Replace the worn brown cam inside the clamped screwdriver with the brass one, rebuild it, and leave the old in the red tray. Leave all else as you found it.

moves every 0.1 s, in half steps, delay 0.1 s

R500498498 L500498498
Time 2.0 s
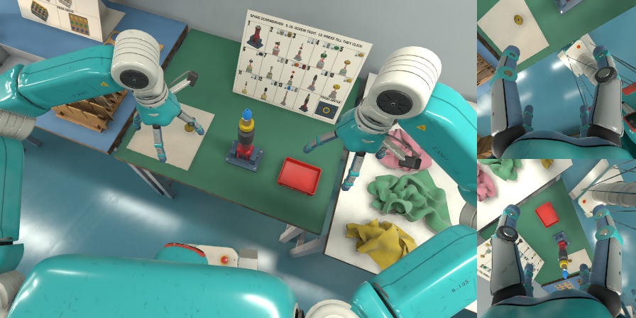C567 R552625304501600500400501508126t500427623i572500623m500572623r428500623e602604265 L459637325500600499600500491126t500573623i573500623m500427623r427500623e390603314

B502500495
B508500482
L502496500 B515499464
R504498499 B522498449
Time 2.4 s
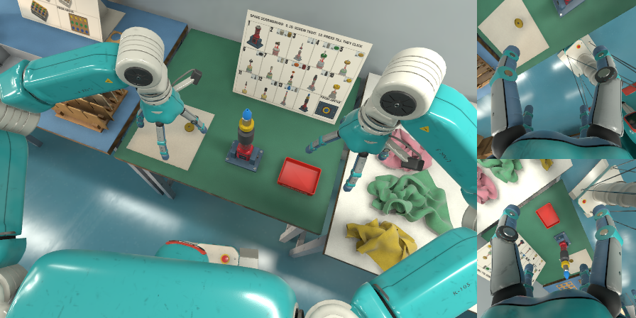C567 R556625303501600500401501514126t500427623i572500623m500572623r428500623e604604261 L464637328500600499599500486126t500573623i573500623m500427623r427500623e395603321

B526497442
B529495440
B529493447
B526491462
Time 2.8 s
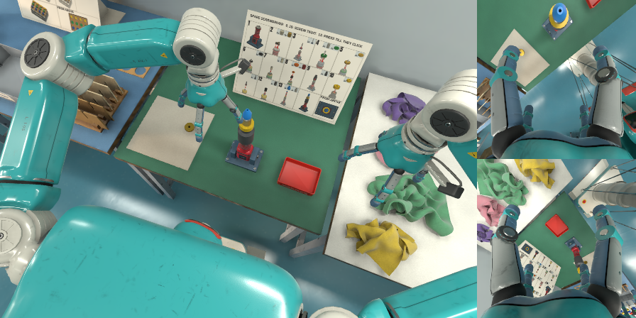C567 R572625293501600500406501535126t500427623i572500623m500572623r428500623e609604242 L488637338500600499593500465126t500573623i573500623m500427623r427500623e419603347

L500498500 B520489477
B513488492
R496494498 L495494496
L495494496
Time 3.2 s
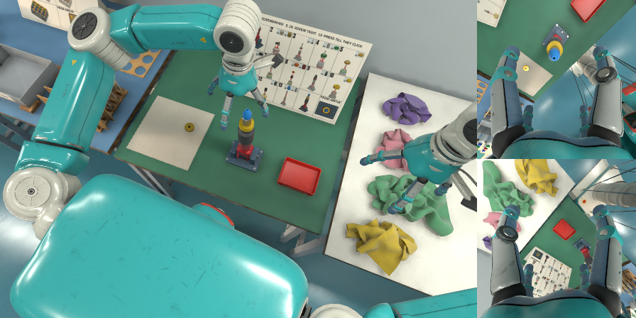C567 R578625292500600500409500542126t500427623i572500623m500572623r428500623e611604237 L498637343499600499591500458126t500573623i573500623m500427623r427500623e430603356

R495496496 L495496496
hold
hold
hold
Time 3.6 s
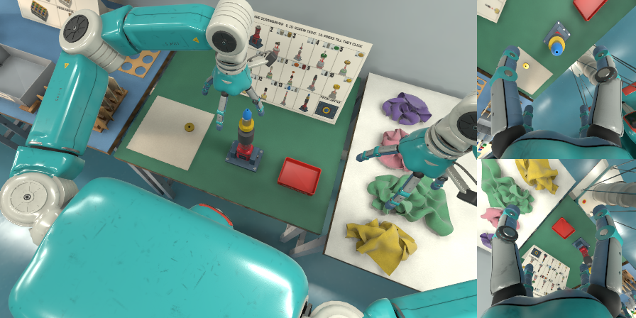C567 R577625294501600500408501540126t500427623i572500623m500572623r428500623e611604241 L495637343499600499592500460126t500573623i573500623m500427623r427500623e427603355

hold
hold
B500500500 E501502
E507518
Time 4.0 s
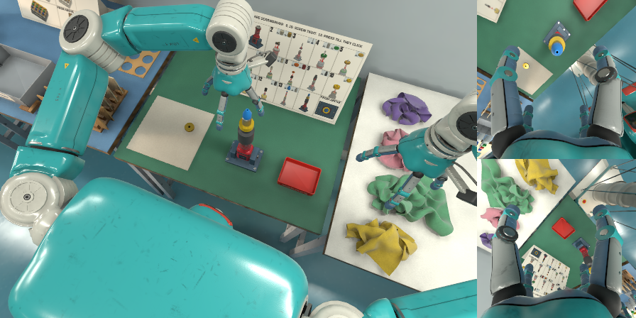C567 R576625294501600500408501540126t500427623i572500623m500572623r428500623e611604240 L495637343499600499592500460126t500573623i573500623m500427623r427500623e426603355

E516542
E524562
E524562
E516543
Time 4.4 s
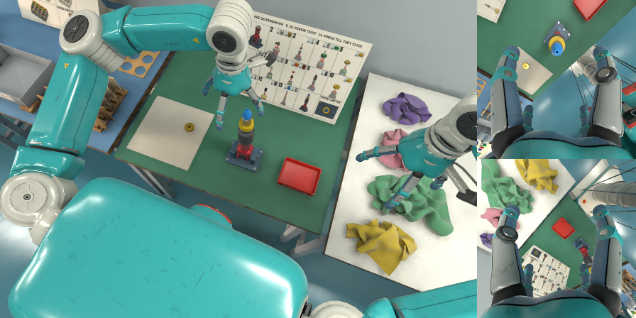C567 R576625294501600500408501540126t500427623i572500623m500572623r428500623e611604241 L495637343500600499592500460126t500573623i573500623m500427623r427500623e427603355

hold
hold
hold
hold
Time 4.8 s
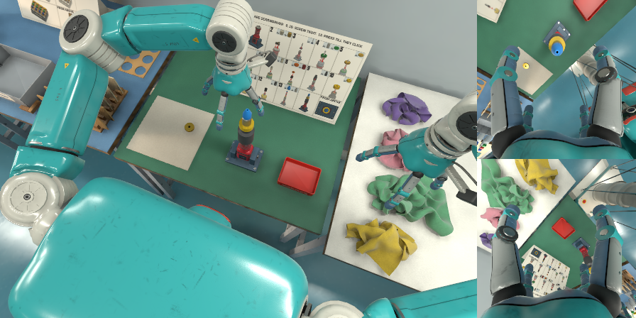C567 R576625294501600500408501540126t500427623i572500623m500572623r428500623e611604241 L495637343500600499592500460126t500573623i573500623m500427623r427500623e427603355

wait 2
L498498505494498496500t500495500i495500500m500505500r505500500
L498498514488496493500t500488500i488500500m500512500r512500500e482502504
L499498525480496487500t500488500i488500500m500512500r512500500e470500506
L497498530476494483500t500490500i489500500m500511500r511500500e464512509
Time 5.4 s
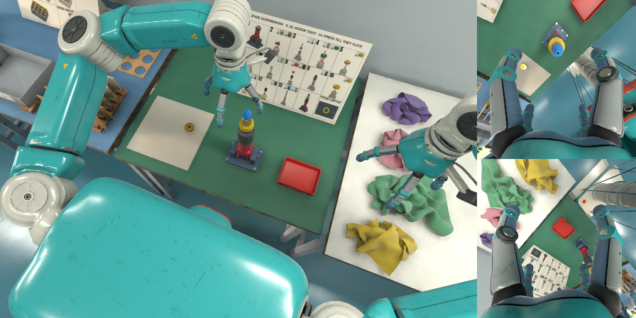C567 R576625294501600500408501540126t500427623i572500623m500572623r428500623e611604241 L495637345503600493592494462116t500565624i565500624m500436624r435500624e423604356

R499498498 L498504537473492482500t500494500i489500500m500511500r511500500
L499508543472492483500t500495500i496500500m500504500r504500500
L498512546470492484500t500495500i496500500m500504500r504500500
L497520544469492482500t500499500i499500500m500501500r501500500
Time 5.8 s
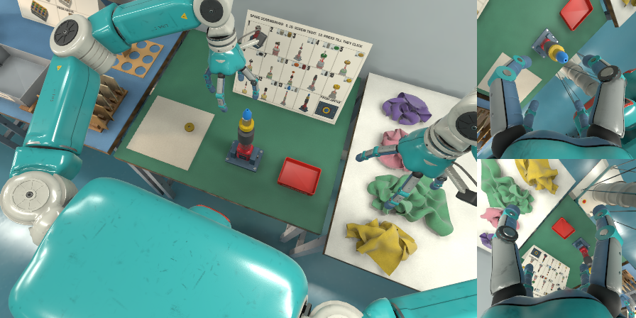C567 R576625294501600500408501540126t500427623i572500623m500572623r428500623e611605241 L495639354517595473592475470097t500556624i555500624m500445624r445500624e417611358

L499530538469494482500t500498501i487500500m500513500r513500500
L499538530468494484500t500501500i498500500m500502500r502500500
L499546521468494484500t500495500i493500500m500507500r507500500
L498552514468494484500t500498499i504500499m500496499r496500499
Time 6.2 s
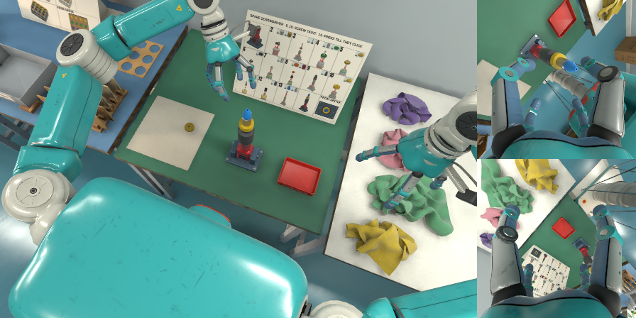C567 R577625294501600500408501540126t500427623i572500623m500572623r428500623e611605241 L495647361530582452589457483089t500554624i548500624m500452624r452500624e414622359

L499552507471494485500
L498552501473494486500i504500500r496500500
L498548496477496489500i502500500m500498500r498500500
L499540494483498493500
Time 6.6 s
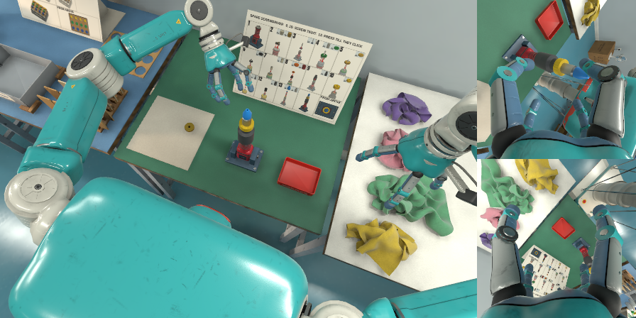C567 R577625294501600500408501540126t500427623i572500623m500572623r428500623e611605241 L495659362541566437584446498090t500552623i551500623m500449623r449500623e413635358

L499532494492498497500
L499528494
L499520494500500500500
L499512494
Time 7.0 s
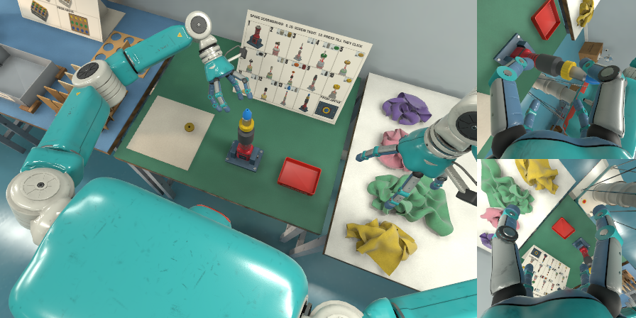C567 R576625294501600500408501540126t500427623i572500623m500572623r428500623e611605241 L495666361543561434583444502091t500552623i552500623m500448623r448500623e412640357

hold
L499498498
hold
hold
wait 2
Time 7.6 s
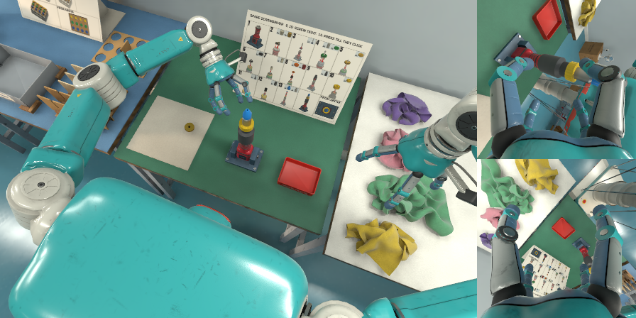C567 R576625294501600500408501540126t500427623i572500623m500572623r428500623e611605241 L495667361543561434583444502091t500552623i552500623m500448623r448500623e412640357

L499494498
L498492496
hold
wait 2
L505508488
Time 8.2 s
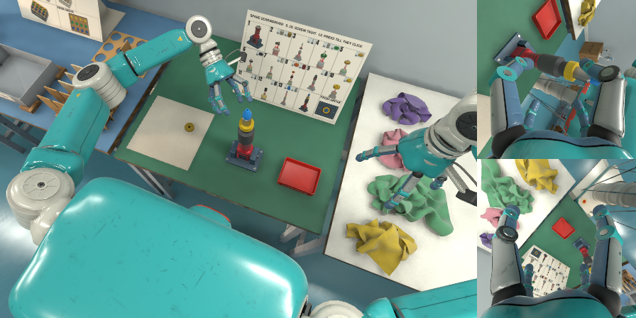C567 R576625294501600500408501540126t500427623i572500623m500572623r428500623e611605241 L495667361543561434583444502091t500552623i552500623m500448623r448500623e412640357

L512518479
L516526470
L519530466
L520534464
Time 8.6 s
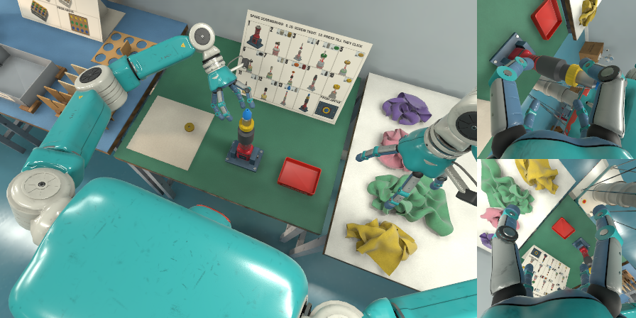C567 R576625294501600500408501540126t500427623i572500623m500572623r428500623e611605241 L498672356543561434583444502091t500552623i552500623m500448623r448500623e412644356

L520534464
L519530466
L517526472
L514520478
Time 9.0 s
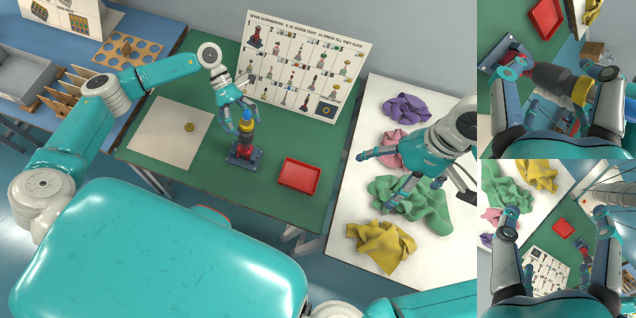C567 R576625294501600500408501540126t500427623i572500623m500572623r428500623e611605241 L502680349543561434583444502091t500552623i552500623m500448623r448500623e414649354

L509514482
L504504489
L500498496
hold
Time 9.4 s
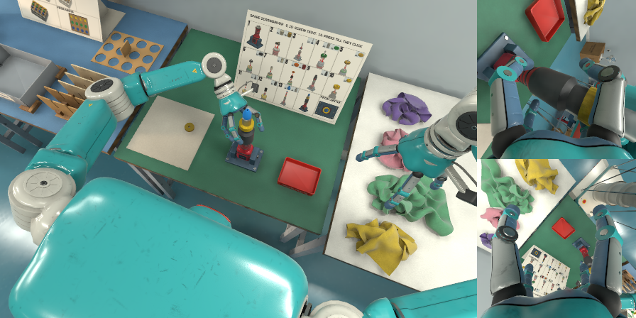C567 R576625294501600500408501540126t500427623i572500623m500572623r428500623e611605241 L504683346543561434583444502091t500552623i552500623m500448623r448500623e414650354

Lt500495500i496500500m500504500r504500500
Lt500494500i495500500m500505500r505500500
Li495500500m500505500r505500500
Li495500500m500505500r505500500
Lt500498500i495500500m500505500r505500500
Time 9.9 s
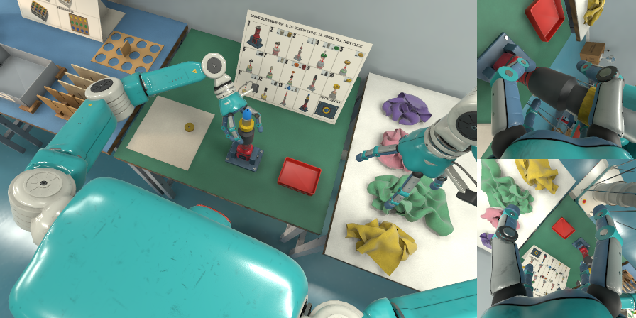C567 R576625294501600500408501540126t500427623i572500623m500572623r428500623e611605241 L504683346543561434583444502081t500546623i547500623m500453623r453500623e414650354

Lt500497500i495500500m500505500r505500500
Lt500495500i495500500m500505500r505500500
Lt500495500i495500500m500505500r505500500
Lt500495500i495500500m500505500r505500500
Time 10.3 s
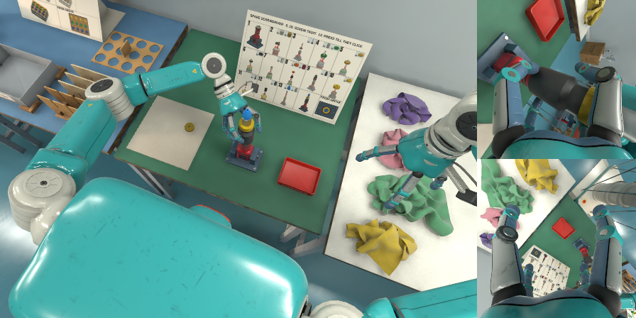C567 R576625294501600500408501540126t500427623i572500623m500572623r428500623e611605241 L504683346543561434583444502073t500543623i542500623m500457623r458500623e414650354

Lt500495500i495500500m500505500r505500500
Lt500495500i499500500m500505500r505500500
Lt500495500m500501500r505500500
Lt500495500m500499500r505500500
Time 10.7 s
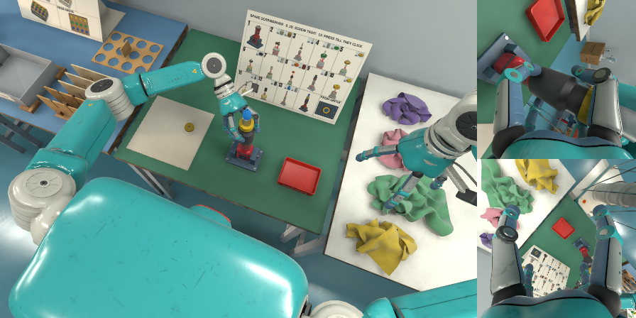C567 R576625294501600500408501540126t500427623i572500623m500572623r428500623e611605241 L504683346543561434583444502062t500537623i539500623m500462623r464500623e414650354

Lt500495500r505500500
Lt500501500r505500500
Lt500499500m500501500r501500500
Lt500489497i484500497m500516497r514500496
L499498498500494500500t500478492i470500490m500530490r527500488
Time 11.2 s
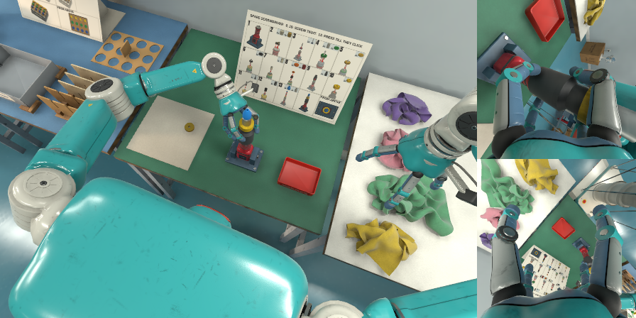C567 R576625294501600500408501540126t500427623i572500623m500572623r428500623e611605241 L504683346543561434583444502058t500533623i539500623m500462623r468500623e414650354

L499498498500484500500t500472487i461500483m500538483r536500480
L497496499500476500500t500474488r534500481
L496498500499468498500t500476489r533500483
L496498500497464499500i462500483r532500483
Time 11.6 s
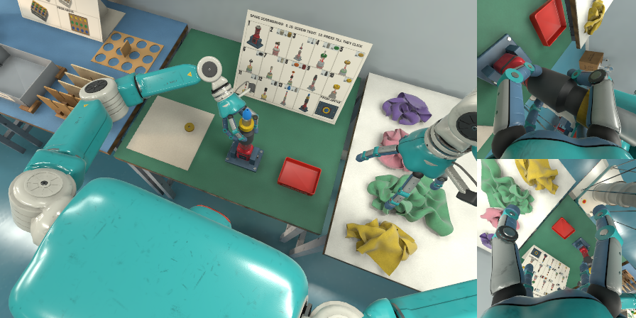C567 R577625294501600500408501540126t500427623i572500623m500572623r428500623e611605241 L505683346550563440582445512054t500530622i538500623m500463622r472500622e410650354

L494498501497462499500
L494498501496460497500
L494498501498460496500
L493498499498460496500
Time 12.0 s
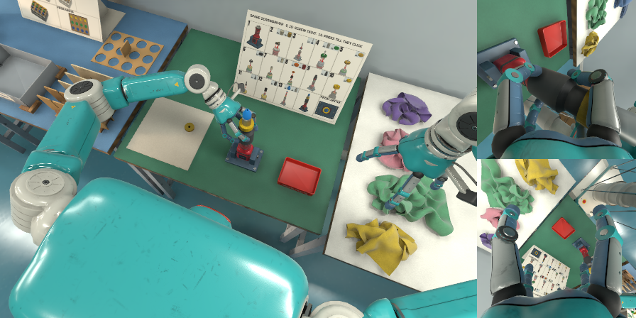C567 R577625294501600500408501540126t500427623i572500623m500572623r428500623e611605241 L505683346566563459575444536054t500531622i538500623m500463622r472500622e399651353

L493498499496460497500
L493498499498464496500
L493498499498466496500
L493498499498472496500m501536484
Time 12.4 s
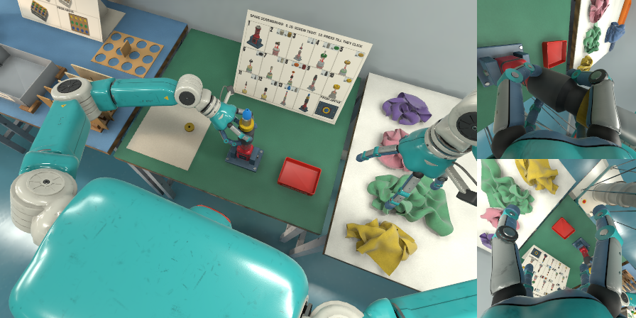C567 R577625294500600500408501540126t500427623i572500623m500572623r428500623e611605241 L505683346574563476564445553054t500531622i538500623m500463622r472500622e394649353

L493498499498480496500t500481493i470500489m501529490r525500489
L493498499498488496500t500494498i489500498m500510498r509500497
Lt500501500i501500500m500499500r499500500
Lt500502500i502500500m500498500r498500500
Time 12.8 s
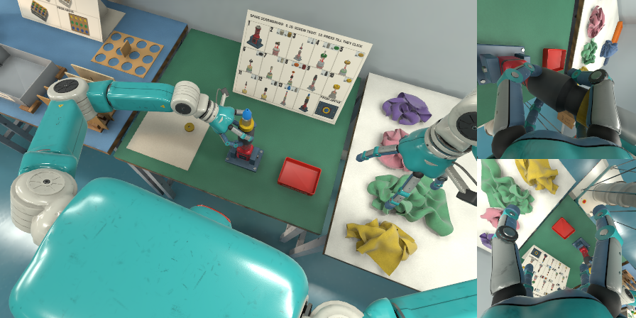C567 R577625294501600500408501540126t500427623i572500623m500572623r428500623e611605241 L505683346577562485557445561057t500532623i538500623m500463623r470500623e391649352

L496496500t500502500i503500500m500497500r498500500
L497486499504502505500t500503499i504500500m500496500r497500499
L497472499508504512500t500513500i512500500m500488500r484500500
L499460498510506520500t500514500i509500500m500490500r482500499
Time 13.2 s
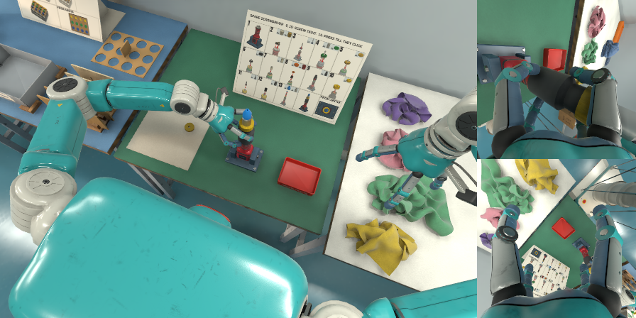C567 R576625294501600500408501540126t500427623i572500623m500572623r428500623e611605241 L504680346574566486560445559067t500538622i543500623m500458623r464500623e392646353

L501454497513508527500t500509500i504500500m500496500r487500500
L504454498515510531500i499500500r496500500e546430522
L504456498516510532500
L501462497514510533500
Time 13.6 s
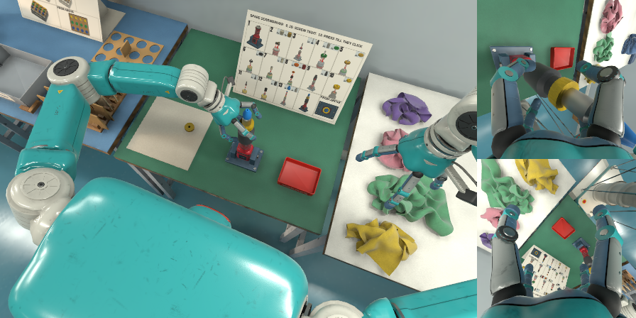C567 R576625294501600500408501540126t500427623i572500623m500572623r428500623e611604241 L504672346557581489575454549081t500547623i548500623m500453623r453500623e402632358

L501470497512512534500
L503474496512512534500
L503478496512512534500
L503484496512514534500
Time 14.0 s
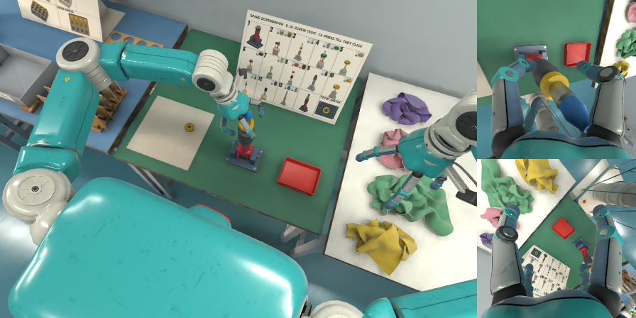C567 R577625294501600500408501540126t500427623i572500623m500572623r428500623e611604241 L504667346533594493588472538081t500547623i547500623m500453623r453500623e415621359

L502488499512514534500
L502490499510512533500
L503492496508512530500t500495500i496500500m500504500r504500500
L503494496508510525500t500488500i488500500m500512500r512500500
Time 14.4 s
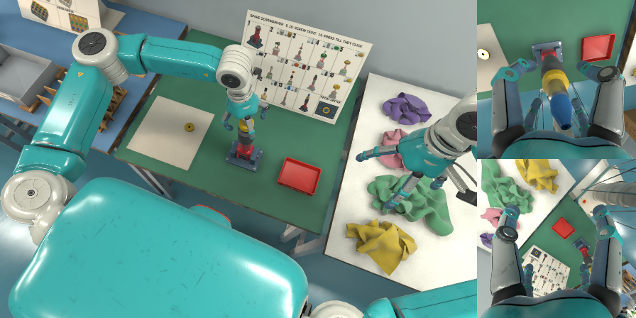C567 R577625294501600500408501540126t500427623i572500623m500572623r428500623e611604241 L504666346509600498596492527079t500546623i547500623m500454623r454500623e428614356

L501496497504510518500t500488500i488500500m500512500r512500500
L499498498503520510500t500498500i496500500m500505500r504500500
L497498499502536504500t500489498i484500496m500517496r516500496
L499496498500558500500t500499500i497500499m500502500r503500500
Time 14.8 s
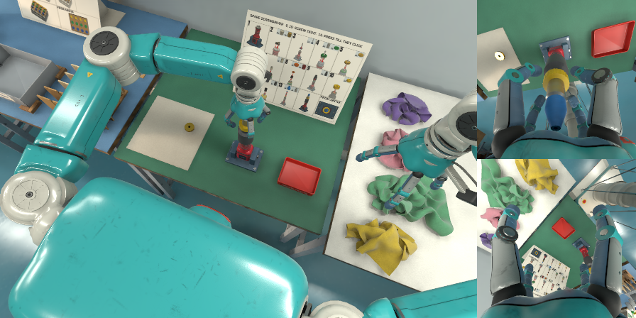C567 R576625294501600500408501540126t500427623i572500623m500572623r428500623e611604241 L504666346499600500599500510058t500536622i536500623m500465622r465500623e432613355

L501496497500572500500t500488498i483500496m500515496r516500496
L500496500500570500500t500502502i503500502m500496502r496500502
L500496500500562500500t500502501
L499496498500556500500i508500502
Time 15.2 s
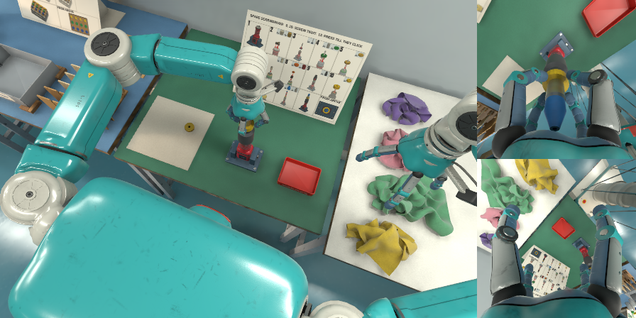C567 R576625294501600500408501540126t500427623i572500623m500572623r428500623e611604241 L504666346500600500592500461049t500532623i530500623m500470622r470500623e432614355

L499496498500558500500
L499496498500566500500i502500500r499500500
L499498498500572500500m500499500
L499498498500564500500
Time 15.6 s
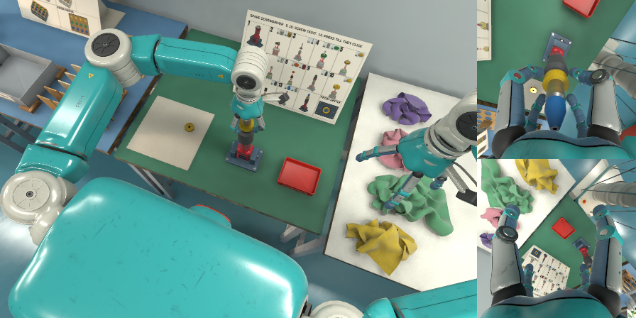C567 R576625294501600500408501540126t500427623i572500623m500572623r428500623e611604241 L504666346500600500562500422053t500533623i534500623m500467623r466500623e433614355

L499496498500548500500
L499496498500526500500
hold
hold
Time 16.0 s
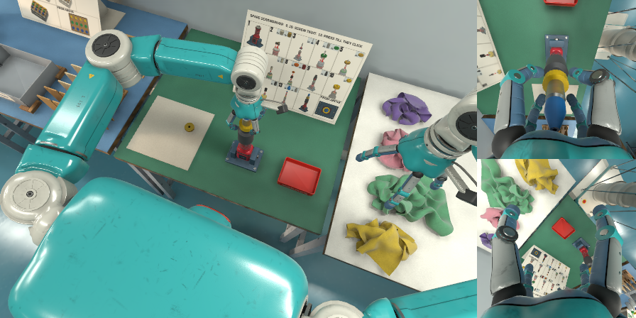C567 R576625294501600500408501540126t500427623i572500623m500572623r428500623e611604241 L504666346500600500543500410054t500533623i534500623m500466623r467500623e433615355

L499500498
L497506499t500496500i496500500m500504500r504500500
L498508501t500495500i495500500m500505500r505500500
L500506500i495500500m500505500r505500500
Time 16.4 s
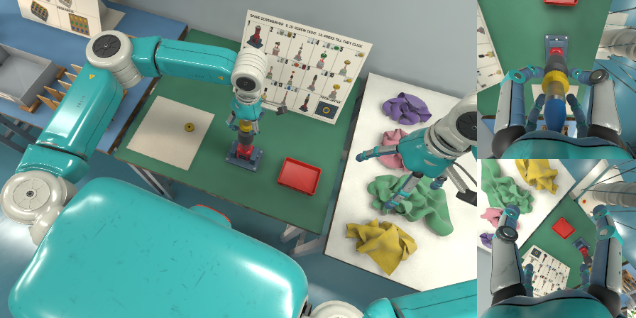C567 R576625294501600500408501540126t500427623i572500623m500572623r428500623e611604241 L504667346500600499543500410051t500532623i532500623m500468623r468500623e432615355

L499502498t500495500i495500500m500505500r505500500
L499498498t500495500i495500500m500505500r505500500
Li495500500m500505500r505500500
L499496498502498499500t500501500i499500500m500502500r505500500
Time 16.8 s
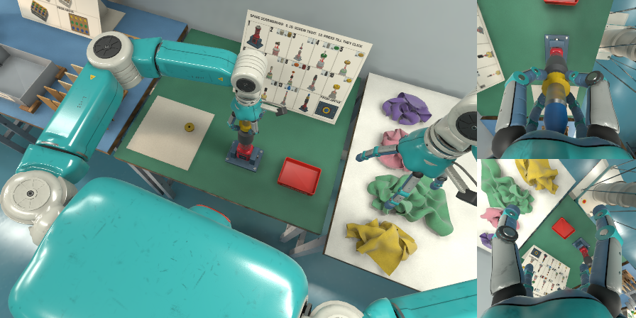C567 R576625294501600500408501540126t500427623i572500623m500572623r428500623e611604241 L504668346500600499543500410040t500526623i527500624m500473624r474500623e432616355

L499496498502484499500t500496499i493500498m500506498r506500498
L499496498500464500500t500487495i481500492m500519492r518500492
L499496498500442500500t500479490i471500485m500529485r527500485
L499496498500424500500t500484493i476500489m500523489r522500489
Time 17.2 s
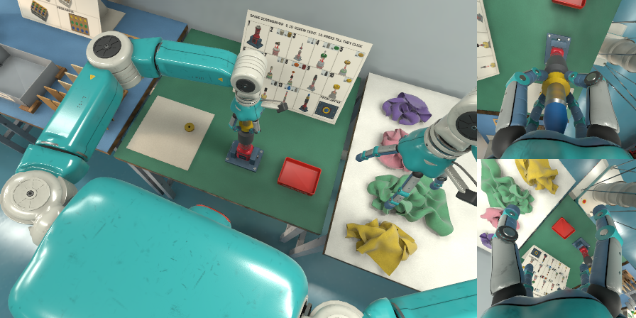C567 R577625294501600500408501540126t500427623i572500623m500572623r428500623e611604241 L504668346500600500565500424036t500525623i526500623m500475623r476500623e432616355

L499494498499410498500
L499494498499402498500
L499494498500398500500
L499494498500396500500
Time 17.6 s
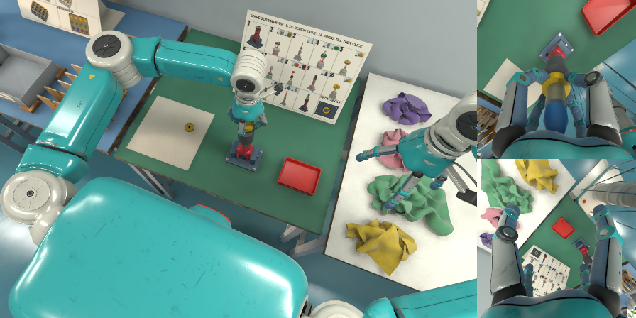C567 R577625294501600500408501540126t500427623i572500623m500572623r428500623e611604241 L504668346500600500599500486036t500525623i525500623m500476623r476500623e432615355

L499494498500396500500
L497494499500396500500
L497494499500394500500
L497494499502394499500t500483493i476500489m500523489r523500489
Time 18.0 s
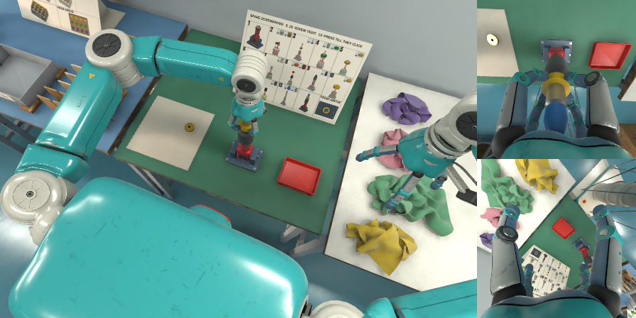C567 R577625294501600500408501540126t500427623i572500623m500572623r428500623e611604241 L504668346500600500579500561036t500525623i525500623m500476623r476500623e432614355

L497494499502396499500t500481491i473500486m500526486r526500486
L497494499499398498500t500479489i471500484m500529484r528500484
L497494499499396498500t500478489i470500483m500530483r530500483
L496494497500394500500
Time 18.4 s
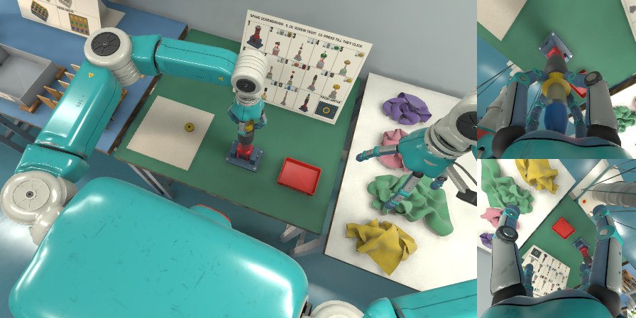C567 R577625294501600500408501540126t500427623i572500623m500572623r428500623e611604241 L504668346500600500513500599036t500524623i525500623m500476623r476500622e432613355

L496494497500396500500
L498494496500398500500
L498494496500406500500
L498494496500414500500
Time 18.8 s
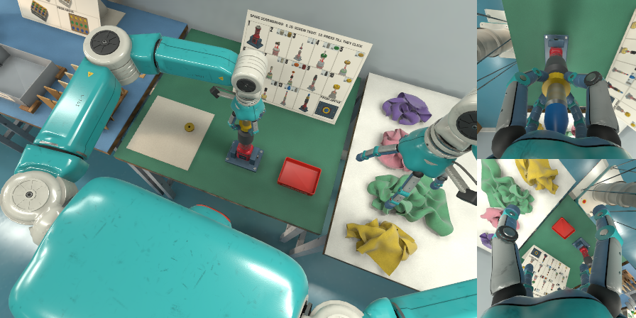C567 R577625294501600500408501540126t500427623i572500623m500572623r428500623e611604241 L504668346500600500442500581035t500524623i525500623m500476623r476500622e433612355

L498494496499434498500
L498494496499452498500t500483492i476501488m500523488r523501488
L498494496500472500500t500494498i491500497m500509497r508500497
Lt500501500i501500500m500499500r499500500
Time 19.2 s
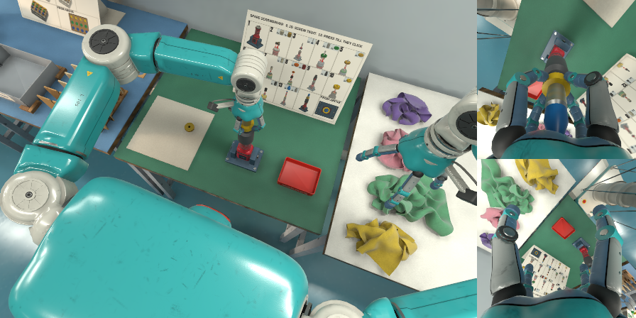C567 R577625294501600500408501540126t500427623i572500623m500572623r428500623e611604241 L504668346500600500415500553036t500524623i525500623m500475623r476500623e432611355

Lt500502500i502500500m500498500r498500500
L498496496500506500500t500503500i503500500m500497500r497500500
L498496496500520500500t500504500i504500500m500497500r497500500
L499498498500536500500t500506500i505500500m500494500r494500500
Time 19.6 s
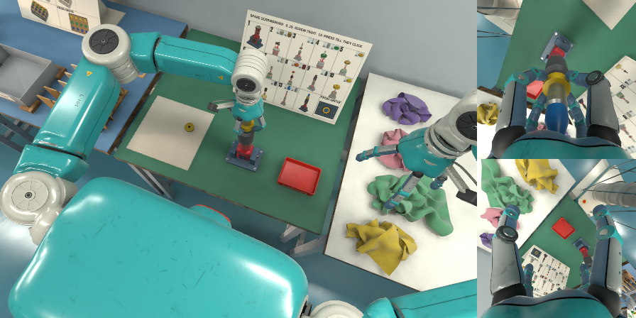C567 R576625294501600500408501540126t500427623i572500623m500572623r428500623e611604241 L504668346500600500419500559043t500528623i528500623m500472623r472500623e432611355

L500498500502558499500i505500500r493500500
L499496498502576499500r496500500
L499496498501588502500
L499496498501596502500
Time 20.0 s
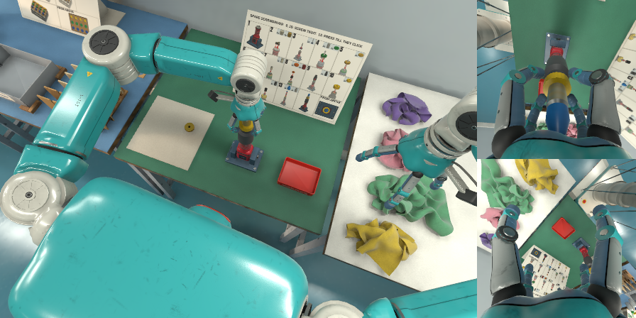C567 R576625294501600500408501540126t500427623i572500623m500572623r428500623e611604241 L504668346500600500461500592053t500533623i533500623m500467623r466500623e432612355

L499496498500600500500
L499496498500600500500
L499498498500600500500
L499498498501602502500
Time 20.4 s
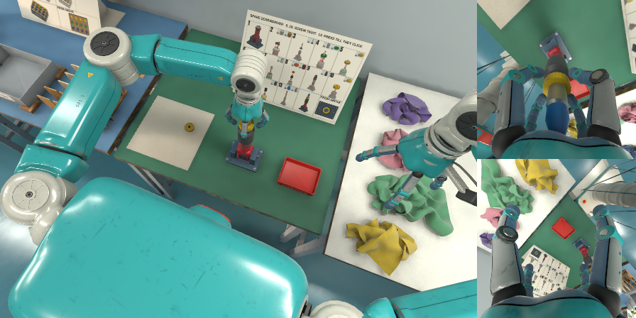C567 R576625294501600500408501540126t500427623i572500623m500572623r428500623e611604241 L504668346500600500534500594053t500533623i533500623m500467623r466500623e432614355

L499496498501602502500
L499496498500602500500
L499496498500600500500
L497496499502600499500
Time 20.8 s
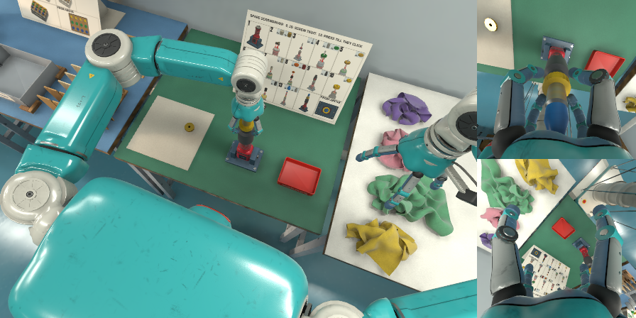C567 R576625294501600500408501540126t500427623i572500623m500572623r428500623e611604241 L504668346500600500590500544053t500533623i533500623m500467623r466500623e432615355

L499496498500600500500
L499496498500600500500
L499496498500600500500
L500496500500602500500
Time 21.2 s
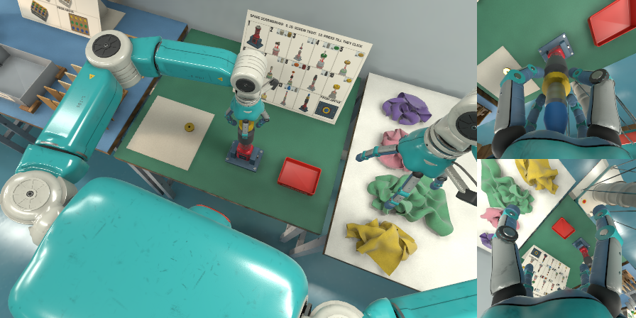C567 R577625294501600500408501540126t500427623i572500623m500572623r428500623e611604241 L504668346500600500595500470053t500533623i533500623m500467623r466500623e432615355

L500496500501602502500
L499496498503602501500
L499496498500600500500
L499496498500600500500
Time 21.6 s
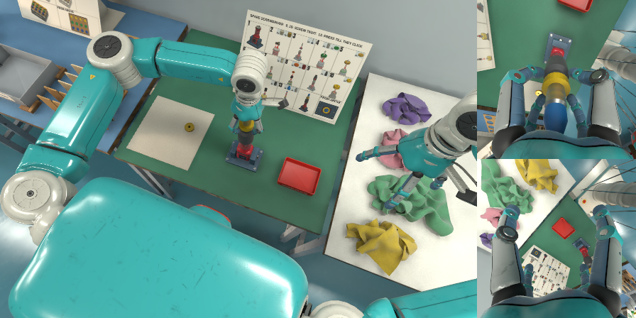C567 R576625294501600500408501540126t500427623i572500623m500572623r428500623e611604241 L504668346500600500548500412053t500533623i533500623m500467623r466500623e432616355

L499496498500600500500
L499496498500602500500
L499496498501602502500
L499496498501600502500
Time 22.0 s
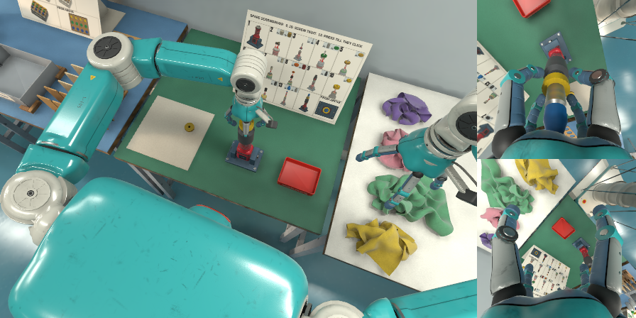C567 R576625294501600500408501540126t500427623i572500623m500572623r428500623e611604241 L504668346500600500474500403053t500533623i533500623m500467623r466500623e432617355

L499496498500592500500
L499498498500584500500t500496500i496500500m500504500r504500500
L500498500500566500500i495500500m500505500r505500500
L499496498500546500500t500495500r505500500
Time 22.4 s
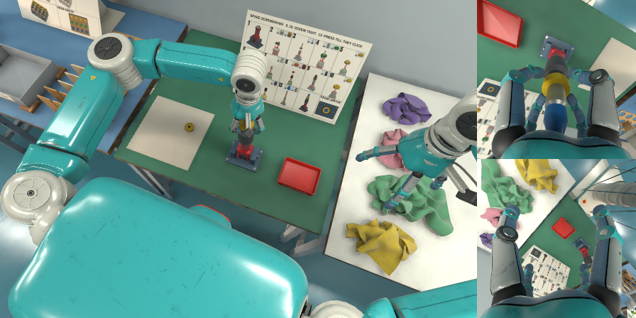C567 R576625294501600500408501540126t500427623i572500623m500572623r428500623e611604241 L504668346500600500423500436048t500530623i531500623m500469623r469500623e432617355

L499496498500524500500t500496500i495500500m500505500r505500500
L499496498500508500500t500496500i495500500m500505500r505500500
Lt500496500m500505500r505500500
Lt500496500i495500500m500501500r505500500
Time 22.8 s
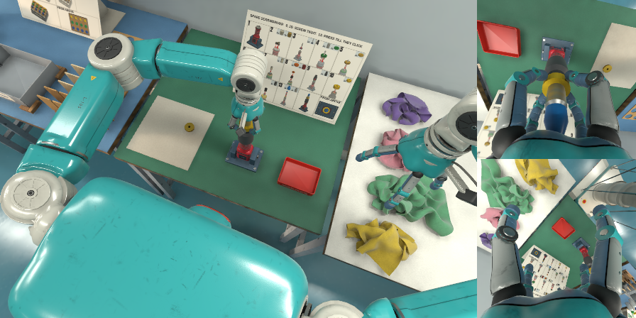C567 R576625294501600500408501540126t500427623i572500623m500572623r428500623e611604241 L504668346500600500416500445039t500526623i526500623m500473623r474500623e432617355

L499496498500496500500t500497499i495500498m500506498r506500498
L499496498500482500500t500489495i483500492m500518492r518500492
L499496498500464500500t500481490i472500484m500529484r529500484
L499496498500442500500t500479489i469500482m500532482r531500482
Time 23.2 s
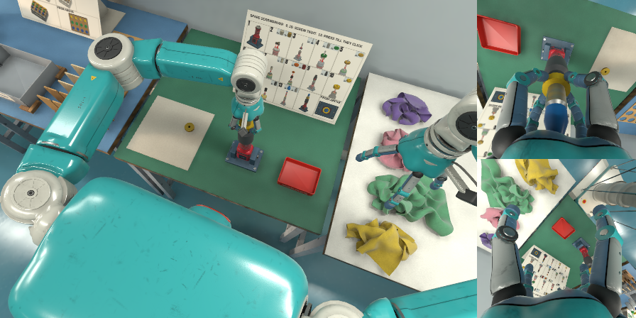C567 R577625294501600500408501540126t500427623i572500623m500572623r428500623e611604241 L504668346500600499425499434036t500524622i524500622m500475622r476500623e432617355

L499494498502424499500i470500483m500531483
L499494498502412499500
L499494498499404498500
L499494498499400498500
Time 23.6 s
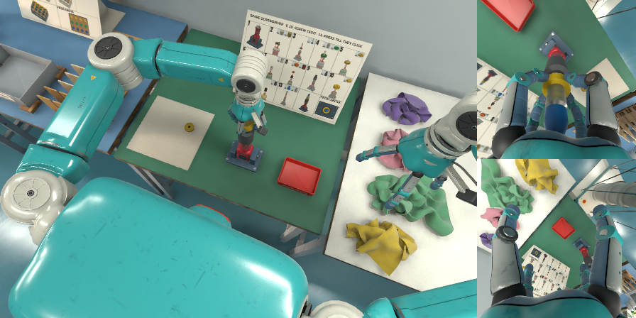C567 R577625294501600500408501540126t500427623i572500623m500572623r428500623e611604241 L504668346500600500479500402035t500524622i524500622m500475622r476500623e432617355

L499494498500398500500
L499494498500398500500
L497494499500398500500
L497494499501398497500
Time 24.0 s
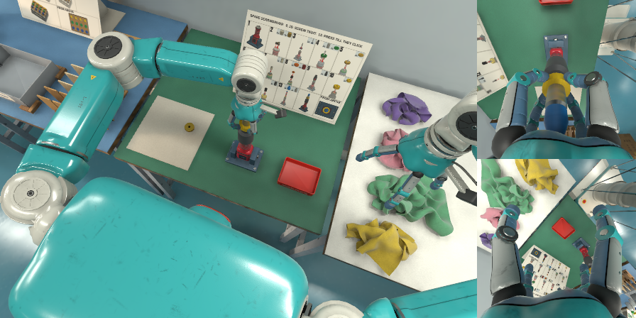C567 R577625294501600500408501540126t500427623i572500623m500572623r428500623e611604241 L504668346500600500553500415035t500524622i524500622m500476622r476500622e432616355

L497494499502400499500
L497494499500400500500
L499494498500398500500
L497494499499398498500
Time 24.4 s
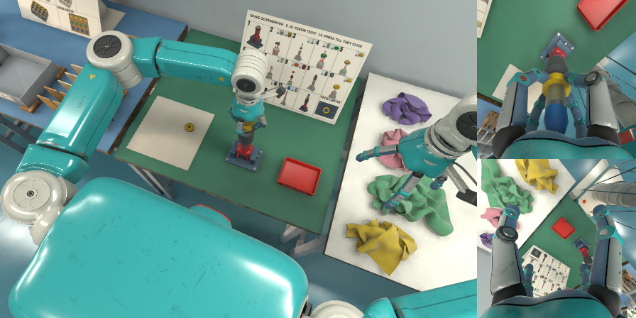C567 R577625294501600500408501540126t500427623i572500623m500572623r428500623e611604241 L504668346500600500597500474035t500524622i524500622m500476622r476500622e432615355

L496494497499398498500
L498494496500400500500
L498494496500400500500
L498494496500400500500
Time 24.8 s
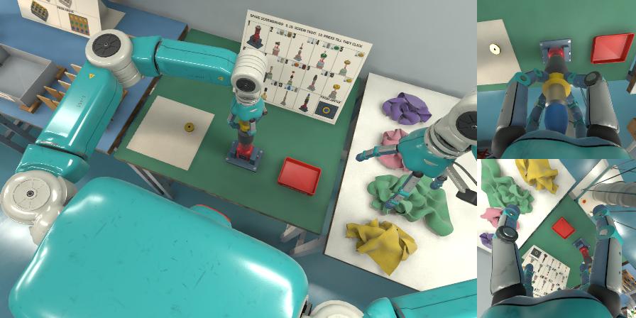C567 R577625294501600500408501540126t500427623i572500623m500572623r428500623e611604241 L504668346500600500588500548035t500524622i524500622m500476622r476500622e432615355

L498494496500398500500
L498494496500398500500
L498494496500400500500
L498494496500400500500
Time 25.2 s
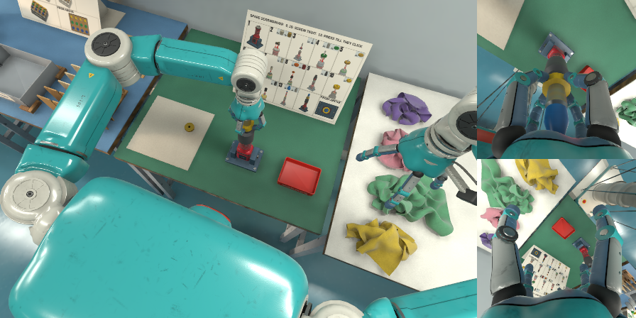C567 R577625294501600500408501540126t500427623i572500623m500572623r428500623e611604241 L504668346500600500530500595035t500524622i524500622m500476622r476500623e432614355

L498494496500398500500
L498494496502398499500
L498494496502402499500
L498494496499406498500
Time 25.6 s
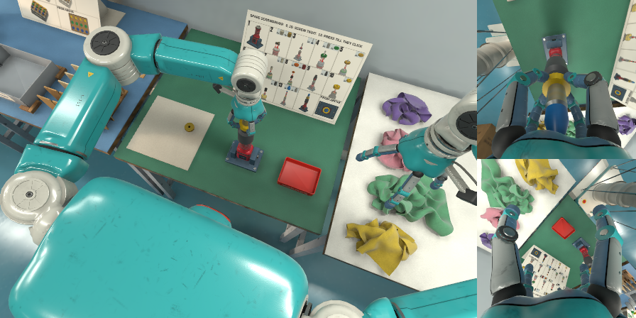C567 R577625294501600500408501540126t500427623i572500623m500572623r428500623e611604241 L504668346500600501456499590035t500524622i524500622m500476622r476500623e432612355

L499494498499416498500e497488499
L499494498500434500500
L499494498500452500500t500484493i477500489m500523489r524500488
L499494498500472500500t500495498i492500497m500509497r509500497
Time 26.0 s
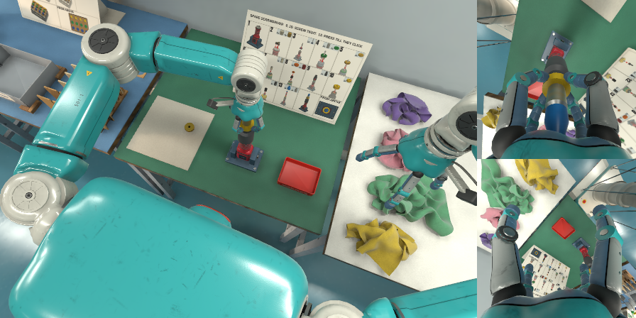C567 R577625294501600500408501540126t500427623i572500623m500572623r428500623e611605241 L504668346500600500418500557035t500524622i524500622m500475622r476500623e432611355

Lt500501500i501500500m500499500r499500500
Lt500502500i502500500m500498500r498500500
L498496496500504500500t500503500i503500500m500497500r497500500
L499496498500520500500t500504500i503500500m500497500r497500500
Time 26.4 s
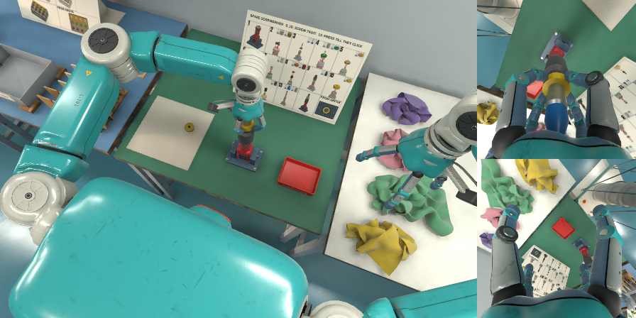C567 R576625294501600500408501540126t500427623i572500623m500572623r428500623e611605241 L504668346500600500416500554041t500527623i527500623m500473623r473500623e432610355

L499496498500538500500t500506500i506500500m500495500r493500500
L499498498500558500500m500495500r495500500
L499498498500574500500
L499496498500588500500
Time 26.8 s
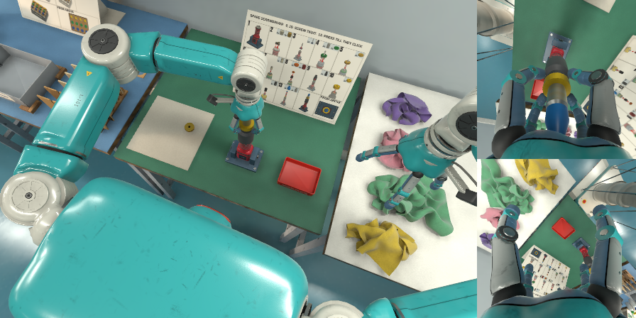C567 R576625294501600500408501540126t500427623i572500623m500572623r428500623e611605241 L504668346500600500445500583051t500532623i532500623m500468623r467500623e432611355

L499496498502596499500
L499496498503600501500t500501500
L499496498501600502500
L499496498500600500500
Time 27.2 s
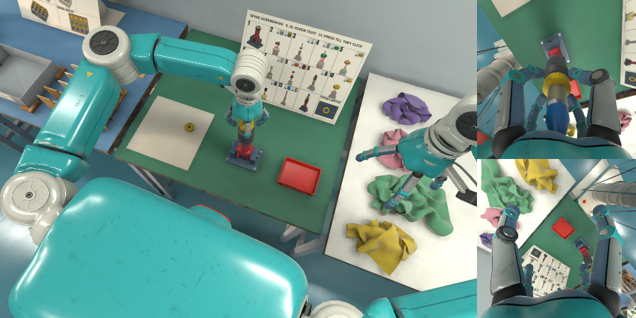C567 R576625294501600500408501540126t500427623i572500623m500572623r428500623e611605241 L504668346500600500515500599053t500533623i533500623m500467623r467500623e432613355

L499496498500602500500
L499496498501600502500
L499498498501600502500
L499496498500602500500
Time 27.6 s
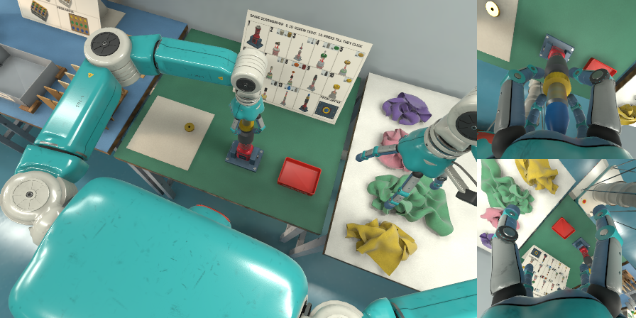C567 R577625294501600500408501540126t500427623i572500623m500572623r428500623e611605241 L504668346500600500579500561053t500533623i533500623m500467623r467500623e432614355

L499496498500602500500
L499496498500600500500
L499496498500600500500
L499496498500602500500
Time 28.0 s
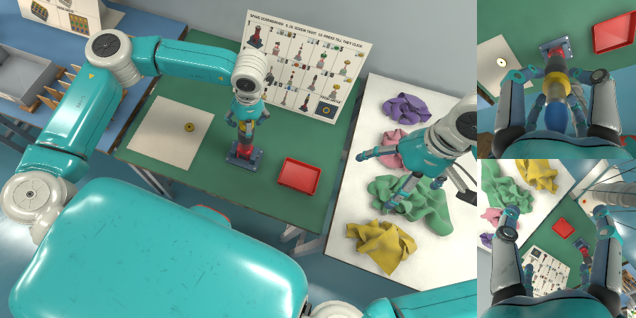C567 R577625294501600500408501540126t500427623i572500623m500572623r428500623e611605241 L504668346500600500599500489053t500533623i533500623m500467623r467500623e432615355

L499496498500602500500
L499496498500602500500
L499496498502600499500
L499498498502602499500
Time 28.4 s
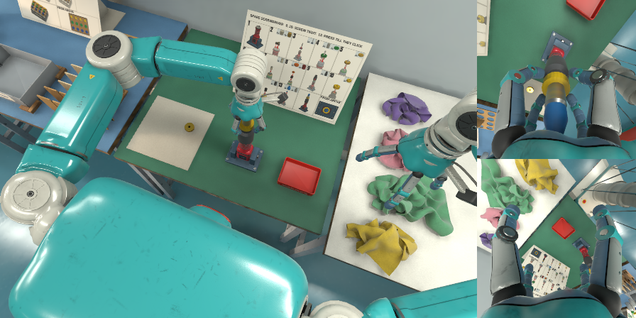C567 R576625294501600500408501540126t500427623i572500623m500572623r428500623e611605241 L504668346500600500564500423053t500533623i533500623m500467623r467500623e432616355

L500496500501602502500
L500496500501600502500
L499496498500600500500
L497496499500602500500
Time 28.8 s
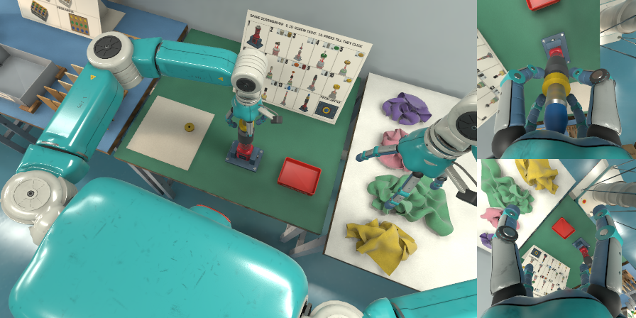C567 R577625294501600500408501540126t500427623i572500623m500572623r428500623e611605241 L504668346500600500493500400053t500533623i533500623m500467623r467500623e432617355

L499496498500600500500
L499496498501594502500
L499496498501582502500t500497500i497500500m500504500r504500500
L499496498500564500500t500496500i496500500r505500500
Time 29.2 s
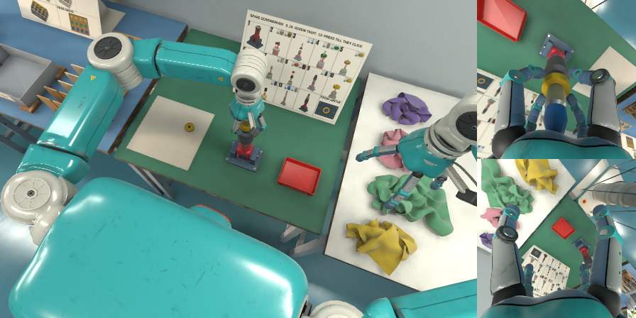C567 R577625294501600500408501540126t500427623i572500623m500572623r428500623e611605241 L504668346500600500431500428052t500533623i532500623m500468623r468500623e432617355

L499498498500548500500m500504500r505500500
L499496498500526500500t500496500i496500500m500504500r505500500
L499496498500508500500t500496500i496500500m500504500r505500500
Lm500504500r505500500
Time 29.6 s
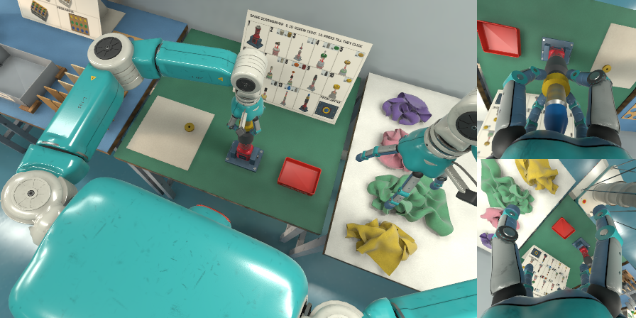C567 R576625294501600500408501540126t500427623i572500623m500572623r428500623e611605241 L504668346500600500416500445042t500528623i528500623m500472623r473500623e432617355

Lt500496500i496500500m500505500r501500500
Lt500496500i501500500m500499500
L499496498500496500500t500500501i500500501m500501499r502500499
L499496498500482500500t500493497i488500496m500514495r515500494
L499496498500464500500t500485493i476500489m500526488r526500488
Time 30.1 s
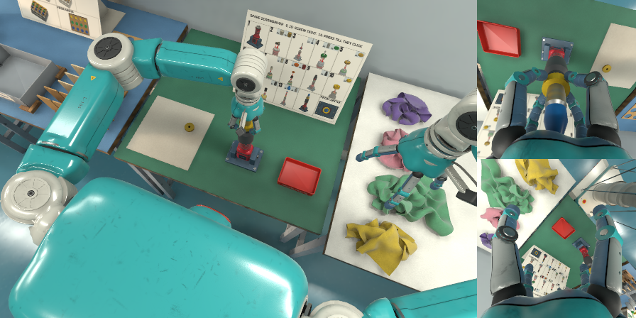C567 R576625294501600500408501540126t500427623i572500623m500572623r428500623e611605241 L504668346500600500418500443040t500525623i527500623m500473623r474500623e432617355

L499496498500442500500t500484493i476500489r525500488
L499496498502424499500i478500490
L499496498502412499500i478500489
L499494498499404498500t500485493
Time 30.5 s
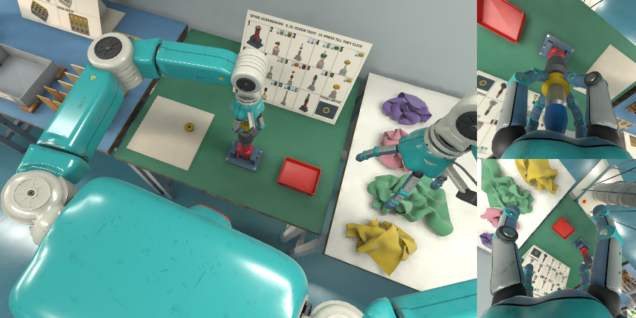C567 R576625294501600500408501540126t500427623i572500623m500572623r428500623e611605241 L504668346500600500453500412036t500524623i525500623m500475622r476500623e432617355

L499494498499400498500i477500489m500524489r524500488
L499494498499398498500
L499494498500398500500
L499494498500398500500
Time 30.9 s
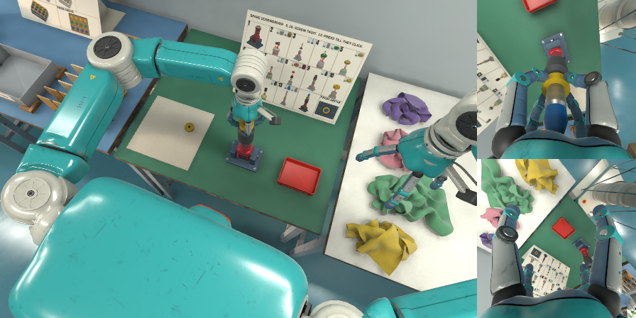C567 R577625294501600500408501540126t500427623i572500623m500572623r428500623e611605241 L504668346500600500517500401036t500524623i525500623m500475622r476500623e432616355

L499494498502400499500
L497494499501400497500
L497494499499398498500
L499496498500398500500
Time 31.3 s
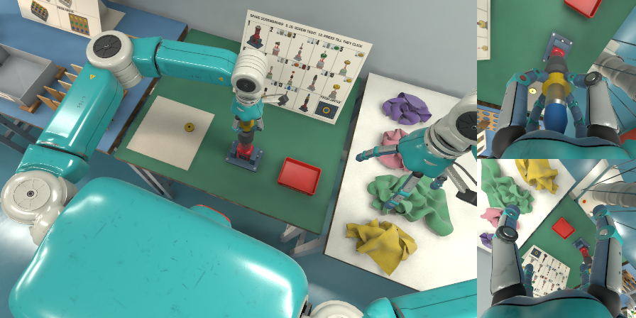C567 R577625294501600500408501540126t500427623i572500623m500572623r428500623e611605241 L504668346500600500586500448036t500524623i525500623m500475622r476500623e432615355

L499494498500398500500t500482491i475500487m500526487r527500486
L497494499499398498500t500481490i473500486m500527486r528500485
L497496499499400498500
L497494499500398500500i472500485m500529485r530500484
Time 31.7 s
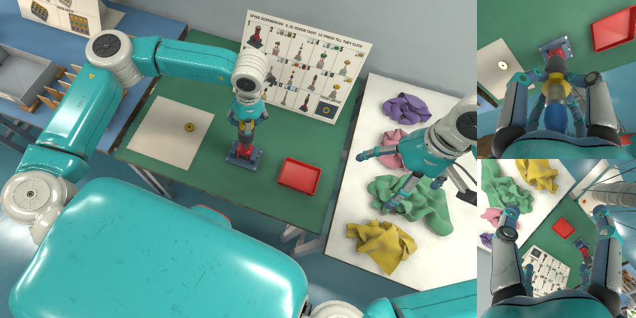C567 R577625294501600500408501540126t500427623i572500623m500572623r428500623e611605241 L504668346500600499598500522035t500524622i525500622m500475622r476500623e432615355

L496494497500398500500t500480489i471500484m500530484r531500483
L496494497500400500500
L496494497500400500500
L498494496500398500500
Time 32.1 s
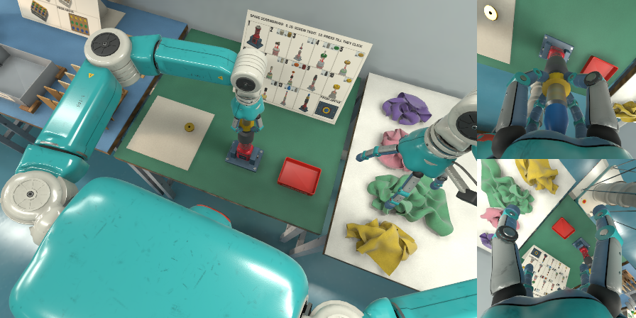C567 R577625294501600500408501540126t500427623i572500623m500572623r428500623e611605241 L504668346500600499556500583035t500524622i524500622m500475622r476500623e432614355

L498494496500400500500
L498494496500400500500
L498494496500398500500
L498494496500400500500
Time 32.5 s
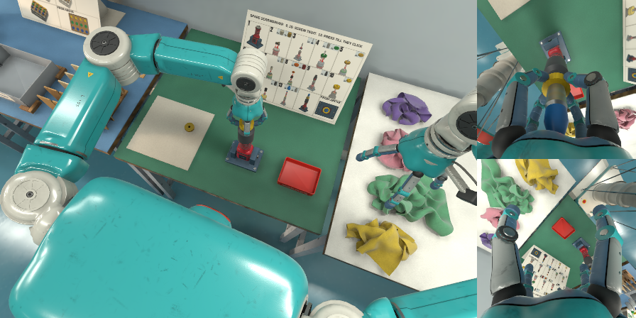C567 R577625294501600500408501540126t500427623i572500623m500572623r428500623e611604241 L504668346500600500483500598035t500524622i524500622m500475622r476500623e432612355

L498494496500408500500
L498494496500418500500
L498494496500432500500
L498494496500452500500t500484492i477500489m499523489r524500488
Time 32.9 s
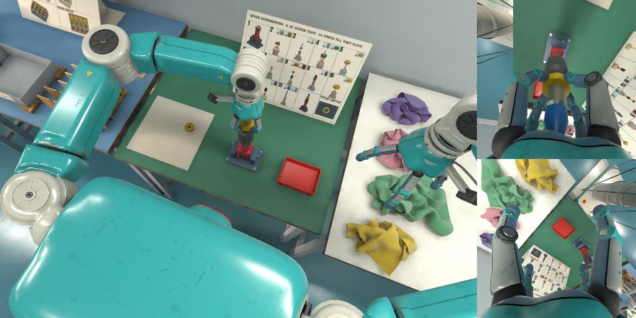C567 R577625294501600500408501540126t500427623i572500623m500572623r428500623e611604241 L504668346500600500426500567035t500524622i524500622m500475622r476500623e432611355

L498494496500474500500t500494498i492500497m500509497r509500497
L498494496500490500500t500501500i501500500m500499500r499500500
Lt500502500i502500500m500498500r498500500
L498496496500504500500t500503500i503500500m500497500r497500500
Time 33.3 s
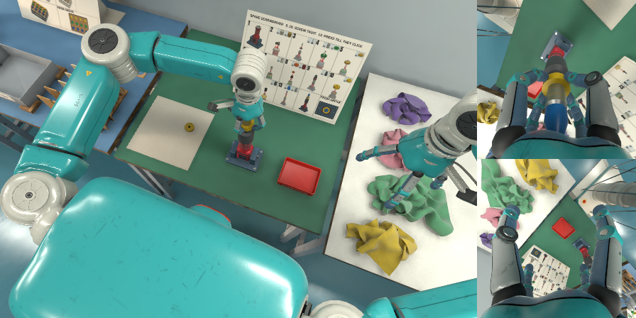C567 R577625294501600500408501540126t500427623i572500623m500572623r428500623e611604241 L504667346500600500415500553039t500525623i526500623m500474623r474500623e432611355

L499496498500520500500t500504500i504500500m500497500r497500500
L499498498501538502500t500506500i506500500m500495500r494500500
L499498498501558502500
L499496498500574500500
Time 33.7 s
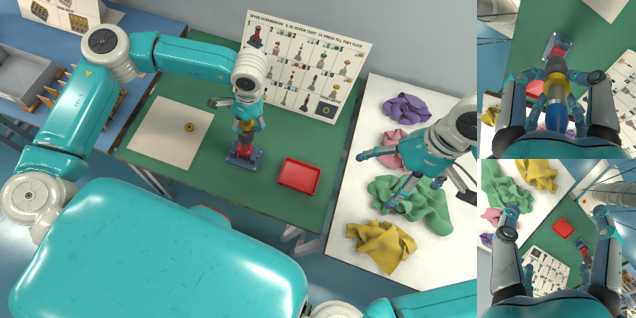C567 R576625294501600500408501540126t500427623i572500623m500572623r428500623e611605241 L504667346500600500424500565046t500530623i530500623m500470623r471500623e432611355

L499496498500588500500m500498500
L499496498502598499500
L500496500502600499500
L500496500500600500500
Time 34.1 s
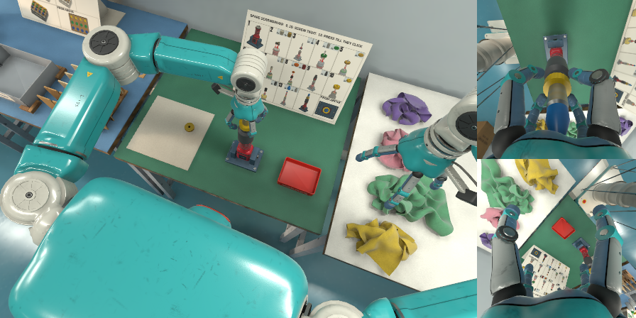C567 R576625294501600500408501540126t500427623i572500623m500572623r428500623e611605241 L504667346500600500488500599052t500533623i533500623m500467623r467500623e432613355

L499498498501602502500
L498498496501600502500
L499496498500600500500
L499496498500600500500
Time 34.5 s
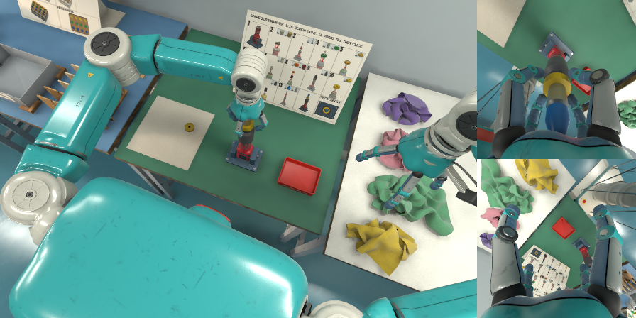C567 R577625294501600500408501540126t500427623i572500623m500572623r428500623e611605241 L504667346500600500560500580052t500533623i533500623m500467623r467500623e432614355

L499496498502600499500
L499496498502600499500
L499496498501600502500
L499496498501600502500
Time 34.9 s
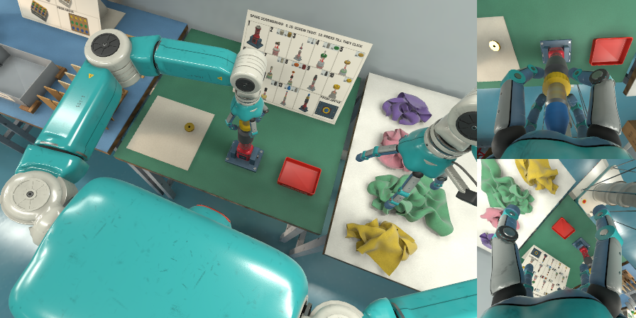C567 R576625294501600500408501540126t500427623i572500623m500572623r428500623e611605241 L504667346500600500599500517052t500533623i533500623m500467623r467500623e432615355

L499496498500600500500
L499496498500600500500
L499496498500602500500
L499496498501602502500
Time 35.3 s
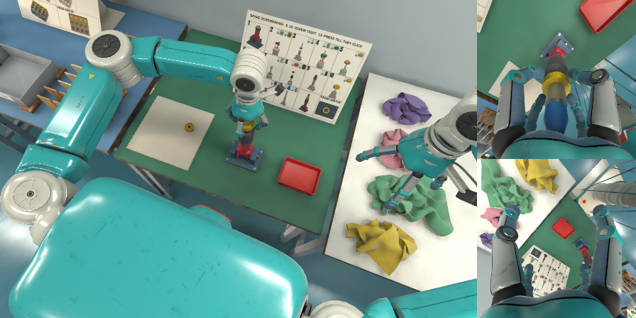C567 R576625294501600500408501540126t500427623i572500623m500572623r428500623e611605241 L504667346500600500583500445052t500533623i533500623m500467623r467500623e432616355

L500496500501602502500
L500496500500600500500
L499496498500600500500
L499496498500602500500
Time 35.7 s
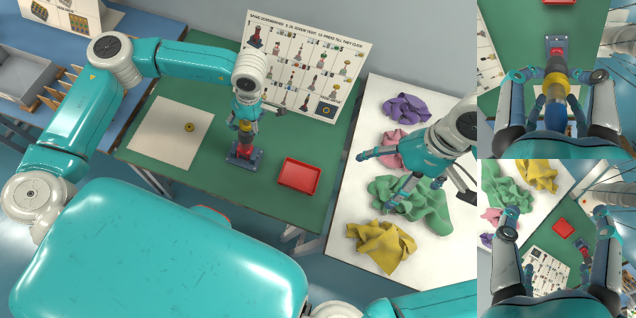C567 R576625294501600500408501540126t500427623i572500623m500572623r428500623e611605241 L504667346500600500522500402052t500533623i533500623m500467623r467500623e432616355

L499496498500600500500
L499498498500598500500
L499498498501592502500
L499496498501584502500t500497500i496500500m500504500r505500499
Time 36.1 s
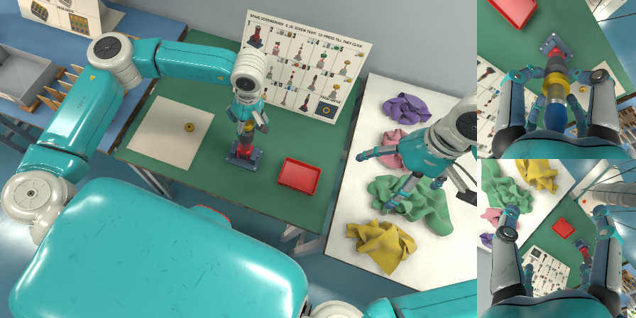C567 R576625294501600500408501540126t500427623i572500623m500572623r428500623e611605241 L504668346500600499449500414052t500533623i533500623m500467623r467500623e432617355

L499496498500566500500t500496500m500505500r505500499
L499496498500546500500i496500500r505500500
L499496498500526500500t500496500i496500500m500505500r504500500
Lt500496500i496500500m500505500r504500500
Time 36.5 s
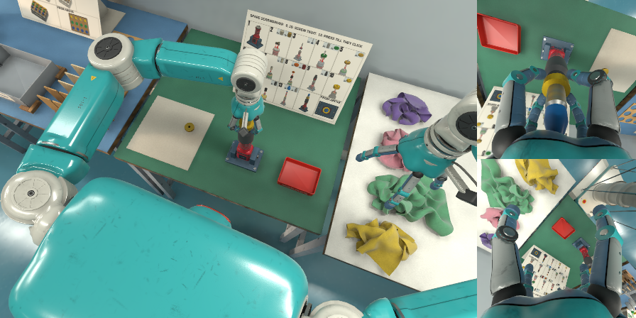C567 R576625294501600500408501540126t500427623i572500623m500572623r428500623e611605241 L504667346500600500417499444044t500529623i529500623m500471623r471500623e433617355

Li496500500m500505500r504500500
Lt500496500i496500500m500499500r499500500
L499496498502498499500t500500501i499500500m500502499r501500500
L499496498502482499500t500492497i487500495m500515494r514500495
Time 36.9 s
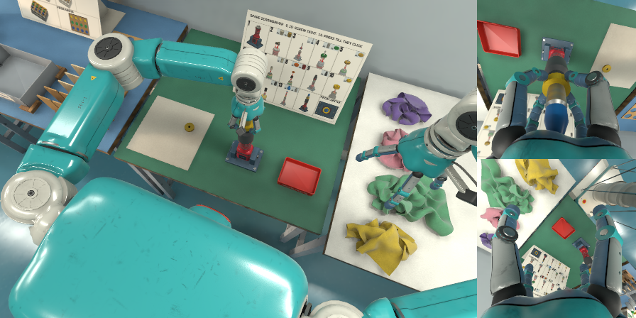C567 R576625294501600500408501540126t500427623i572500623m500572623r428500623e611605241 L504667346500600500417500445040t500526623i526500623m500472623r472500623e433617355

L499496498500464500500t500484492i476500488m500527487r526500488
L499496498500442500500i477500489m500525488
L499496498499424498500t500486493i479500490m500524489r523500489
L499496498499412498500t500486494i478500490
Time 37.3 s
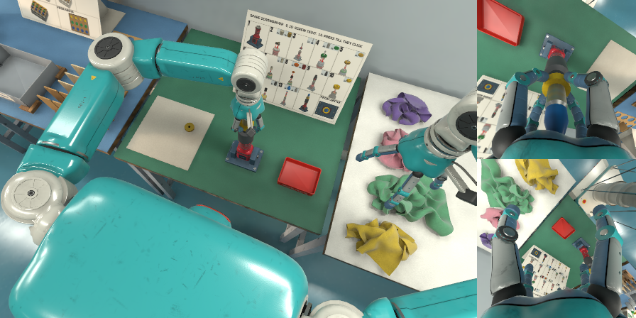C567 R577625294501600500408501540126t500427623i572500623m500572623r428500623e611605241 L504668346500600500446500416037t500524622i524500622m500475623r475500622e432617355

L499496498500404500500t500485493i478500489r523500489
L499494498500400500500i477500489m500525488
L497494499499398498500t500484493r524500489
L497496499499398498500i476500488m500526487r525500488
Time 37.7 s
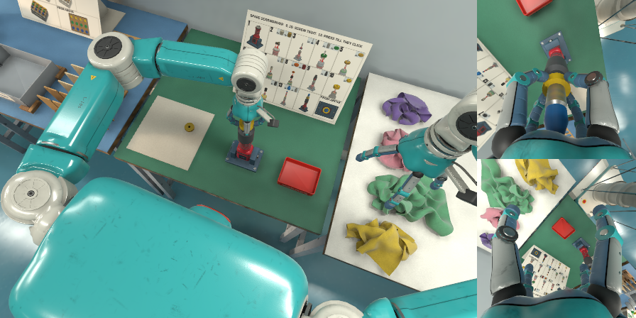C567 R577625294501600500408501540126t500427623i572500623m500572623r428500623e611605241 L504667346500600500516500401036t500524622i525500622m500475623r475500622e432616355

L497496499500398500500i475500487
L499494498500398500500t500481491i472500485m500529485r528500485
L499494498500400500500t500480490i471500484m500531483r529500484
L496494497500400500500
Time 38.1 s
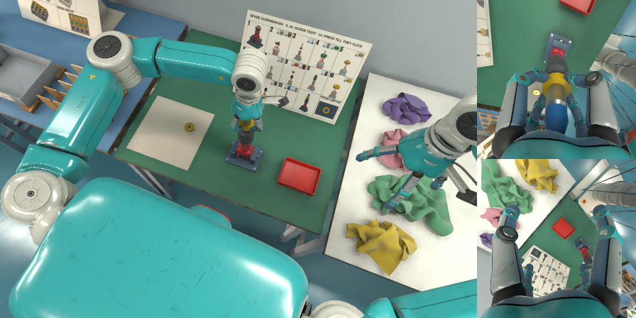C567 R577625294501600500408501540126t500427623i572500623m500572623r428500623e611605241 L504667346500600500580500440036t500524622i524500622m500475622r475500622e432616355

L496494497500398500500
L498494496499398498500
L498494496501400497500
L498496496500400500500
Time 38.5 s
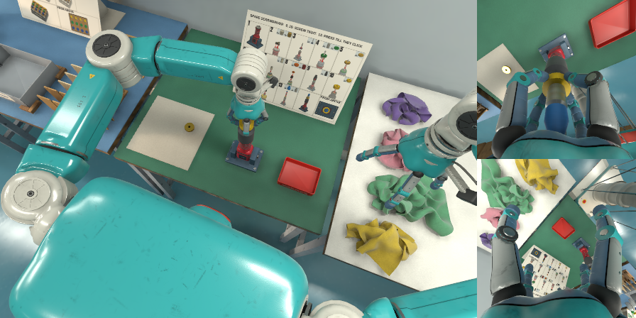C567 R577625294501600500408501540126t500427623i572500623m500572623r428500623e611604241 L504667346500600500599500512036t500524622i524500622m500475622r475500622e432615355

L498496496500398500500
L498496496500400500500
L498494496500398500500
L498494496500398500500
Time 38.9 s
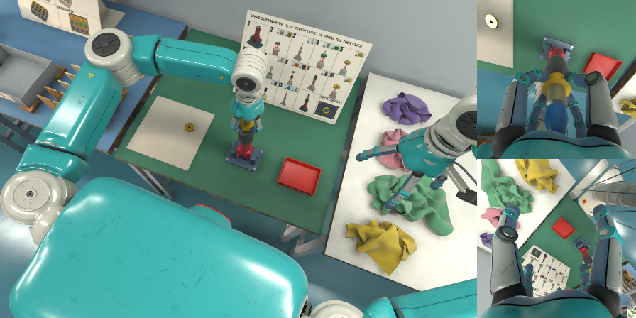C567 R577625294501600500408501540126t500427623i572500623m500572623r428500623e611604241 L504667346500600500563500577036t500524622i524500622m500475622r475500622e432614355

L498496496502398499500
L498496496501400497500
L498494496499400498500
L499494498500400500500
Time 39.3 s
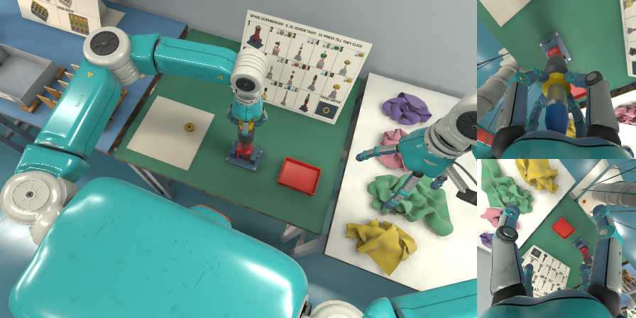C567 R577625294501600500408501540126t500427623i572500623m500572623r428500623e611604241 L504667346500600500493500600036t500524622i524500622m500475622r475500622e432613355

L499496498500400500500
L499496498500406500500
L499496498500416500500
L499496498500432500500
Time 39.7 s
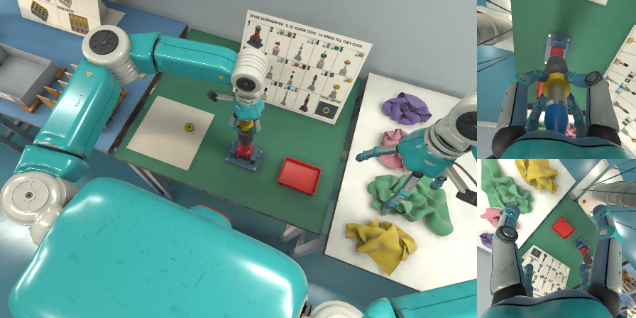C567 R576625294501600500408501540126t500427623i572500623m500572623r428500623e611605241 L504667346500600500430500572036t500524622i524500622m500475622r475500622e432612355

L499494498500452500500
L499488498500474500500
L499480498
L499468498
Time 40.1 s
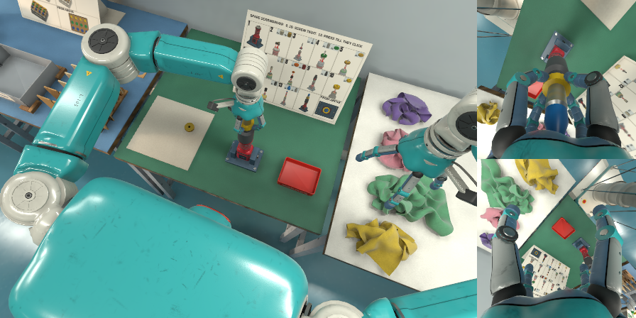C567 R576625294501600500408501540126t500427623i572500623m500572623r428500623e611605241 L504666346499600500416500554036t500524622i524500622m500475622r475500622e432611355

L499458498
L499444498
L499434498
L499428498
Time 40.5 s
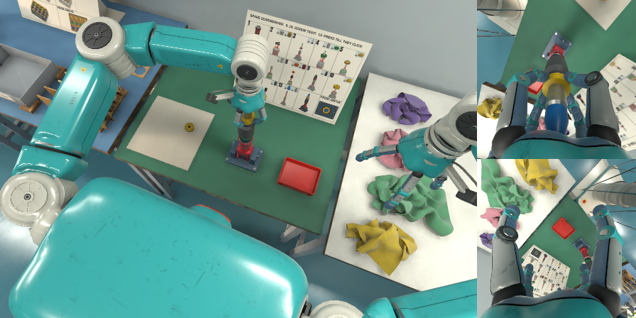C567 R576625294501600500408501540126t500427623i572500623m500572623r428500623e611605241 L504655346499600500416500554036t500524622i524500622m500475622r475500622e432605354

L498426496
L498428496
L499434498
L499446498
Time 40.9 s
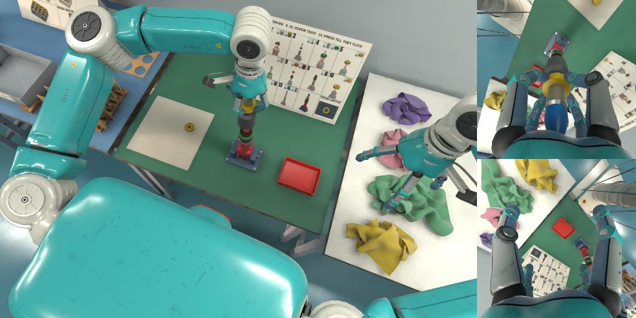C567 R576625294501600500408501540126t500427623i572500623m500572623r428500623e611605241 L504640346499600500416500554036t500524622i524500622m500475622r475500622e433597351

L499462498
L499478498
hold
Lm500530484
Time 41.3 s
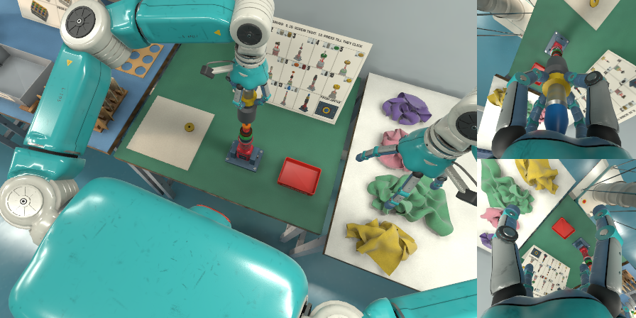C567 R576625294501600500408501540126t500427623i572500623m500572623r428500623e611605241 L504636346499600500416500554036t500524622i524500622m500475622r475500622e433595351

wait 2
Ri504500498r496500498
Ri512500494r488500494
Ri512500494r488500494
Ri518500489r482500489
Ri515500489r485500489
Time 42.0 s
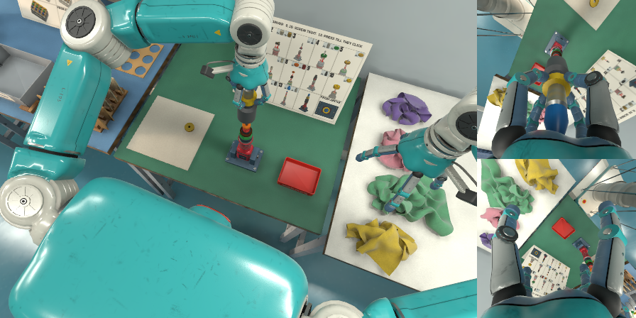C567 R576625294501600500408501540126t500427623i583500618m500572623r417500618e611605241 L504636346499600500416500554036t500524622i524500622m500475622r475500622e433595351

Ri510500492r490500492
Ri504500496r496500496
Ri502500498r498500498
Ri502500498r498500498 L498494496
Ri502500498r498500498 L490486498e489480496
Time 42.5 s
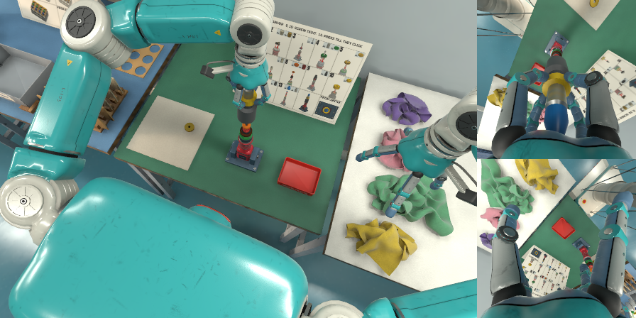C567 R576625294501600500408501540126t500427623i592500612m500572623r408500612e611605241 L504636346499600500416500554036t500524622i524500622m500475622r475500622e433595351

Ri502500498r498500498 L477478502e473466495
Ri502500498r498500498 L454486507e453478505
L436504509
L416522514
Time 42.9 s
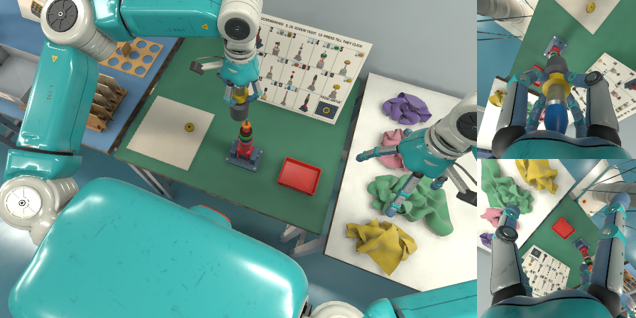C567 R577625294501600500408501540126t500427623i590500614m500572623r410500614e611604241 L495635348499600500416500554036t500524622i524500622m500475622r475500622e424591352

Ri504500497r496500497 L406534517
L405542515
R497496499t500504500i506500495m500496500r494500495 L405546515500500500500
R486502507500496500500t500512500m500488500e497494508 L408548516
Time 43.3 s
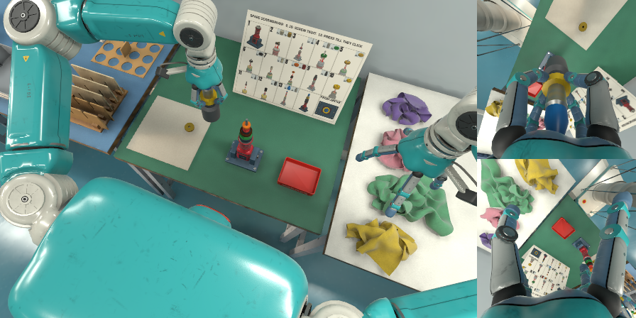C567 R576625294500600500408501540126t500428623i593500611m500572623r407500611e611604241 L474644352500600500416500554036t500524622i524500622m500475622r475500622e402596355

R471510519500490500500t500512500i503500497r497500497e492486520 L408550516
R453518532500486500500t500510499m500490499e486476531 L410554515
R438526541502482499500t500507500m500490500e480472545 L411556514
R426532549502478499500t500505500m500489500e474470555 L412556516
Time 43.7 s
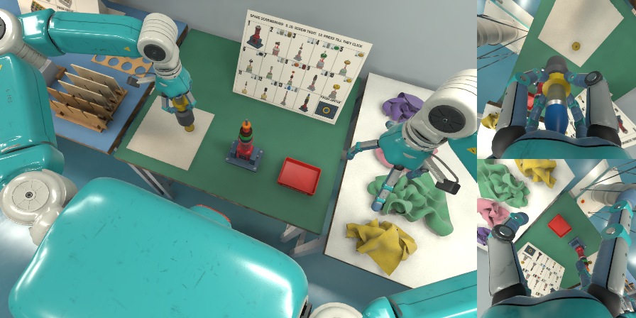C567 R567630301501600500405501530102t500442623i594500611m500557623r406500611e608600248 L454657355500600500416500554036t500524622i524500622m500475622r475500622e382602352

R423534551500478500500t500505500m500488500e467474565 L414560515
R423532553500478500500t500506500m500489500e464490573 L416562514
R422532554502478499500t500507500m500489496e461504579 L418562514
R422534554503478501500t500508500m500488493e455512580 L419566513
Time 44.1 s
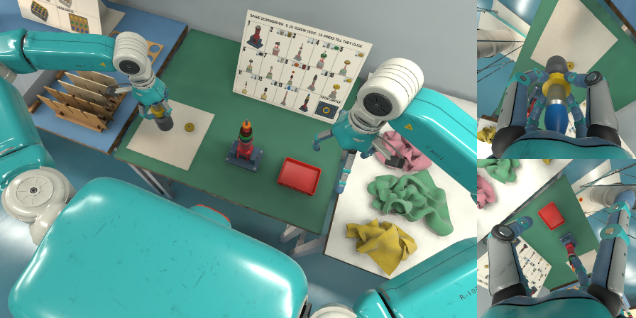C567 R550638313501600500401501514081t500449623i593500611m500544623r407500611e600597264 L436672359500600500416500554036t500524622i524500622m500475622r475500622e366607344

R422534554501478502500t500508500m500488489 L422570514
R422534554500478500500t500508498m500488491 L426574512
R420532555500478500500t500508495m500489494 L432576511
R420532555503478501500t500510492m500494498 L444576509
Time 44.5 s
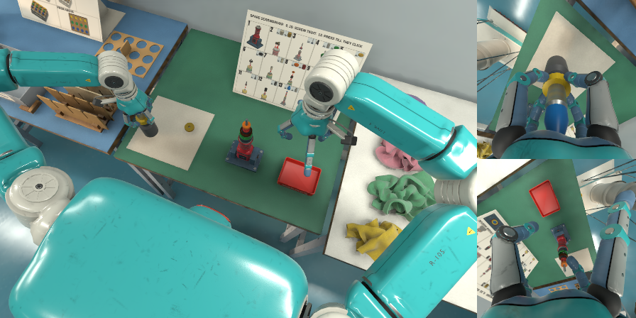C567 R533646325500600499400500497056t500459621i593500611m500529612r407500611e588601281 L420689361500600500416500554036t500524622i524500622m500475622r475500622e356611337

R422532554503478501500t500511490m500495499 L459572507
R423530553500478500500t500511493m500496500 L478558504
R421530552500480500500t500508496m500497500 L491542500e509514509
R426528549502484499500t500506498 L497528499
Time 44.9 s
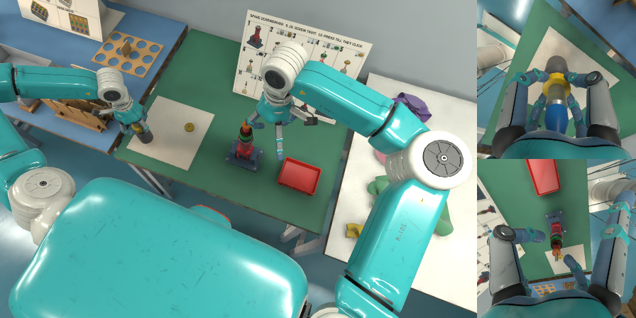C567 R515654338500600499402500481038t500473612i593500611m500524611r407500611e571605293 L414703362500600500416500554036t500524622i524500622m500475622r475500622e355616337

R434524543503488501500t500497502m500497499 L499516498t500484493i477500489m500523490r523500489
R451518533t500501500i501500499m500489494r499500499 L498506496t500494498i492500497m500508497r509500497
R468510520i503500497m500501500r497500497 L501498497500498500500t500501500i501500500m500499500r499500500
R483502511t500504498i502500498m500503501r498500498 Lt500502500i502500500m500498500r498500500
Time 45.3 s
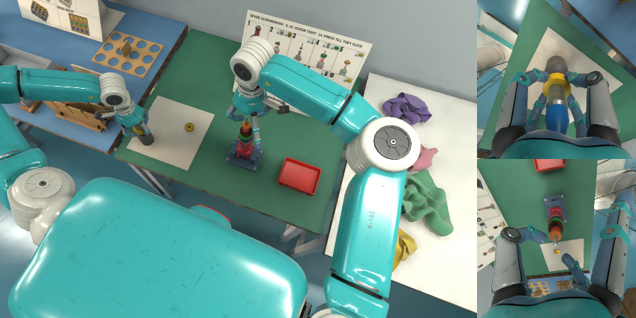C567 R504658346500600500403500475030t500474612i593500612m500518608r407500612e559608299 L414705363500600500416500554038t500525623i525500622m500474623r474500623e355617337

R495498503t500503499i502500498r498500498 L501500497t500503500i503500500m500497500r497500500
Lt500504500i504500500m500496500r497500500
Ri502500498r498500498 Lt500510500i510500500m500491500r491500500
Ri502500498r498500498 Lt500508500
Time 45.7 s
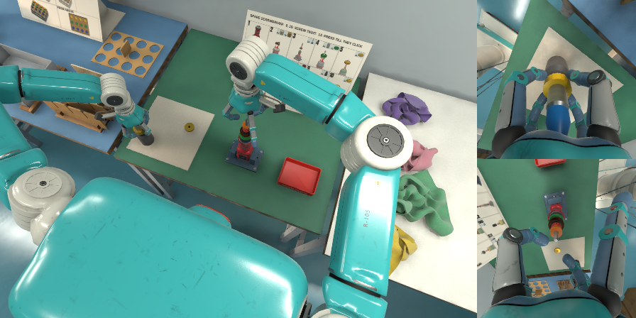C567 R504659346500600500403500475033t500477611i592500613m500523611r408500613e558608299 L414706363500600500415500553048t500531623i530500623m500470623r470500623e355617338

Ri502500498r498500498 Lm500494500
R499494498
R498492496
hold
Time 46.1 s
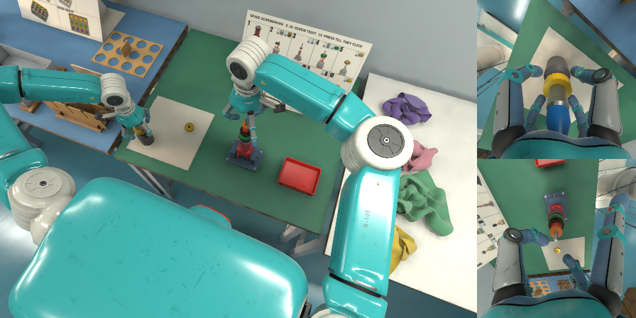C567 R504658346500600500403500475033t500477611i590500614m500523611r410500614e558608299 L414706362500600500415500553059t500536623i536500623m500464623r464500623e355617338

Ri504500497r496500497
hold
hold
R504510498i503500497r497500497
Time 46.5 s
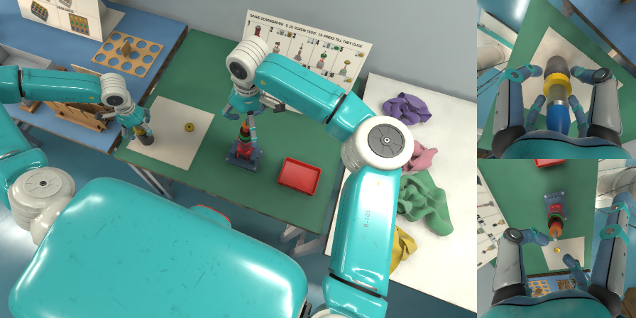C567 R503658346500600500403500475033t500477611i593500611m500523611r407500611e558608299 L414705363500600500415500553059t500536623i537500623m500464623r463500623e355617338

R505524497i503500497r497500497
R505534496i503500497r497500497
R503538496
R501540497
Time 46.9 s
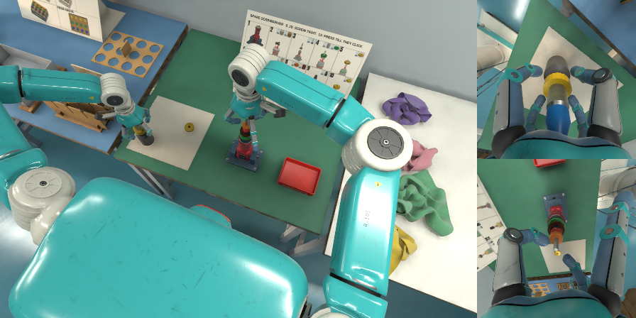C567 R505666346500600500403500476033t500477611i593500611m500523611r407500611e560612299 L414705363500600500415500553059t500536623i537500623m500464623r463500623e355617338

R499540498
R499538498
R499534498
R499526498
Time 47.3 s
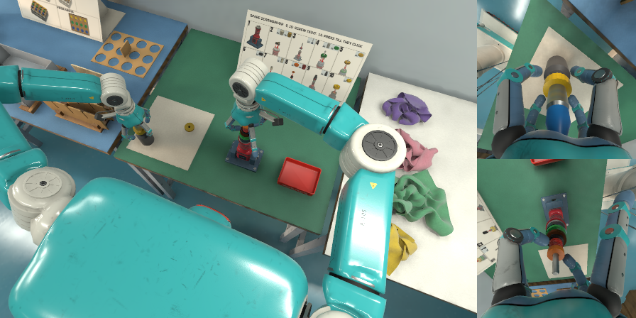C567 R504675346500600500403500476033t500477611i593500611m500523611r407500611e560617300 L414705363500600500415500553059t500536623i537500623m500464623r463500623e355617338

R499516498
R499506498
hold
hold
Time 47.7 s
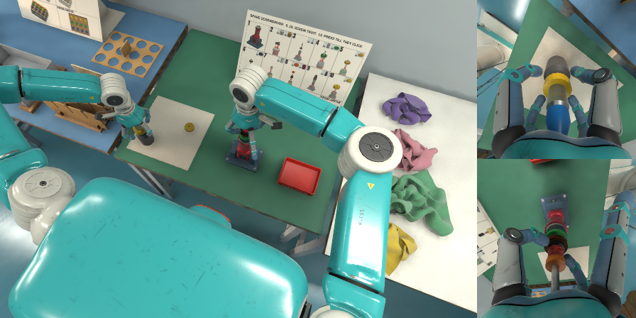C567 R505677346500600500403500476033t500477611i593500611m500523611r407500611e560618300 L414705363500600500415500553059t500536623i537500623m500464623r463500623e355617338

Rt500504500m500496500
Rt500505500
Rm500495500
Rt500504500m500495500
Rt500503500m500495500
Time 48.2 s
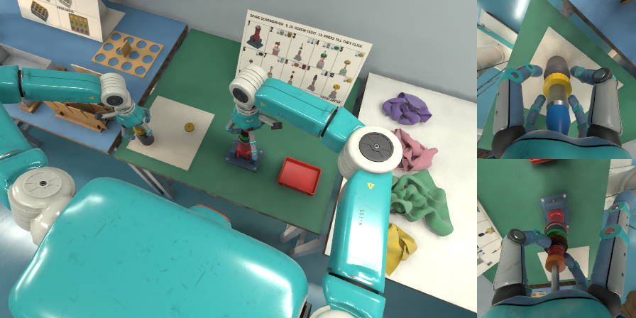C567 R504677346500600500403500476024t500481611i593500611m500519611r407500611e560618300 L414705363500600500415500553059t500536623i537500623m500464623r463500623e355617338

Rt500503500m500500501
Rt500501499i503500498m500497498r497500498
Rt500502497i501500499m500494496r499500499
Ri499500501r501500501
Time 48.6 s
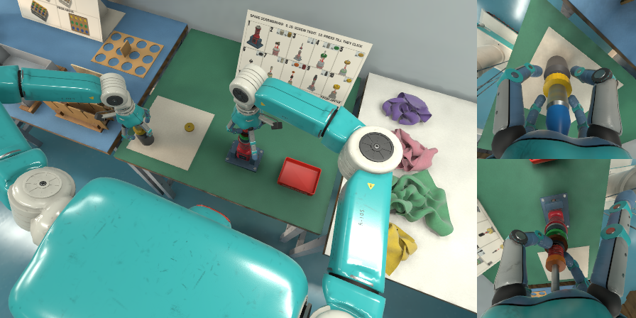C567 R505677346500600500403500476022t500483611i594500610m500518611r406500610e560618300 L414705362500600500415500553059t500536623i537500623m500464623r463500623e355617338

Rt500504498i497500502m500494497r503500502
Ri496500503m500494497r504500503
Rt500505498i496500503m500493497r504500503
R499496498t500505497i495500504m500492496r505500504
R499486498t500506497i494500504m500491496r506500504
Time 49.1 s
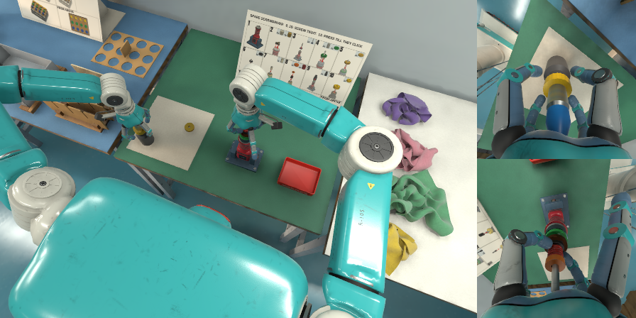C567 R504677346500600500403500476021t500483611i590500614m500517611r410500614e560618300 L414705362500600500415500553059t500536623i537500623m500464623r463500623e355617338

R499474498t500506496m500490494
R500462500t500507496i496500503m500490494r504500503
R500454500i495500503m500489494r505500503
R499452498
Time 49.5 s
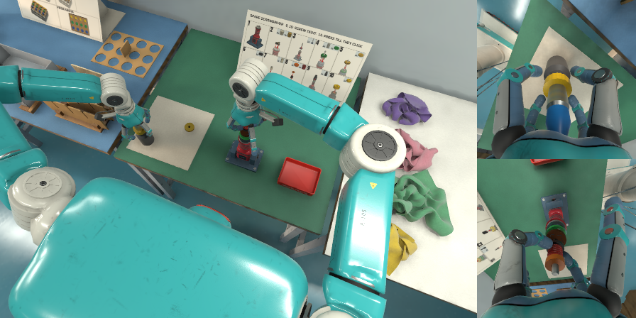C567 R505670346500600500403500475020t500483611i584500618m500516611r416500618e560614299 L414705362500600500415500553059t500536623i537500623m500464623r463500623e355617338

R499452498i498500501m500489493r502500501
R499452498i498500501r502500501
R500454500
R500460500
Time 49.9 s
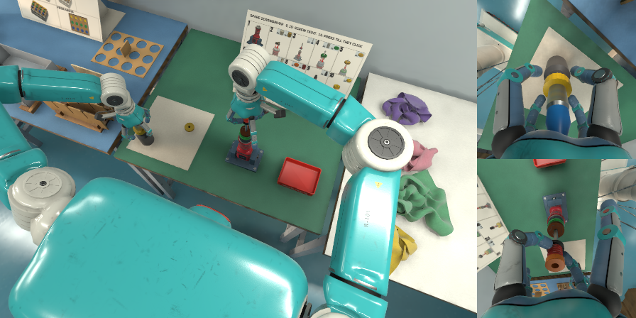C567 R505661346500600500403500475020t500483611i581500620m500516611r419500620e559609299 L414705362500600500415500553059t500536623i537500623m500464623r463500623e355617338

R499472498i498500501r502500501
R499482498
hold
hold
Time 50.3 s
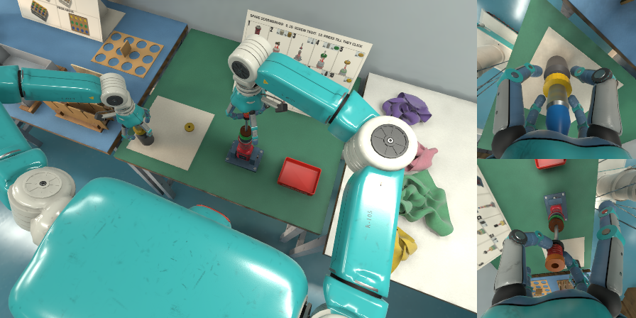C567 R505657346500600500403500475020t500483611i579500621m500516611r421500621e559607299 L414705363500600500415500553059t500536623i537500623m500464623r463500623e355617338

Ri498500501r502500501
R500498496 L499492498
R511498490 L499476498
R524496486 L499456498
R540494478 L499430498
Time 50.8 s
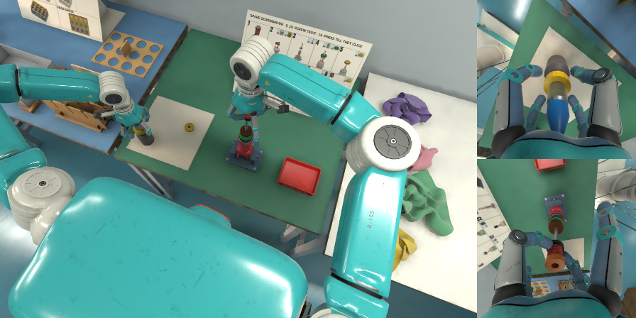C567 R507657344500600500403500475020t500483611i577500621m500516611r423500621e562607298 L414701362500600500415500553059t500536623i537500622m500464623r463500623e354615336

R550496471 L501410497
R563496465 L503402496500502500500
R573496462 L507404496500506500500
R576496460 L530410492500510500500
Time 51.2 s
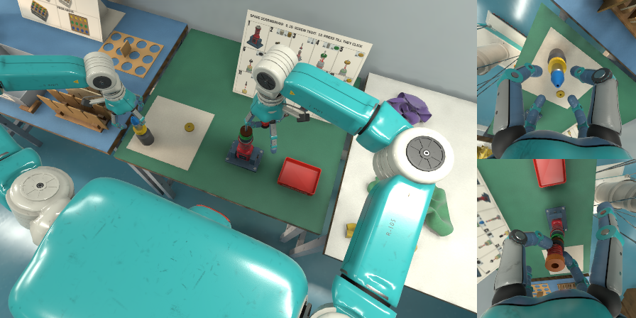C567 R521657337500600500403500475020t500483611i577500621m500516611r423500621e576607291 L415681362500600500416500555059t500536623i537500622m500464623r463500623e352607332

R576496459 L556420488500510500500
R576496459 L577436485498512501500
R578498460 L590446483500514500500t500497500i497500500m500504500r504500500e564494553
R578496460 L598456481500514500500t500496500i496500500e574488555
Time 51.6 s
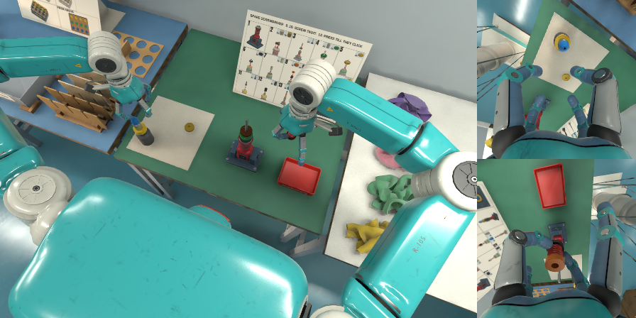C567 R538657329500600500403500475020t500483611i577500621m500516611r423500621e591607280 L430667360500600500422500563059t500536623i536500623m500464623r464500623e361605340

R577496458 L603464479500512500500m500504500r504500500e585492556
R576496459 L603470479500512500500t500497500i496500500m500503500r504500500
R570496461 L601474479500514500500t500496500i493500499m500507499r507500499
R563496465 L603476479500514500500t500498501i498500501m500501501r502500501
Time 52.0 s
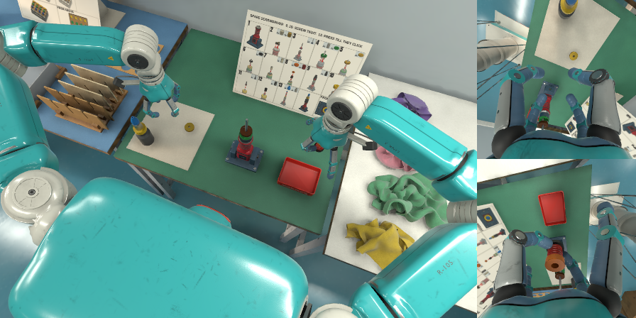C567 R554657320500600500403500475020t500483611i577500621m500516611r423500621e602607266 L453661355499600500429500570049t500531623i531500622m500469623r469500623e381604351

R553496472 L605478478500514500500t500494499i492500498m500509498r509500498
R539496479 L604482480501514497500t500501501i501500501m500498501r498500501
R526496485 L604484480501512497500t500501500
R513496491 L605486478500512500500
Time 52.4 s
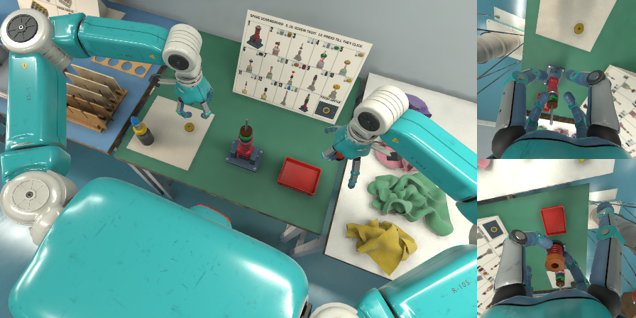C567 R563657315500600500403500475020t500483611i577500621m500516611r423500621e606607257 L476657351500600500436500577045t500530623i529500623m500471623r471500623e404604357

L605488478500514500500t500501500m500498500
L597490479502514499500i501500500
L587490482501512497500
L566492485499510498500
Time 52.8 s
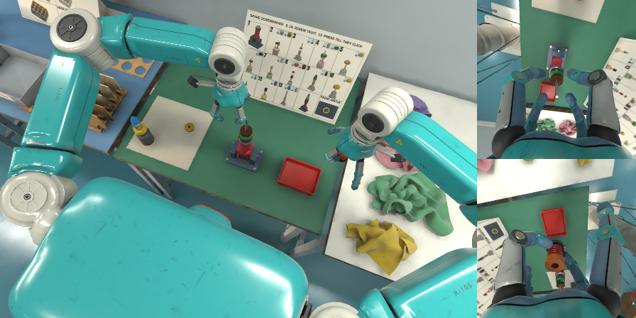C567 R564657315500600500403500475020t500483611i577500621m500516611r423500621e606607257 L498656347499600500444500583048t500530623i530500623m500470623r469500623e426603355

L546494489500506500500
L522496494502504499500
hold
hold
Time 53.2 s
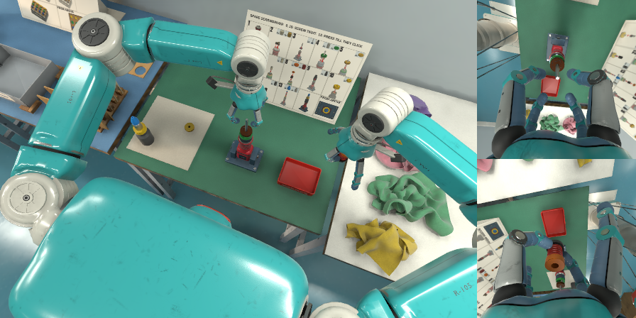C567 R564657315500600500403500475020t500483611i577500621m500516611r423500621e606607257 L504656346499600500447500585048t500530623i530500623m500470623r469500623e432604353

L499496498
L499500498
L500510500
L500524500
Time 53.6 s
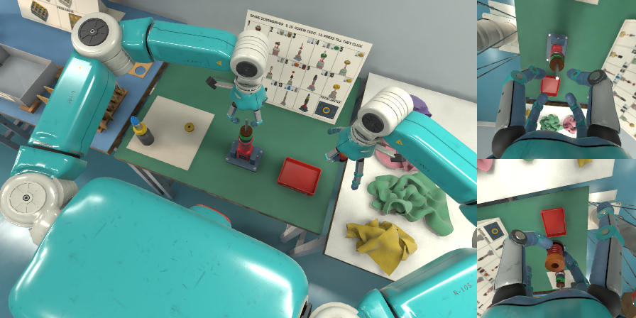C567 R564657315500600500403500475020t500483611i577500621m500516611r423500621e606607257 L504656346500600500447500585048t500530623i530500623m500470623r469500623e432604354

L499538498
L497548499
L497552499
L499552498
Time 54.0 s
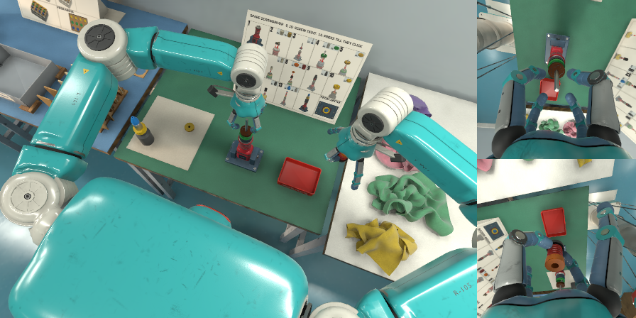C567 R564657315500600500403500475020t500483611i577500621m500516611r423500621e606607257 L504667346500600500447500585048t500530623i530500623m500470623r469500623e432610355

L500548500
L500542500
L499530498
L499520498
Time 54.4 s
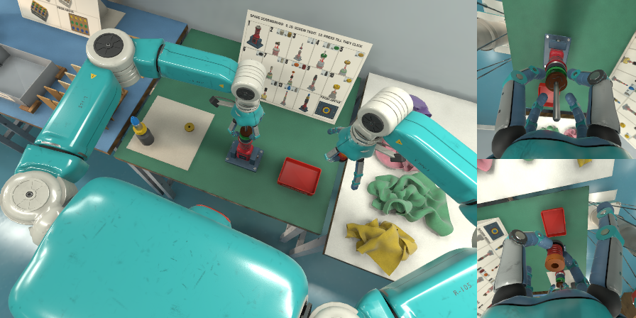C567 R564657315500600500403500475020t500483611i577500621m500516611r423500621e606607257 L504677346500600500447500585048t500530623i530500623m500470623r469500623e433615355

hold
L499500498
R499496498 Lt500496500i496500500m500504500r505500500
Lt500495500i495500500m500505500
Lt500495500i495500500r506500500
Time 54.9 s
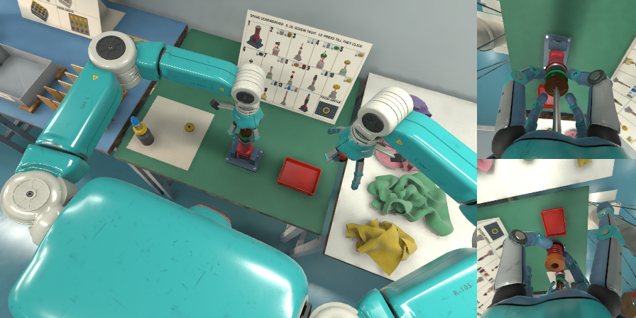C567 R564657315500600500403500475020t500483611i577500621m500516611r423500621e606607257 L504678346500600500447500585044t500528623i529500623m500471623r471500623e433616355

Lt500495500i495500500m500505500r506500500
Lt500495500i495500500m500505500r506500500
Li495500500m500505500
Lt500496498i494500497m500506497r507500497
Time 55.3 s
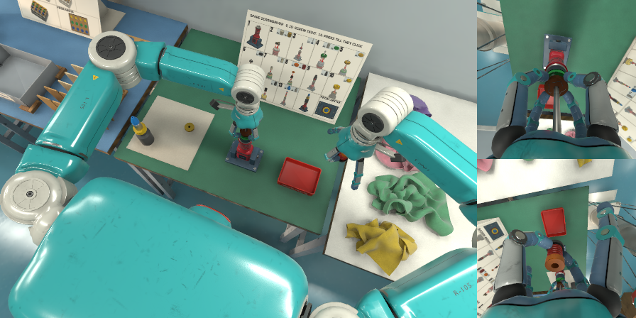C567 R564657315500600500403500475020t500483611i577500621m500516611r423500621e606607257 L504678346500600500447500585034t500523623i524500623m500476623r477500624e433616355

Lt500490495i485500493m500515493r515500492
Lt500486493i480500490m500520490r521500489
Lt500486493i480500490m500520490r521500489
Li480500490
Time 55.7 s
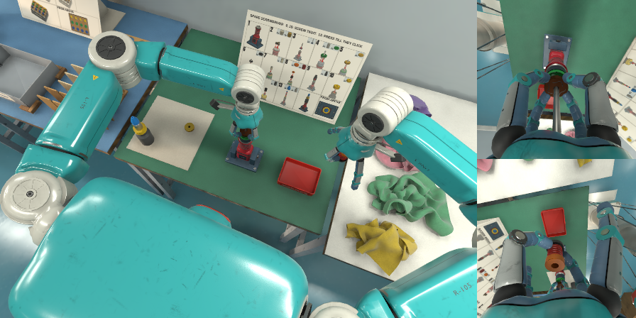C567 R564657315500600500403500475020t500483611i577500621m500516611r423500621e606607257 L504678346500600500447500585030t500521622i522500622m500478622r479500622e433616355

Li480500490m500520490
L499494498
L499480498
L499462498
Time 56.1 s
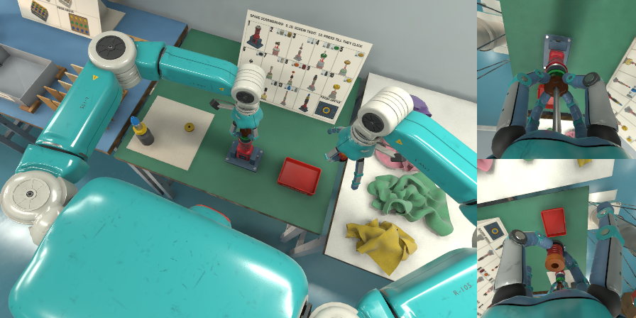C567 R564657315500600500403500475020t500483611i577500621m500516611r423500621e606607257 L504677346500600500447500585030t500521622i522500622m500478622r479500622e433615355

L499446498
L499436498
Rm500488492r501500500 L500430496
L498432496
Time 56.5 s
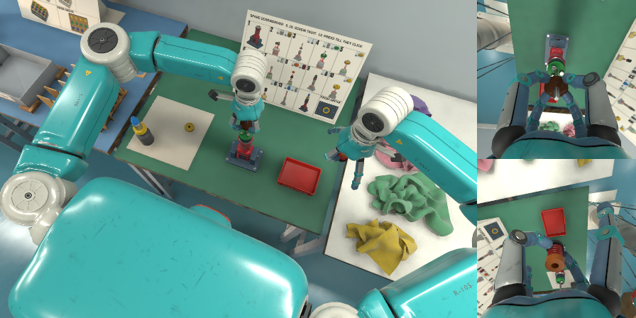C567 R564657315500600500403500475020t500483611i577500621m500516611r423500622e606607257 L504664346500600500447500585030t500521622i522500622m500478622r479500622e432608354

L499444498
L499460498
L499478498
L499490498
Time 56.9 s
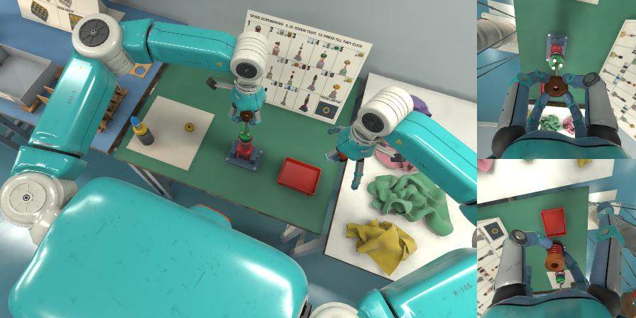C567 R564657315500600500403500475020t500483611i577500621m500516611r424500621e606607257 L504656346500600500447500585030t500521622i522500622m500478622r479500622e432604354

hold
hold
L498490483
L497486466
L495498444
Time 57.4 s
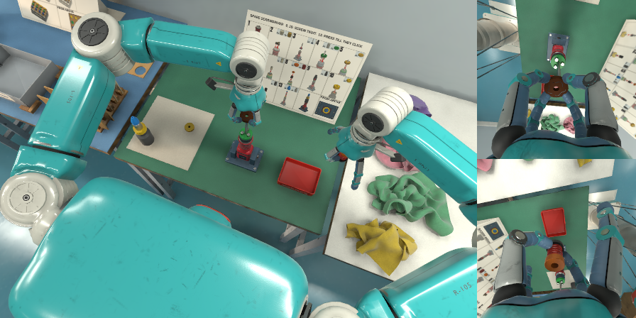C567 R564657315500600500403500475020t500483611i577500621m500516611r424500621e606607257 L504655343500600500447500585030t500521622i522500622m500478622r479500622e432603353

L493518430
L493542426
L493560432
L494572443
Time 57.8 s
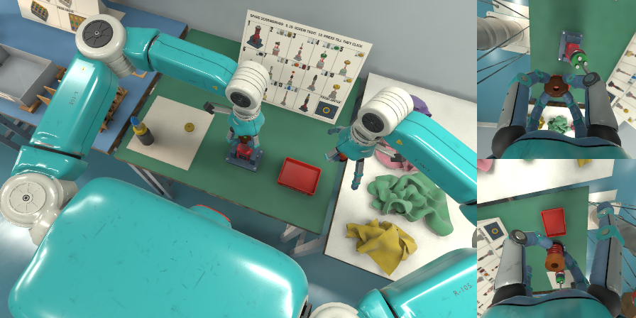C567 R564657315500600500403500475020t500483611i577500621m500516611r424500621e606607257 L502663328500600501447500585030t500521622i522500622m500478622r479500622e435606353

L496582451
L496586460
L497588466
L498590472e516548497
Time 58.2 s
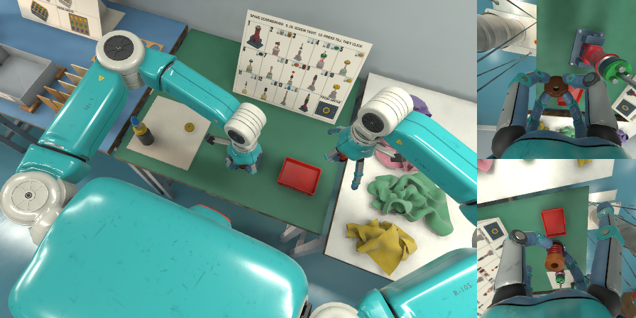C567 R564657315500600500403500475020t500483611i577500621m500516611r424500621e606607257 L502683319500600500447500585030t500521622i522500622m500478622r479500622e439616353

L498592479
L498592483
L498590487
L498592492
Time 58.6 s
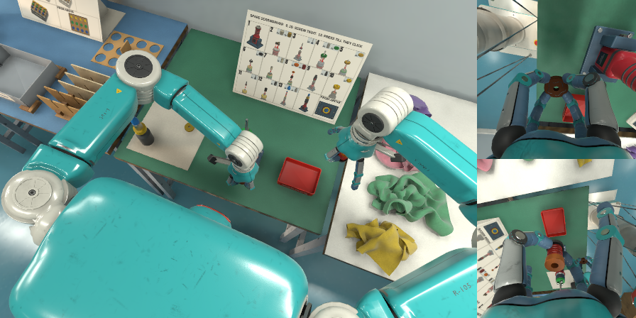C567 R564657315500600500403500475020t500483611i577500621m500516611r424500621e606608257 L501704315500600500447500585030t500521622i522500622m500478622r479500622e443629351

L497588495
L498576496
L499558498
L499538498
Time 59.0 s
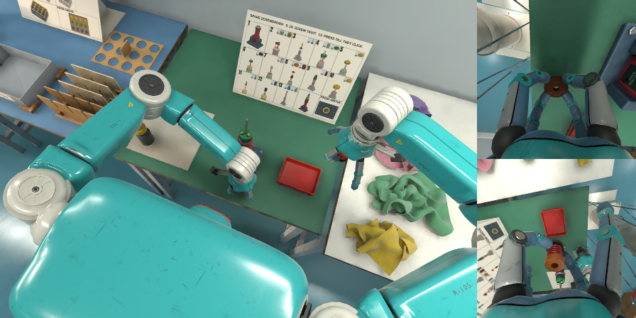C567 R564657315500600500403500475020t500483611i577500621m500516611r424500621e606608257 L501722314500600500447500585030t500521622i522500622m500478622r479500622e444640348

L499524498t500490495i485500493m500515493r516500493
L500510500500498500500t500497499i495500498m500505498r506500498
Lt500501500i501500500m500499500r499500500
Lt500502500i502500500m500498500r498500500
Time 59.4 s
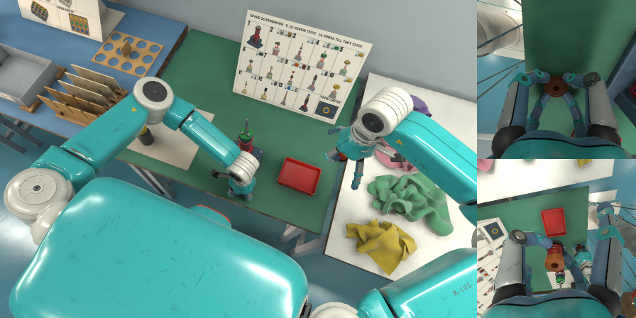C567 R564657315500600500403500475020t500483611i577500621m500516611r424500621e606608257 L501725314500600500446500584032t500522622i523500622m500477622r478500623e444643348

Lt500503500i503500500m500497500r497500500
Lt500504500i504500500m500496500r496500500
Lt500510500i510500500m500491500r488500500
Li509500501m500491501r490500501
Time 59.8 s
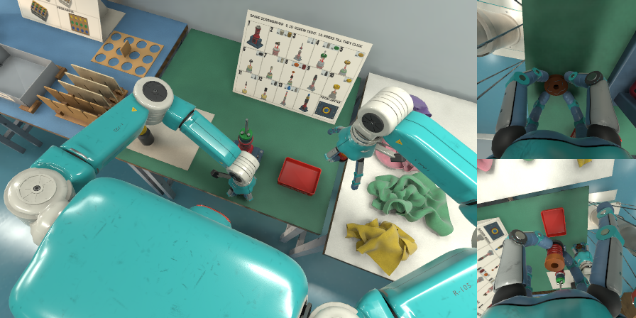C567 R564657315500600500403500475020t500483611i577500621m500516611r424500621e606608257 L501725314500600500446500584042t500528622i527500622m500473622r473500623e444643348

Lt500507501
L499496498i504500501
L499482498i504500500m500497500r497500500
L499462498m500497500e499472507
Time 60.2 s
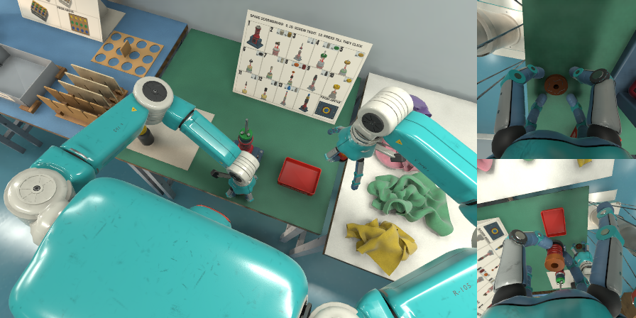C567 R564657315500600500403500475020t500483611i577500621m500516611r424500621e606608257 L501724314500600500446500584055t500535623i534500623m500466623r466500623e444642348

L492438502i501500500m500499500r499500500e492454515
L482420509t500497500i498500500m500502500r503500500
L461422521t500495500i496500500m500505500r505500500
L439432534i495500500r505500500
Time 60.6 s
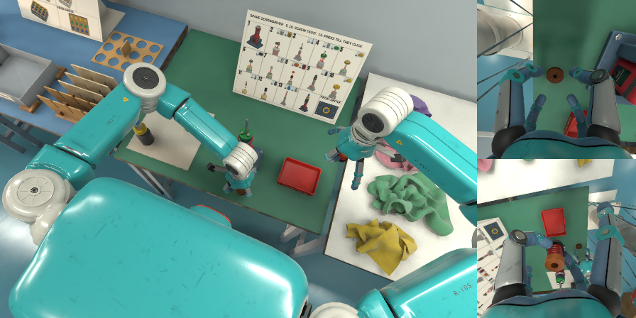C567 R564657315500600500403500475020t500483611i577500621m500516611r424500621e606607257 L497709317500600500446500584052t500532623i534500623m500467623r467500623e439631352

L423454547i498500500m500502500r502500500
L416474556t500493498i491500498m500509498r509500498
L416492561t500499500i498500500m500501500r501500500
L416504565t500501500e405482511
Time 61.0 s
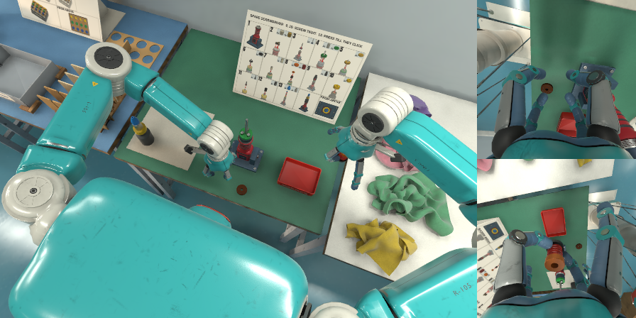C567 R564657315500600500403500475020t500483611i577500621m500516611r424500621e606607257 L480703329500600500446500584040t500526622i528500622m500473622r473500622e418625358

L420512568i502500501
L425516570
L431520574
L437522580
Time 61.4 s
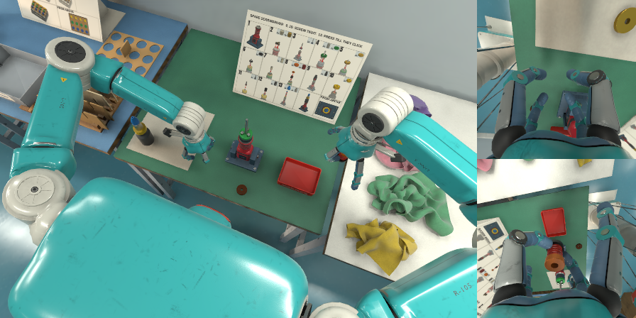C567 R564657315500600500403500475020t500483611i577500621m500516611r424500621e606607257 L463708345500600500447500584046t500529623i529500623m500471623r471500623e399623358

L445522587
L454520592
L466514590e485500496
L480508586
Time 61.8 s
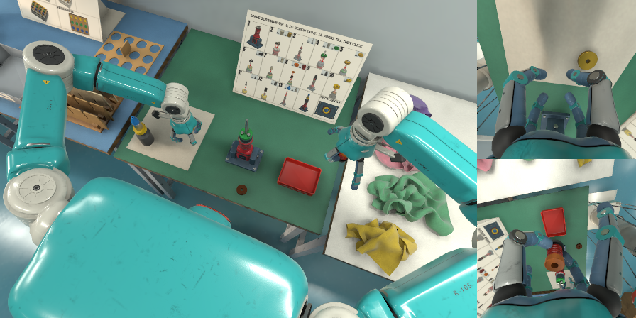C567 R564657315500600500403500475020t500483611i577500621m500516611r424500621e606607257 L453713364500600499446500584046t500530623i529500623m500471623r471500623e390624357

L492504571
L500500549
L502496526
hold
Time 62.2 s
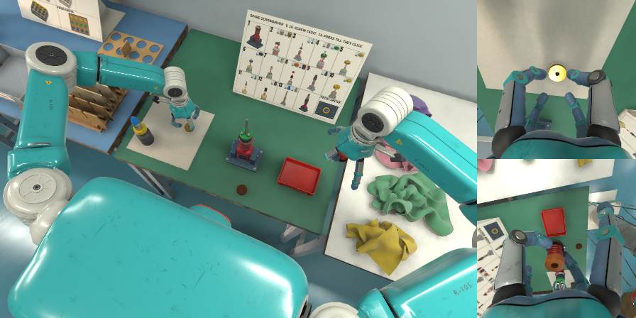C567 R564657315500600500403500475020t500483611i577500621m500516611r424500621e606607257 L452714376500600499447500584046t500530623i529500623m500471623r471500623e392625357

hold
L500512496
L501530493
L501540493
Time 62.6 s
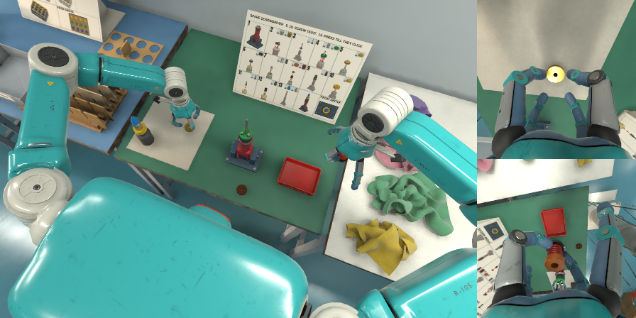C567 R564657315500600500403500475020t500483611i577500621m500516611r424500621e606607257 L452717376500600500446500584046t500530623i529500623m500471623r471500623e392627357

L500540496
L499534498
L499524498
L499510498
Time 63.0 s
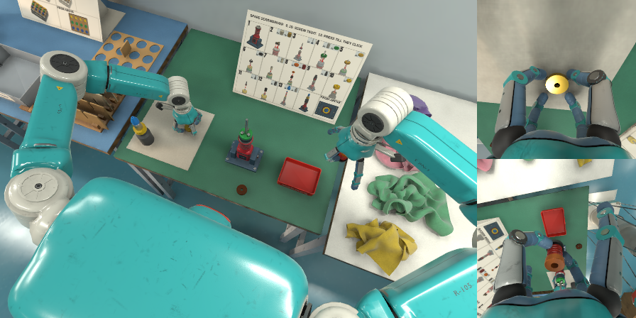C567 R564657315500600500403500475020t500483611i577500621m500516611r424500621e606607257 L452725375500600500446500584046t500530623i529500623m500471623r471500623e394632357

Lt500496500i497500500m500503500r503500500
Lt500495500i496500500r504500500
Lm500504500
R499496498 Lt500495500r504500500
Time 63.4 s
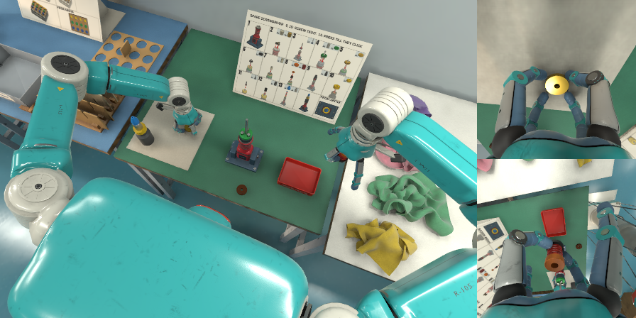C567 R564657315500600500403500475020t500483611i577500621m500516611r424500621e606607257 L452725375500600500446500584040t500526623i527500623m500473623r474500623e394632357

Lt500495500i496500500m500504500r504500500
Lr504500501
Li496500501m500504501
Lt500499500i501500501r503500500
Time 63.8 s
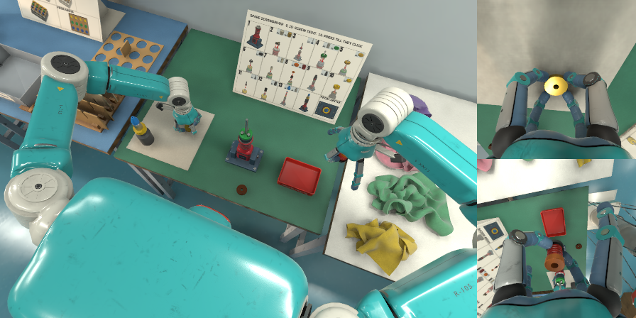C567 R564657315500600500403500475020t500483611i577500621m500516611r424500621e606607257 L452725376500600501446499584034t500523623i524500623m500476623r477500623e394632357

Lt500497499i497500499m500503499r504500499
L498506496t500490496i488500495m500511495r513500494
L498504496t500484493i480500491m500519491r520500490
L498492496t500484492i478500489m500521489r522500488
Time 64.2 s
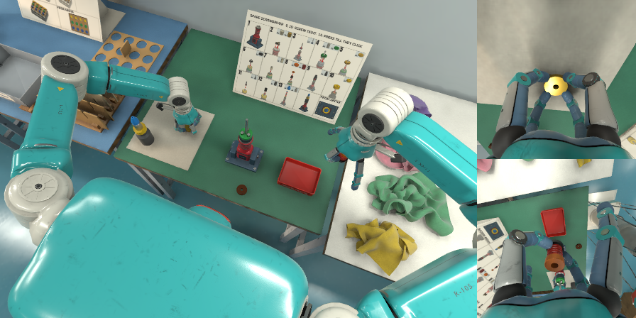C567 R564657315500600500403500475020t500483611i577500621m500516611r424500621e606607257 L452725376500600500446500584030t500521623i523500622m500478622r479500622e394632357

L498478496i479500490m500520490r521500489
L499460498
L499452498
L499456498
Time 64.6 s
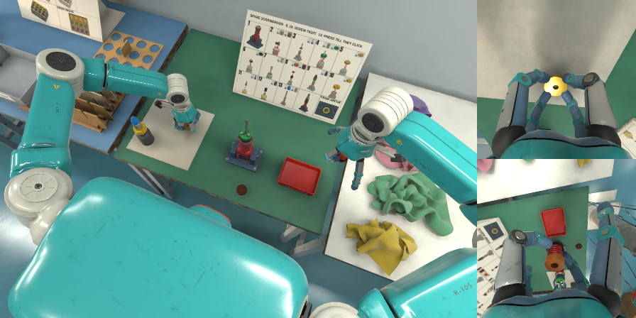C567 R564657315500600500403500475020t500483611i577500621m500516611r424500621e606607257 L452719375500600500446500584030t500521622i522500622m500478622r480500622e392628357

L499466498
L499480498
hold
hold
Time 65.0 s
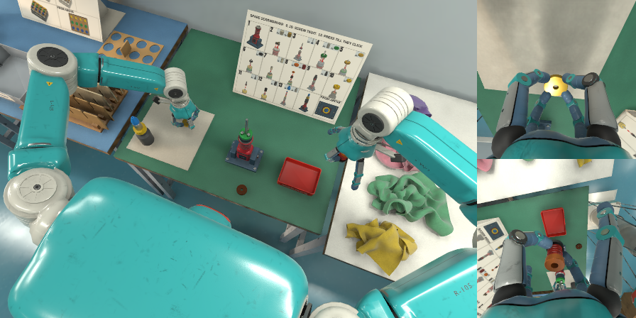C567 R564657315500600500403500475020t500483611i577500621m500516611r424500621e606607257 L452715375500600500446500584030t500521622i522500622m500478622r480500622e391626357

hold
L513486491
L529472481
L545452474e528474507
L551434468e529464506
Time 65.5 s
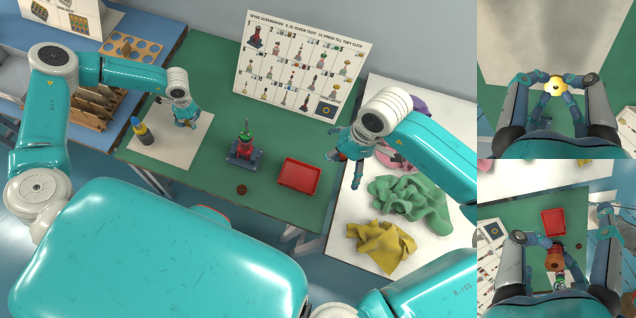C567 R564657315500600500403500475020t500483611i577500621m500516611r424500621e606607257 L456711373500600500446500584030t500521622i522500622m500478622r480500622e395623358

L555418467e531462505
L555410467e534456501
L551410468
L552404470
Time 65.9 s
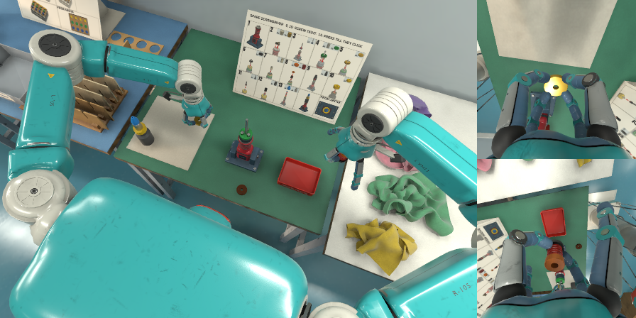C567 R564657315500600500403500475020t500483611i577500621m500516611r424500621e606607257 L468694366500600500447500584030t500521622i522500622m500478622r480500622e402613358

L551406468
L551406468
L551408468
L555410467
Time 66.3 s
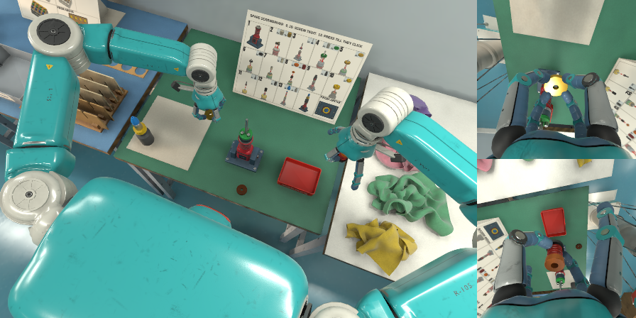C567 R564657315500600500403500475020t500483611i577500621m500516611r424500621e606607257 L478676361500600500446500584029t500521622i522500622m500478622r480500622e408606358

L560414464
L564420462
L567440460
L567464460
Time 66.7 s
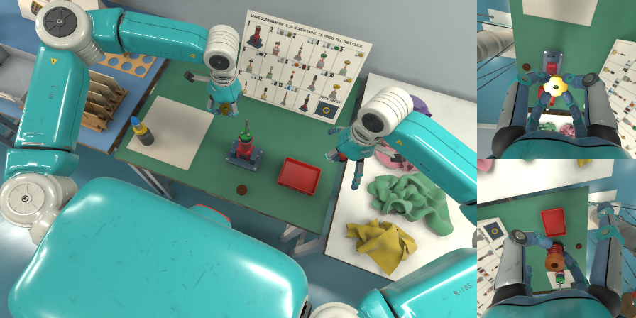C567 R564657315500600500403500475020t500483611i577500621m500516611r424500621e606607257 L493657352500600500446500584029t500521622i522500622m500478622r480500622e423597354

L553490467
L536506478
L516506488
hold
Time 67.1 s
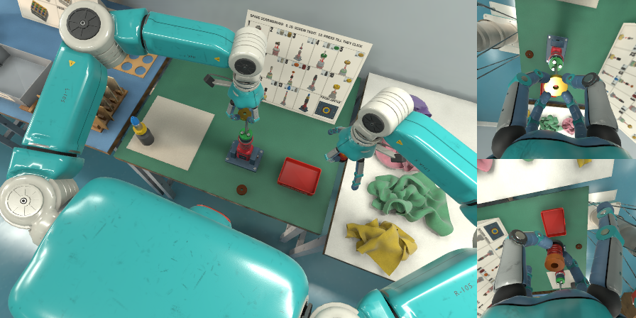C567 R564657315500600500403500475020t500483611i577500621m500516611r424500621e606607257 L504656346499600500447500584029t500521622i522500622m500478622r480500622e432597352

hold
hold
L499508503
L499518503
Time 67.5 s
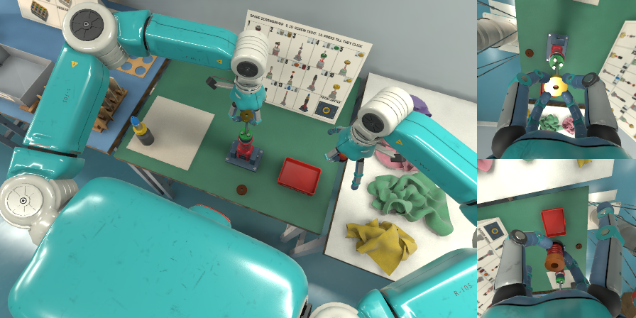C567 R564657315500600500403500475020t500483611i577500621m500516611r424500621e606607257 L504657346500600500446500584029t500521622i522500622m500478622r480500622e432597352

L500522500
L499522498
L499524498
L499530498
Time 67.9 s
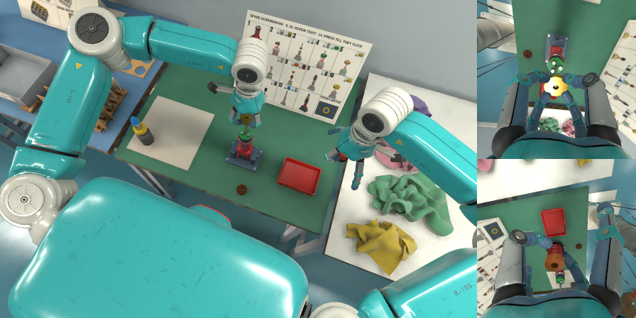C567 R564657315500600500403500475020t500483611i577500621m500516611r424500621e606607257 L504663347500600500446500584029t500521622i522500622m500478622r480500622e433600353

L499538498
L499544498t500486493m501520490r520500490
L499546498
L499542498
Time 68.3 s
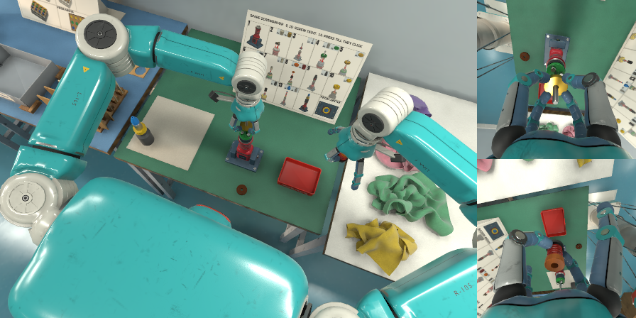C567 R564657315500600500403500475020t500483611i577500621m500516611r424500621e606607257 L504673347500600500446500584029t500521622i522500622m500478622r480500622e433606354

L498530501
L499518498t500489495i484500493m501515493r515500493
L499506498t500496499i494500498m500505498r505500498
L499500498t500501500i501500500m500499500r499500500
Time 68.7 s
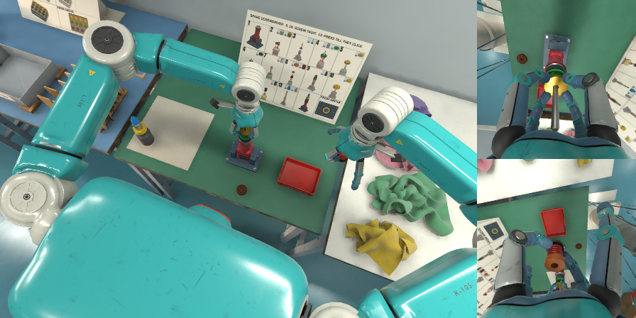C567 R564657315500600500403500475020t500483611i577500621m500516611r424500621e606607257 L504678347500600500446500584030t500521623i522500622m500478622r479500622e434608354

Lt500502500i502500500m500498500r498500500
Lt500503500i503500500m500497500r497500500
Lt500504500i504500500m500496500r496500500
Lt500510500i509500500m500491500r490500500
Lm500492501
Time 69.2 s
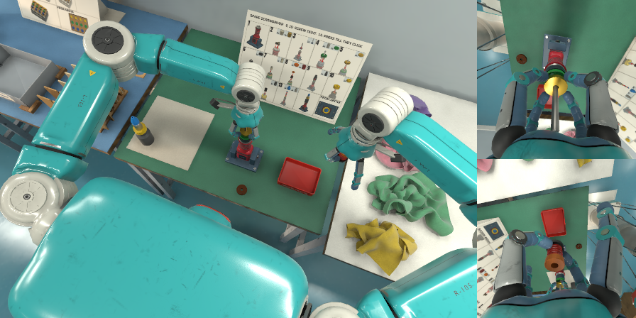C567 R564657315500600500403500475020t500483611i577500621m500516611r424500621e606607257 L504678347500600500446500584042t500527623i528500622m500472622r474500623e434608354

Li506500501
Lr497500501
L499484498
L499466498
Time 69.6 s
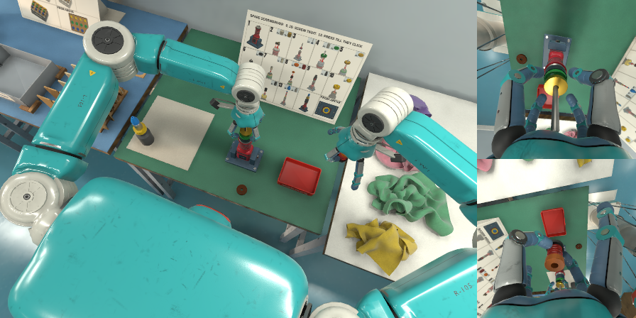C567 R564657315500600500403500475020t500483611i577500621m500516611r424500621e606607257 L504677347500600500446500584053t500533623i534500623m500467623r467500623e434608354

R490496503 L499442498r499500500
R478496509 L499424498
R464498518 L499418498500498500500
R451496524 L496424497500496500500
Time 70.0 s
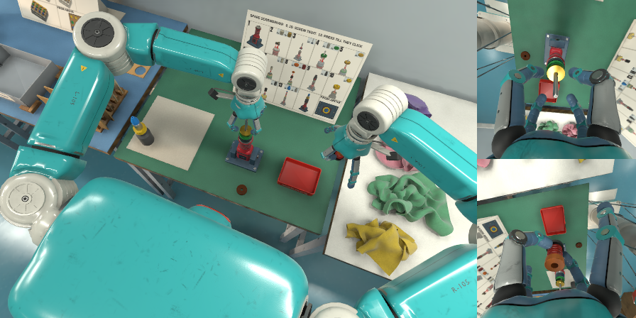C567 R560657317500600500403500475020t500483611i577500621m500516611r424500621e604608261 L504663347500600500446500584053t500533623i534500623m500467623r466500623e432601353

R439496530 L485442501500494500500e486464494
R428496535 L467462505500490500500
R423496538 L444480508500488500500
R421496539 L421494512500488500500
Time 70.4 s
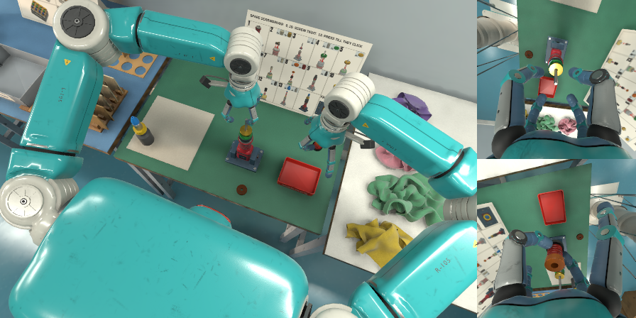C567 R547657324500600500403500475020t500483611i577500621m500516611r424500621e598608270 L499655348500600500441500581053t500533623i534500623m500467623r466500623e429595352

R421496539 L407508514500488500500
R421498539 L401518515500488500500t500502500i502500500m500498500r499500500
R423498538 L401522515500490500500t500503500i503500500m500496500r497500500
R422496536 L403524516500490500500t500503500
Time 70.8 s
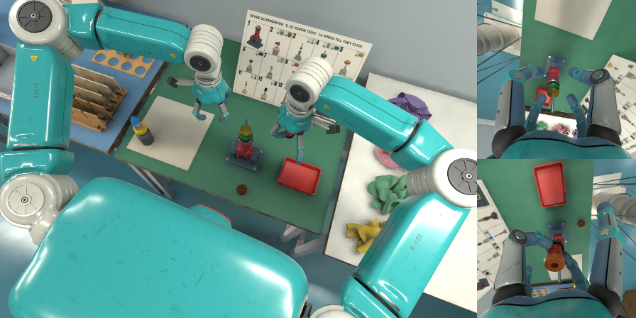C567 R528657334500600500403500475020t500483611i577500621m500516611r424500621e582608287 L476658352500600500434500575056t500535623i535500623m500465623r465500623e404595354

R422496536 L403528516498488501500m500498500r498500500
R425498537 L403528516498488501500
R434498532 L405528515500488500500
R443498525 L407530514501488502500
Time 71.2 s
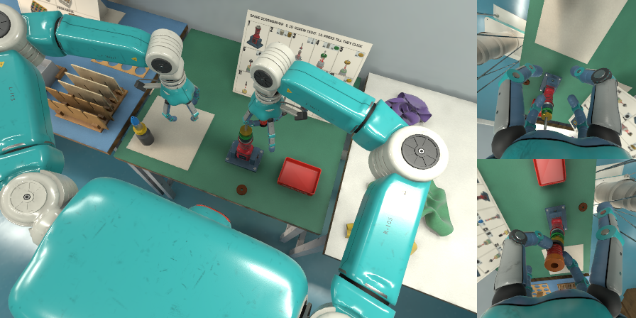C567 R513657341500600500403500475020t500483611i577500621m500516611r424500621e570608294 L458664355500600500428501569060t500536623i536500623m500464623r463500623e389598352

R456496519 L407532514501488502500
R469496515 L405532515500490500500e423504460
R484496508 L405532515500490500500e424502455
R494496501 L405532515500488500500
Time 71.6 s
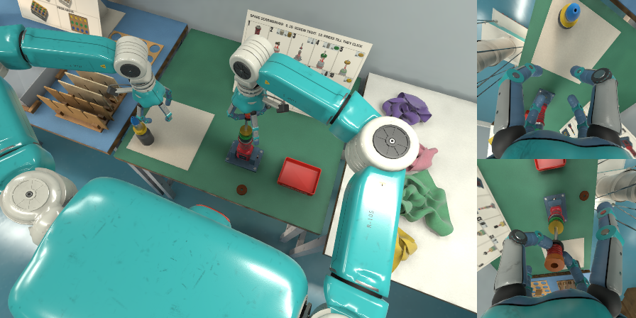C567 R505657346500600500403500475020t500483611i577500621m500516611r424500621e559608299 L434673359500600500422500562060t500537623i536500623m500464623r463500623e366600343

L411532514500488500500
L418528514500488500500
L436522509501490502500
L454514507501494502500
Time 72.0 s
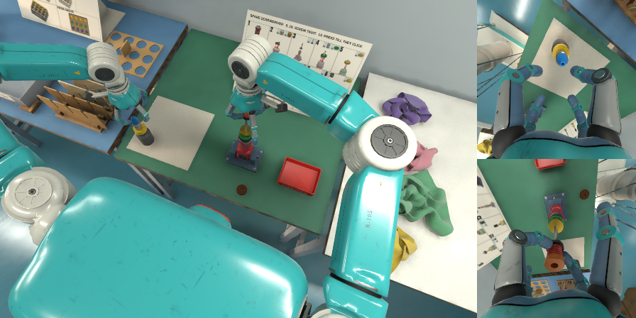C567 R504657346500600500403500475020t500483611i577500621m500516611r424500621e559608299 L417679362500600500417500555060t500537623i537500623m500464623r463500623e355602333

L475506503500496500500
hold
hold
hold
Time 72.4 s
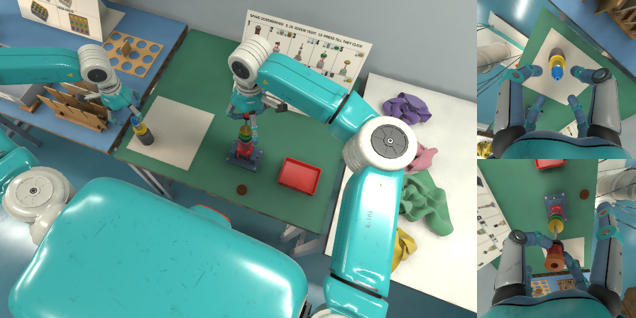C567 R505657346500600500403500475020t500483611i577500621m500516611r424500621e559608299 L414681362500600500416500554060t500537623i537500623m500464623r463500623e353603332

R499504498
R496514497
R496520497
R499522498
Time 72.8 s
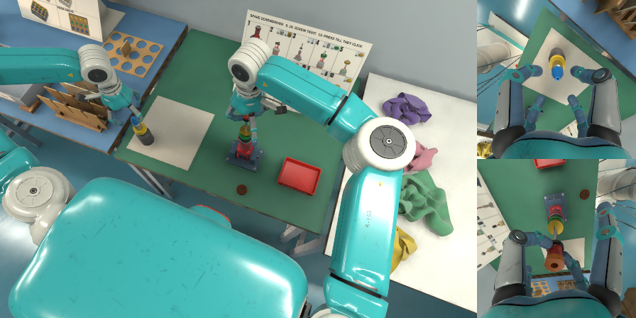C567 R504661345500600500403500475020t500483611i577500621m500516611r424500621e559609299 L414681362500600500416500554060t500537623i537500623m500464623r463500623e353603332

R499526498
R499532498
R499532498
R500530500
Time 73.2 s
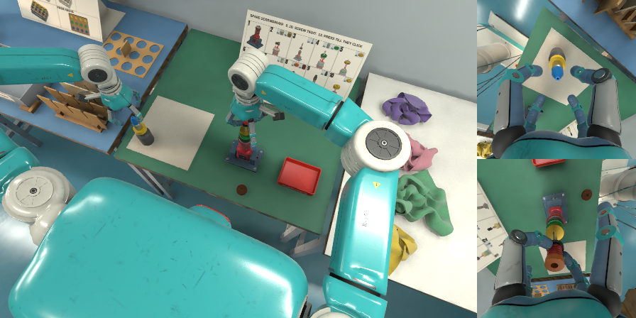C567 R504667345500600500403500475020t500483611i577500621m500516611r424500621e559612299 L414681362500600500416500554060t500537623i537500623m500464623r463500623e353602332

R499532498
R501532497
R501528497
R499522498t500505497m500491494r501500500
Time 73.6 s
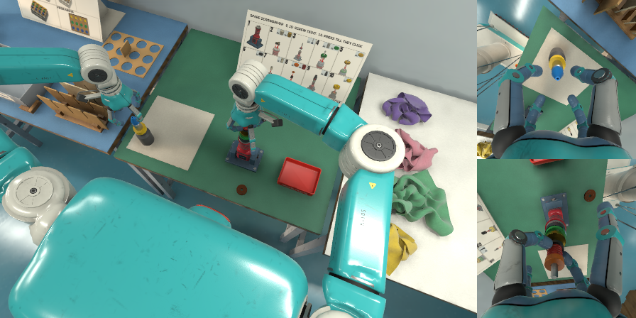C567 R504675345500600500403500476020t500483611i577500621m500516611r424500621e560617300 L414681362500600500416500554060t500537623i537500623m500464623r463500623e353603332

R499510498t500502499m500497498
R499500498500498500500t500499500m500501500r499500500
Rt500498500m500502500r499500500
R499498498500500500500t500496500m500504500
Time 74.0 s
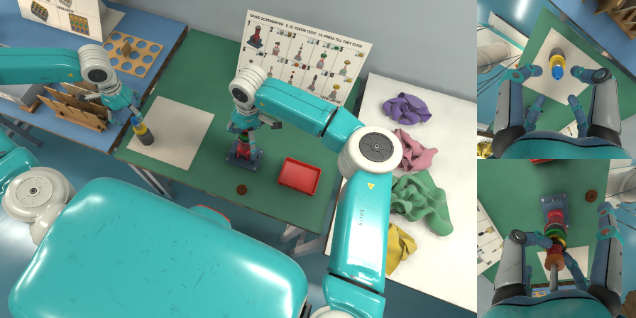C567 R504677345500600500403500475021t500482611i577500621m500517611r423500621e560618300 L414681362500600500416500554060t500537623i537500623m500464623r463500623e353602332

Rt500495500m500505500
R499492498t500494500i509500495m500508500r491500495
R499480498i514500491r488500493
R500464500i514500491r489500493
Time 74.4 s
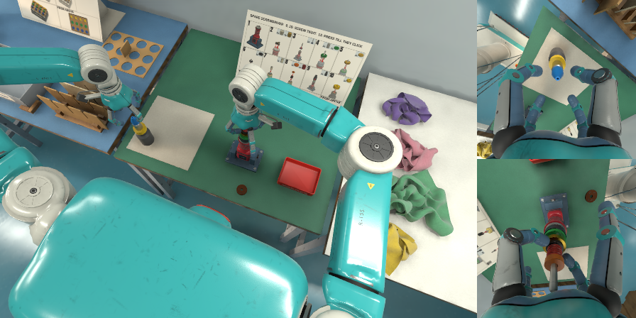C567 R504676345500600500403500475034t500476611i584500618m500523611r417500618e560618300 L414681362500600500416500554060t500537623i537500623m500464623r463500623e353603332

R500444500i509500493r489500492
R499428498i507500494r491500493
R499424498
R499428498i503500497r496500497
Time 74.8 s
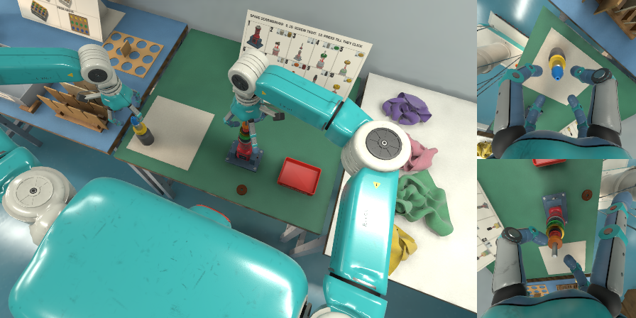C567 R504662345500600500403500475037t500475611i592500612m500525611r406500610e559610299 L414681362500600500416500554060t500537623i537500623m500464623r463500623e353602332

R499442498
R499460498
R499476498
hold
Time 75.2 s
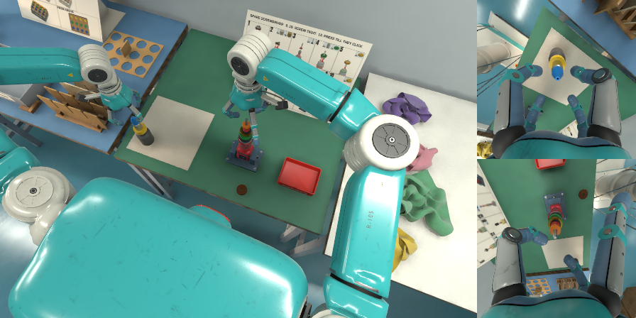C567 R504654345500600500403500475037t500475611i591500613m500525611r404500609e559606299 L414681362500600500416500554060t500537623i537500623m500464623r463500623e353602332

hold
Rr499500500
Ri505500495
Rt500494505i502500498m500505505r503500503
Rt500482511i495500503m500520512r511500508
Rt500464513i486500508m500532513r518500512
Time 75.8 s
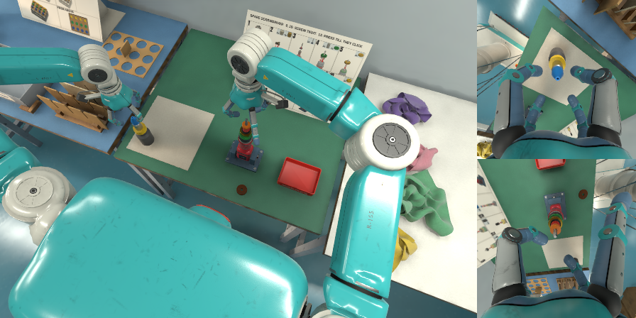C567 R504653345500600500403500475043t500472614i591500613m500528614r406500610e559605299 L414681362500600500416500554060t500537623i537500623m500464623r463500623e353603332

Rt500464508i484500509m500537508r520500512
Rt500474501i489500505r514500507
Rt500484498i495500501m500518498
Rt500492498i500500499
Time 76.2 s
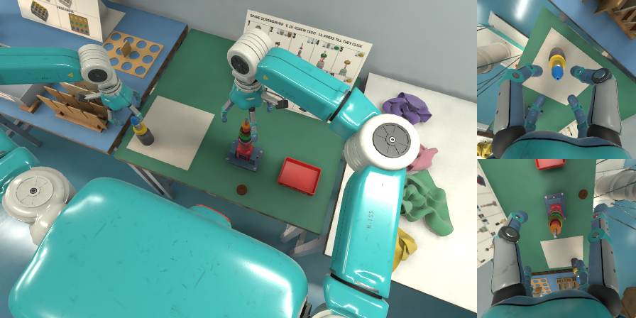C567 R504653345500600500403500475115t500435625i573500624m500564625r424500622e559605299 L414681362500600500416500554060t500537623i537500623m500464623r463500623e353603332

Ri502500498
R496496497t500504499i499500497m500497499r505500500
R485498487t500512500i492500497m500489500r513500500
R470500475t500512500m500489500r512500500
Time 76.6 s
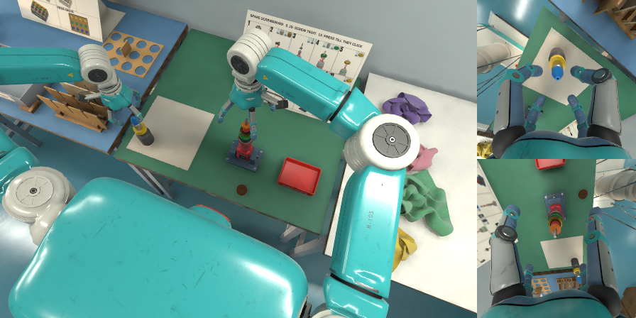C567 R504654345500600500403500475126t500430623i567500626m500569624r430500623e558605299 L414681362500600500416500554060t500537623i537500623m500464623r463500623e353603332

R457512454t500510500m500489500r511500500
R454526438t500507500i492500499m500490500r512500500
R467550432t500505500i490500500m500489500r512500500
R482572435t500505500i489500500m500489500r512500500
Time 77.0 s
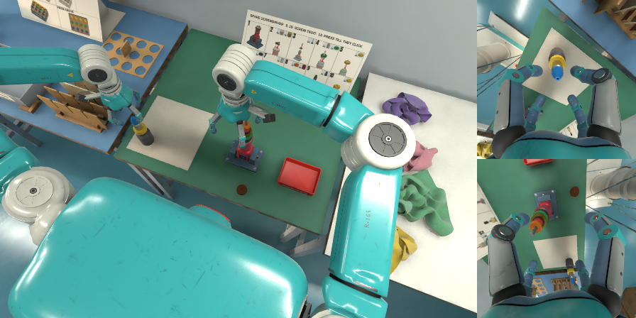C567 R495658334500600500403500475099t500444623i557500623m500555624r446500623e558608299 L414681362500600500416500554060t500537623i537500623m500464623r463500623e353602332

R497586444t500506500i489500500m500489500r512500500
R508590452t500507500i489500500m500489500r512500500
R513594458t500508500i489500500m500489500r512500500
R516596463t500508500i488500500m500488500r512500500
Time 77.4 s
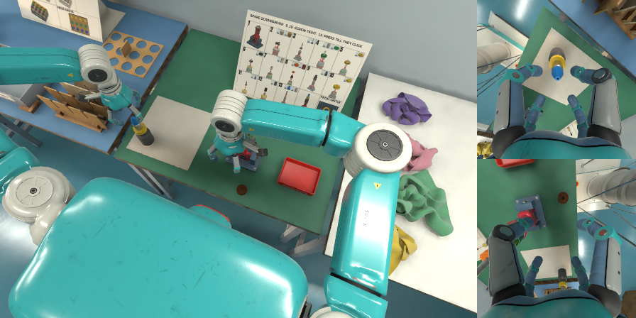C567 R495678323500600500403500475079t500451623i544500624m500543624r459500623e563618299 L414681362500600500416500554060t500537623i537500623m500464623r463500623e353603332

R518598469t500508500i488500500m500489500r505500500
R520598472t500511500i494500500m500494500r505500500
R521594474t500512500i494500500m500495500r504500500
R518582478t500502499i496500499m500495499r504500499
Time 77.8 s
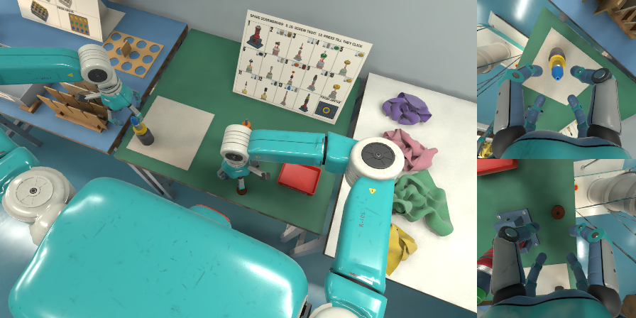C567 R499700316500600500403500475057t500462623i533500624m500532624r468500623e566631297 L414681362500600500416500554060t500537623i537500623m500464623r463500623e353603332

R514562484t500504498i488500497m500490497r510500497
R509542491t500502499i498500499m500498499r501500499
R505520496502500499500t500507499i494500498m500494498r506500498
Rt500510498i491500497m500491497r509500497
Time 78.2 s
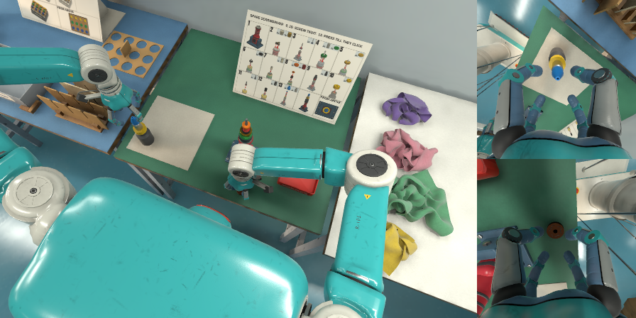C567 R502713313500600500403500475045t500467622i526500622m500526622r474500622e568637295 L414681362500600500416500554060t500537623i537500623m500464623r463500623e353603332

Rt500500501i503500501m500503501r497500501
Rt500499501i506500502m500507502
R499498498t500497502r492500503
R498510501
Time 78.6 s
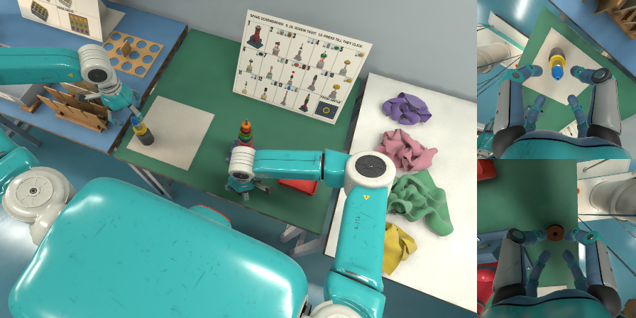C567 R502714313500600500403500475043t500471623i527500622m500527622r473500622e568637295 L414681362500600500416500554060t500537623i537500623m500464623r463500623e353602332

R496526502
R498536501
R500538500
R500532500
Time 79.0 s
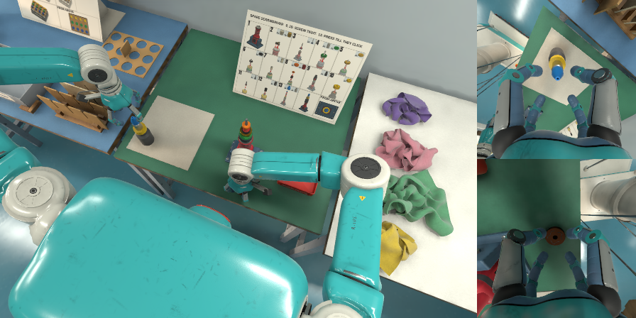C567 R501720314500600500403500475046t500470623i529500623m500529623r471500623e566642294 L414681362500600500416500554060t500537623i537500623m500464623r463500623e353603332

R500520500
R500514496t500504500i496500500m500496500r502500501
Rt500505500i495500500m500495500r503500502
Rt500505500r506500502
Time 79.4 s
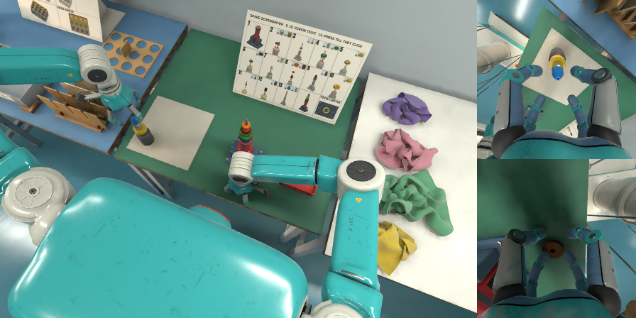C567 R501723315499600502403500475043t500472623i528500623m500528623r474500621e566644294 L414681362500600500416500554060t500537623i537500623m500464623r463500623e353602332

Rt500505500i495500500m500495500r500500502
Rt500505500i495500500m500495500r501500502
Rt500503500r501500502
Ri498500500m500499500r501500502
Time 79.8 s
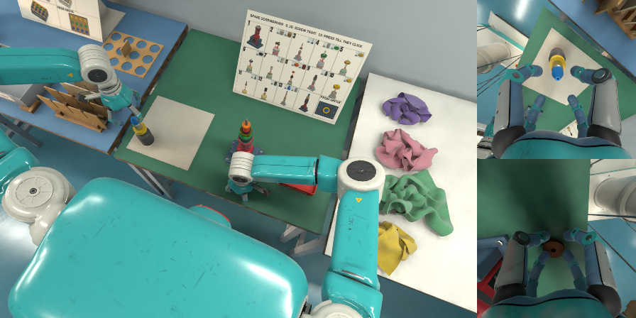C567 R501723315499600502403500476031t500478623i522500623m500523623r475500621e566644294 L414681362500600500416500554060t500537623i537500623m500464623r463500623e353603332

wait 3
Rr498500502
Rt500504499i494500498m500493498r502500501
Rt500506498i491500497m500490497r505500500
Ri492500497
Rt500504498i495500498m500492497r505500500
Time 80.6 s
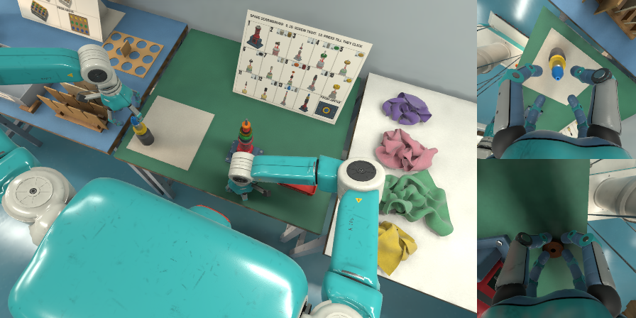C567 R501723315499600502403500475024t500483622i515500621m500520623r475500621e566644294 L414681362500600500416500554060t500537623i537500623m500464623r463500623e353603332

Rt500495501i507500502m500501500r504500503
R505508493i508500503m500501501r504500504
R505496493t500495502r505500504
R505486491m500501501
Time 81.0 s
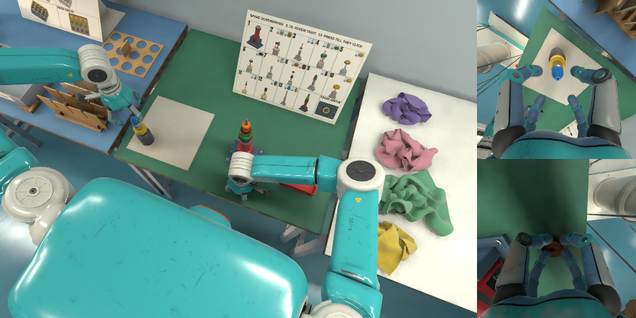C567 R501723315499600502403499475027t500480622i519500622m500521623r477500622e566643294 L414681362500600500416500554060t500537623i537500623m500464623r463500623e353603332

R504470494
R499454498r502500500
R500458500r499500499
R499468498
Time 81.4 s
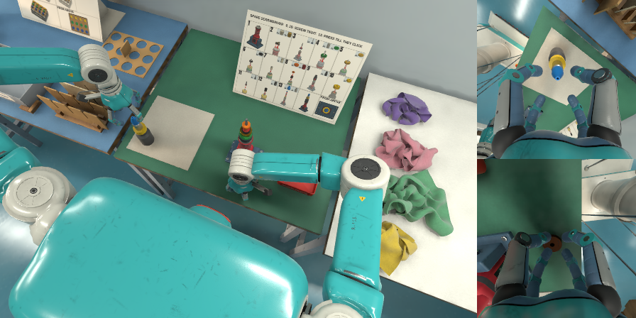C567 R501716314500600500403500475029t500479623i521500623m500521624r481500624e567639295 L414681362500600500416500554060t500537623i537500623m500464623r463500623e353602332

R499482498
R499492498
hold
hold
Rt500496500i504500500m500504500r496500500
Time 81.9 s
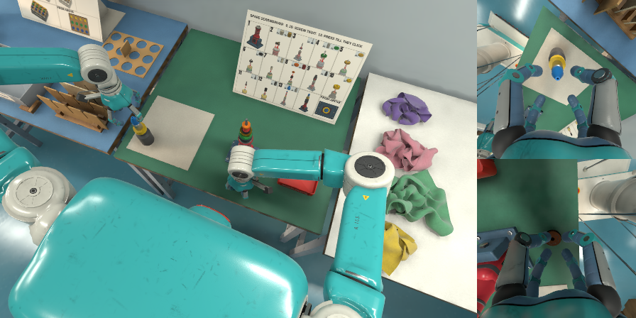C567 R501713314500600500403500475029t500479623i521500623m500521624r479500623e567638295 L414681362500600500416500554060t500537623i537500623m500464623r463500623e353602332

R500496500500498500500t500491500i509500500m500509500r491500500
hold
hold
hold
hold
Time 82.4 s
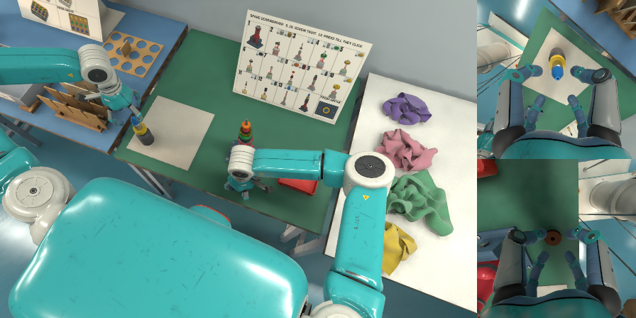C567 R501713314500600500403500474045t500471623i529500623m500529624r471500624e567638295 L414681362500600500416500554060t500537623i537500623m500464623r463500623e353602332

R493510508
R486524518
R487536515
R493542508
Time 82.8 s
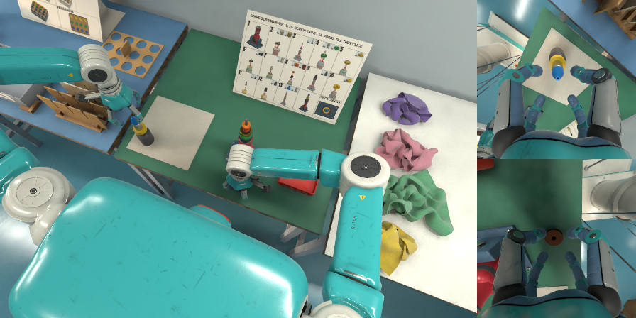C567 R500717317500600500403500474046t500470623i529500623m500530624r471500624e564641295 L414681362500600500416500554060t500537623i537500623m500464623r463500623e353602332

R496536502
R500526500
R500512500
hold
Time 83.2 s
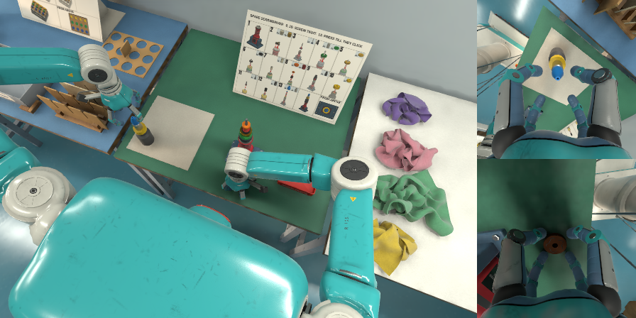C567 R499724317500600500403500474046t500470623i530500623m500529623r471500623e563645295 L414681362500600500416500554060t500537623i537500623m500464623r463500623e353602332

Rt500505500i495500500m500495500r505500500
hold
Rt500505500r505500500
R502504499t500505500i495500500m500494500r506500500
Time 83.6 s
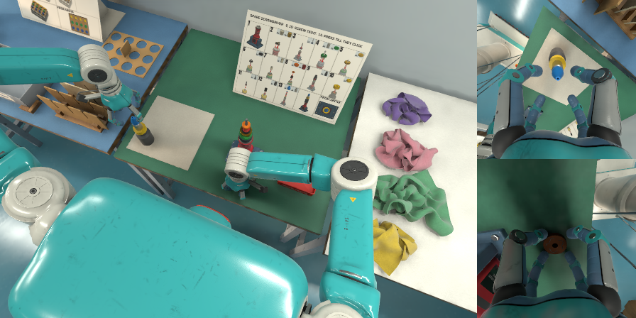C567 R499724317499600500403499474041t500474623i528500623m500528623r473500623e563645295 L414681362500600500416500554060t500537623i537500623m500464623r463500623e353603332

Rt500505500i495500500r506500500
Ri495500500m500494500
Ri496500500m500494500
Rt500506497i492500497m500491496r510500496
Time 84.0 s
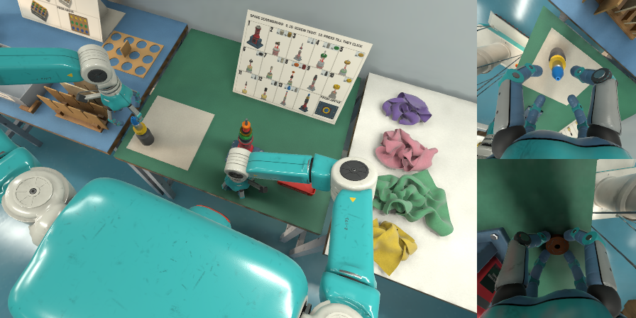C567 R498724317499600500403499474035t500478624i524500623m500527624r476500624e563645295 L414681362500600500416500554060t500537623i537500623m500464623r463500623e353603332

Rt500511495i485500493m500482493r517500492
Rt500513494i482500491m500480491r519500491
Ri482500491m500479491r519500491
Rt500513493i480500490m500478490r521500490
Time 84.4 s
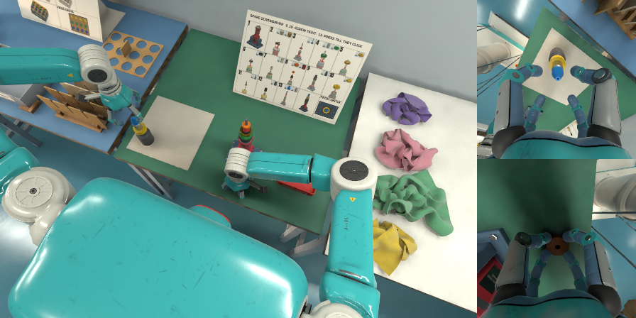C567 R498724317499600500403499474031t500481622i522500622m500525623r478500623e563645295 L414681362500600500416500554060t500537623i537500623m500464623r463500623e353603332

hold
hold
R504496500i479500490m500477490
R504484500
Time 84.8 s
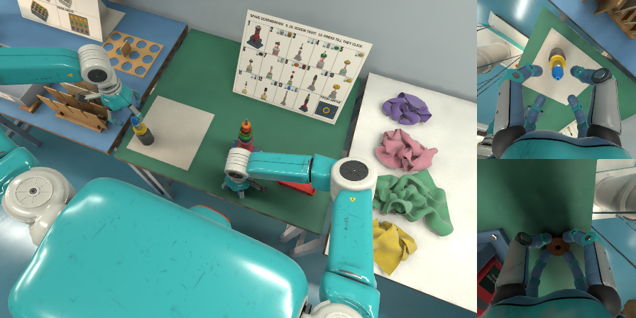C567 R498724317499600500403499474031t500481622i522500622m500525623r479500623e563645295 L414681362500600500416500554060t500537623i537500623m500464623r463500623e353603332

R502468499m500476489r521501489
R499454498e504468507
R499452498
R500462500
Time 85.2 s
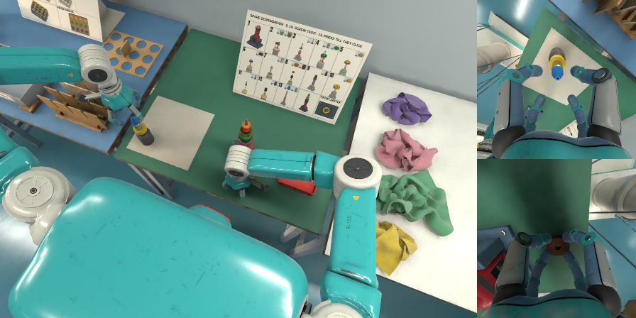C567 R499718317500600500403500474031t500481622i522500622m500525623r479500622e564640296 L414681362500600500416500554060t500537623i537500623m500464623r463500623e353602332

R499476498
R500486500
hold
Ri479501490r521501489
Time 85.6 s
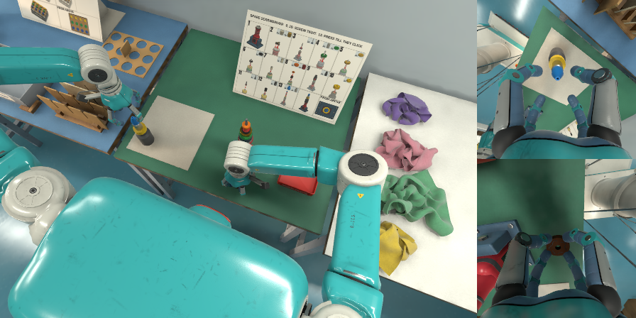C567 R499714317500600500403500474031t500481622i522500622m500525623r479500622e564638296 L414681362500600500416500554060t500537623i537500623m500464623r463500623e353602332

Ri479501489r521501489
R506496495i479501489r521501489
R521496488500498500500i479502489r521502489
R541496480500496500500i479502490m501475488r521502489
R562494476500496500500t500512494i479502490r521502489
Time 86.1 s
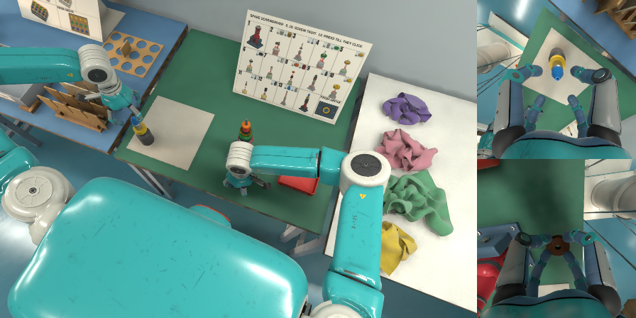C567 R502714316500600500404500473031t500481622i522500622m500525623r479500622e569637294 L414681362500600500416500554060t500537623i537500623m500464623r463500623e353602332

R577490480500494500500i479502489m501475488r521502489
R589486486499492498500i479502489r521502489
R595484494499494498500i479502489m501475488r521502489
R594482505500494500500i479502489m501475488r521502489e563466456
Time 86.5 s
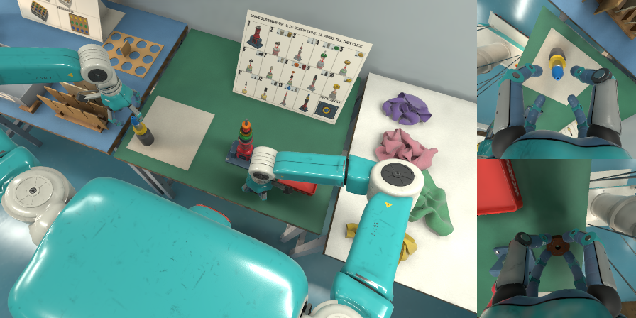C567 R520712312500600500405500469031t500481622i522500622m500525623r479500622e585633285 L414681362500600500416500554060t500537623i537500623m500464623r463500623e353602332

R592482520500492500500i479502489m501475488r521502489
R591484531500492500500i479502489m501475488r521502489
R584486539500494500500i479502489m501475488r521503489
R570488544499494498500i479503489m501475488r521503489
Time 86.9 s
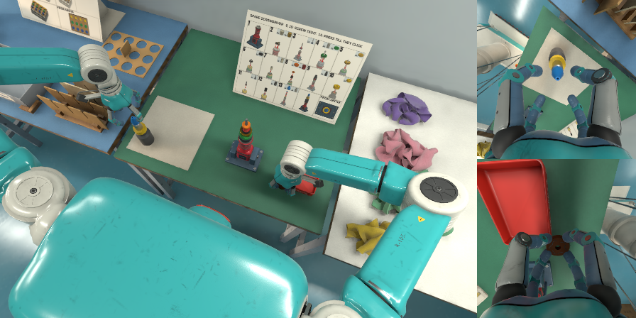C567 R538710316500600500407500464031t500481622i522500622m500525623r479500622e593628279 L414681362500600500416500554060t500537623i537500623m500464623r463500623e353603332

R553490541i479503490m501475488r521503489
R537492531500496500500i479503490m501475488r521503489
R522496518i479503489m501475488r521503489
R508496507i479503489m501475488r521503489
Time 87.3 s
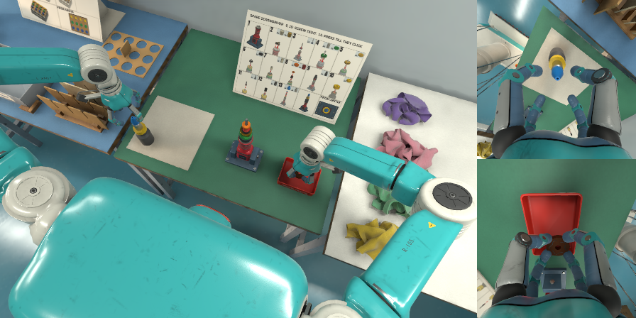C567 R551708325500600500408500461031t500481622i522500622m500525623r479500622e595627276 L414681362500600500416500554060t500537623i537500623m500464623r463500623e353603332

Ri479503489m501475488r521503489
Ri479503489m501475488r521503489
Ri479503490m501475488r521503490
R501504497i479503490m501475488r521503490
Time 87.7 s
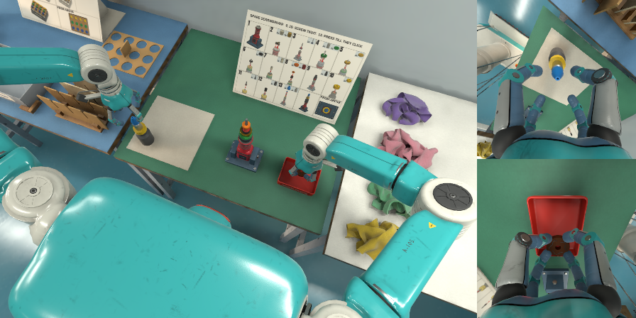C567 R551708326500600500408500461031t500481622i522500622m500525623r479500622e595627276 L414681362500600500416500554060t500537623i537500623m500464623r463500623e353603332

R500516496i479503490m501475488r521504490
R502528495i479504490m501475488r521504490
R500536496500498500500i479504490m501475488r521504490
R500540496t500512495i479504490m501475488r521504490
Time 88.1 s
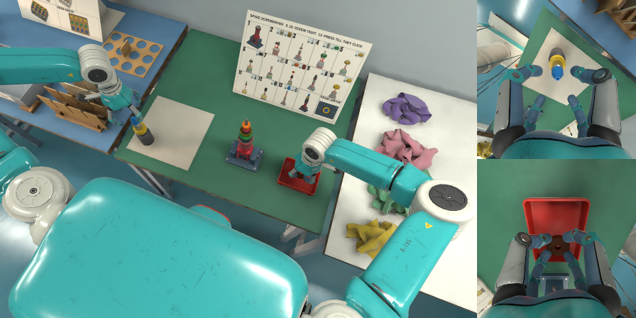C567 R552715325500600500408500460031t500481622i522500622m500525623r479500623e595631276 L414681362500600500416500554060t500537623i537500623m500464623r463500623e353603332

R499538498i479504490m501475488r521504490
R499532498i479504489m501475487r521504489
R499522498i479504489m501476488r521504489
R499512498t500506497i489502495m501487495r511502495
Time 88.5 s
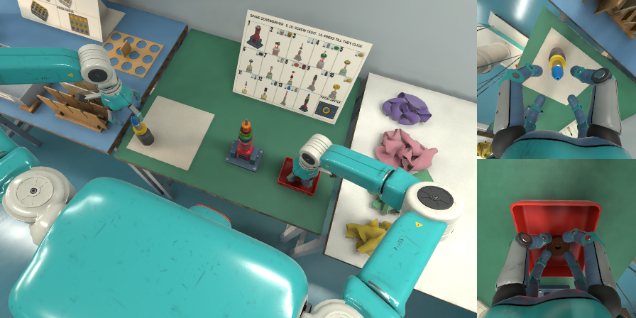C567 R552722325500600500408500460031t500481622i522500622m500525623r479500623e593636277 L414681362500600500416500554060t500537623i537500623m500464623r463500623e353603332

Rt500500499i499500500m500500501r501500500
Rt500499500i501500500m500501500r499500500
Rt500498500i502500500m500503500r498500500
Rt500497500i503500500m500503500r497500500
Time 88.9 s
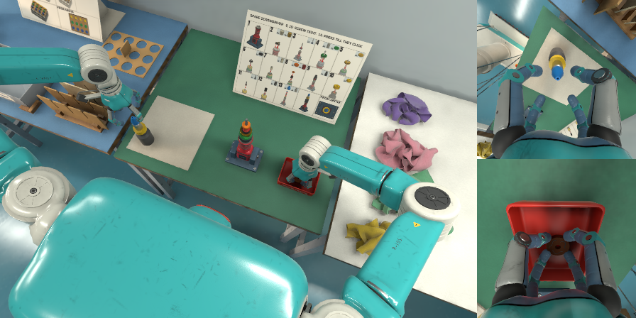C567 R552723325500600500408500460035t500479623i524500623m500528623r477500623e593636277 L414681362500600500416500554060t500537623i537500623m500464623r463500623e353603332

R499494498t500490500i508500500m500508500r492500500
R499486498t500489500i509500500r491500500
R500474500i506500501m500503500r493500500
R500462500
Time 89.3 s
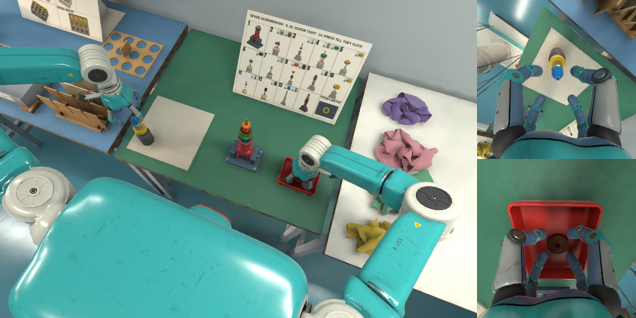C567 R552721325500600500408500460052t500469623i532500623m500534623r469500623e594635277 L414681362500600500416500554060t500537623i537500623m500464623r463500623e353603332

R499450498e508462498
R499450498e506464499
R499458498t500500501
R499472498
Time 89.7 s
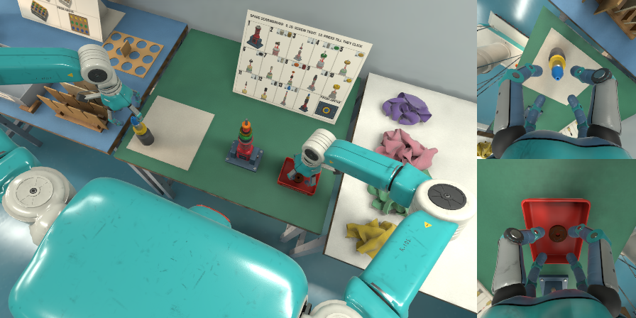C567 R552711325500600500408500460053t500467623i532500624m500533623r467500623e595628276 L414681362500600500416500554060t500537623i537500623m500464623r463500623e353603332

hold
hold
hold
hold
L498510501i499500500r501500500
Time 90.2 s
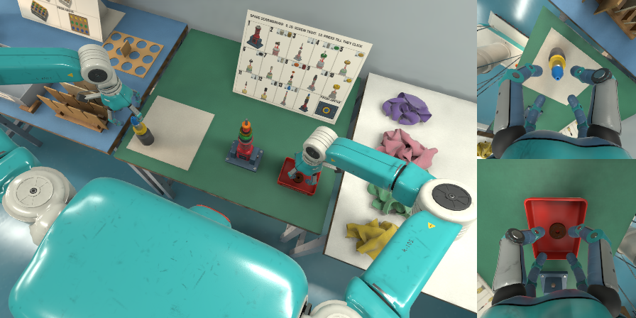C567 R552710325500600500408500460052t500468623i532500624m500533623r467500623e595627276 L414681362500600500416500554060t500537623i537500623m500464623r463500623e353603332

L498526501t500495499i492500498m500507498r508500498
L497542499t500498500i498500500m500502500r502500500
L499552498t500494499i491500498m500509498r509500498
L500556500t500501501i502500501m500498501r498500501
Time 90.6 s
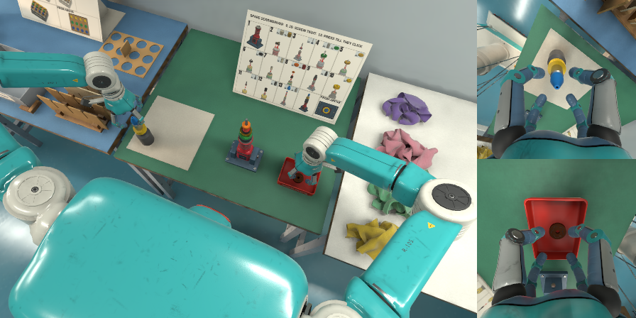C567 R552710325500600500408500460052t500468623i532500624m500533623r467500623e595627276 L414690363500600500416500554053t500533622i532500623m500468622r468500623e354606334

L500556500
L499552498
L499544498
L499530498e510510511
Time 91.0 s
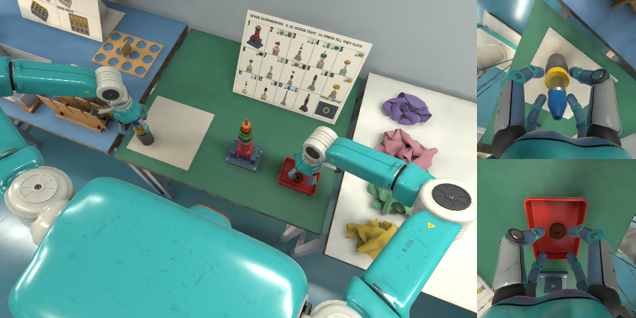C567 R552710325500600500408500460052t500468623i532500624m500533623r467500623e595627276 L413702363500600500416500554056t500534623i534500623m500466623r466500623e356611338

L501518497
L500506500
hold
hold
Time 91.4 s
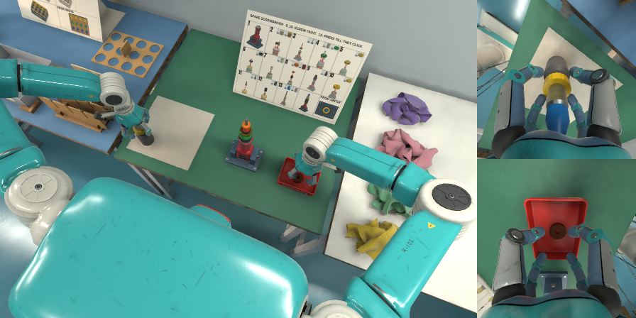C567 R552710325500600500408500460052t500468623i532500624m500533623r467500623e595627276 L414705363500600500416500554056t500534623i534500623m500465623r466500623e357612339

Lt500495500i495500500m500504500r504500500
Li494500500m500505500r505500500
Lt500494500m500505500r505500500
Lt500494500i494500500m500505500r505500500
Lt500494500i494500500m500505500r505500500
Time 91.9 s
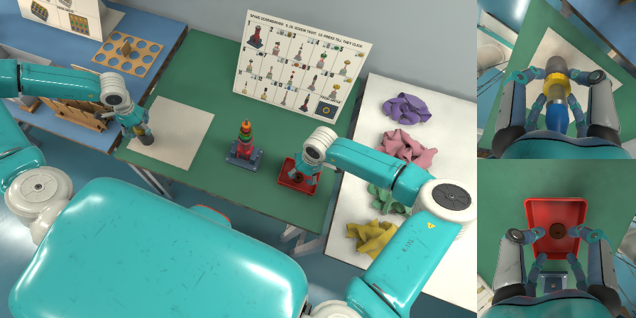C567 R552710325500600500408500460052t500468623i532500624m500533623r467500623e595627276 L414705363500600500416500554046t500529623i529500623m500470623r470500623e357612339

Lt500494500i494500500m500505500r505500500
Lt500499500i494500500m500505500r503500500
Lt500495498i493500497m500506498r507500498
Lt500486494i481500491m500518492r519500492
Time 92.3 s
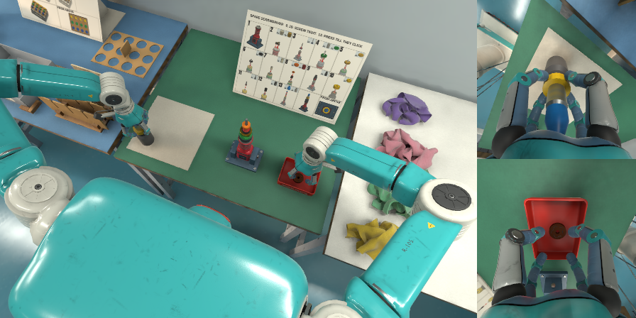C567 R552710325500600500408500460052t500468623i532500624m500533623r467500623e595627276 L414705363500600500416500554039t500526624i525500624m500474624r473500624e357612339

Lt500478489i471500483m500528485r529500484
Lt500483492i477500488m500522489r524500488
Lr523500489
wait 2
L499494498
L499482498
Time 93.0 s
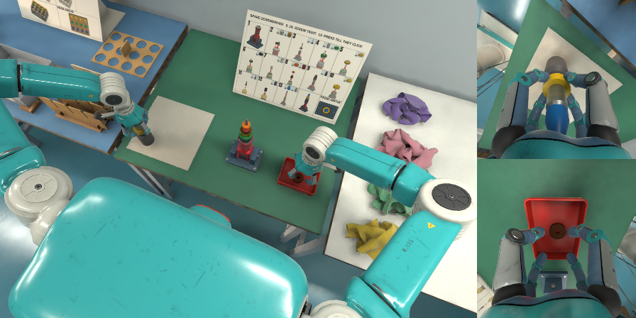C567 R552710325500600500408500460052t500468623i532500624m500533623r467500623e595627276 L414705363500600500416500554036t500524623i523500623m500475622r474500623e357612339

L499468498
L501454497
L499448498t500483492i476500488m500523489r524500488
L500452500t500481490i473500485m500526487r527500486
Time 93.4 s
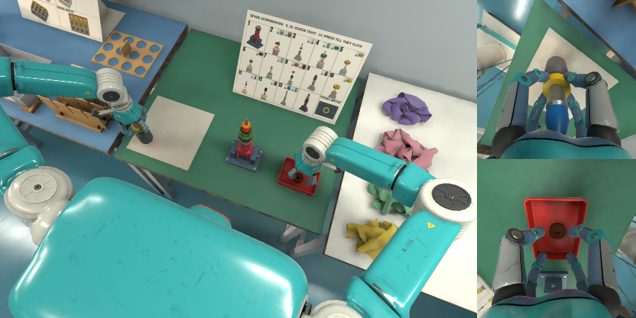C567 R552710325500600500408500460052t500468623i532500624m500533623r467500623e595627276 L414698362500600500416500554036t500524623i523500623m500475622r474500623e356608336

L499464498t500478489i471500483m500529485r530500484
L499480498t500478488i469500482m500530483r531500482
L499490498
hold
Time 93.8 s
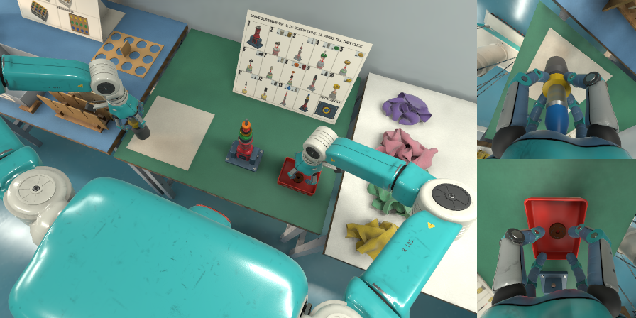C567 R552710325500600500408500460052t500468623i532500624m500533623r467500623e595627276 L414692363500600500416500554035t500523623i523500623m500475622r475500623e355607335

hold
R503482492t500496500i504500500m500503500r497500500 L516490497
R507468483t500488500i512500500m500511500r488500500 L534484492
R513450471t500486500i514500500m500513500r486500500 L554470487
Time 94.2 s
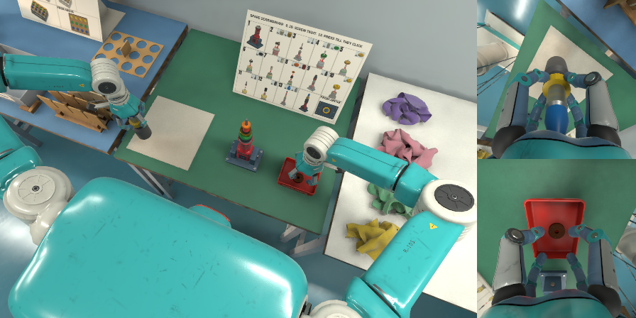C567 R552707323500600500408500460059t500463624i536500624m500536623r464500623e597625274 L417691362500600500416500554035t500523623i523500623m500475622r475500623e356607337

R516436463 L568458485
R518424455 L579444484e551482535
R521420452 L583436484
R522418449 L585430483
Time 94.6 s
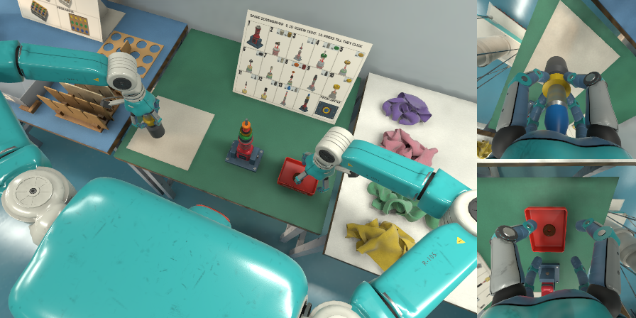C567 R557692314500600500408500460079t500453624i546500624m500546623r454500623e603615265 L434681359500600500416500554035t500523623i523500623m500475622r475500623e367604344

R521418447 L582428482
R522418449 L578426482
R522420449 L579424484
R519428453 L579424484
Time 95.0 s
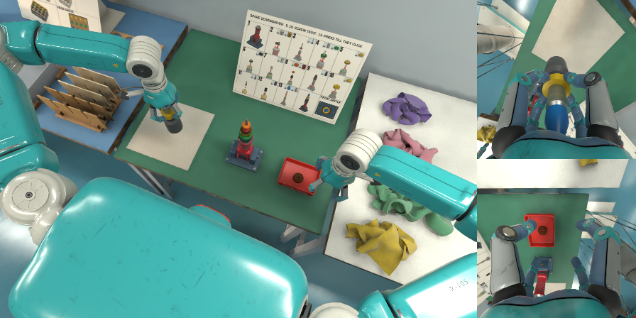C567 R561675303501600500409501460080t500453623i546500624m500546623r453500623e608605251 L452665356500600500416500554035t500523623i523500623m500475622r475500623e381599350

R517436458e509462445 L581424483e573464513
R513450467 L581426483e575462508
R509464478 L582428482
R504482489 L582432482
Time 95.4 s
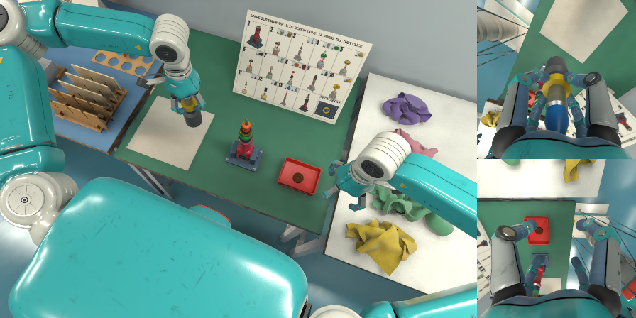C567 R565665296501600500409501459080t500453623i546500624m500546623r453500623e609599241 L469650352500600500416500554035t500523623i523500623m500475622r475500623e397591352

R501492497 L587434482
L591442480
R499496498501500502500 L593450481
L587466482
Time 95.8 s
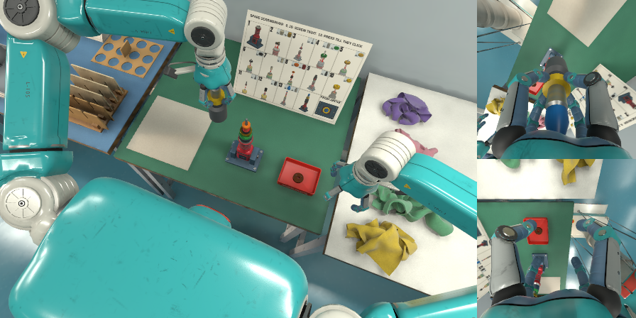C567 R565664296500600500409500459080t500453623i546500624m500546623r453500623e610599241 L489638349499600500416500554035t500523623i523500623m500475622r475500623e417586350

L576480483
L558492487
L539498492
L520500495
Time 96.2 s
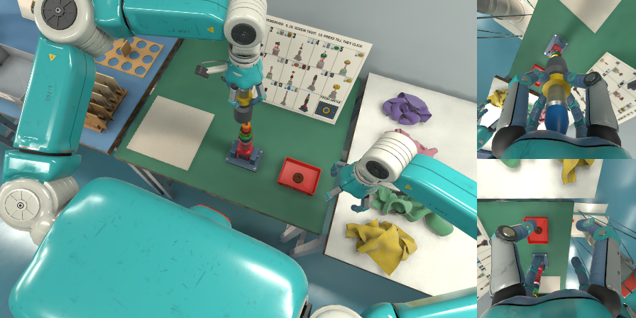C567 R565664296500600500409500460080t500453623i546500624m500546623r453500623e610599240 L503636346499600500416500554035t500523623i523500623m500475622r475500623e431586347

hold
hold
hold
hold
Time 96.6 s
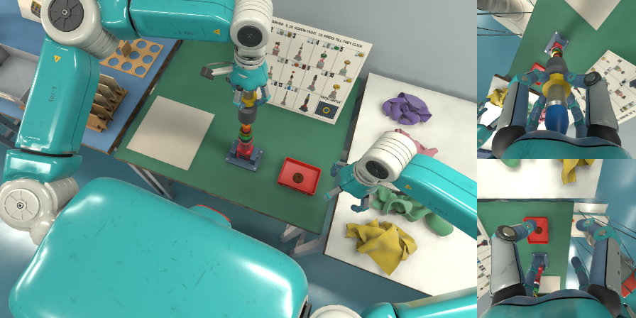C567 R565664296500600500409500460080t500453623i546500624m500546623r453500623e610599240 L504636346500600500416500554035t500523623i523500623m500475622r475500623e432586347

L497510499
L497522499
L499532498
L500534500
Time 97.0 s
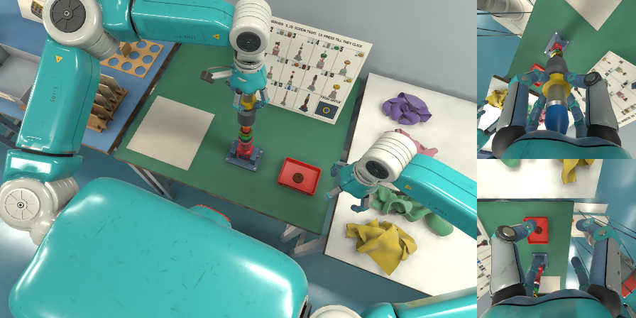C567 R565664296500600500409500460080t500453623i546500624m500546623r453500623e610599240 L504642346500600500416500554035t500523623i523500623m500475622r475500623e431588348

L499536498
L499536498
L499536498
L499536498
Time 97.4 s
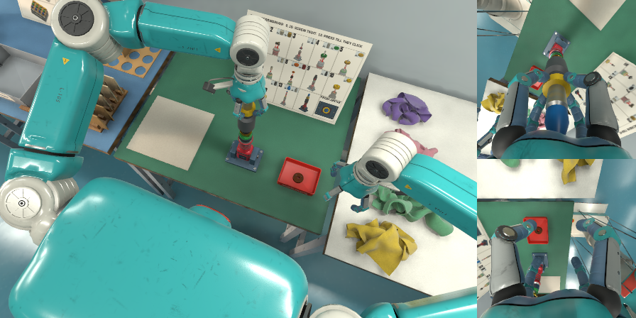C567 R565664296500600500409500460080t500453623i546500624m500546623r453500623e610599240 L504651346500600500416500554035t500523623i523500623m500475622r475500623e432592350

L499536498
L499536498
L499530498
L499524498
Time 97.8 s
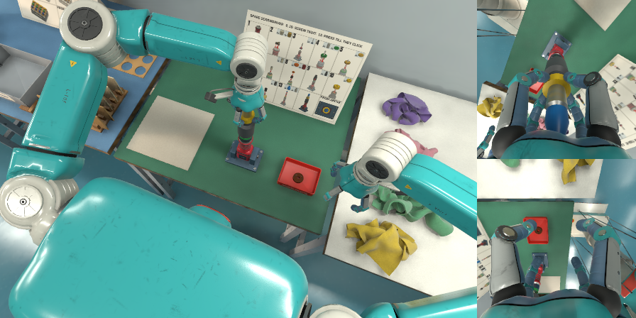C567 R565664296500600500409500460080t500453623i546500624m500546623r453500623e610599240 L504659346500600500416500554035t500523623i523500623m500475622r475500623e432596351

L499520498
L499518498
L499516498
L499516498
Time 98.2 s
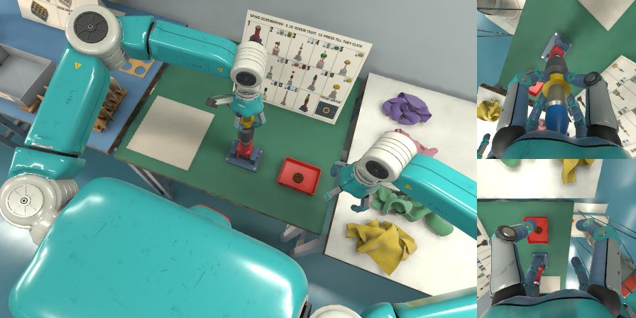C567 R565664296500600500409500460080t500453623i546500624m500546623r453500623e610599240 L504664346500600500416500554035t500523623i523500623m500475622r475500623e432599352

L499516498m499530483
L499512498m499530483
L499506498m499530483
Lm499530483
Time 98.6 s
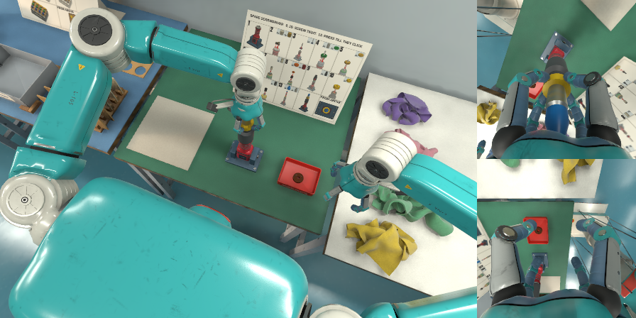C567 R565664296500600500409500460080t500453623i546500624m500546623r453500623e610599240 L504667346500600500416500554035t500523623i523500623m500475622r475500622e433600352

Lm499530483
Lt500479489m499530483
L499496498500504500500t500477488i468500480m499532481r533500481
L499496498500518500500t500476487i467500479m499533480r534500480
L499498498500536500500m499534479r535500479
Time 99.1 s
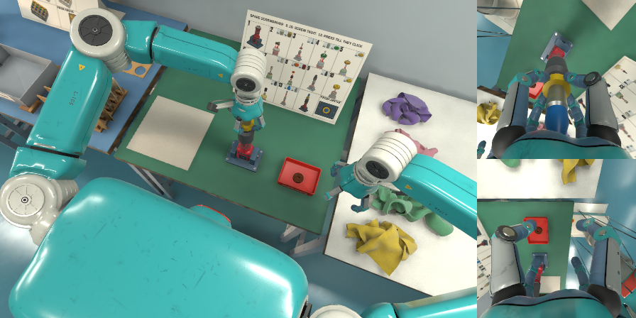C567 R565664296500600500409500460080t500453623i546500624m500546623r453500623e610599240 L504667346500600500417500556035t500523623i523500623m500475622r475500623e433601353

L499498498500558500500m499534479
L499498498500576500500m498534479
L499498498501590502500m498534480
L499498498501602502500m498534480
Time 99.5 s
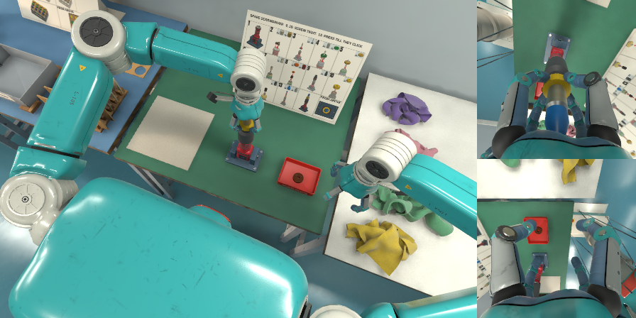C567 R565664296500600500409500460080t500453623i546500624m500546623r453500623e610599240 L504668346500600500452500588035t500523623i523500623m500475622r475500622e433603353

L498498496500608500500m498534480
L498498496500608500500m498533480
L498498496500608500500m498533480
L498498496501608502500m498533480
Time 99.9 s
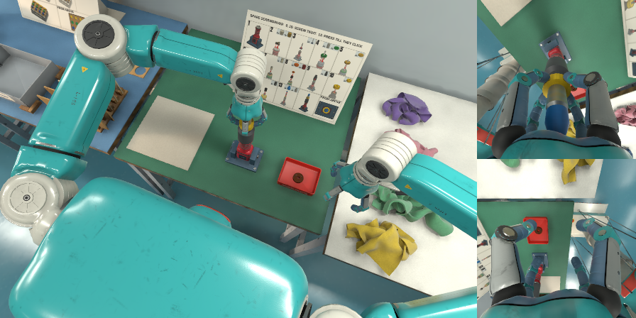C567 R565664296500600500409500460080t500453623i546500624m500546623r453500623e610599240 L504668347500600500530500595035t500523623i523500623m500475622r475500622e432606354

L498498496501608502500m498533480
L496498495500610500500m498533480
L496498495500608500500m498533480
L496498495501608502500m498533480
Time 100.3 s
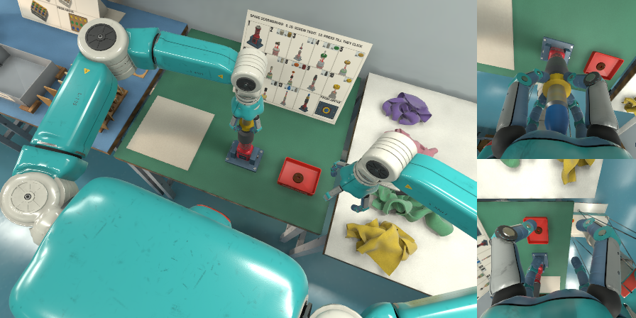C567 R565664296500600500409500460080t500453623i546500624m500546623r453500623e610599240 L504668347501600500590500543035t500524623i523500623m500475622r475500622e432608354

L496498495501606502500m498533479e500500500
L496498495501608502500m498533479r534501479
L494498496500610500500m498533479r534501479
L494498496500608500500m498533479r534501479
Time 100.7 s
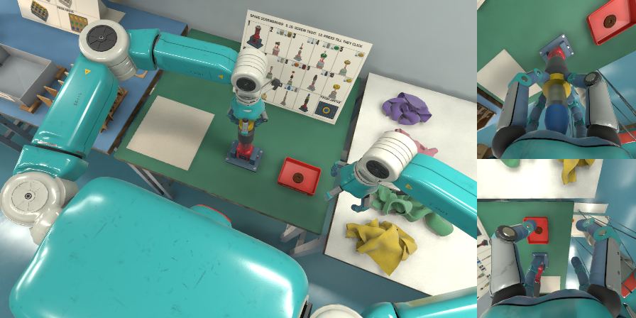C567 R565664296500600500409500460080t500453623i546500624m500546623r453500623e610599240 L504668346500600500593500464035t500523623i523500623m500475622r475500622e432609355

L494498496501606502500m498533480
L495498498501608502500i466501479m498533480r534501480
L495498498501608502500t500475486i466501478m498533479r534501479
L493498499501608502500i466501478m498533479r534501479
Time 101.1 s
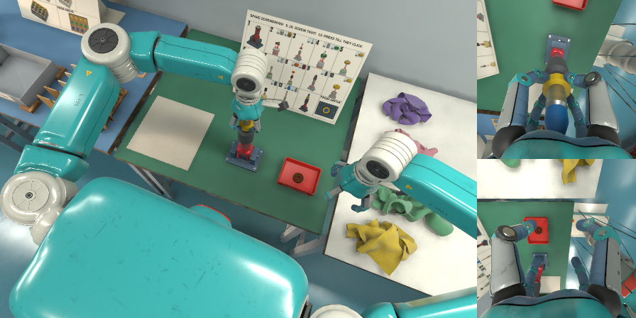C567 R565664296500600500409500460080t500453623i546500624m500546623r453500623e610599240 L504668346500600499538499408035t500523623i523500623m500475622r475500622e432611355

L493498499501608502500i466501478m498533479r534501479
L495498498503608501500i466501478m498533479r534501479
L496498500502608499500i466501478m498533479r534501479
L496498500501606502500i466501478m498533479r534501479
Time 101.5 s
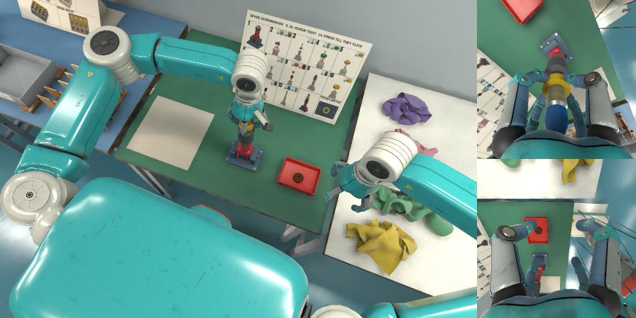C567 R565664296500600500409500460080t500453623i546500624m500546623r453500623e610599240 L504668346500600500460500408035t500523623i523500623m500475622r475500622e432613355

L496498500501598502500i466501478m498533479r534501479
L496498500501586502500i466501478m498534479r534501479
L496498500500566500500i466501479m498533480r534501480
L496498500500548500500t500481491i473501485m498527486r527501486
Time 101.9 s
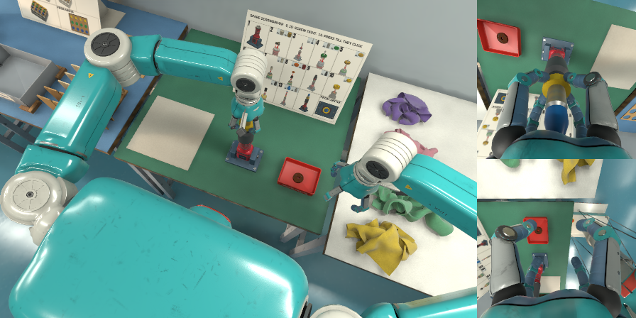C567 R565664296500600500409500460080t500453623i546500624m500546623r453500623e610599240 L504668346500600500410500456035t500523622i523500623m500475622r475500622e432614355

L496498500500526500500t500493498i490500497m499510497r510500497
L497498499501510502500t500501500i501500500m500499500r499500500
Lt500502500i502500500m500498500r498500500
L498498501502494499500t500503500i503500500m500498500r498500500
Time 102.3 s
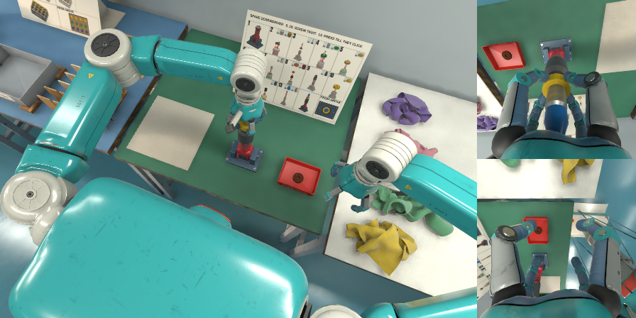C567 R565664296500600500409500460080t500453623i546500624m500546623r453500623e610599240 L504668346500600500404499472039t500525623i525500623m500473623r473500623e432614355

L498498501502480499500t500504500i503500500m500497500r497500500
L497498499500462500500t500507500i508500500m500493500r494500500
L499496498500442500500i508500500m500493500r495500500
L499496498499424498500i506500500m500496500
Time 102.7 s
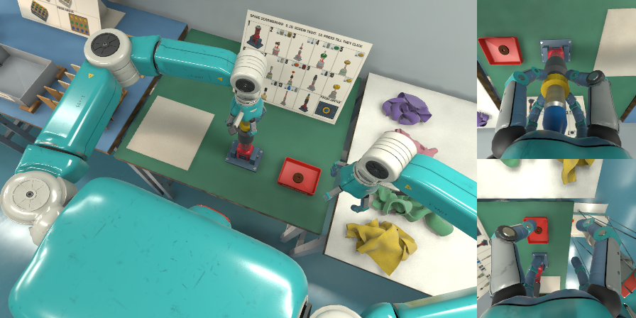C567 R565664296500600500409500460080t500453623i546500624m500546623r453500623e610599240 L504668346500600500412500453049t500530623i530500623m500468623r469500623e432614355

L499496498499412498500i502500500m500499500
L499496498500404500500t500501500m500501500
L500496500500400500500
L499496498500400500500e497488499
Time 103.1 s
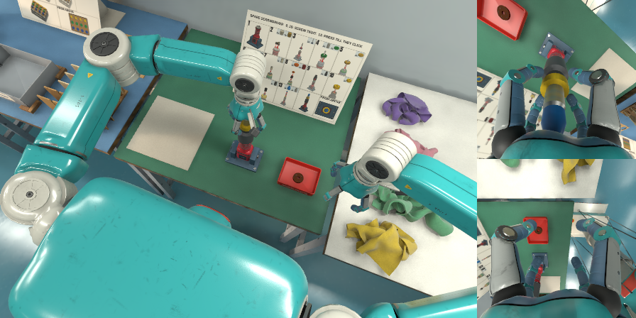C567 R565664296500600500409500460080t500453623i546500624m500546623r453500623e610599240 L504668346500600500461500408054t500533623i534500623m500466623r467500623e432613355

L499496498499400498500
L499496498499400498500
L499496498500400500500
L499496498500400500500
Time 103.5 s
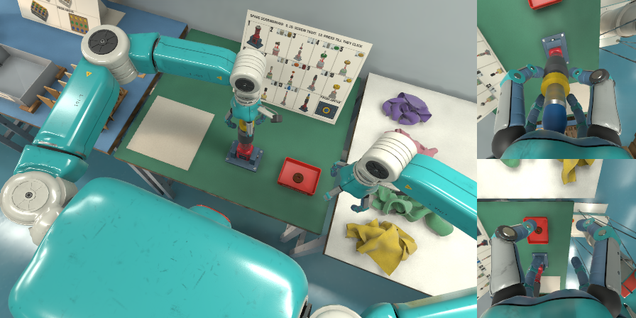C567 R565664296500600500409500460080t500453623i546500624m500546623r453500623e610599240 L504668346500600499535499406054t500533623i534500623m500466623r467500623e432611355

L499496498500400500500
L499496498500400500500
L500496500502400499500
L499496498502400499500
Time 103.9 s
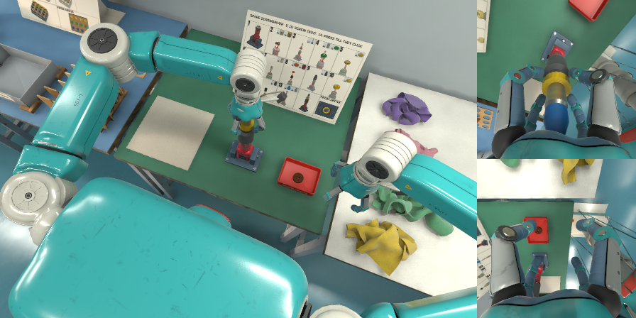C567 R565664296500600500409500460080t500453623i546500624m500546623r453500623e610599240 L504668346500600500590500456054t500533623i534500623m500466623r467500623e432610355

L499496498499398498500
L499496498499400498500
L499496498500400500500
L499496498500398500500e503484496
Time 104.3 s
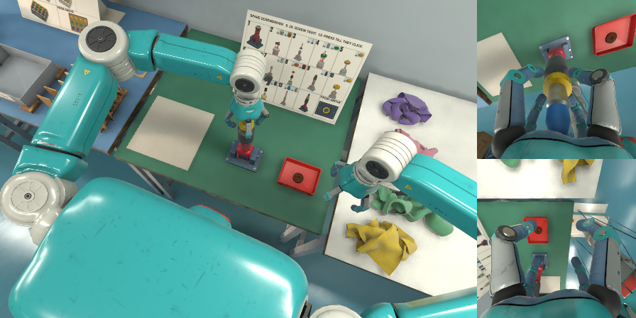C567 R565664296500600500409500460080t500453623i546500624m500546623r453500623e610599240 L504668346500600500596500529054t500533623i534500623m500466623r467500623e432608355

L499496498500400500500
L499496498499402498500
L499496498499400498500
L499496498500402500500
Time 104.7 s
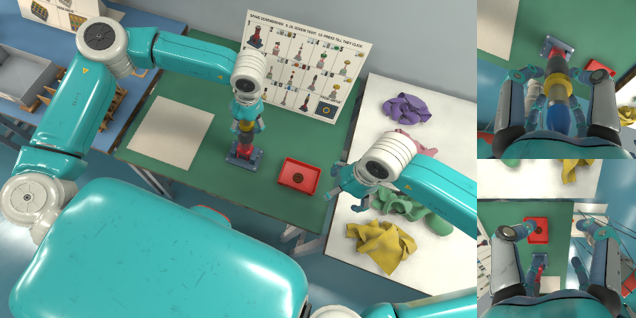C567 R565664296500600500409500459080t500453623i546500624m500546623r453500623e610599240 L504668346500600500549500587054t500533623i534500623m500466623r467500623e432606354

L499496498500408500500
L501496497500416500500t500496500i496500500m500504500r504500500
L499496498500434500500i495500500
L499496498500454500500t500495500i495500500m500504500r504500500
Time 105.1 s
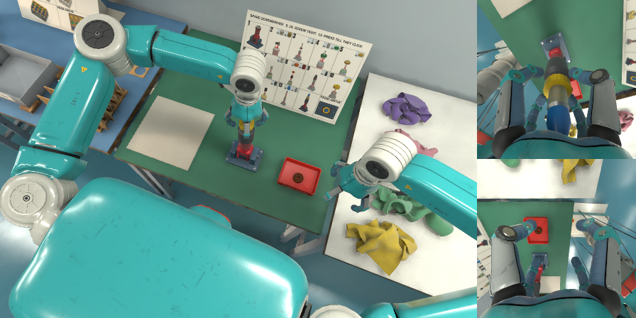C567 R565664296500600500409500460080t500453623i546500624m500546623r453500623e610599240 L504668346500600500485500599050t500531623i532500623m500468623r468500623e432604353

L499496498500474500500t500496500i495500500m500504500r504500500
Lt500496500i495500500m500504500r504500500
Lt500496500i495500500m500504500r504500500
Lt500495500i495500500m500504500r499500500
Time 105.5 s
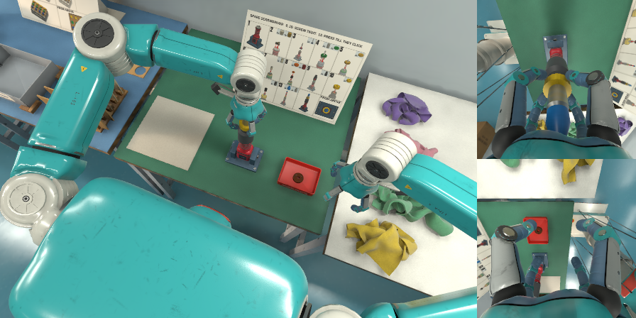C567 R565664296500600500409500460080t500453623i546500624m500546623r453500623e610599240 L504668346500600500469500595041t500527623i527500623m500473623r472500623e433603353

L499498498500504500500t500501500i495500500m500504500r499500500
L499498498500518500500t500496498i494500498m500506498r507500498
L499498498500536500500t500486494i481500491m500519492r521500492
L499498498500558500500t500480491i474500486m500525487r528500487
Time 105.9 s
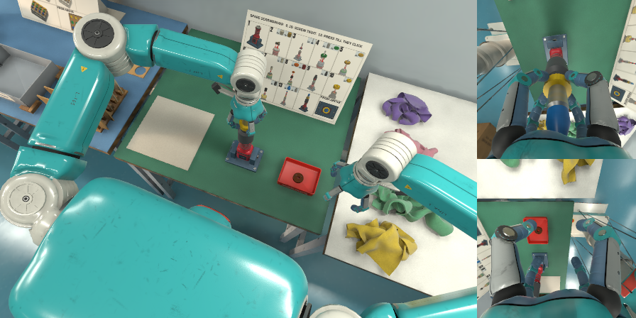C567 R565664296500600500409500460080t500453623i546500624m500546623r453500623e610599240 L504668346500600500478500598038t500526623i524500623m500475623r472500623e432604353

L499496498500576500500
L499496498500588500500i476500487
L499496498500596500500
L498496496500600500500r525500488
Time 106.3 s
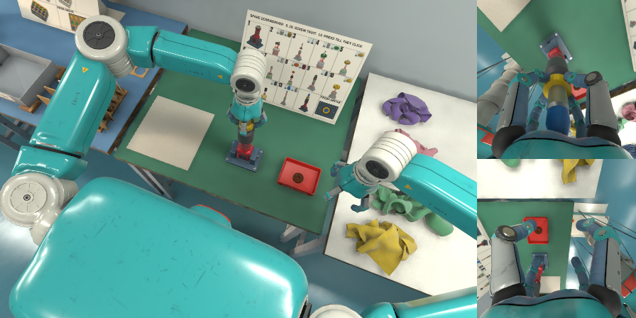C567 R565664296500600500409500460080t500453623i546500624m500546623r453500623e610599240 L504668346500600500536500593036t500524623i523500623m500476622r474500623e432606354

L498496496503600501500t500481491i474500486m500525487r527500487
L498496496503600501500t500478489i471500483m500528485r530500484
L498496496500600500500t500476487i468500480m500531482r533500481
L498496496498600501500t500475486i467500478m500532480r534500479
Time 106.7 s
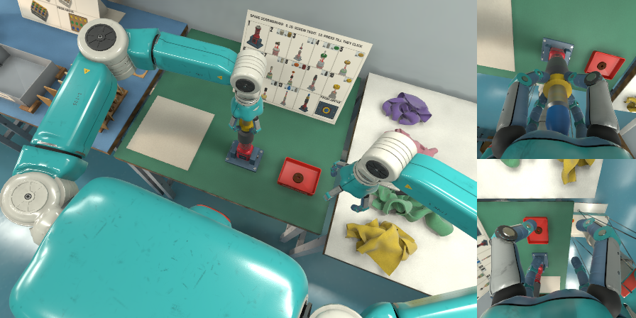C567 R565664296500600500409500460080t500453623i546500624m500546623r453500623e610599240 L504668347500600500590500543035t500524623i523500623m500476622r474500623e432609355

L497496495501602502500r534501480
L497496495501600502500m500532481
L496496495501600502500
L496496495500602500500
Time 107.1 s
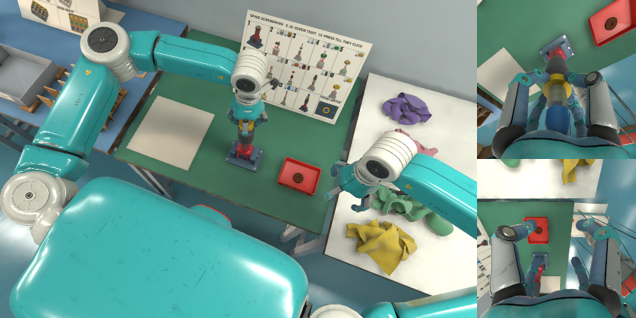C567 R565664296500600500409500460080t500453623i546500624m500546623r453500623e610599240 L504668347500600500595500470035t500524622i523500623m500476622r475500622e432611355

L496496495500602500500e498500501
L494496496501600502500
L494496496501600502500
L494496496501600502500
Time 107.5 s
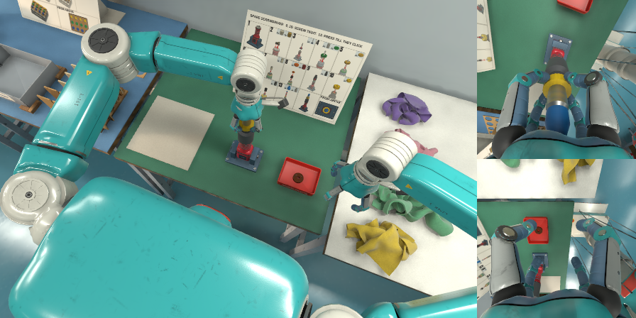C567 R565664296500600500409500460080t500453623i546500624m500546623r453500623e610599240 L504668346500600500548500412035t500524622i523500623m500476622r475500622e432611355

L494496496501600502500
L494496496501600502500
L493496499501598502500
L493496499500600500500
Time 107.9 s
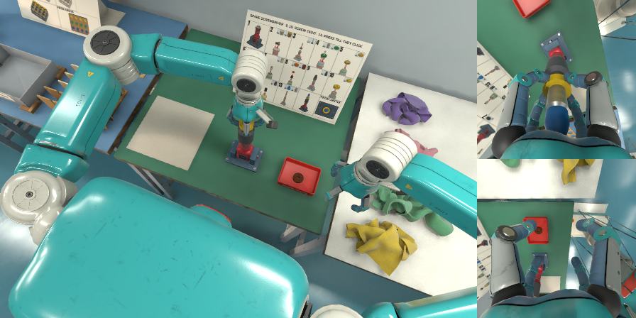C567 R565664296500600500409500460080t500453623i546500624m500546623r453500623e610599240 L504668346500600500475500403035t500524622i523500623m500476622r475500622e432613355

L493496499500600500500
L493496499503592501500
L494496501503582501500
L496496500501566502500t500476487i467501478m501533479r533501480
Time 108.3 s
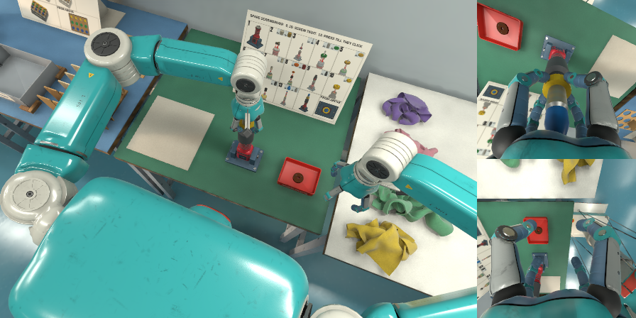C567 R565664296500600500409500460080t500453623i546500624m500546623r453500623e610599240 L504668346500600500417500444035t500524622i523500622m500476622r475500622e432614355

L496496500501548502500t500482491i473501485m501526486r526501486
L496496500500526500500t500493498i490500497m500510497r510500497
L496496500500510500500t500501500i501500500m500499500r499500500
Lt500502500i502500500m500498500r498500500
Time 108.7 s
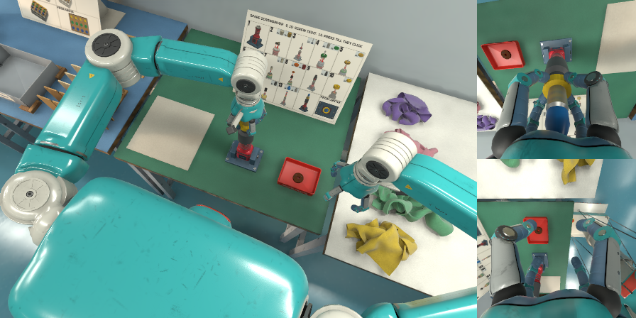C567 R565664296500600500409500460080t500453623i546500624m500546623r453500623e610599241 L504668346500600499404500471036t500524622i523500623m500475623r474500623e432615355

L496496502501494502500t500503500i503500500m500497500r498500500
L496496502500478500500t500504500i503500500m500497500r497500500
L497496499500462500500t500506500i508500500m500494500r495500500
L499496498500442500500i509500499
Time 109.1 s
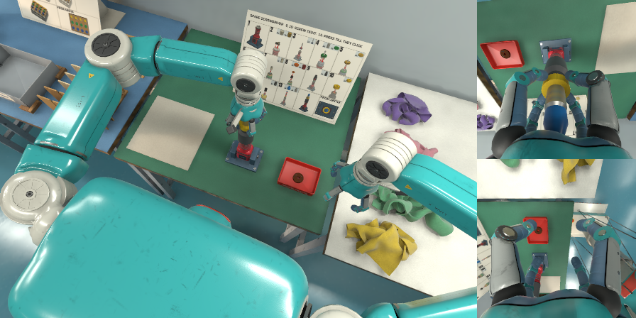C567 R565664296500600500409500460080t500453623i546500624m500546623r453500623e610599241 L504668346500600499408500462044t500528623i527500623m500471623r471500623e432614355

L499496498500426500500i506500499m500497500
L499496498502412499500t500502500i502500500
L499496498502402499500
L499496498499400498500
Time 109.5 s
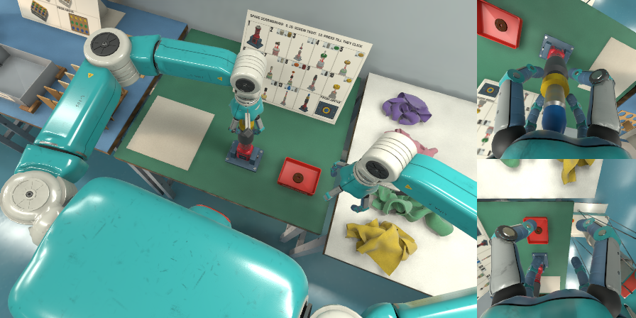C567 R565664296500600500409500460080t500453623i546500624m500546623r453500623e610599241 L504668346500600500445500417052t500533623i534500623m500467623r467500623e432613355

L499496498499400498500
L499496498500402500500
L499496498500400500500e499486498
L499496498499400498500
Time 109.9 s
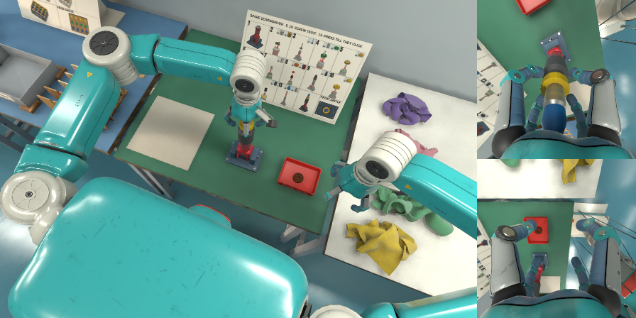C567 R565664296500600500409500460080t500453623i546500624m500546623r453500623e610599240 L504668346500600500516500401053t500533623i534500623m500467623r467500623e432612355

L500496500499398498500
L500496500500400500500
L499496498500402500500
L499496498500400500500
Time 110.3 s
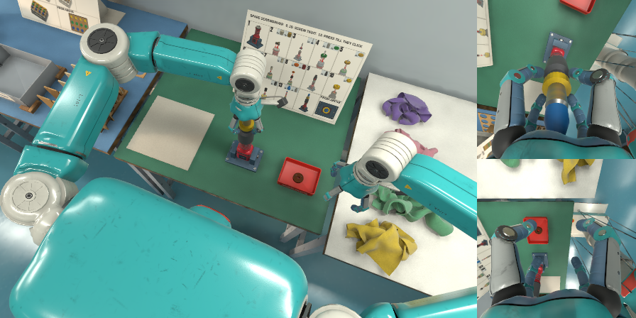C567 R565664296500600500409500460080t500453623i546500624m500546623r453500623e610599240 L504668346500600500580500440053t500533623i534500623m500467623r467500623e432610355

L499496498500400500500
L499496498500400500500
L499496498501400497500
L499496498501400497500
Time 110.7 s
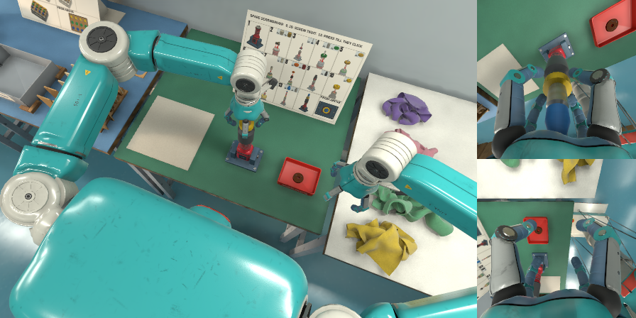C567 R565664296500600500409500460080t500453623i546500624m500546623r453500623e610599240 L504668346500600500599500511053t500533623i534500623m500467623r467500623e432609355

L499496498500400500500
L499496498498400501500
L499496498500400500500
L499496498500400500500
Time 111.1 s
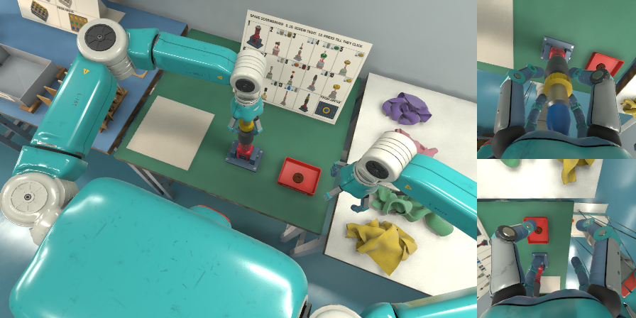C567 R565664296500600500409500460080t500453623i546500624m500546623r453500623e610599240 L504668346500600500564500577053t500533623i534500623m500467623r467500623e432607354

L499496498499402498500
L499496498499408498500
L499496498500416500500t500497500i496500500m500504500r504500500
L499498498500434500500i495500500m500505500
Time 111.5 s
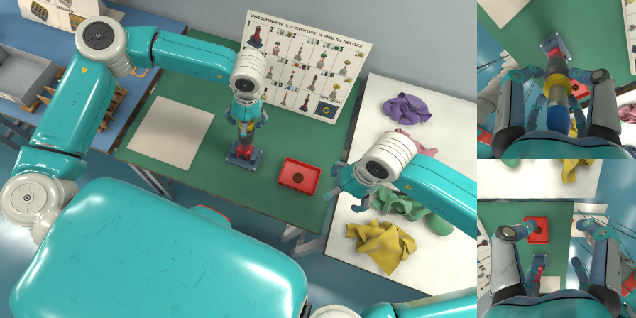C567 R565664296500600500409500460080t500453623i546500624m500546623r453500623e610599240 L504668346500600500498500600053t500533623i533500623m500467623r467500623e432605354

L501496497500454500500t500496500r504500500
L499496498500474500500t500497500i495500500m500505500r504500500
Lt500497500i495500500m500505500r504500500
Lt500497500i495500500m500505500r504500500
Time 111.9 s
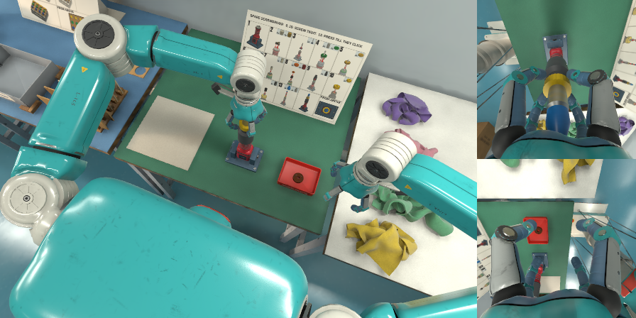C567 R565664296500600500409500460080t500453623i546500624m500546623r453500623e610599240 L504668346500600500469500595043t500529622i528500623m500473623r472500623e432604354

Lt500497501i495500500m500502500r499500500
Lt500497501i495500500m500499500r499500500
L499496498500504500500t500501500i499500499m500502499r502500499
L499496498500518500500t500491496i486500494m500517493r517500494
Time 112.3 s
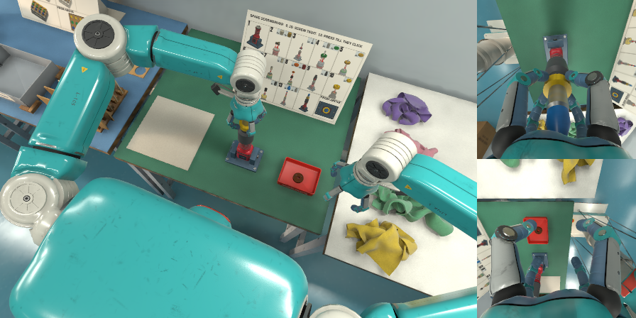C567 R565664296500600500409500460080t500453623i546500624m500546623r453500623e610599240 L504668346500600500469500595040t500526624i524500623m500473623r471500623e432604354

L499496498500536500500t500483492i476500488m500527487r528500488
L500496500500558500500t500482492i475500487m500527487r527500487
L499496498502576499500
L499496498502588499500t500483492i475500487m500526487r527500487
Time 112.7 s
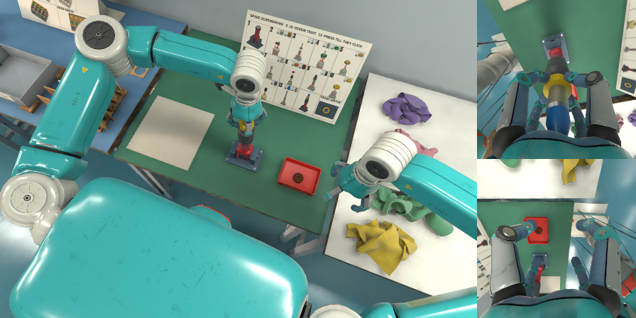C567 R565664296500600500409500460080t500453623i546500624m500546623r453500623e610599240 L504668346500600500503500600035t500525622i523500622m500476623r474500622e432606354

L499496498501596502500i475500486m500527486e498502501
L499496498501600502500t500482491i474500486r528500486
L499496498501600502500i473500485m500528485
L498496496500600500500t500480490i471500483m500530483r530500484
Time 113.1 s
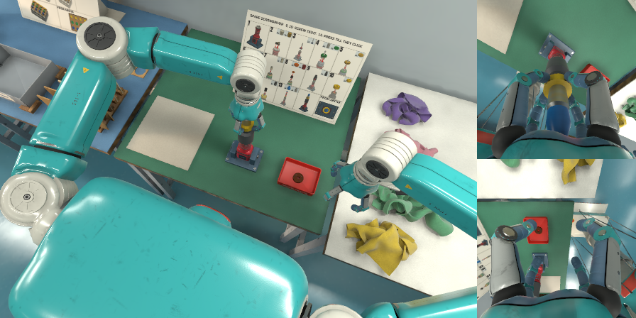C567 R565664296500600500409500460080t500453623i546500624m500546623r453500623e610599240 L504668346500600500568500573035t500525622i522500622m500476622r474500622e432607354

L498496496500600500500t500478488i469500480m500532480r533500481
L498496496500600500500t500477487i467500479m500534479r534500480
L497496495501600502500
L497496495501600502500
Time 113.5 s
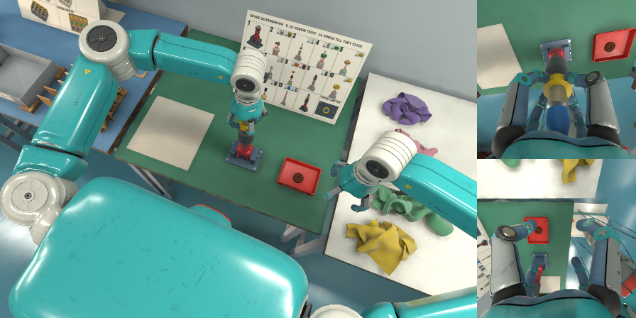C567 R565664296500600500409500459080t500453623i546500624m500546623r453500623e610599240 L504669347500600500600500507035t500525622i522500622m500477622r474500622e432609355

L497496495500600500500
L496496495500600500500
L496496495500602500500
L496496495501600502500
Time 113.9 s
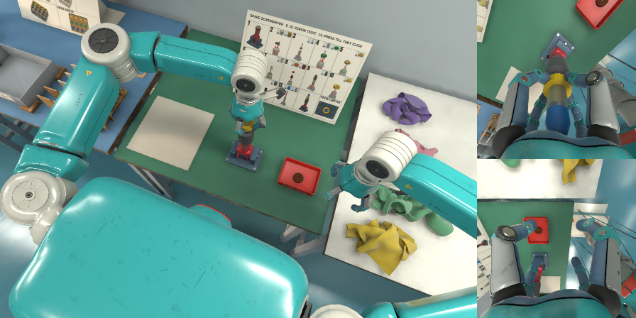C567 R565664296500600500409500460080t500453623i546500624m500546623r453500623e610599240 L504669347500600500577500436035t500524622i523500622m500477622r475500622e432611355

L494496496501600502500
L494496496500600500500
L494496496500602500500
L494496496501602502500
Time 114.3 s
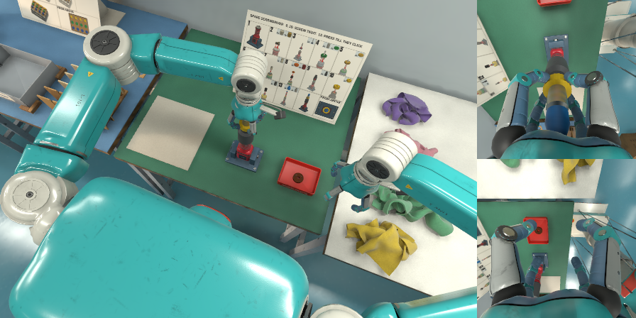C567 R565664296500600500409500460080t500453623i546500624m500546623r453500623e610599240 L504669346501600500513500401035t500524622i523500622m500476622r475500622e432613355

L494496496501600502500
L493496499501600502500
L493496499501598502500
L493496499501592502500
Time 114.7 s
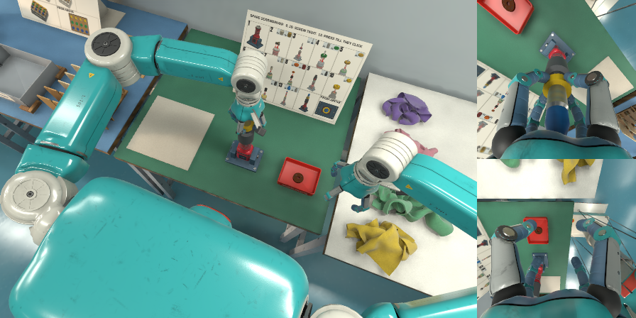C567 R565664296500600500409500460080t500453623i546500624m500546623r453500623e610599240 L504669346500600500441500419035t500524622i523500622m500476623r475500622e432614355

L493496499501584502500
L494496501501566502500
L494496501500546500500t500483492i474500486m500527486r527500487
L494496501500526500500t500494498i490500497m500510497r510500497
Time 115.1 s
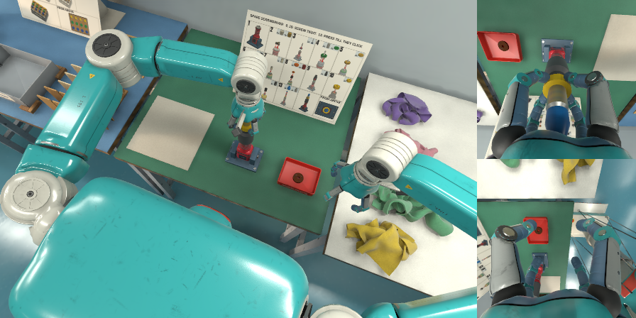C567 R565664296500600500409500460080t500453623i546500624m500546623r453500623e610599240 L504669346500600500408500460035t500524622i523500622m500476623r475500622e432615355

L494496501501510502500t500501500i501500500m500499500r499500500
L496496500t500502500i502500500m500498500r498500500
L496496500500494500500t500503500i503500500m500498500r497500500
L496496500500480500500t500504500i503500500m500497500r497500500
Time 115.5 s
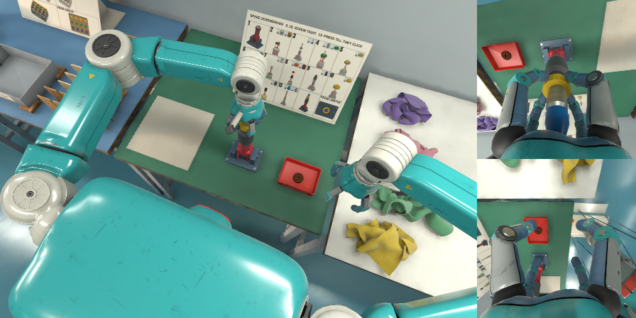C567 R565664296500600500409500460080t500453623i546500624m500546623r453500623e610599241 L504668346500600500404500471040t500526622i525500623m500473623r472500623e432615355

L497496499500462500500t500505501i508500500m500494500r495500500
L499496498500442500500t500504501m500493499
L499496498500424500500t500503501i505500500m500495499
L500496500500412500500t500502500m500498500e497490499
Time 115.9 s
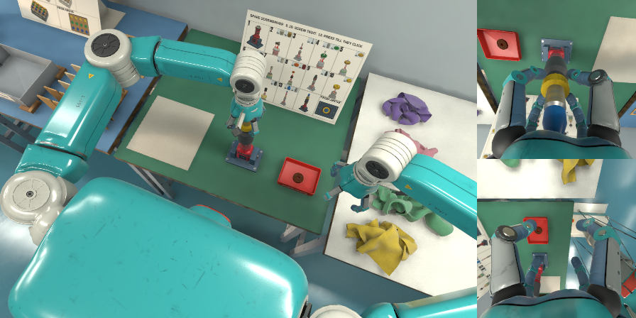C567 R565664296500600500409500460080t500453623i546500624m500546623r453500623e610599241 L504668346500600500420500441051t500531623i532500623m500467623r468500623e432614355

L500498500499404498500
L499496498499400498500t500501500m500501500
L499496498500400500500m500501500
L499496498500400500500
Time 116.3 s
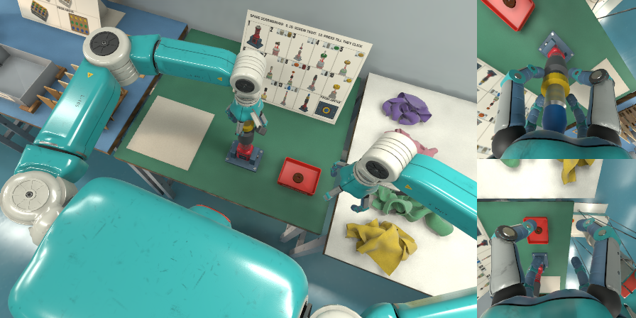C567 R565664296500600500409500460080t500453623i546500624m500546623r453500623e610599241 L504669346500600500480500402053t500533623i533500623m500466623r467500623e432613355

L499496498499402498500
L499496498499400498500
L499496498500400500500
L499496498500400500500
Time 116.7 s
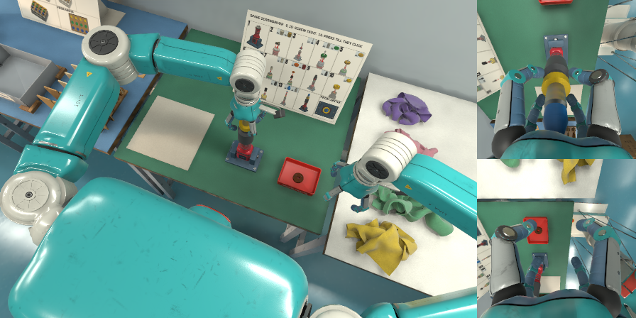C567 R565664296500600500409500460080t500453623i546500624m500546623r453500623e610599241 L504669346500600500552499415053t500533623i533500623m500467623r467500623e432612355

L499496498500400500500
L499496498500400500500
L499496498502400499500e499486498
L499496498502400499500
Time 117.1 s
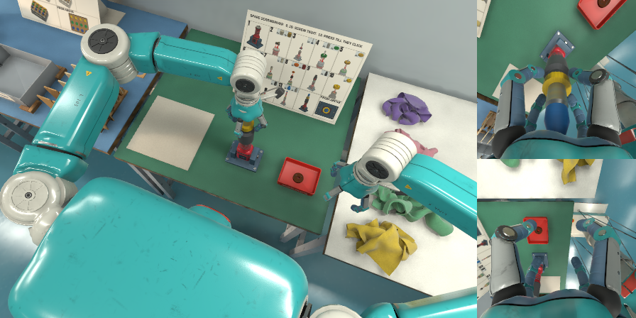C567 R565664296500600500409500460080t500453623i546500624m500546623r453500623e610599241 L504669346500600500596500473053t500533623i533500623m500467623r467500623e432610355

L499496498499400498500
L499496498499398498500
L500496500500400500500
L499496498500400500500
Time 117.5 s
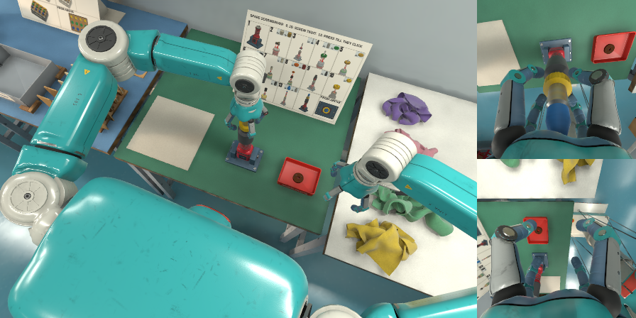C567 R565664296500600500409500460080t500453623i546500624m500546623r453500623e610599241 L504669346500600500588500548053t500533623i533500623m500467623r467500623e432608354

L499496498499400498500
L499496498499400498500
L499496498500400500500
L499496498500408500500e503486496
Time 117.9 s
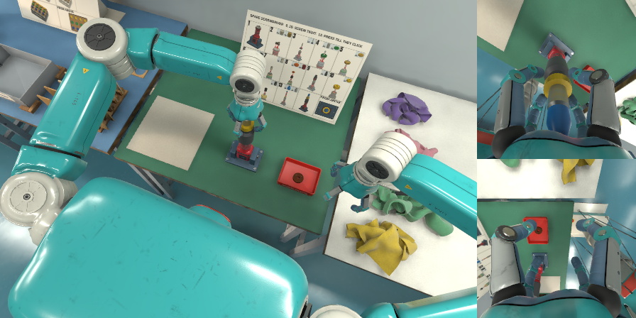C567 R565664296500600500409500460080t500453623i546500624m500546623r453500623e610599241 L504668346500600500541500591053t500533623i533500623m500467623r467500623e432607354

L499496498500418500500t500496500i496500500m500504500r504500500
L499496498500434500500t500495500i495500500m500505500
L499498498500452500500t500495500i495500500r505500500
L499496498500474500500t500495500i495500500m500505500r505500500
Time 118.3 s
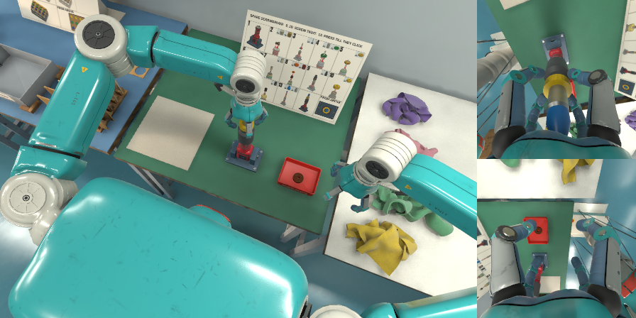C567 R565664296500600500409500460080t500453623i546500624m500546623r453500623e610599240 L504669346500600500476500597046t500529623i530500623m500470623r470500623e432604354

Lt500495500i495500500m500505500r504500500
L499496498t500495500i495500500m500505500r499500500
Lt500501500i495500500m500505500r499500500
L499496498500504500500t500501500i495500500m500499500
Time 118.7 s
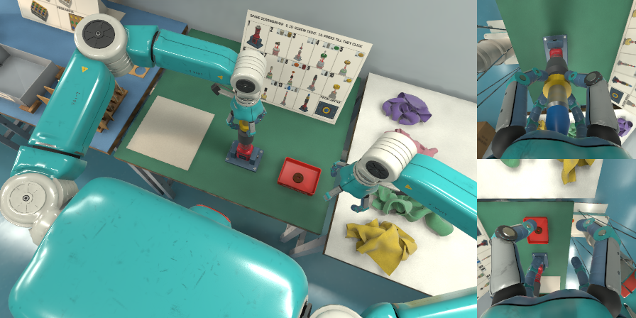C567 R565664296500600500409500460080t500453623i546500624m500546623r453500623e610599240 L504669346500600500469500595039t500525623i525500623m500473623r472500623e432604354

L499496498500518500500t500494498i494500498m500507498r507500498
L500498500500536500500t500484494i481500491m500520491r521500492
L500498500500558500500t500479490i474500485m500528486r528500487
L499496498500576500500t500481491
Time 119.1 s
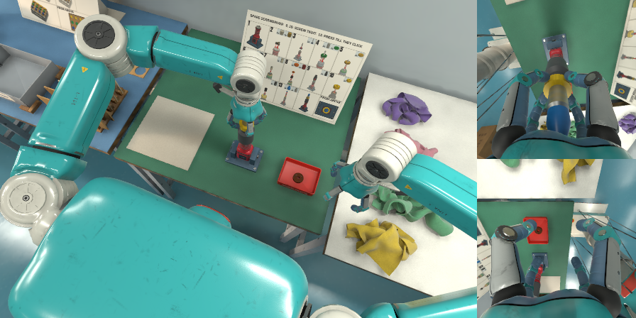C567 R565664296500600500409500460080t500453623i546500624m500546623r453500623e610599240 L504669346500600500488500599036t500524623i522500623m500475623r473500623e432605354

L499496498500588500500t500481491
L501496497500596500500i475500486m500527486
L500496496500598500500t500480490i474500485m500527485r527500486
L500496496500600500500t500479489i472500484m500529484r529500485
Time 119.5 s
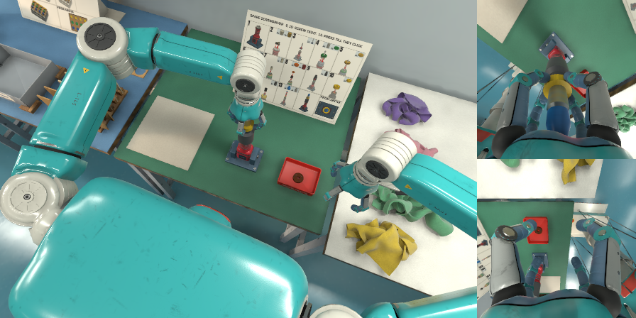C567 R565664296500600500409500460080t500453623i546500624m500546623r453500623e610599240 L504669347500600500553500585035t500524623i522500622m500476623r474500623e432608354

L500496496500602500500t500476487i469500481m500532481r532500482
L497496495500600500500t500474486i467500478m500534478r534500480
L497496495503600501500
L497496495501602502500
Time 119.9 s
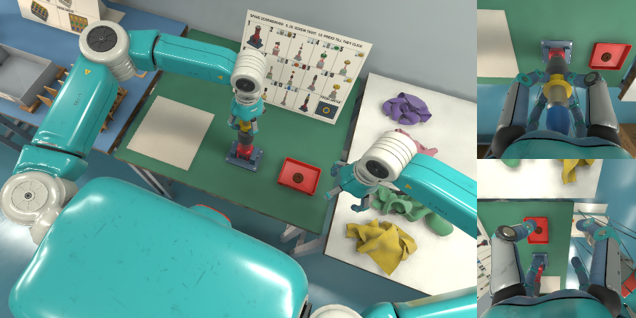C567 R565664296500600500409500460080t500453623i546500624m500546623r453500623e610599240 L504669347500600500597500526035t500524623i522500622m500476622r474500622e432610355

L497496495500600500500
L496496495500600500500
L495496494501600502500
L495496494501602502500
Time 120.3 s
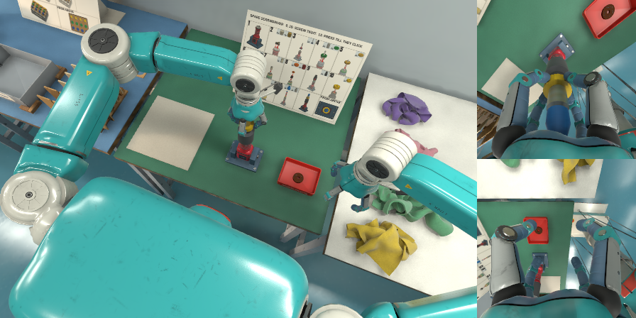C567 R565664296500600500409500460080t500453623i546500624m500546623r453500623e610599240 L504669347501600500588499452035t500524623i522500622m500476622r474500622e432612355

L494496496501602502500
L494496496501600502500
L494496496501600502500
L492496497501600502500
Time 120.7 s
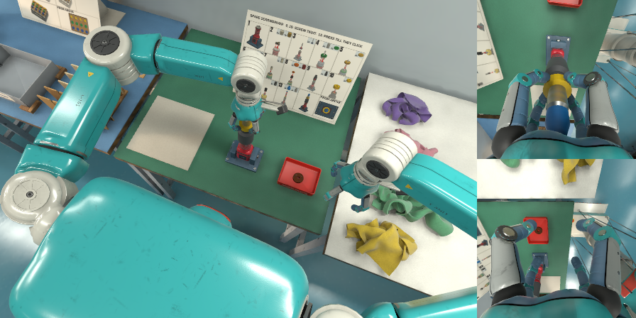C567 R565664296500600500409500460080t500453623i546500624m500546623r453500623e610599240 L505669346501600500531500405035t500524623i522500622m500476622r474500622e432613355

L492496497501600502500m501534478
L492496497501600502500m501534478
L493496499501600502500m501534478
L493496499503600501500m501534478
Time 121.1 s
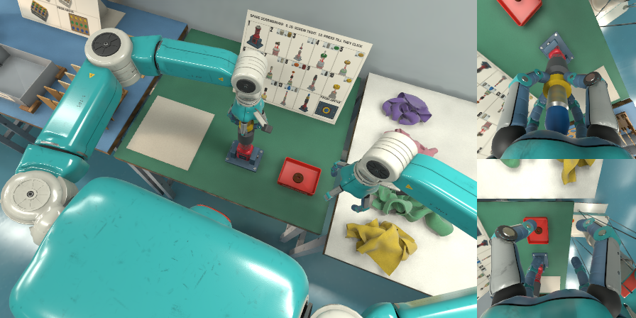C567 R565664296500600500409500460080t500453623i546500624m500546623r453500623e610599240 L504669346500600499457499410035t500524623i522500622m500476623r474500622e432614355

L493496499503594501500m502534478
L494496501501584502500m502534479
L494496501501570502500i466499479m502535479
L496496502502554499500i467499479m502536479
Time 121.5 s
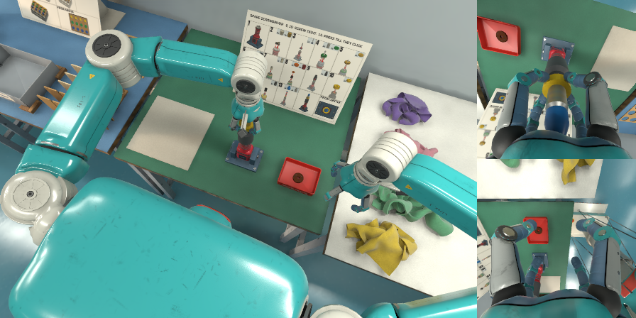C567 R565664296500600500409500460080t500453623i546500624m500546623r453500623e610599240 L504669345500600499412499453035t500522622i521500622m500474623r473500623e432615355

L500496504500532500500t500478487m502537478
Li467499479m502538476r534499480
Li467499479m502537476r533499480
Lt500476486i467499479m502537476r533499480
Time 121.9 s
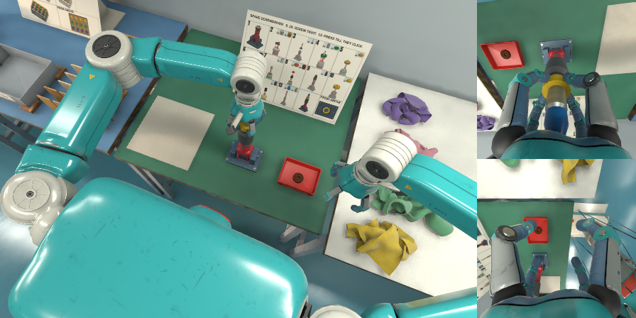C567 R565664296500600500409500460080t500453623i546500624m500546623r453500623e610599240 L504669346500600499405500469035t500522622i522500623m500474623r475500622e432615355

L496496502t500482491i474499486m502529484r526499487
Lt500493498i490500497m501511497r510500497
Lt500501500i501500500m500499500r499500500
Lt500502500i501500500m500498500r498500500
L498494501t500499500i498500500m500501500r500500499
L497478499t500500499i499500500m500500499r499500500
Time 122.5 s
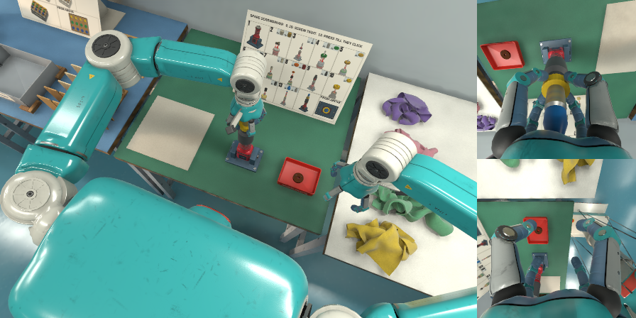C567 R565664296500600500409500460080t500453623i546500624m500546623r453500623e610599240 L504669346500600500405500470040t500525623i526500624m500472624r473500622e432615355

L499458498t500506499i505500499m500495499r494500500
L499432498t500517500i516500499m500485499r485500501
L499414498t500521501i522500499m500481500r480500501e503448492
L499408498500494500500i517500500r485500501
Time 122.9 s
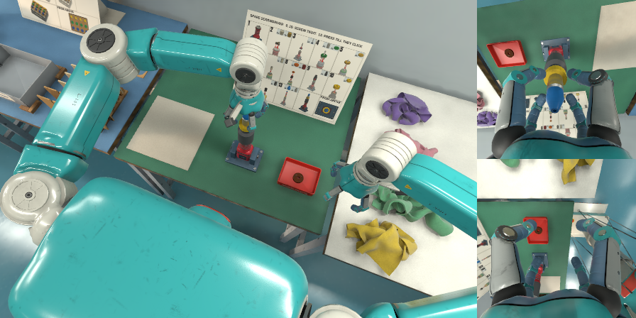C567 R565664296500600500409500460080t500453623i546500624m500546623r453500623e610599240 L504656346500600500404500471064t500539623i538500623m500461623r462500623e432608354

L494414496500488500500i509500500m500492500r492500500
L477428498500482500500
L456444497500478500500
L429460497500476500500
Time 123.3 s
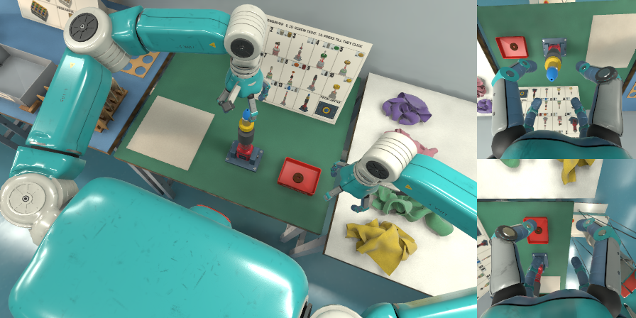C567 R565664296500600500409500460080t500453623i546500624m500546623r453500623e610599240 L499640346500600500409500459080t500546623i546500623m500453623r454500623e428599354

L407472496500474500500
L395484495500472500500
L394492496500472500500
L396498497500472500500
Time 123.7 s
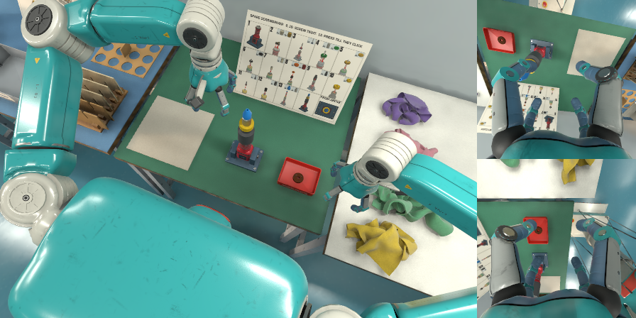C567 R565664296500600500409500459080t500453623i546500624m500546623r453500623e610599240 L477637346500600500419501441080t500546623i546500623m500453623r454500623e407597355

L398502496498474501500e395496486
L403504496498474501500
L411504496498476501500
L434504497500480500500
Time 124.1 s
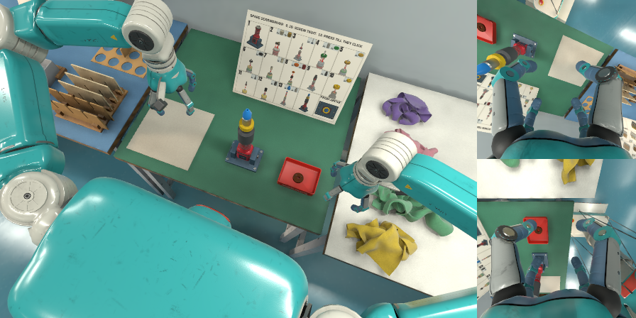C567 R565664296500600500409500460080t500453623i546500624m500546623r453500623e610599241 L456638345501600500433500426080t500546623i546500623m500453623r454500623e385597351

L457502499501486502500
L478500500
L493498499498498501500
L499496498
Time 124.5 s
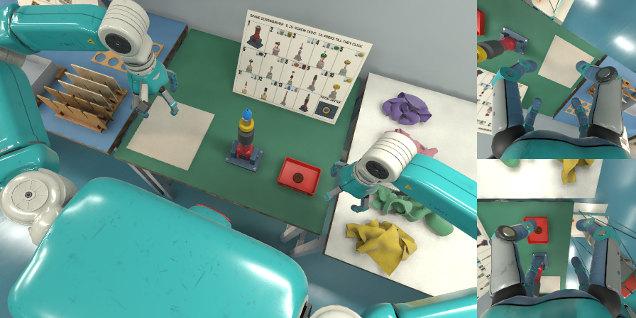C567 R565664296500600500409500460080t500453623i546500624m500546623r453500623e610599241 L450639345500600500438500422080t500546623i546500623m500453623r454500623e379598349

L499496498500500500500
hold
hold
hold
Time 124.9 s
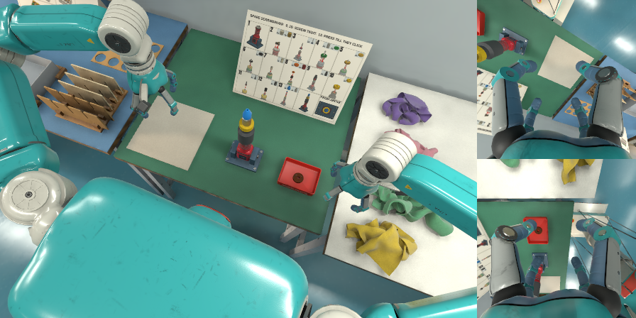C567 R565664296500600500409500460080t500453623i546500624m500546623r453500623e610599241 L450639345500600500438500422080t500546623i546500623m500453623r454500623e379598349

hold
hold
hold
hold
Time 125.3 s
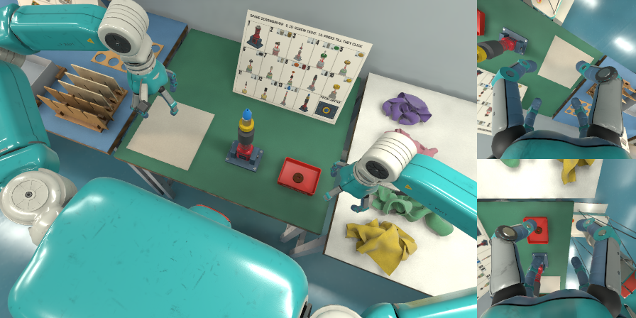C567 R565664296500600500409500460080t500453623i546500624m500546623r453500623e610599241 L450639345500600500438500422080t500546623i546500623m500453623r454500623e379598349

done
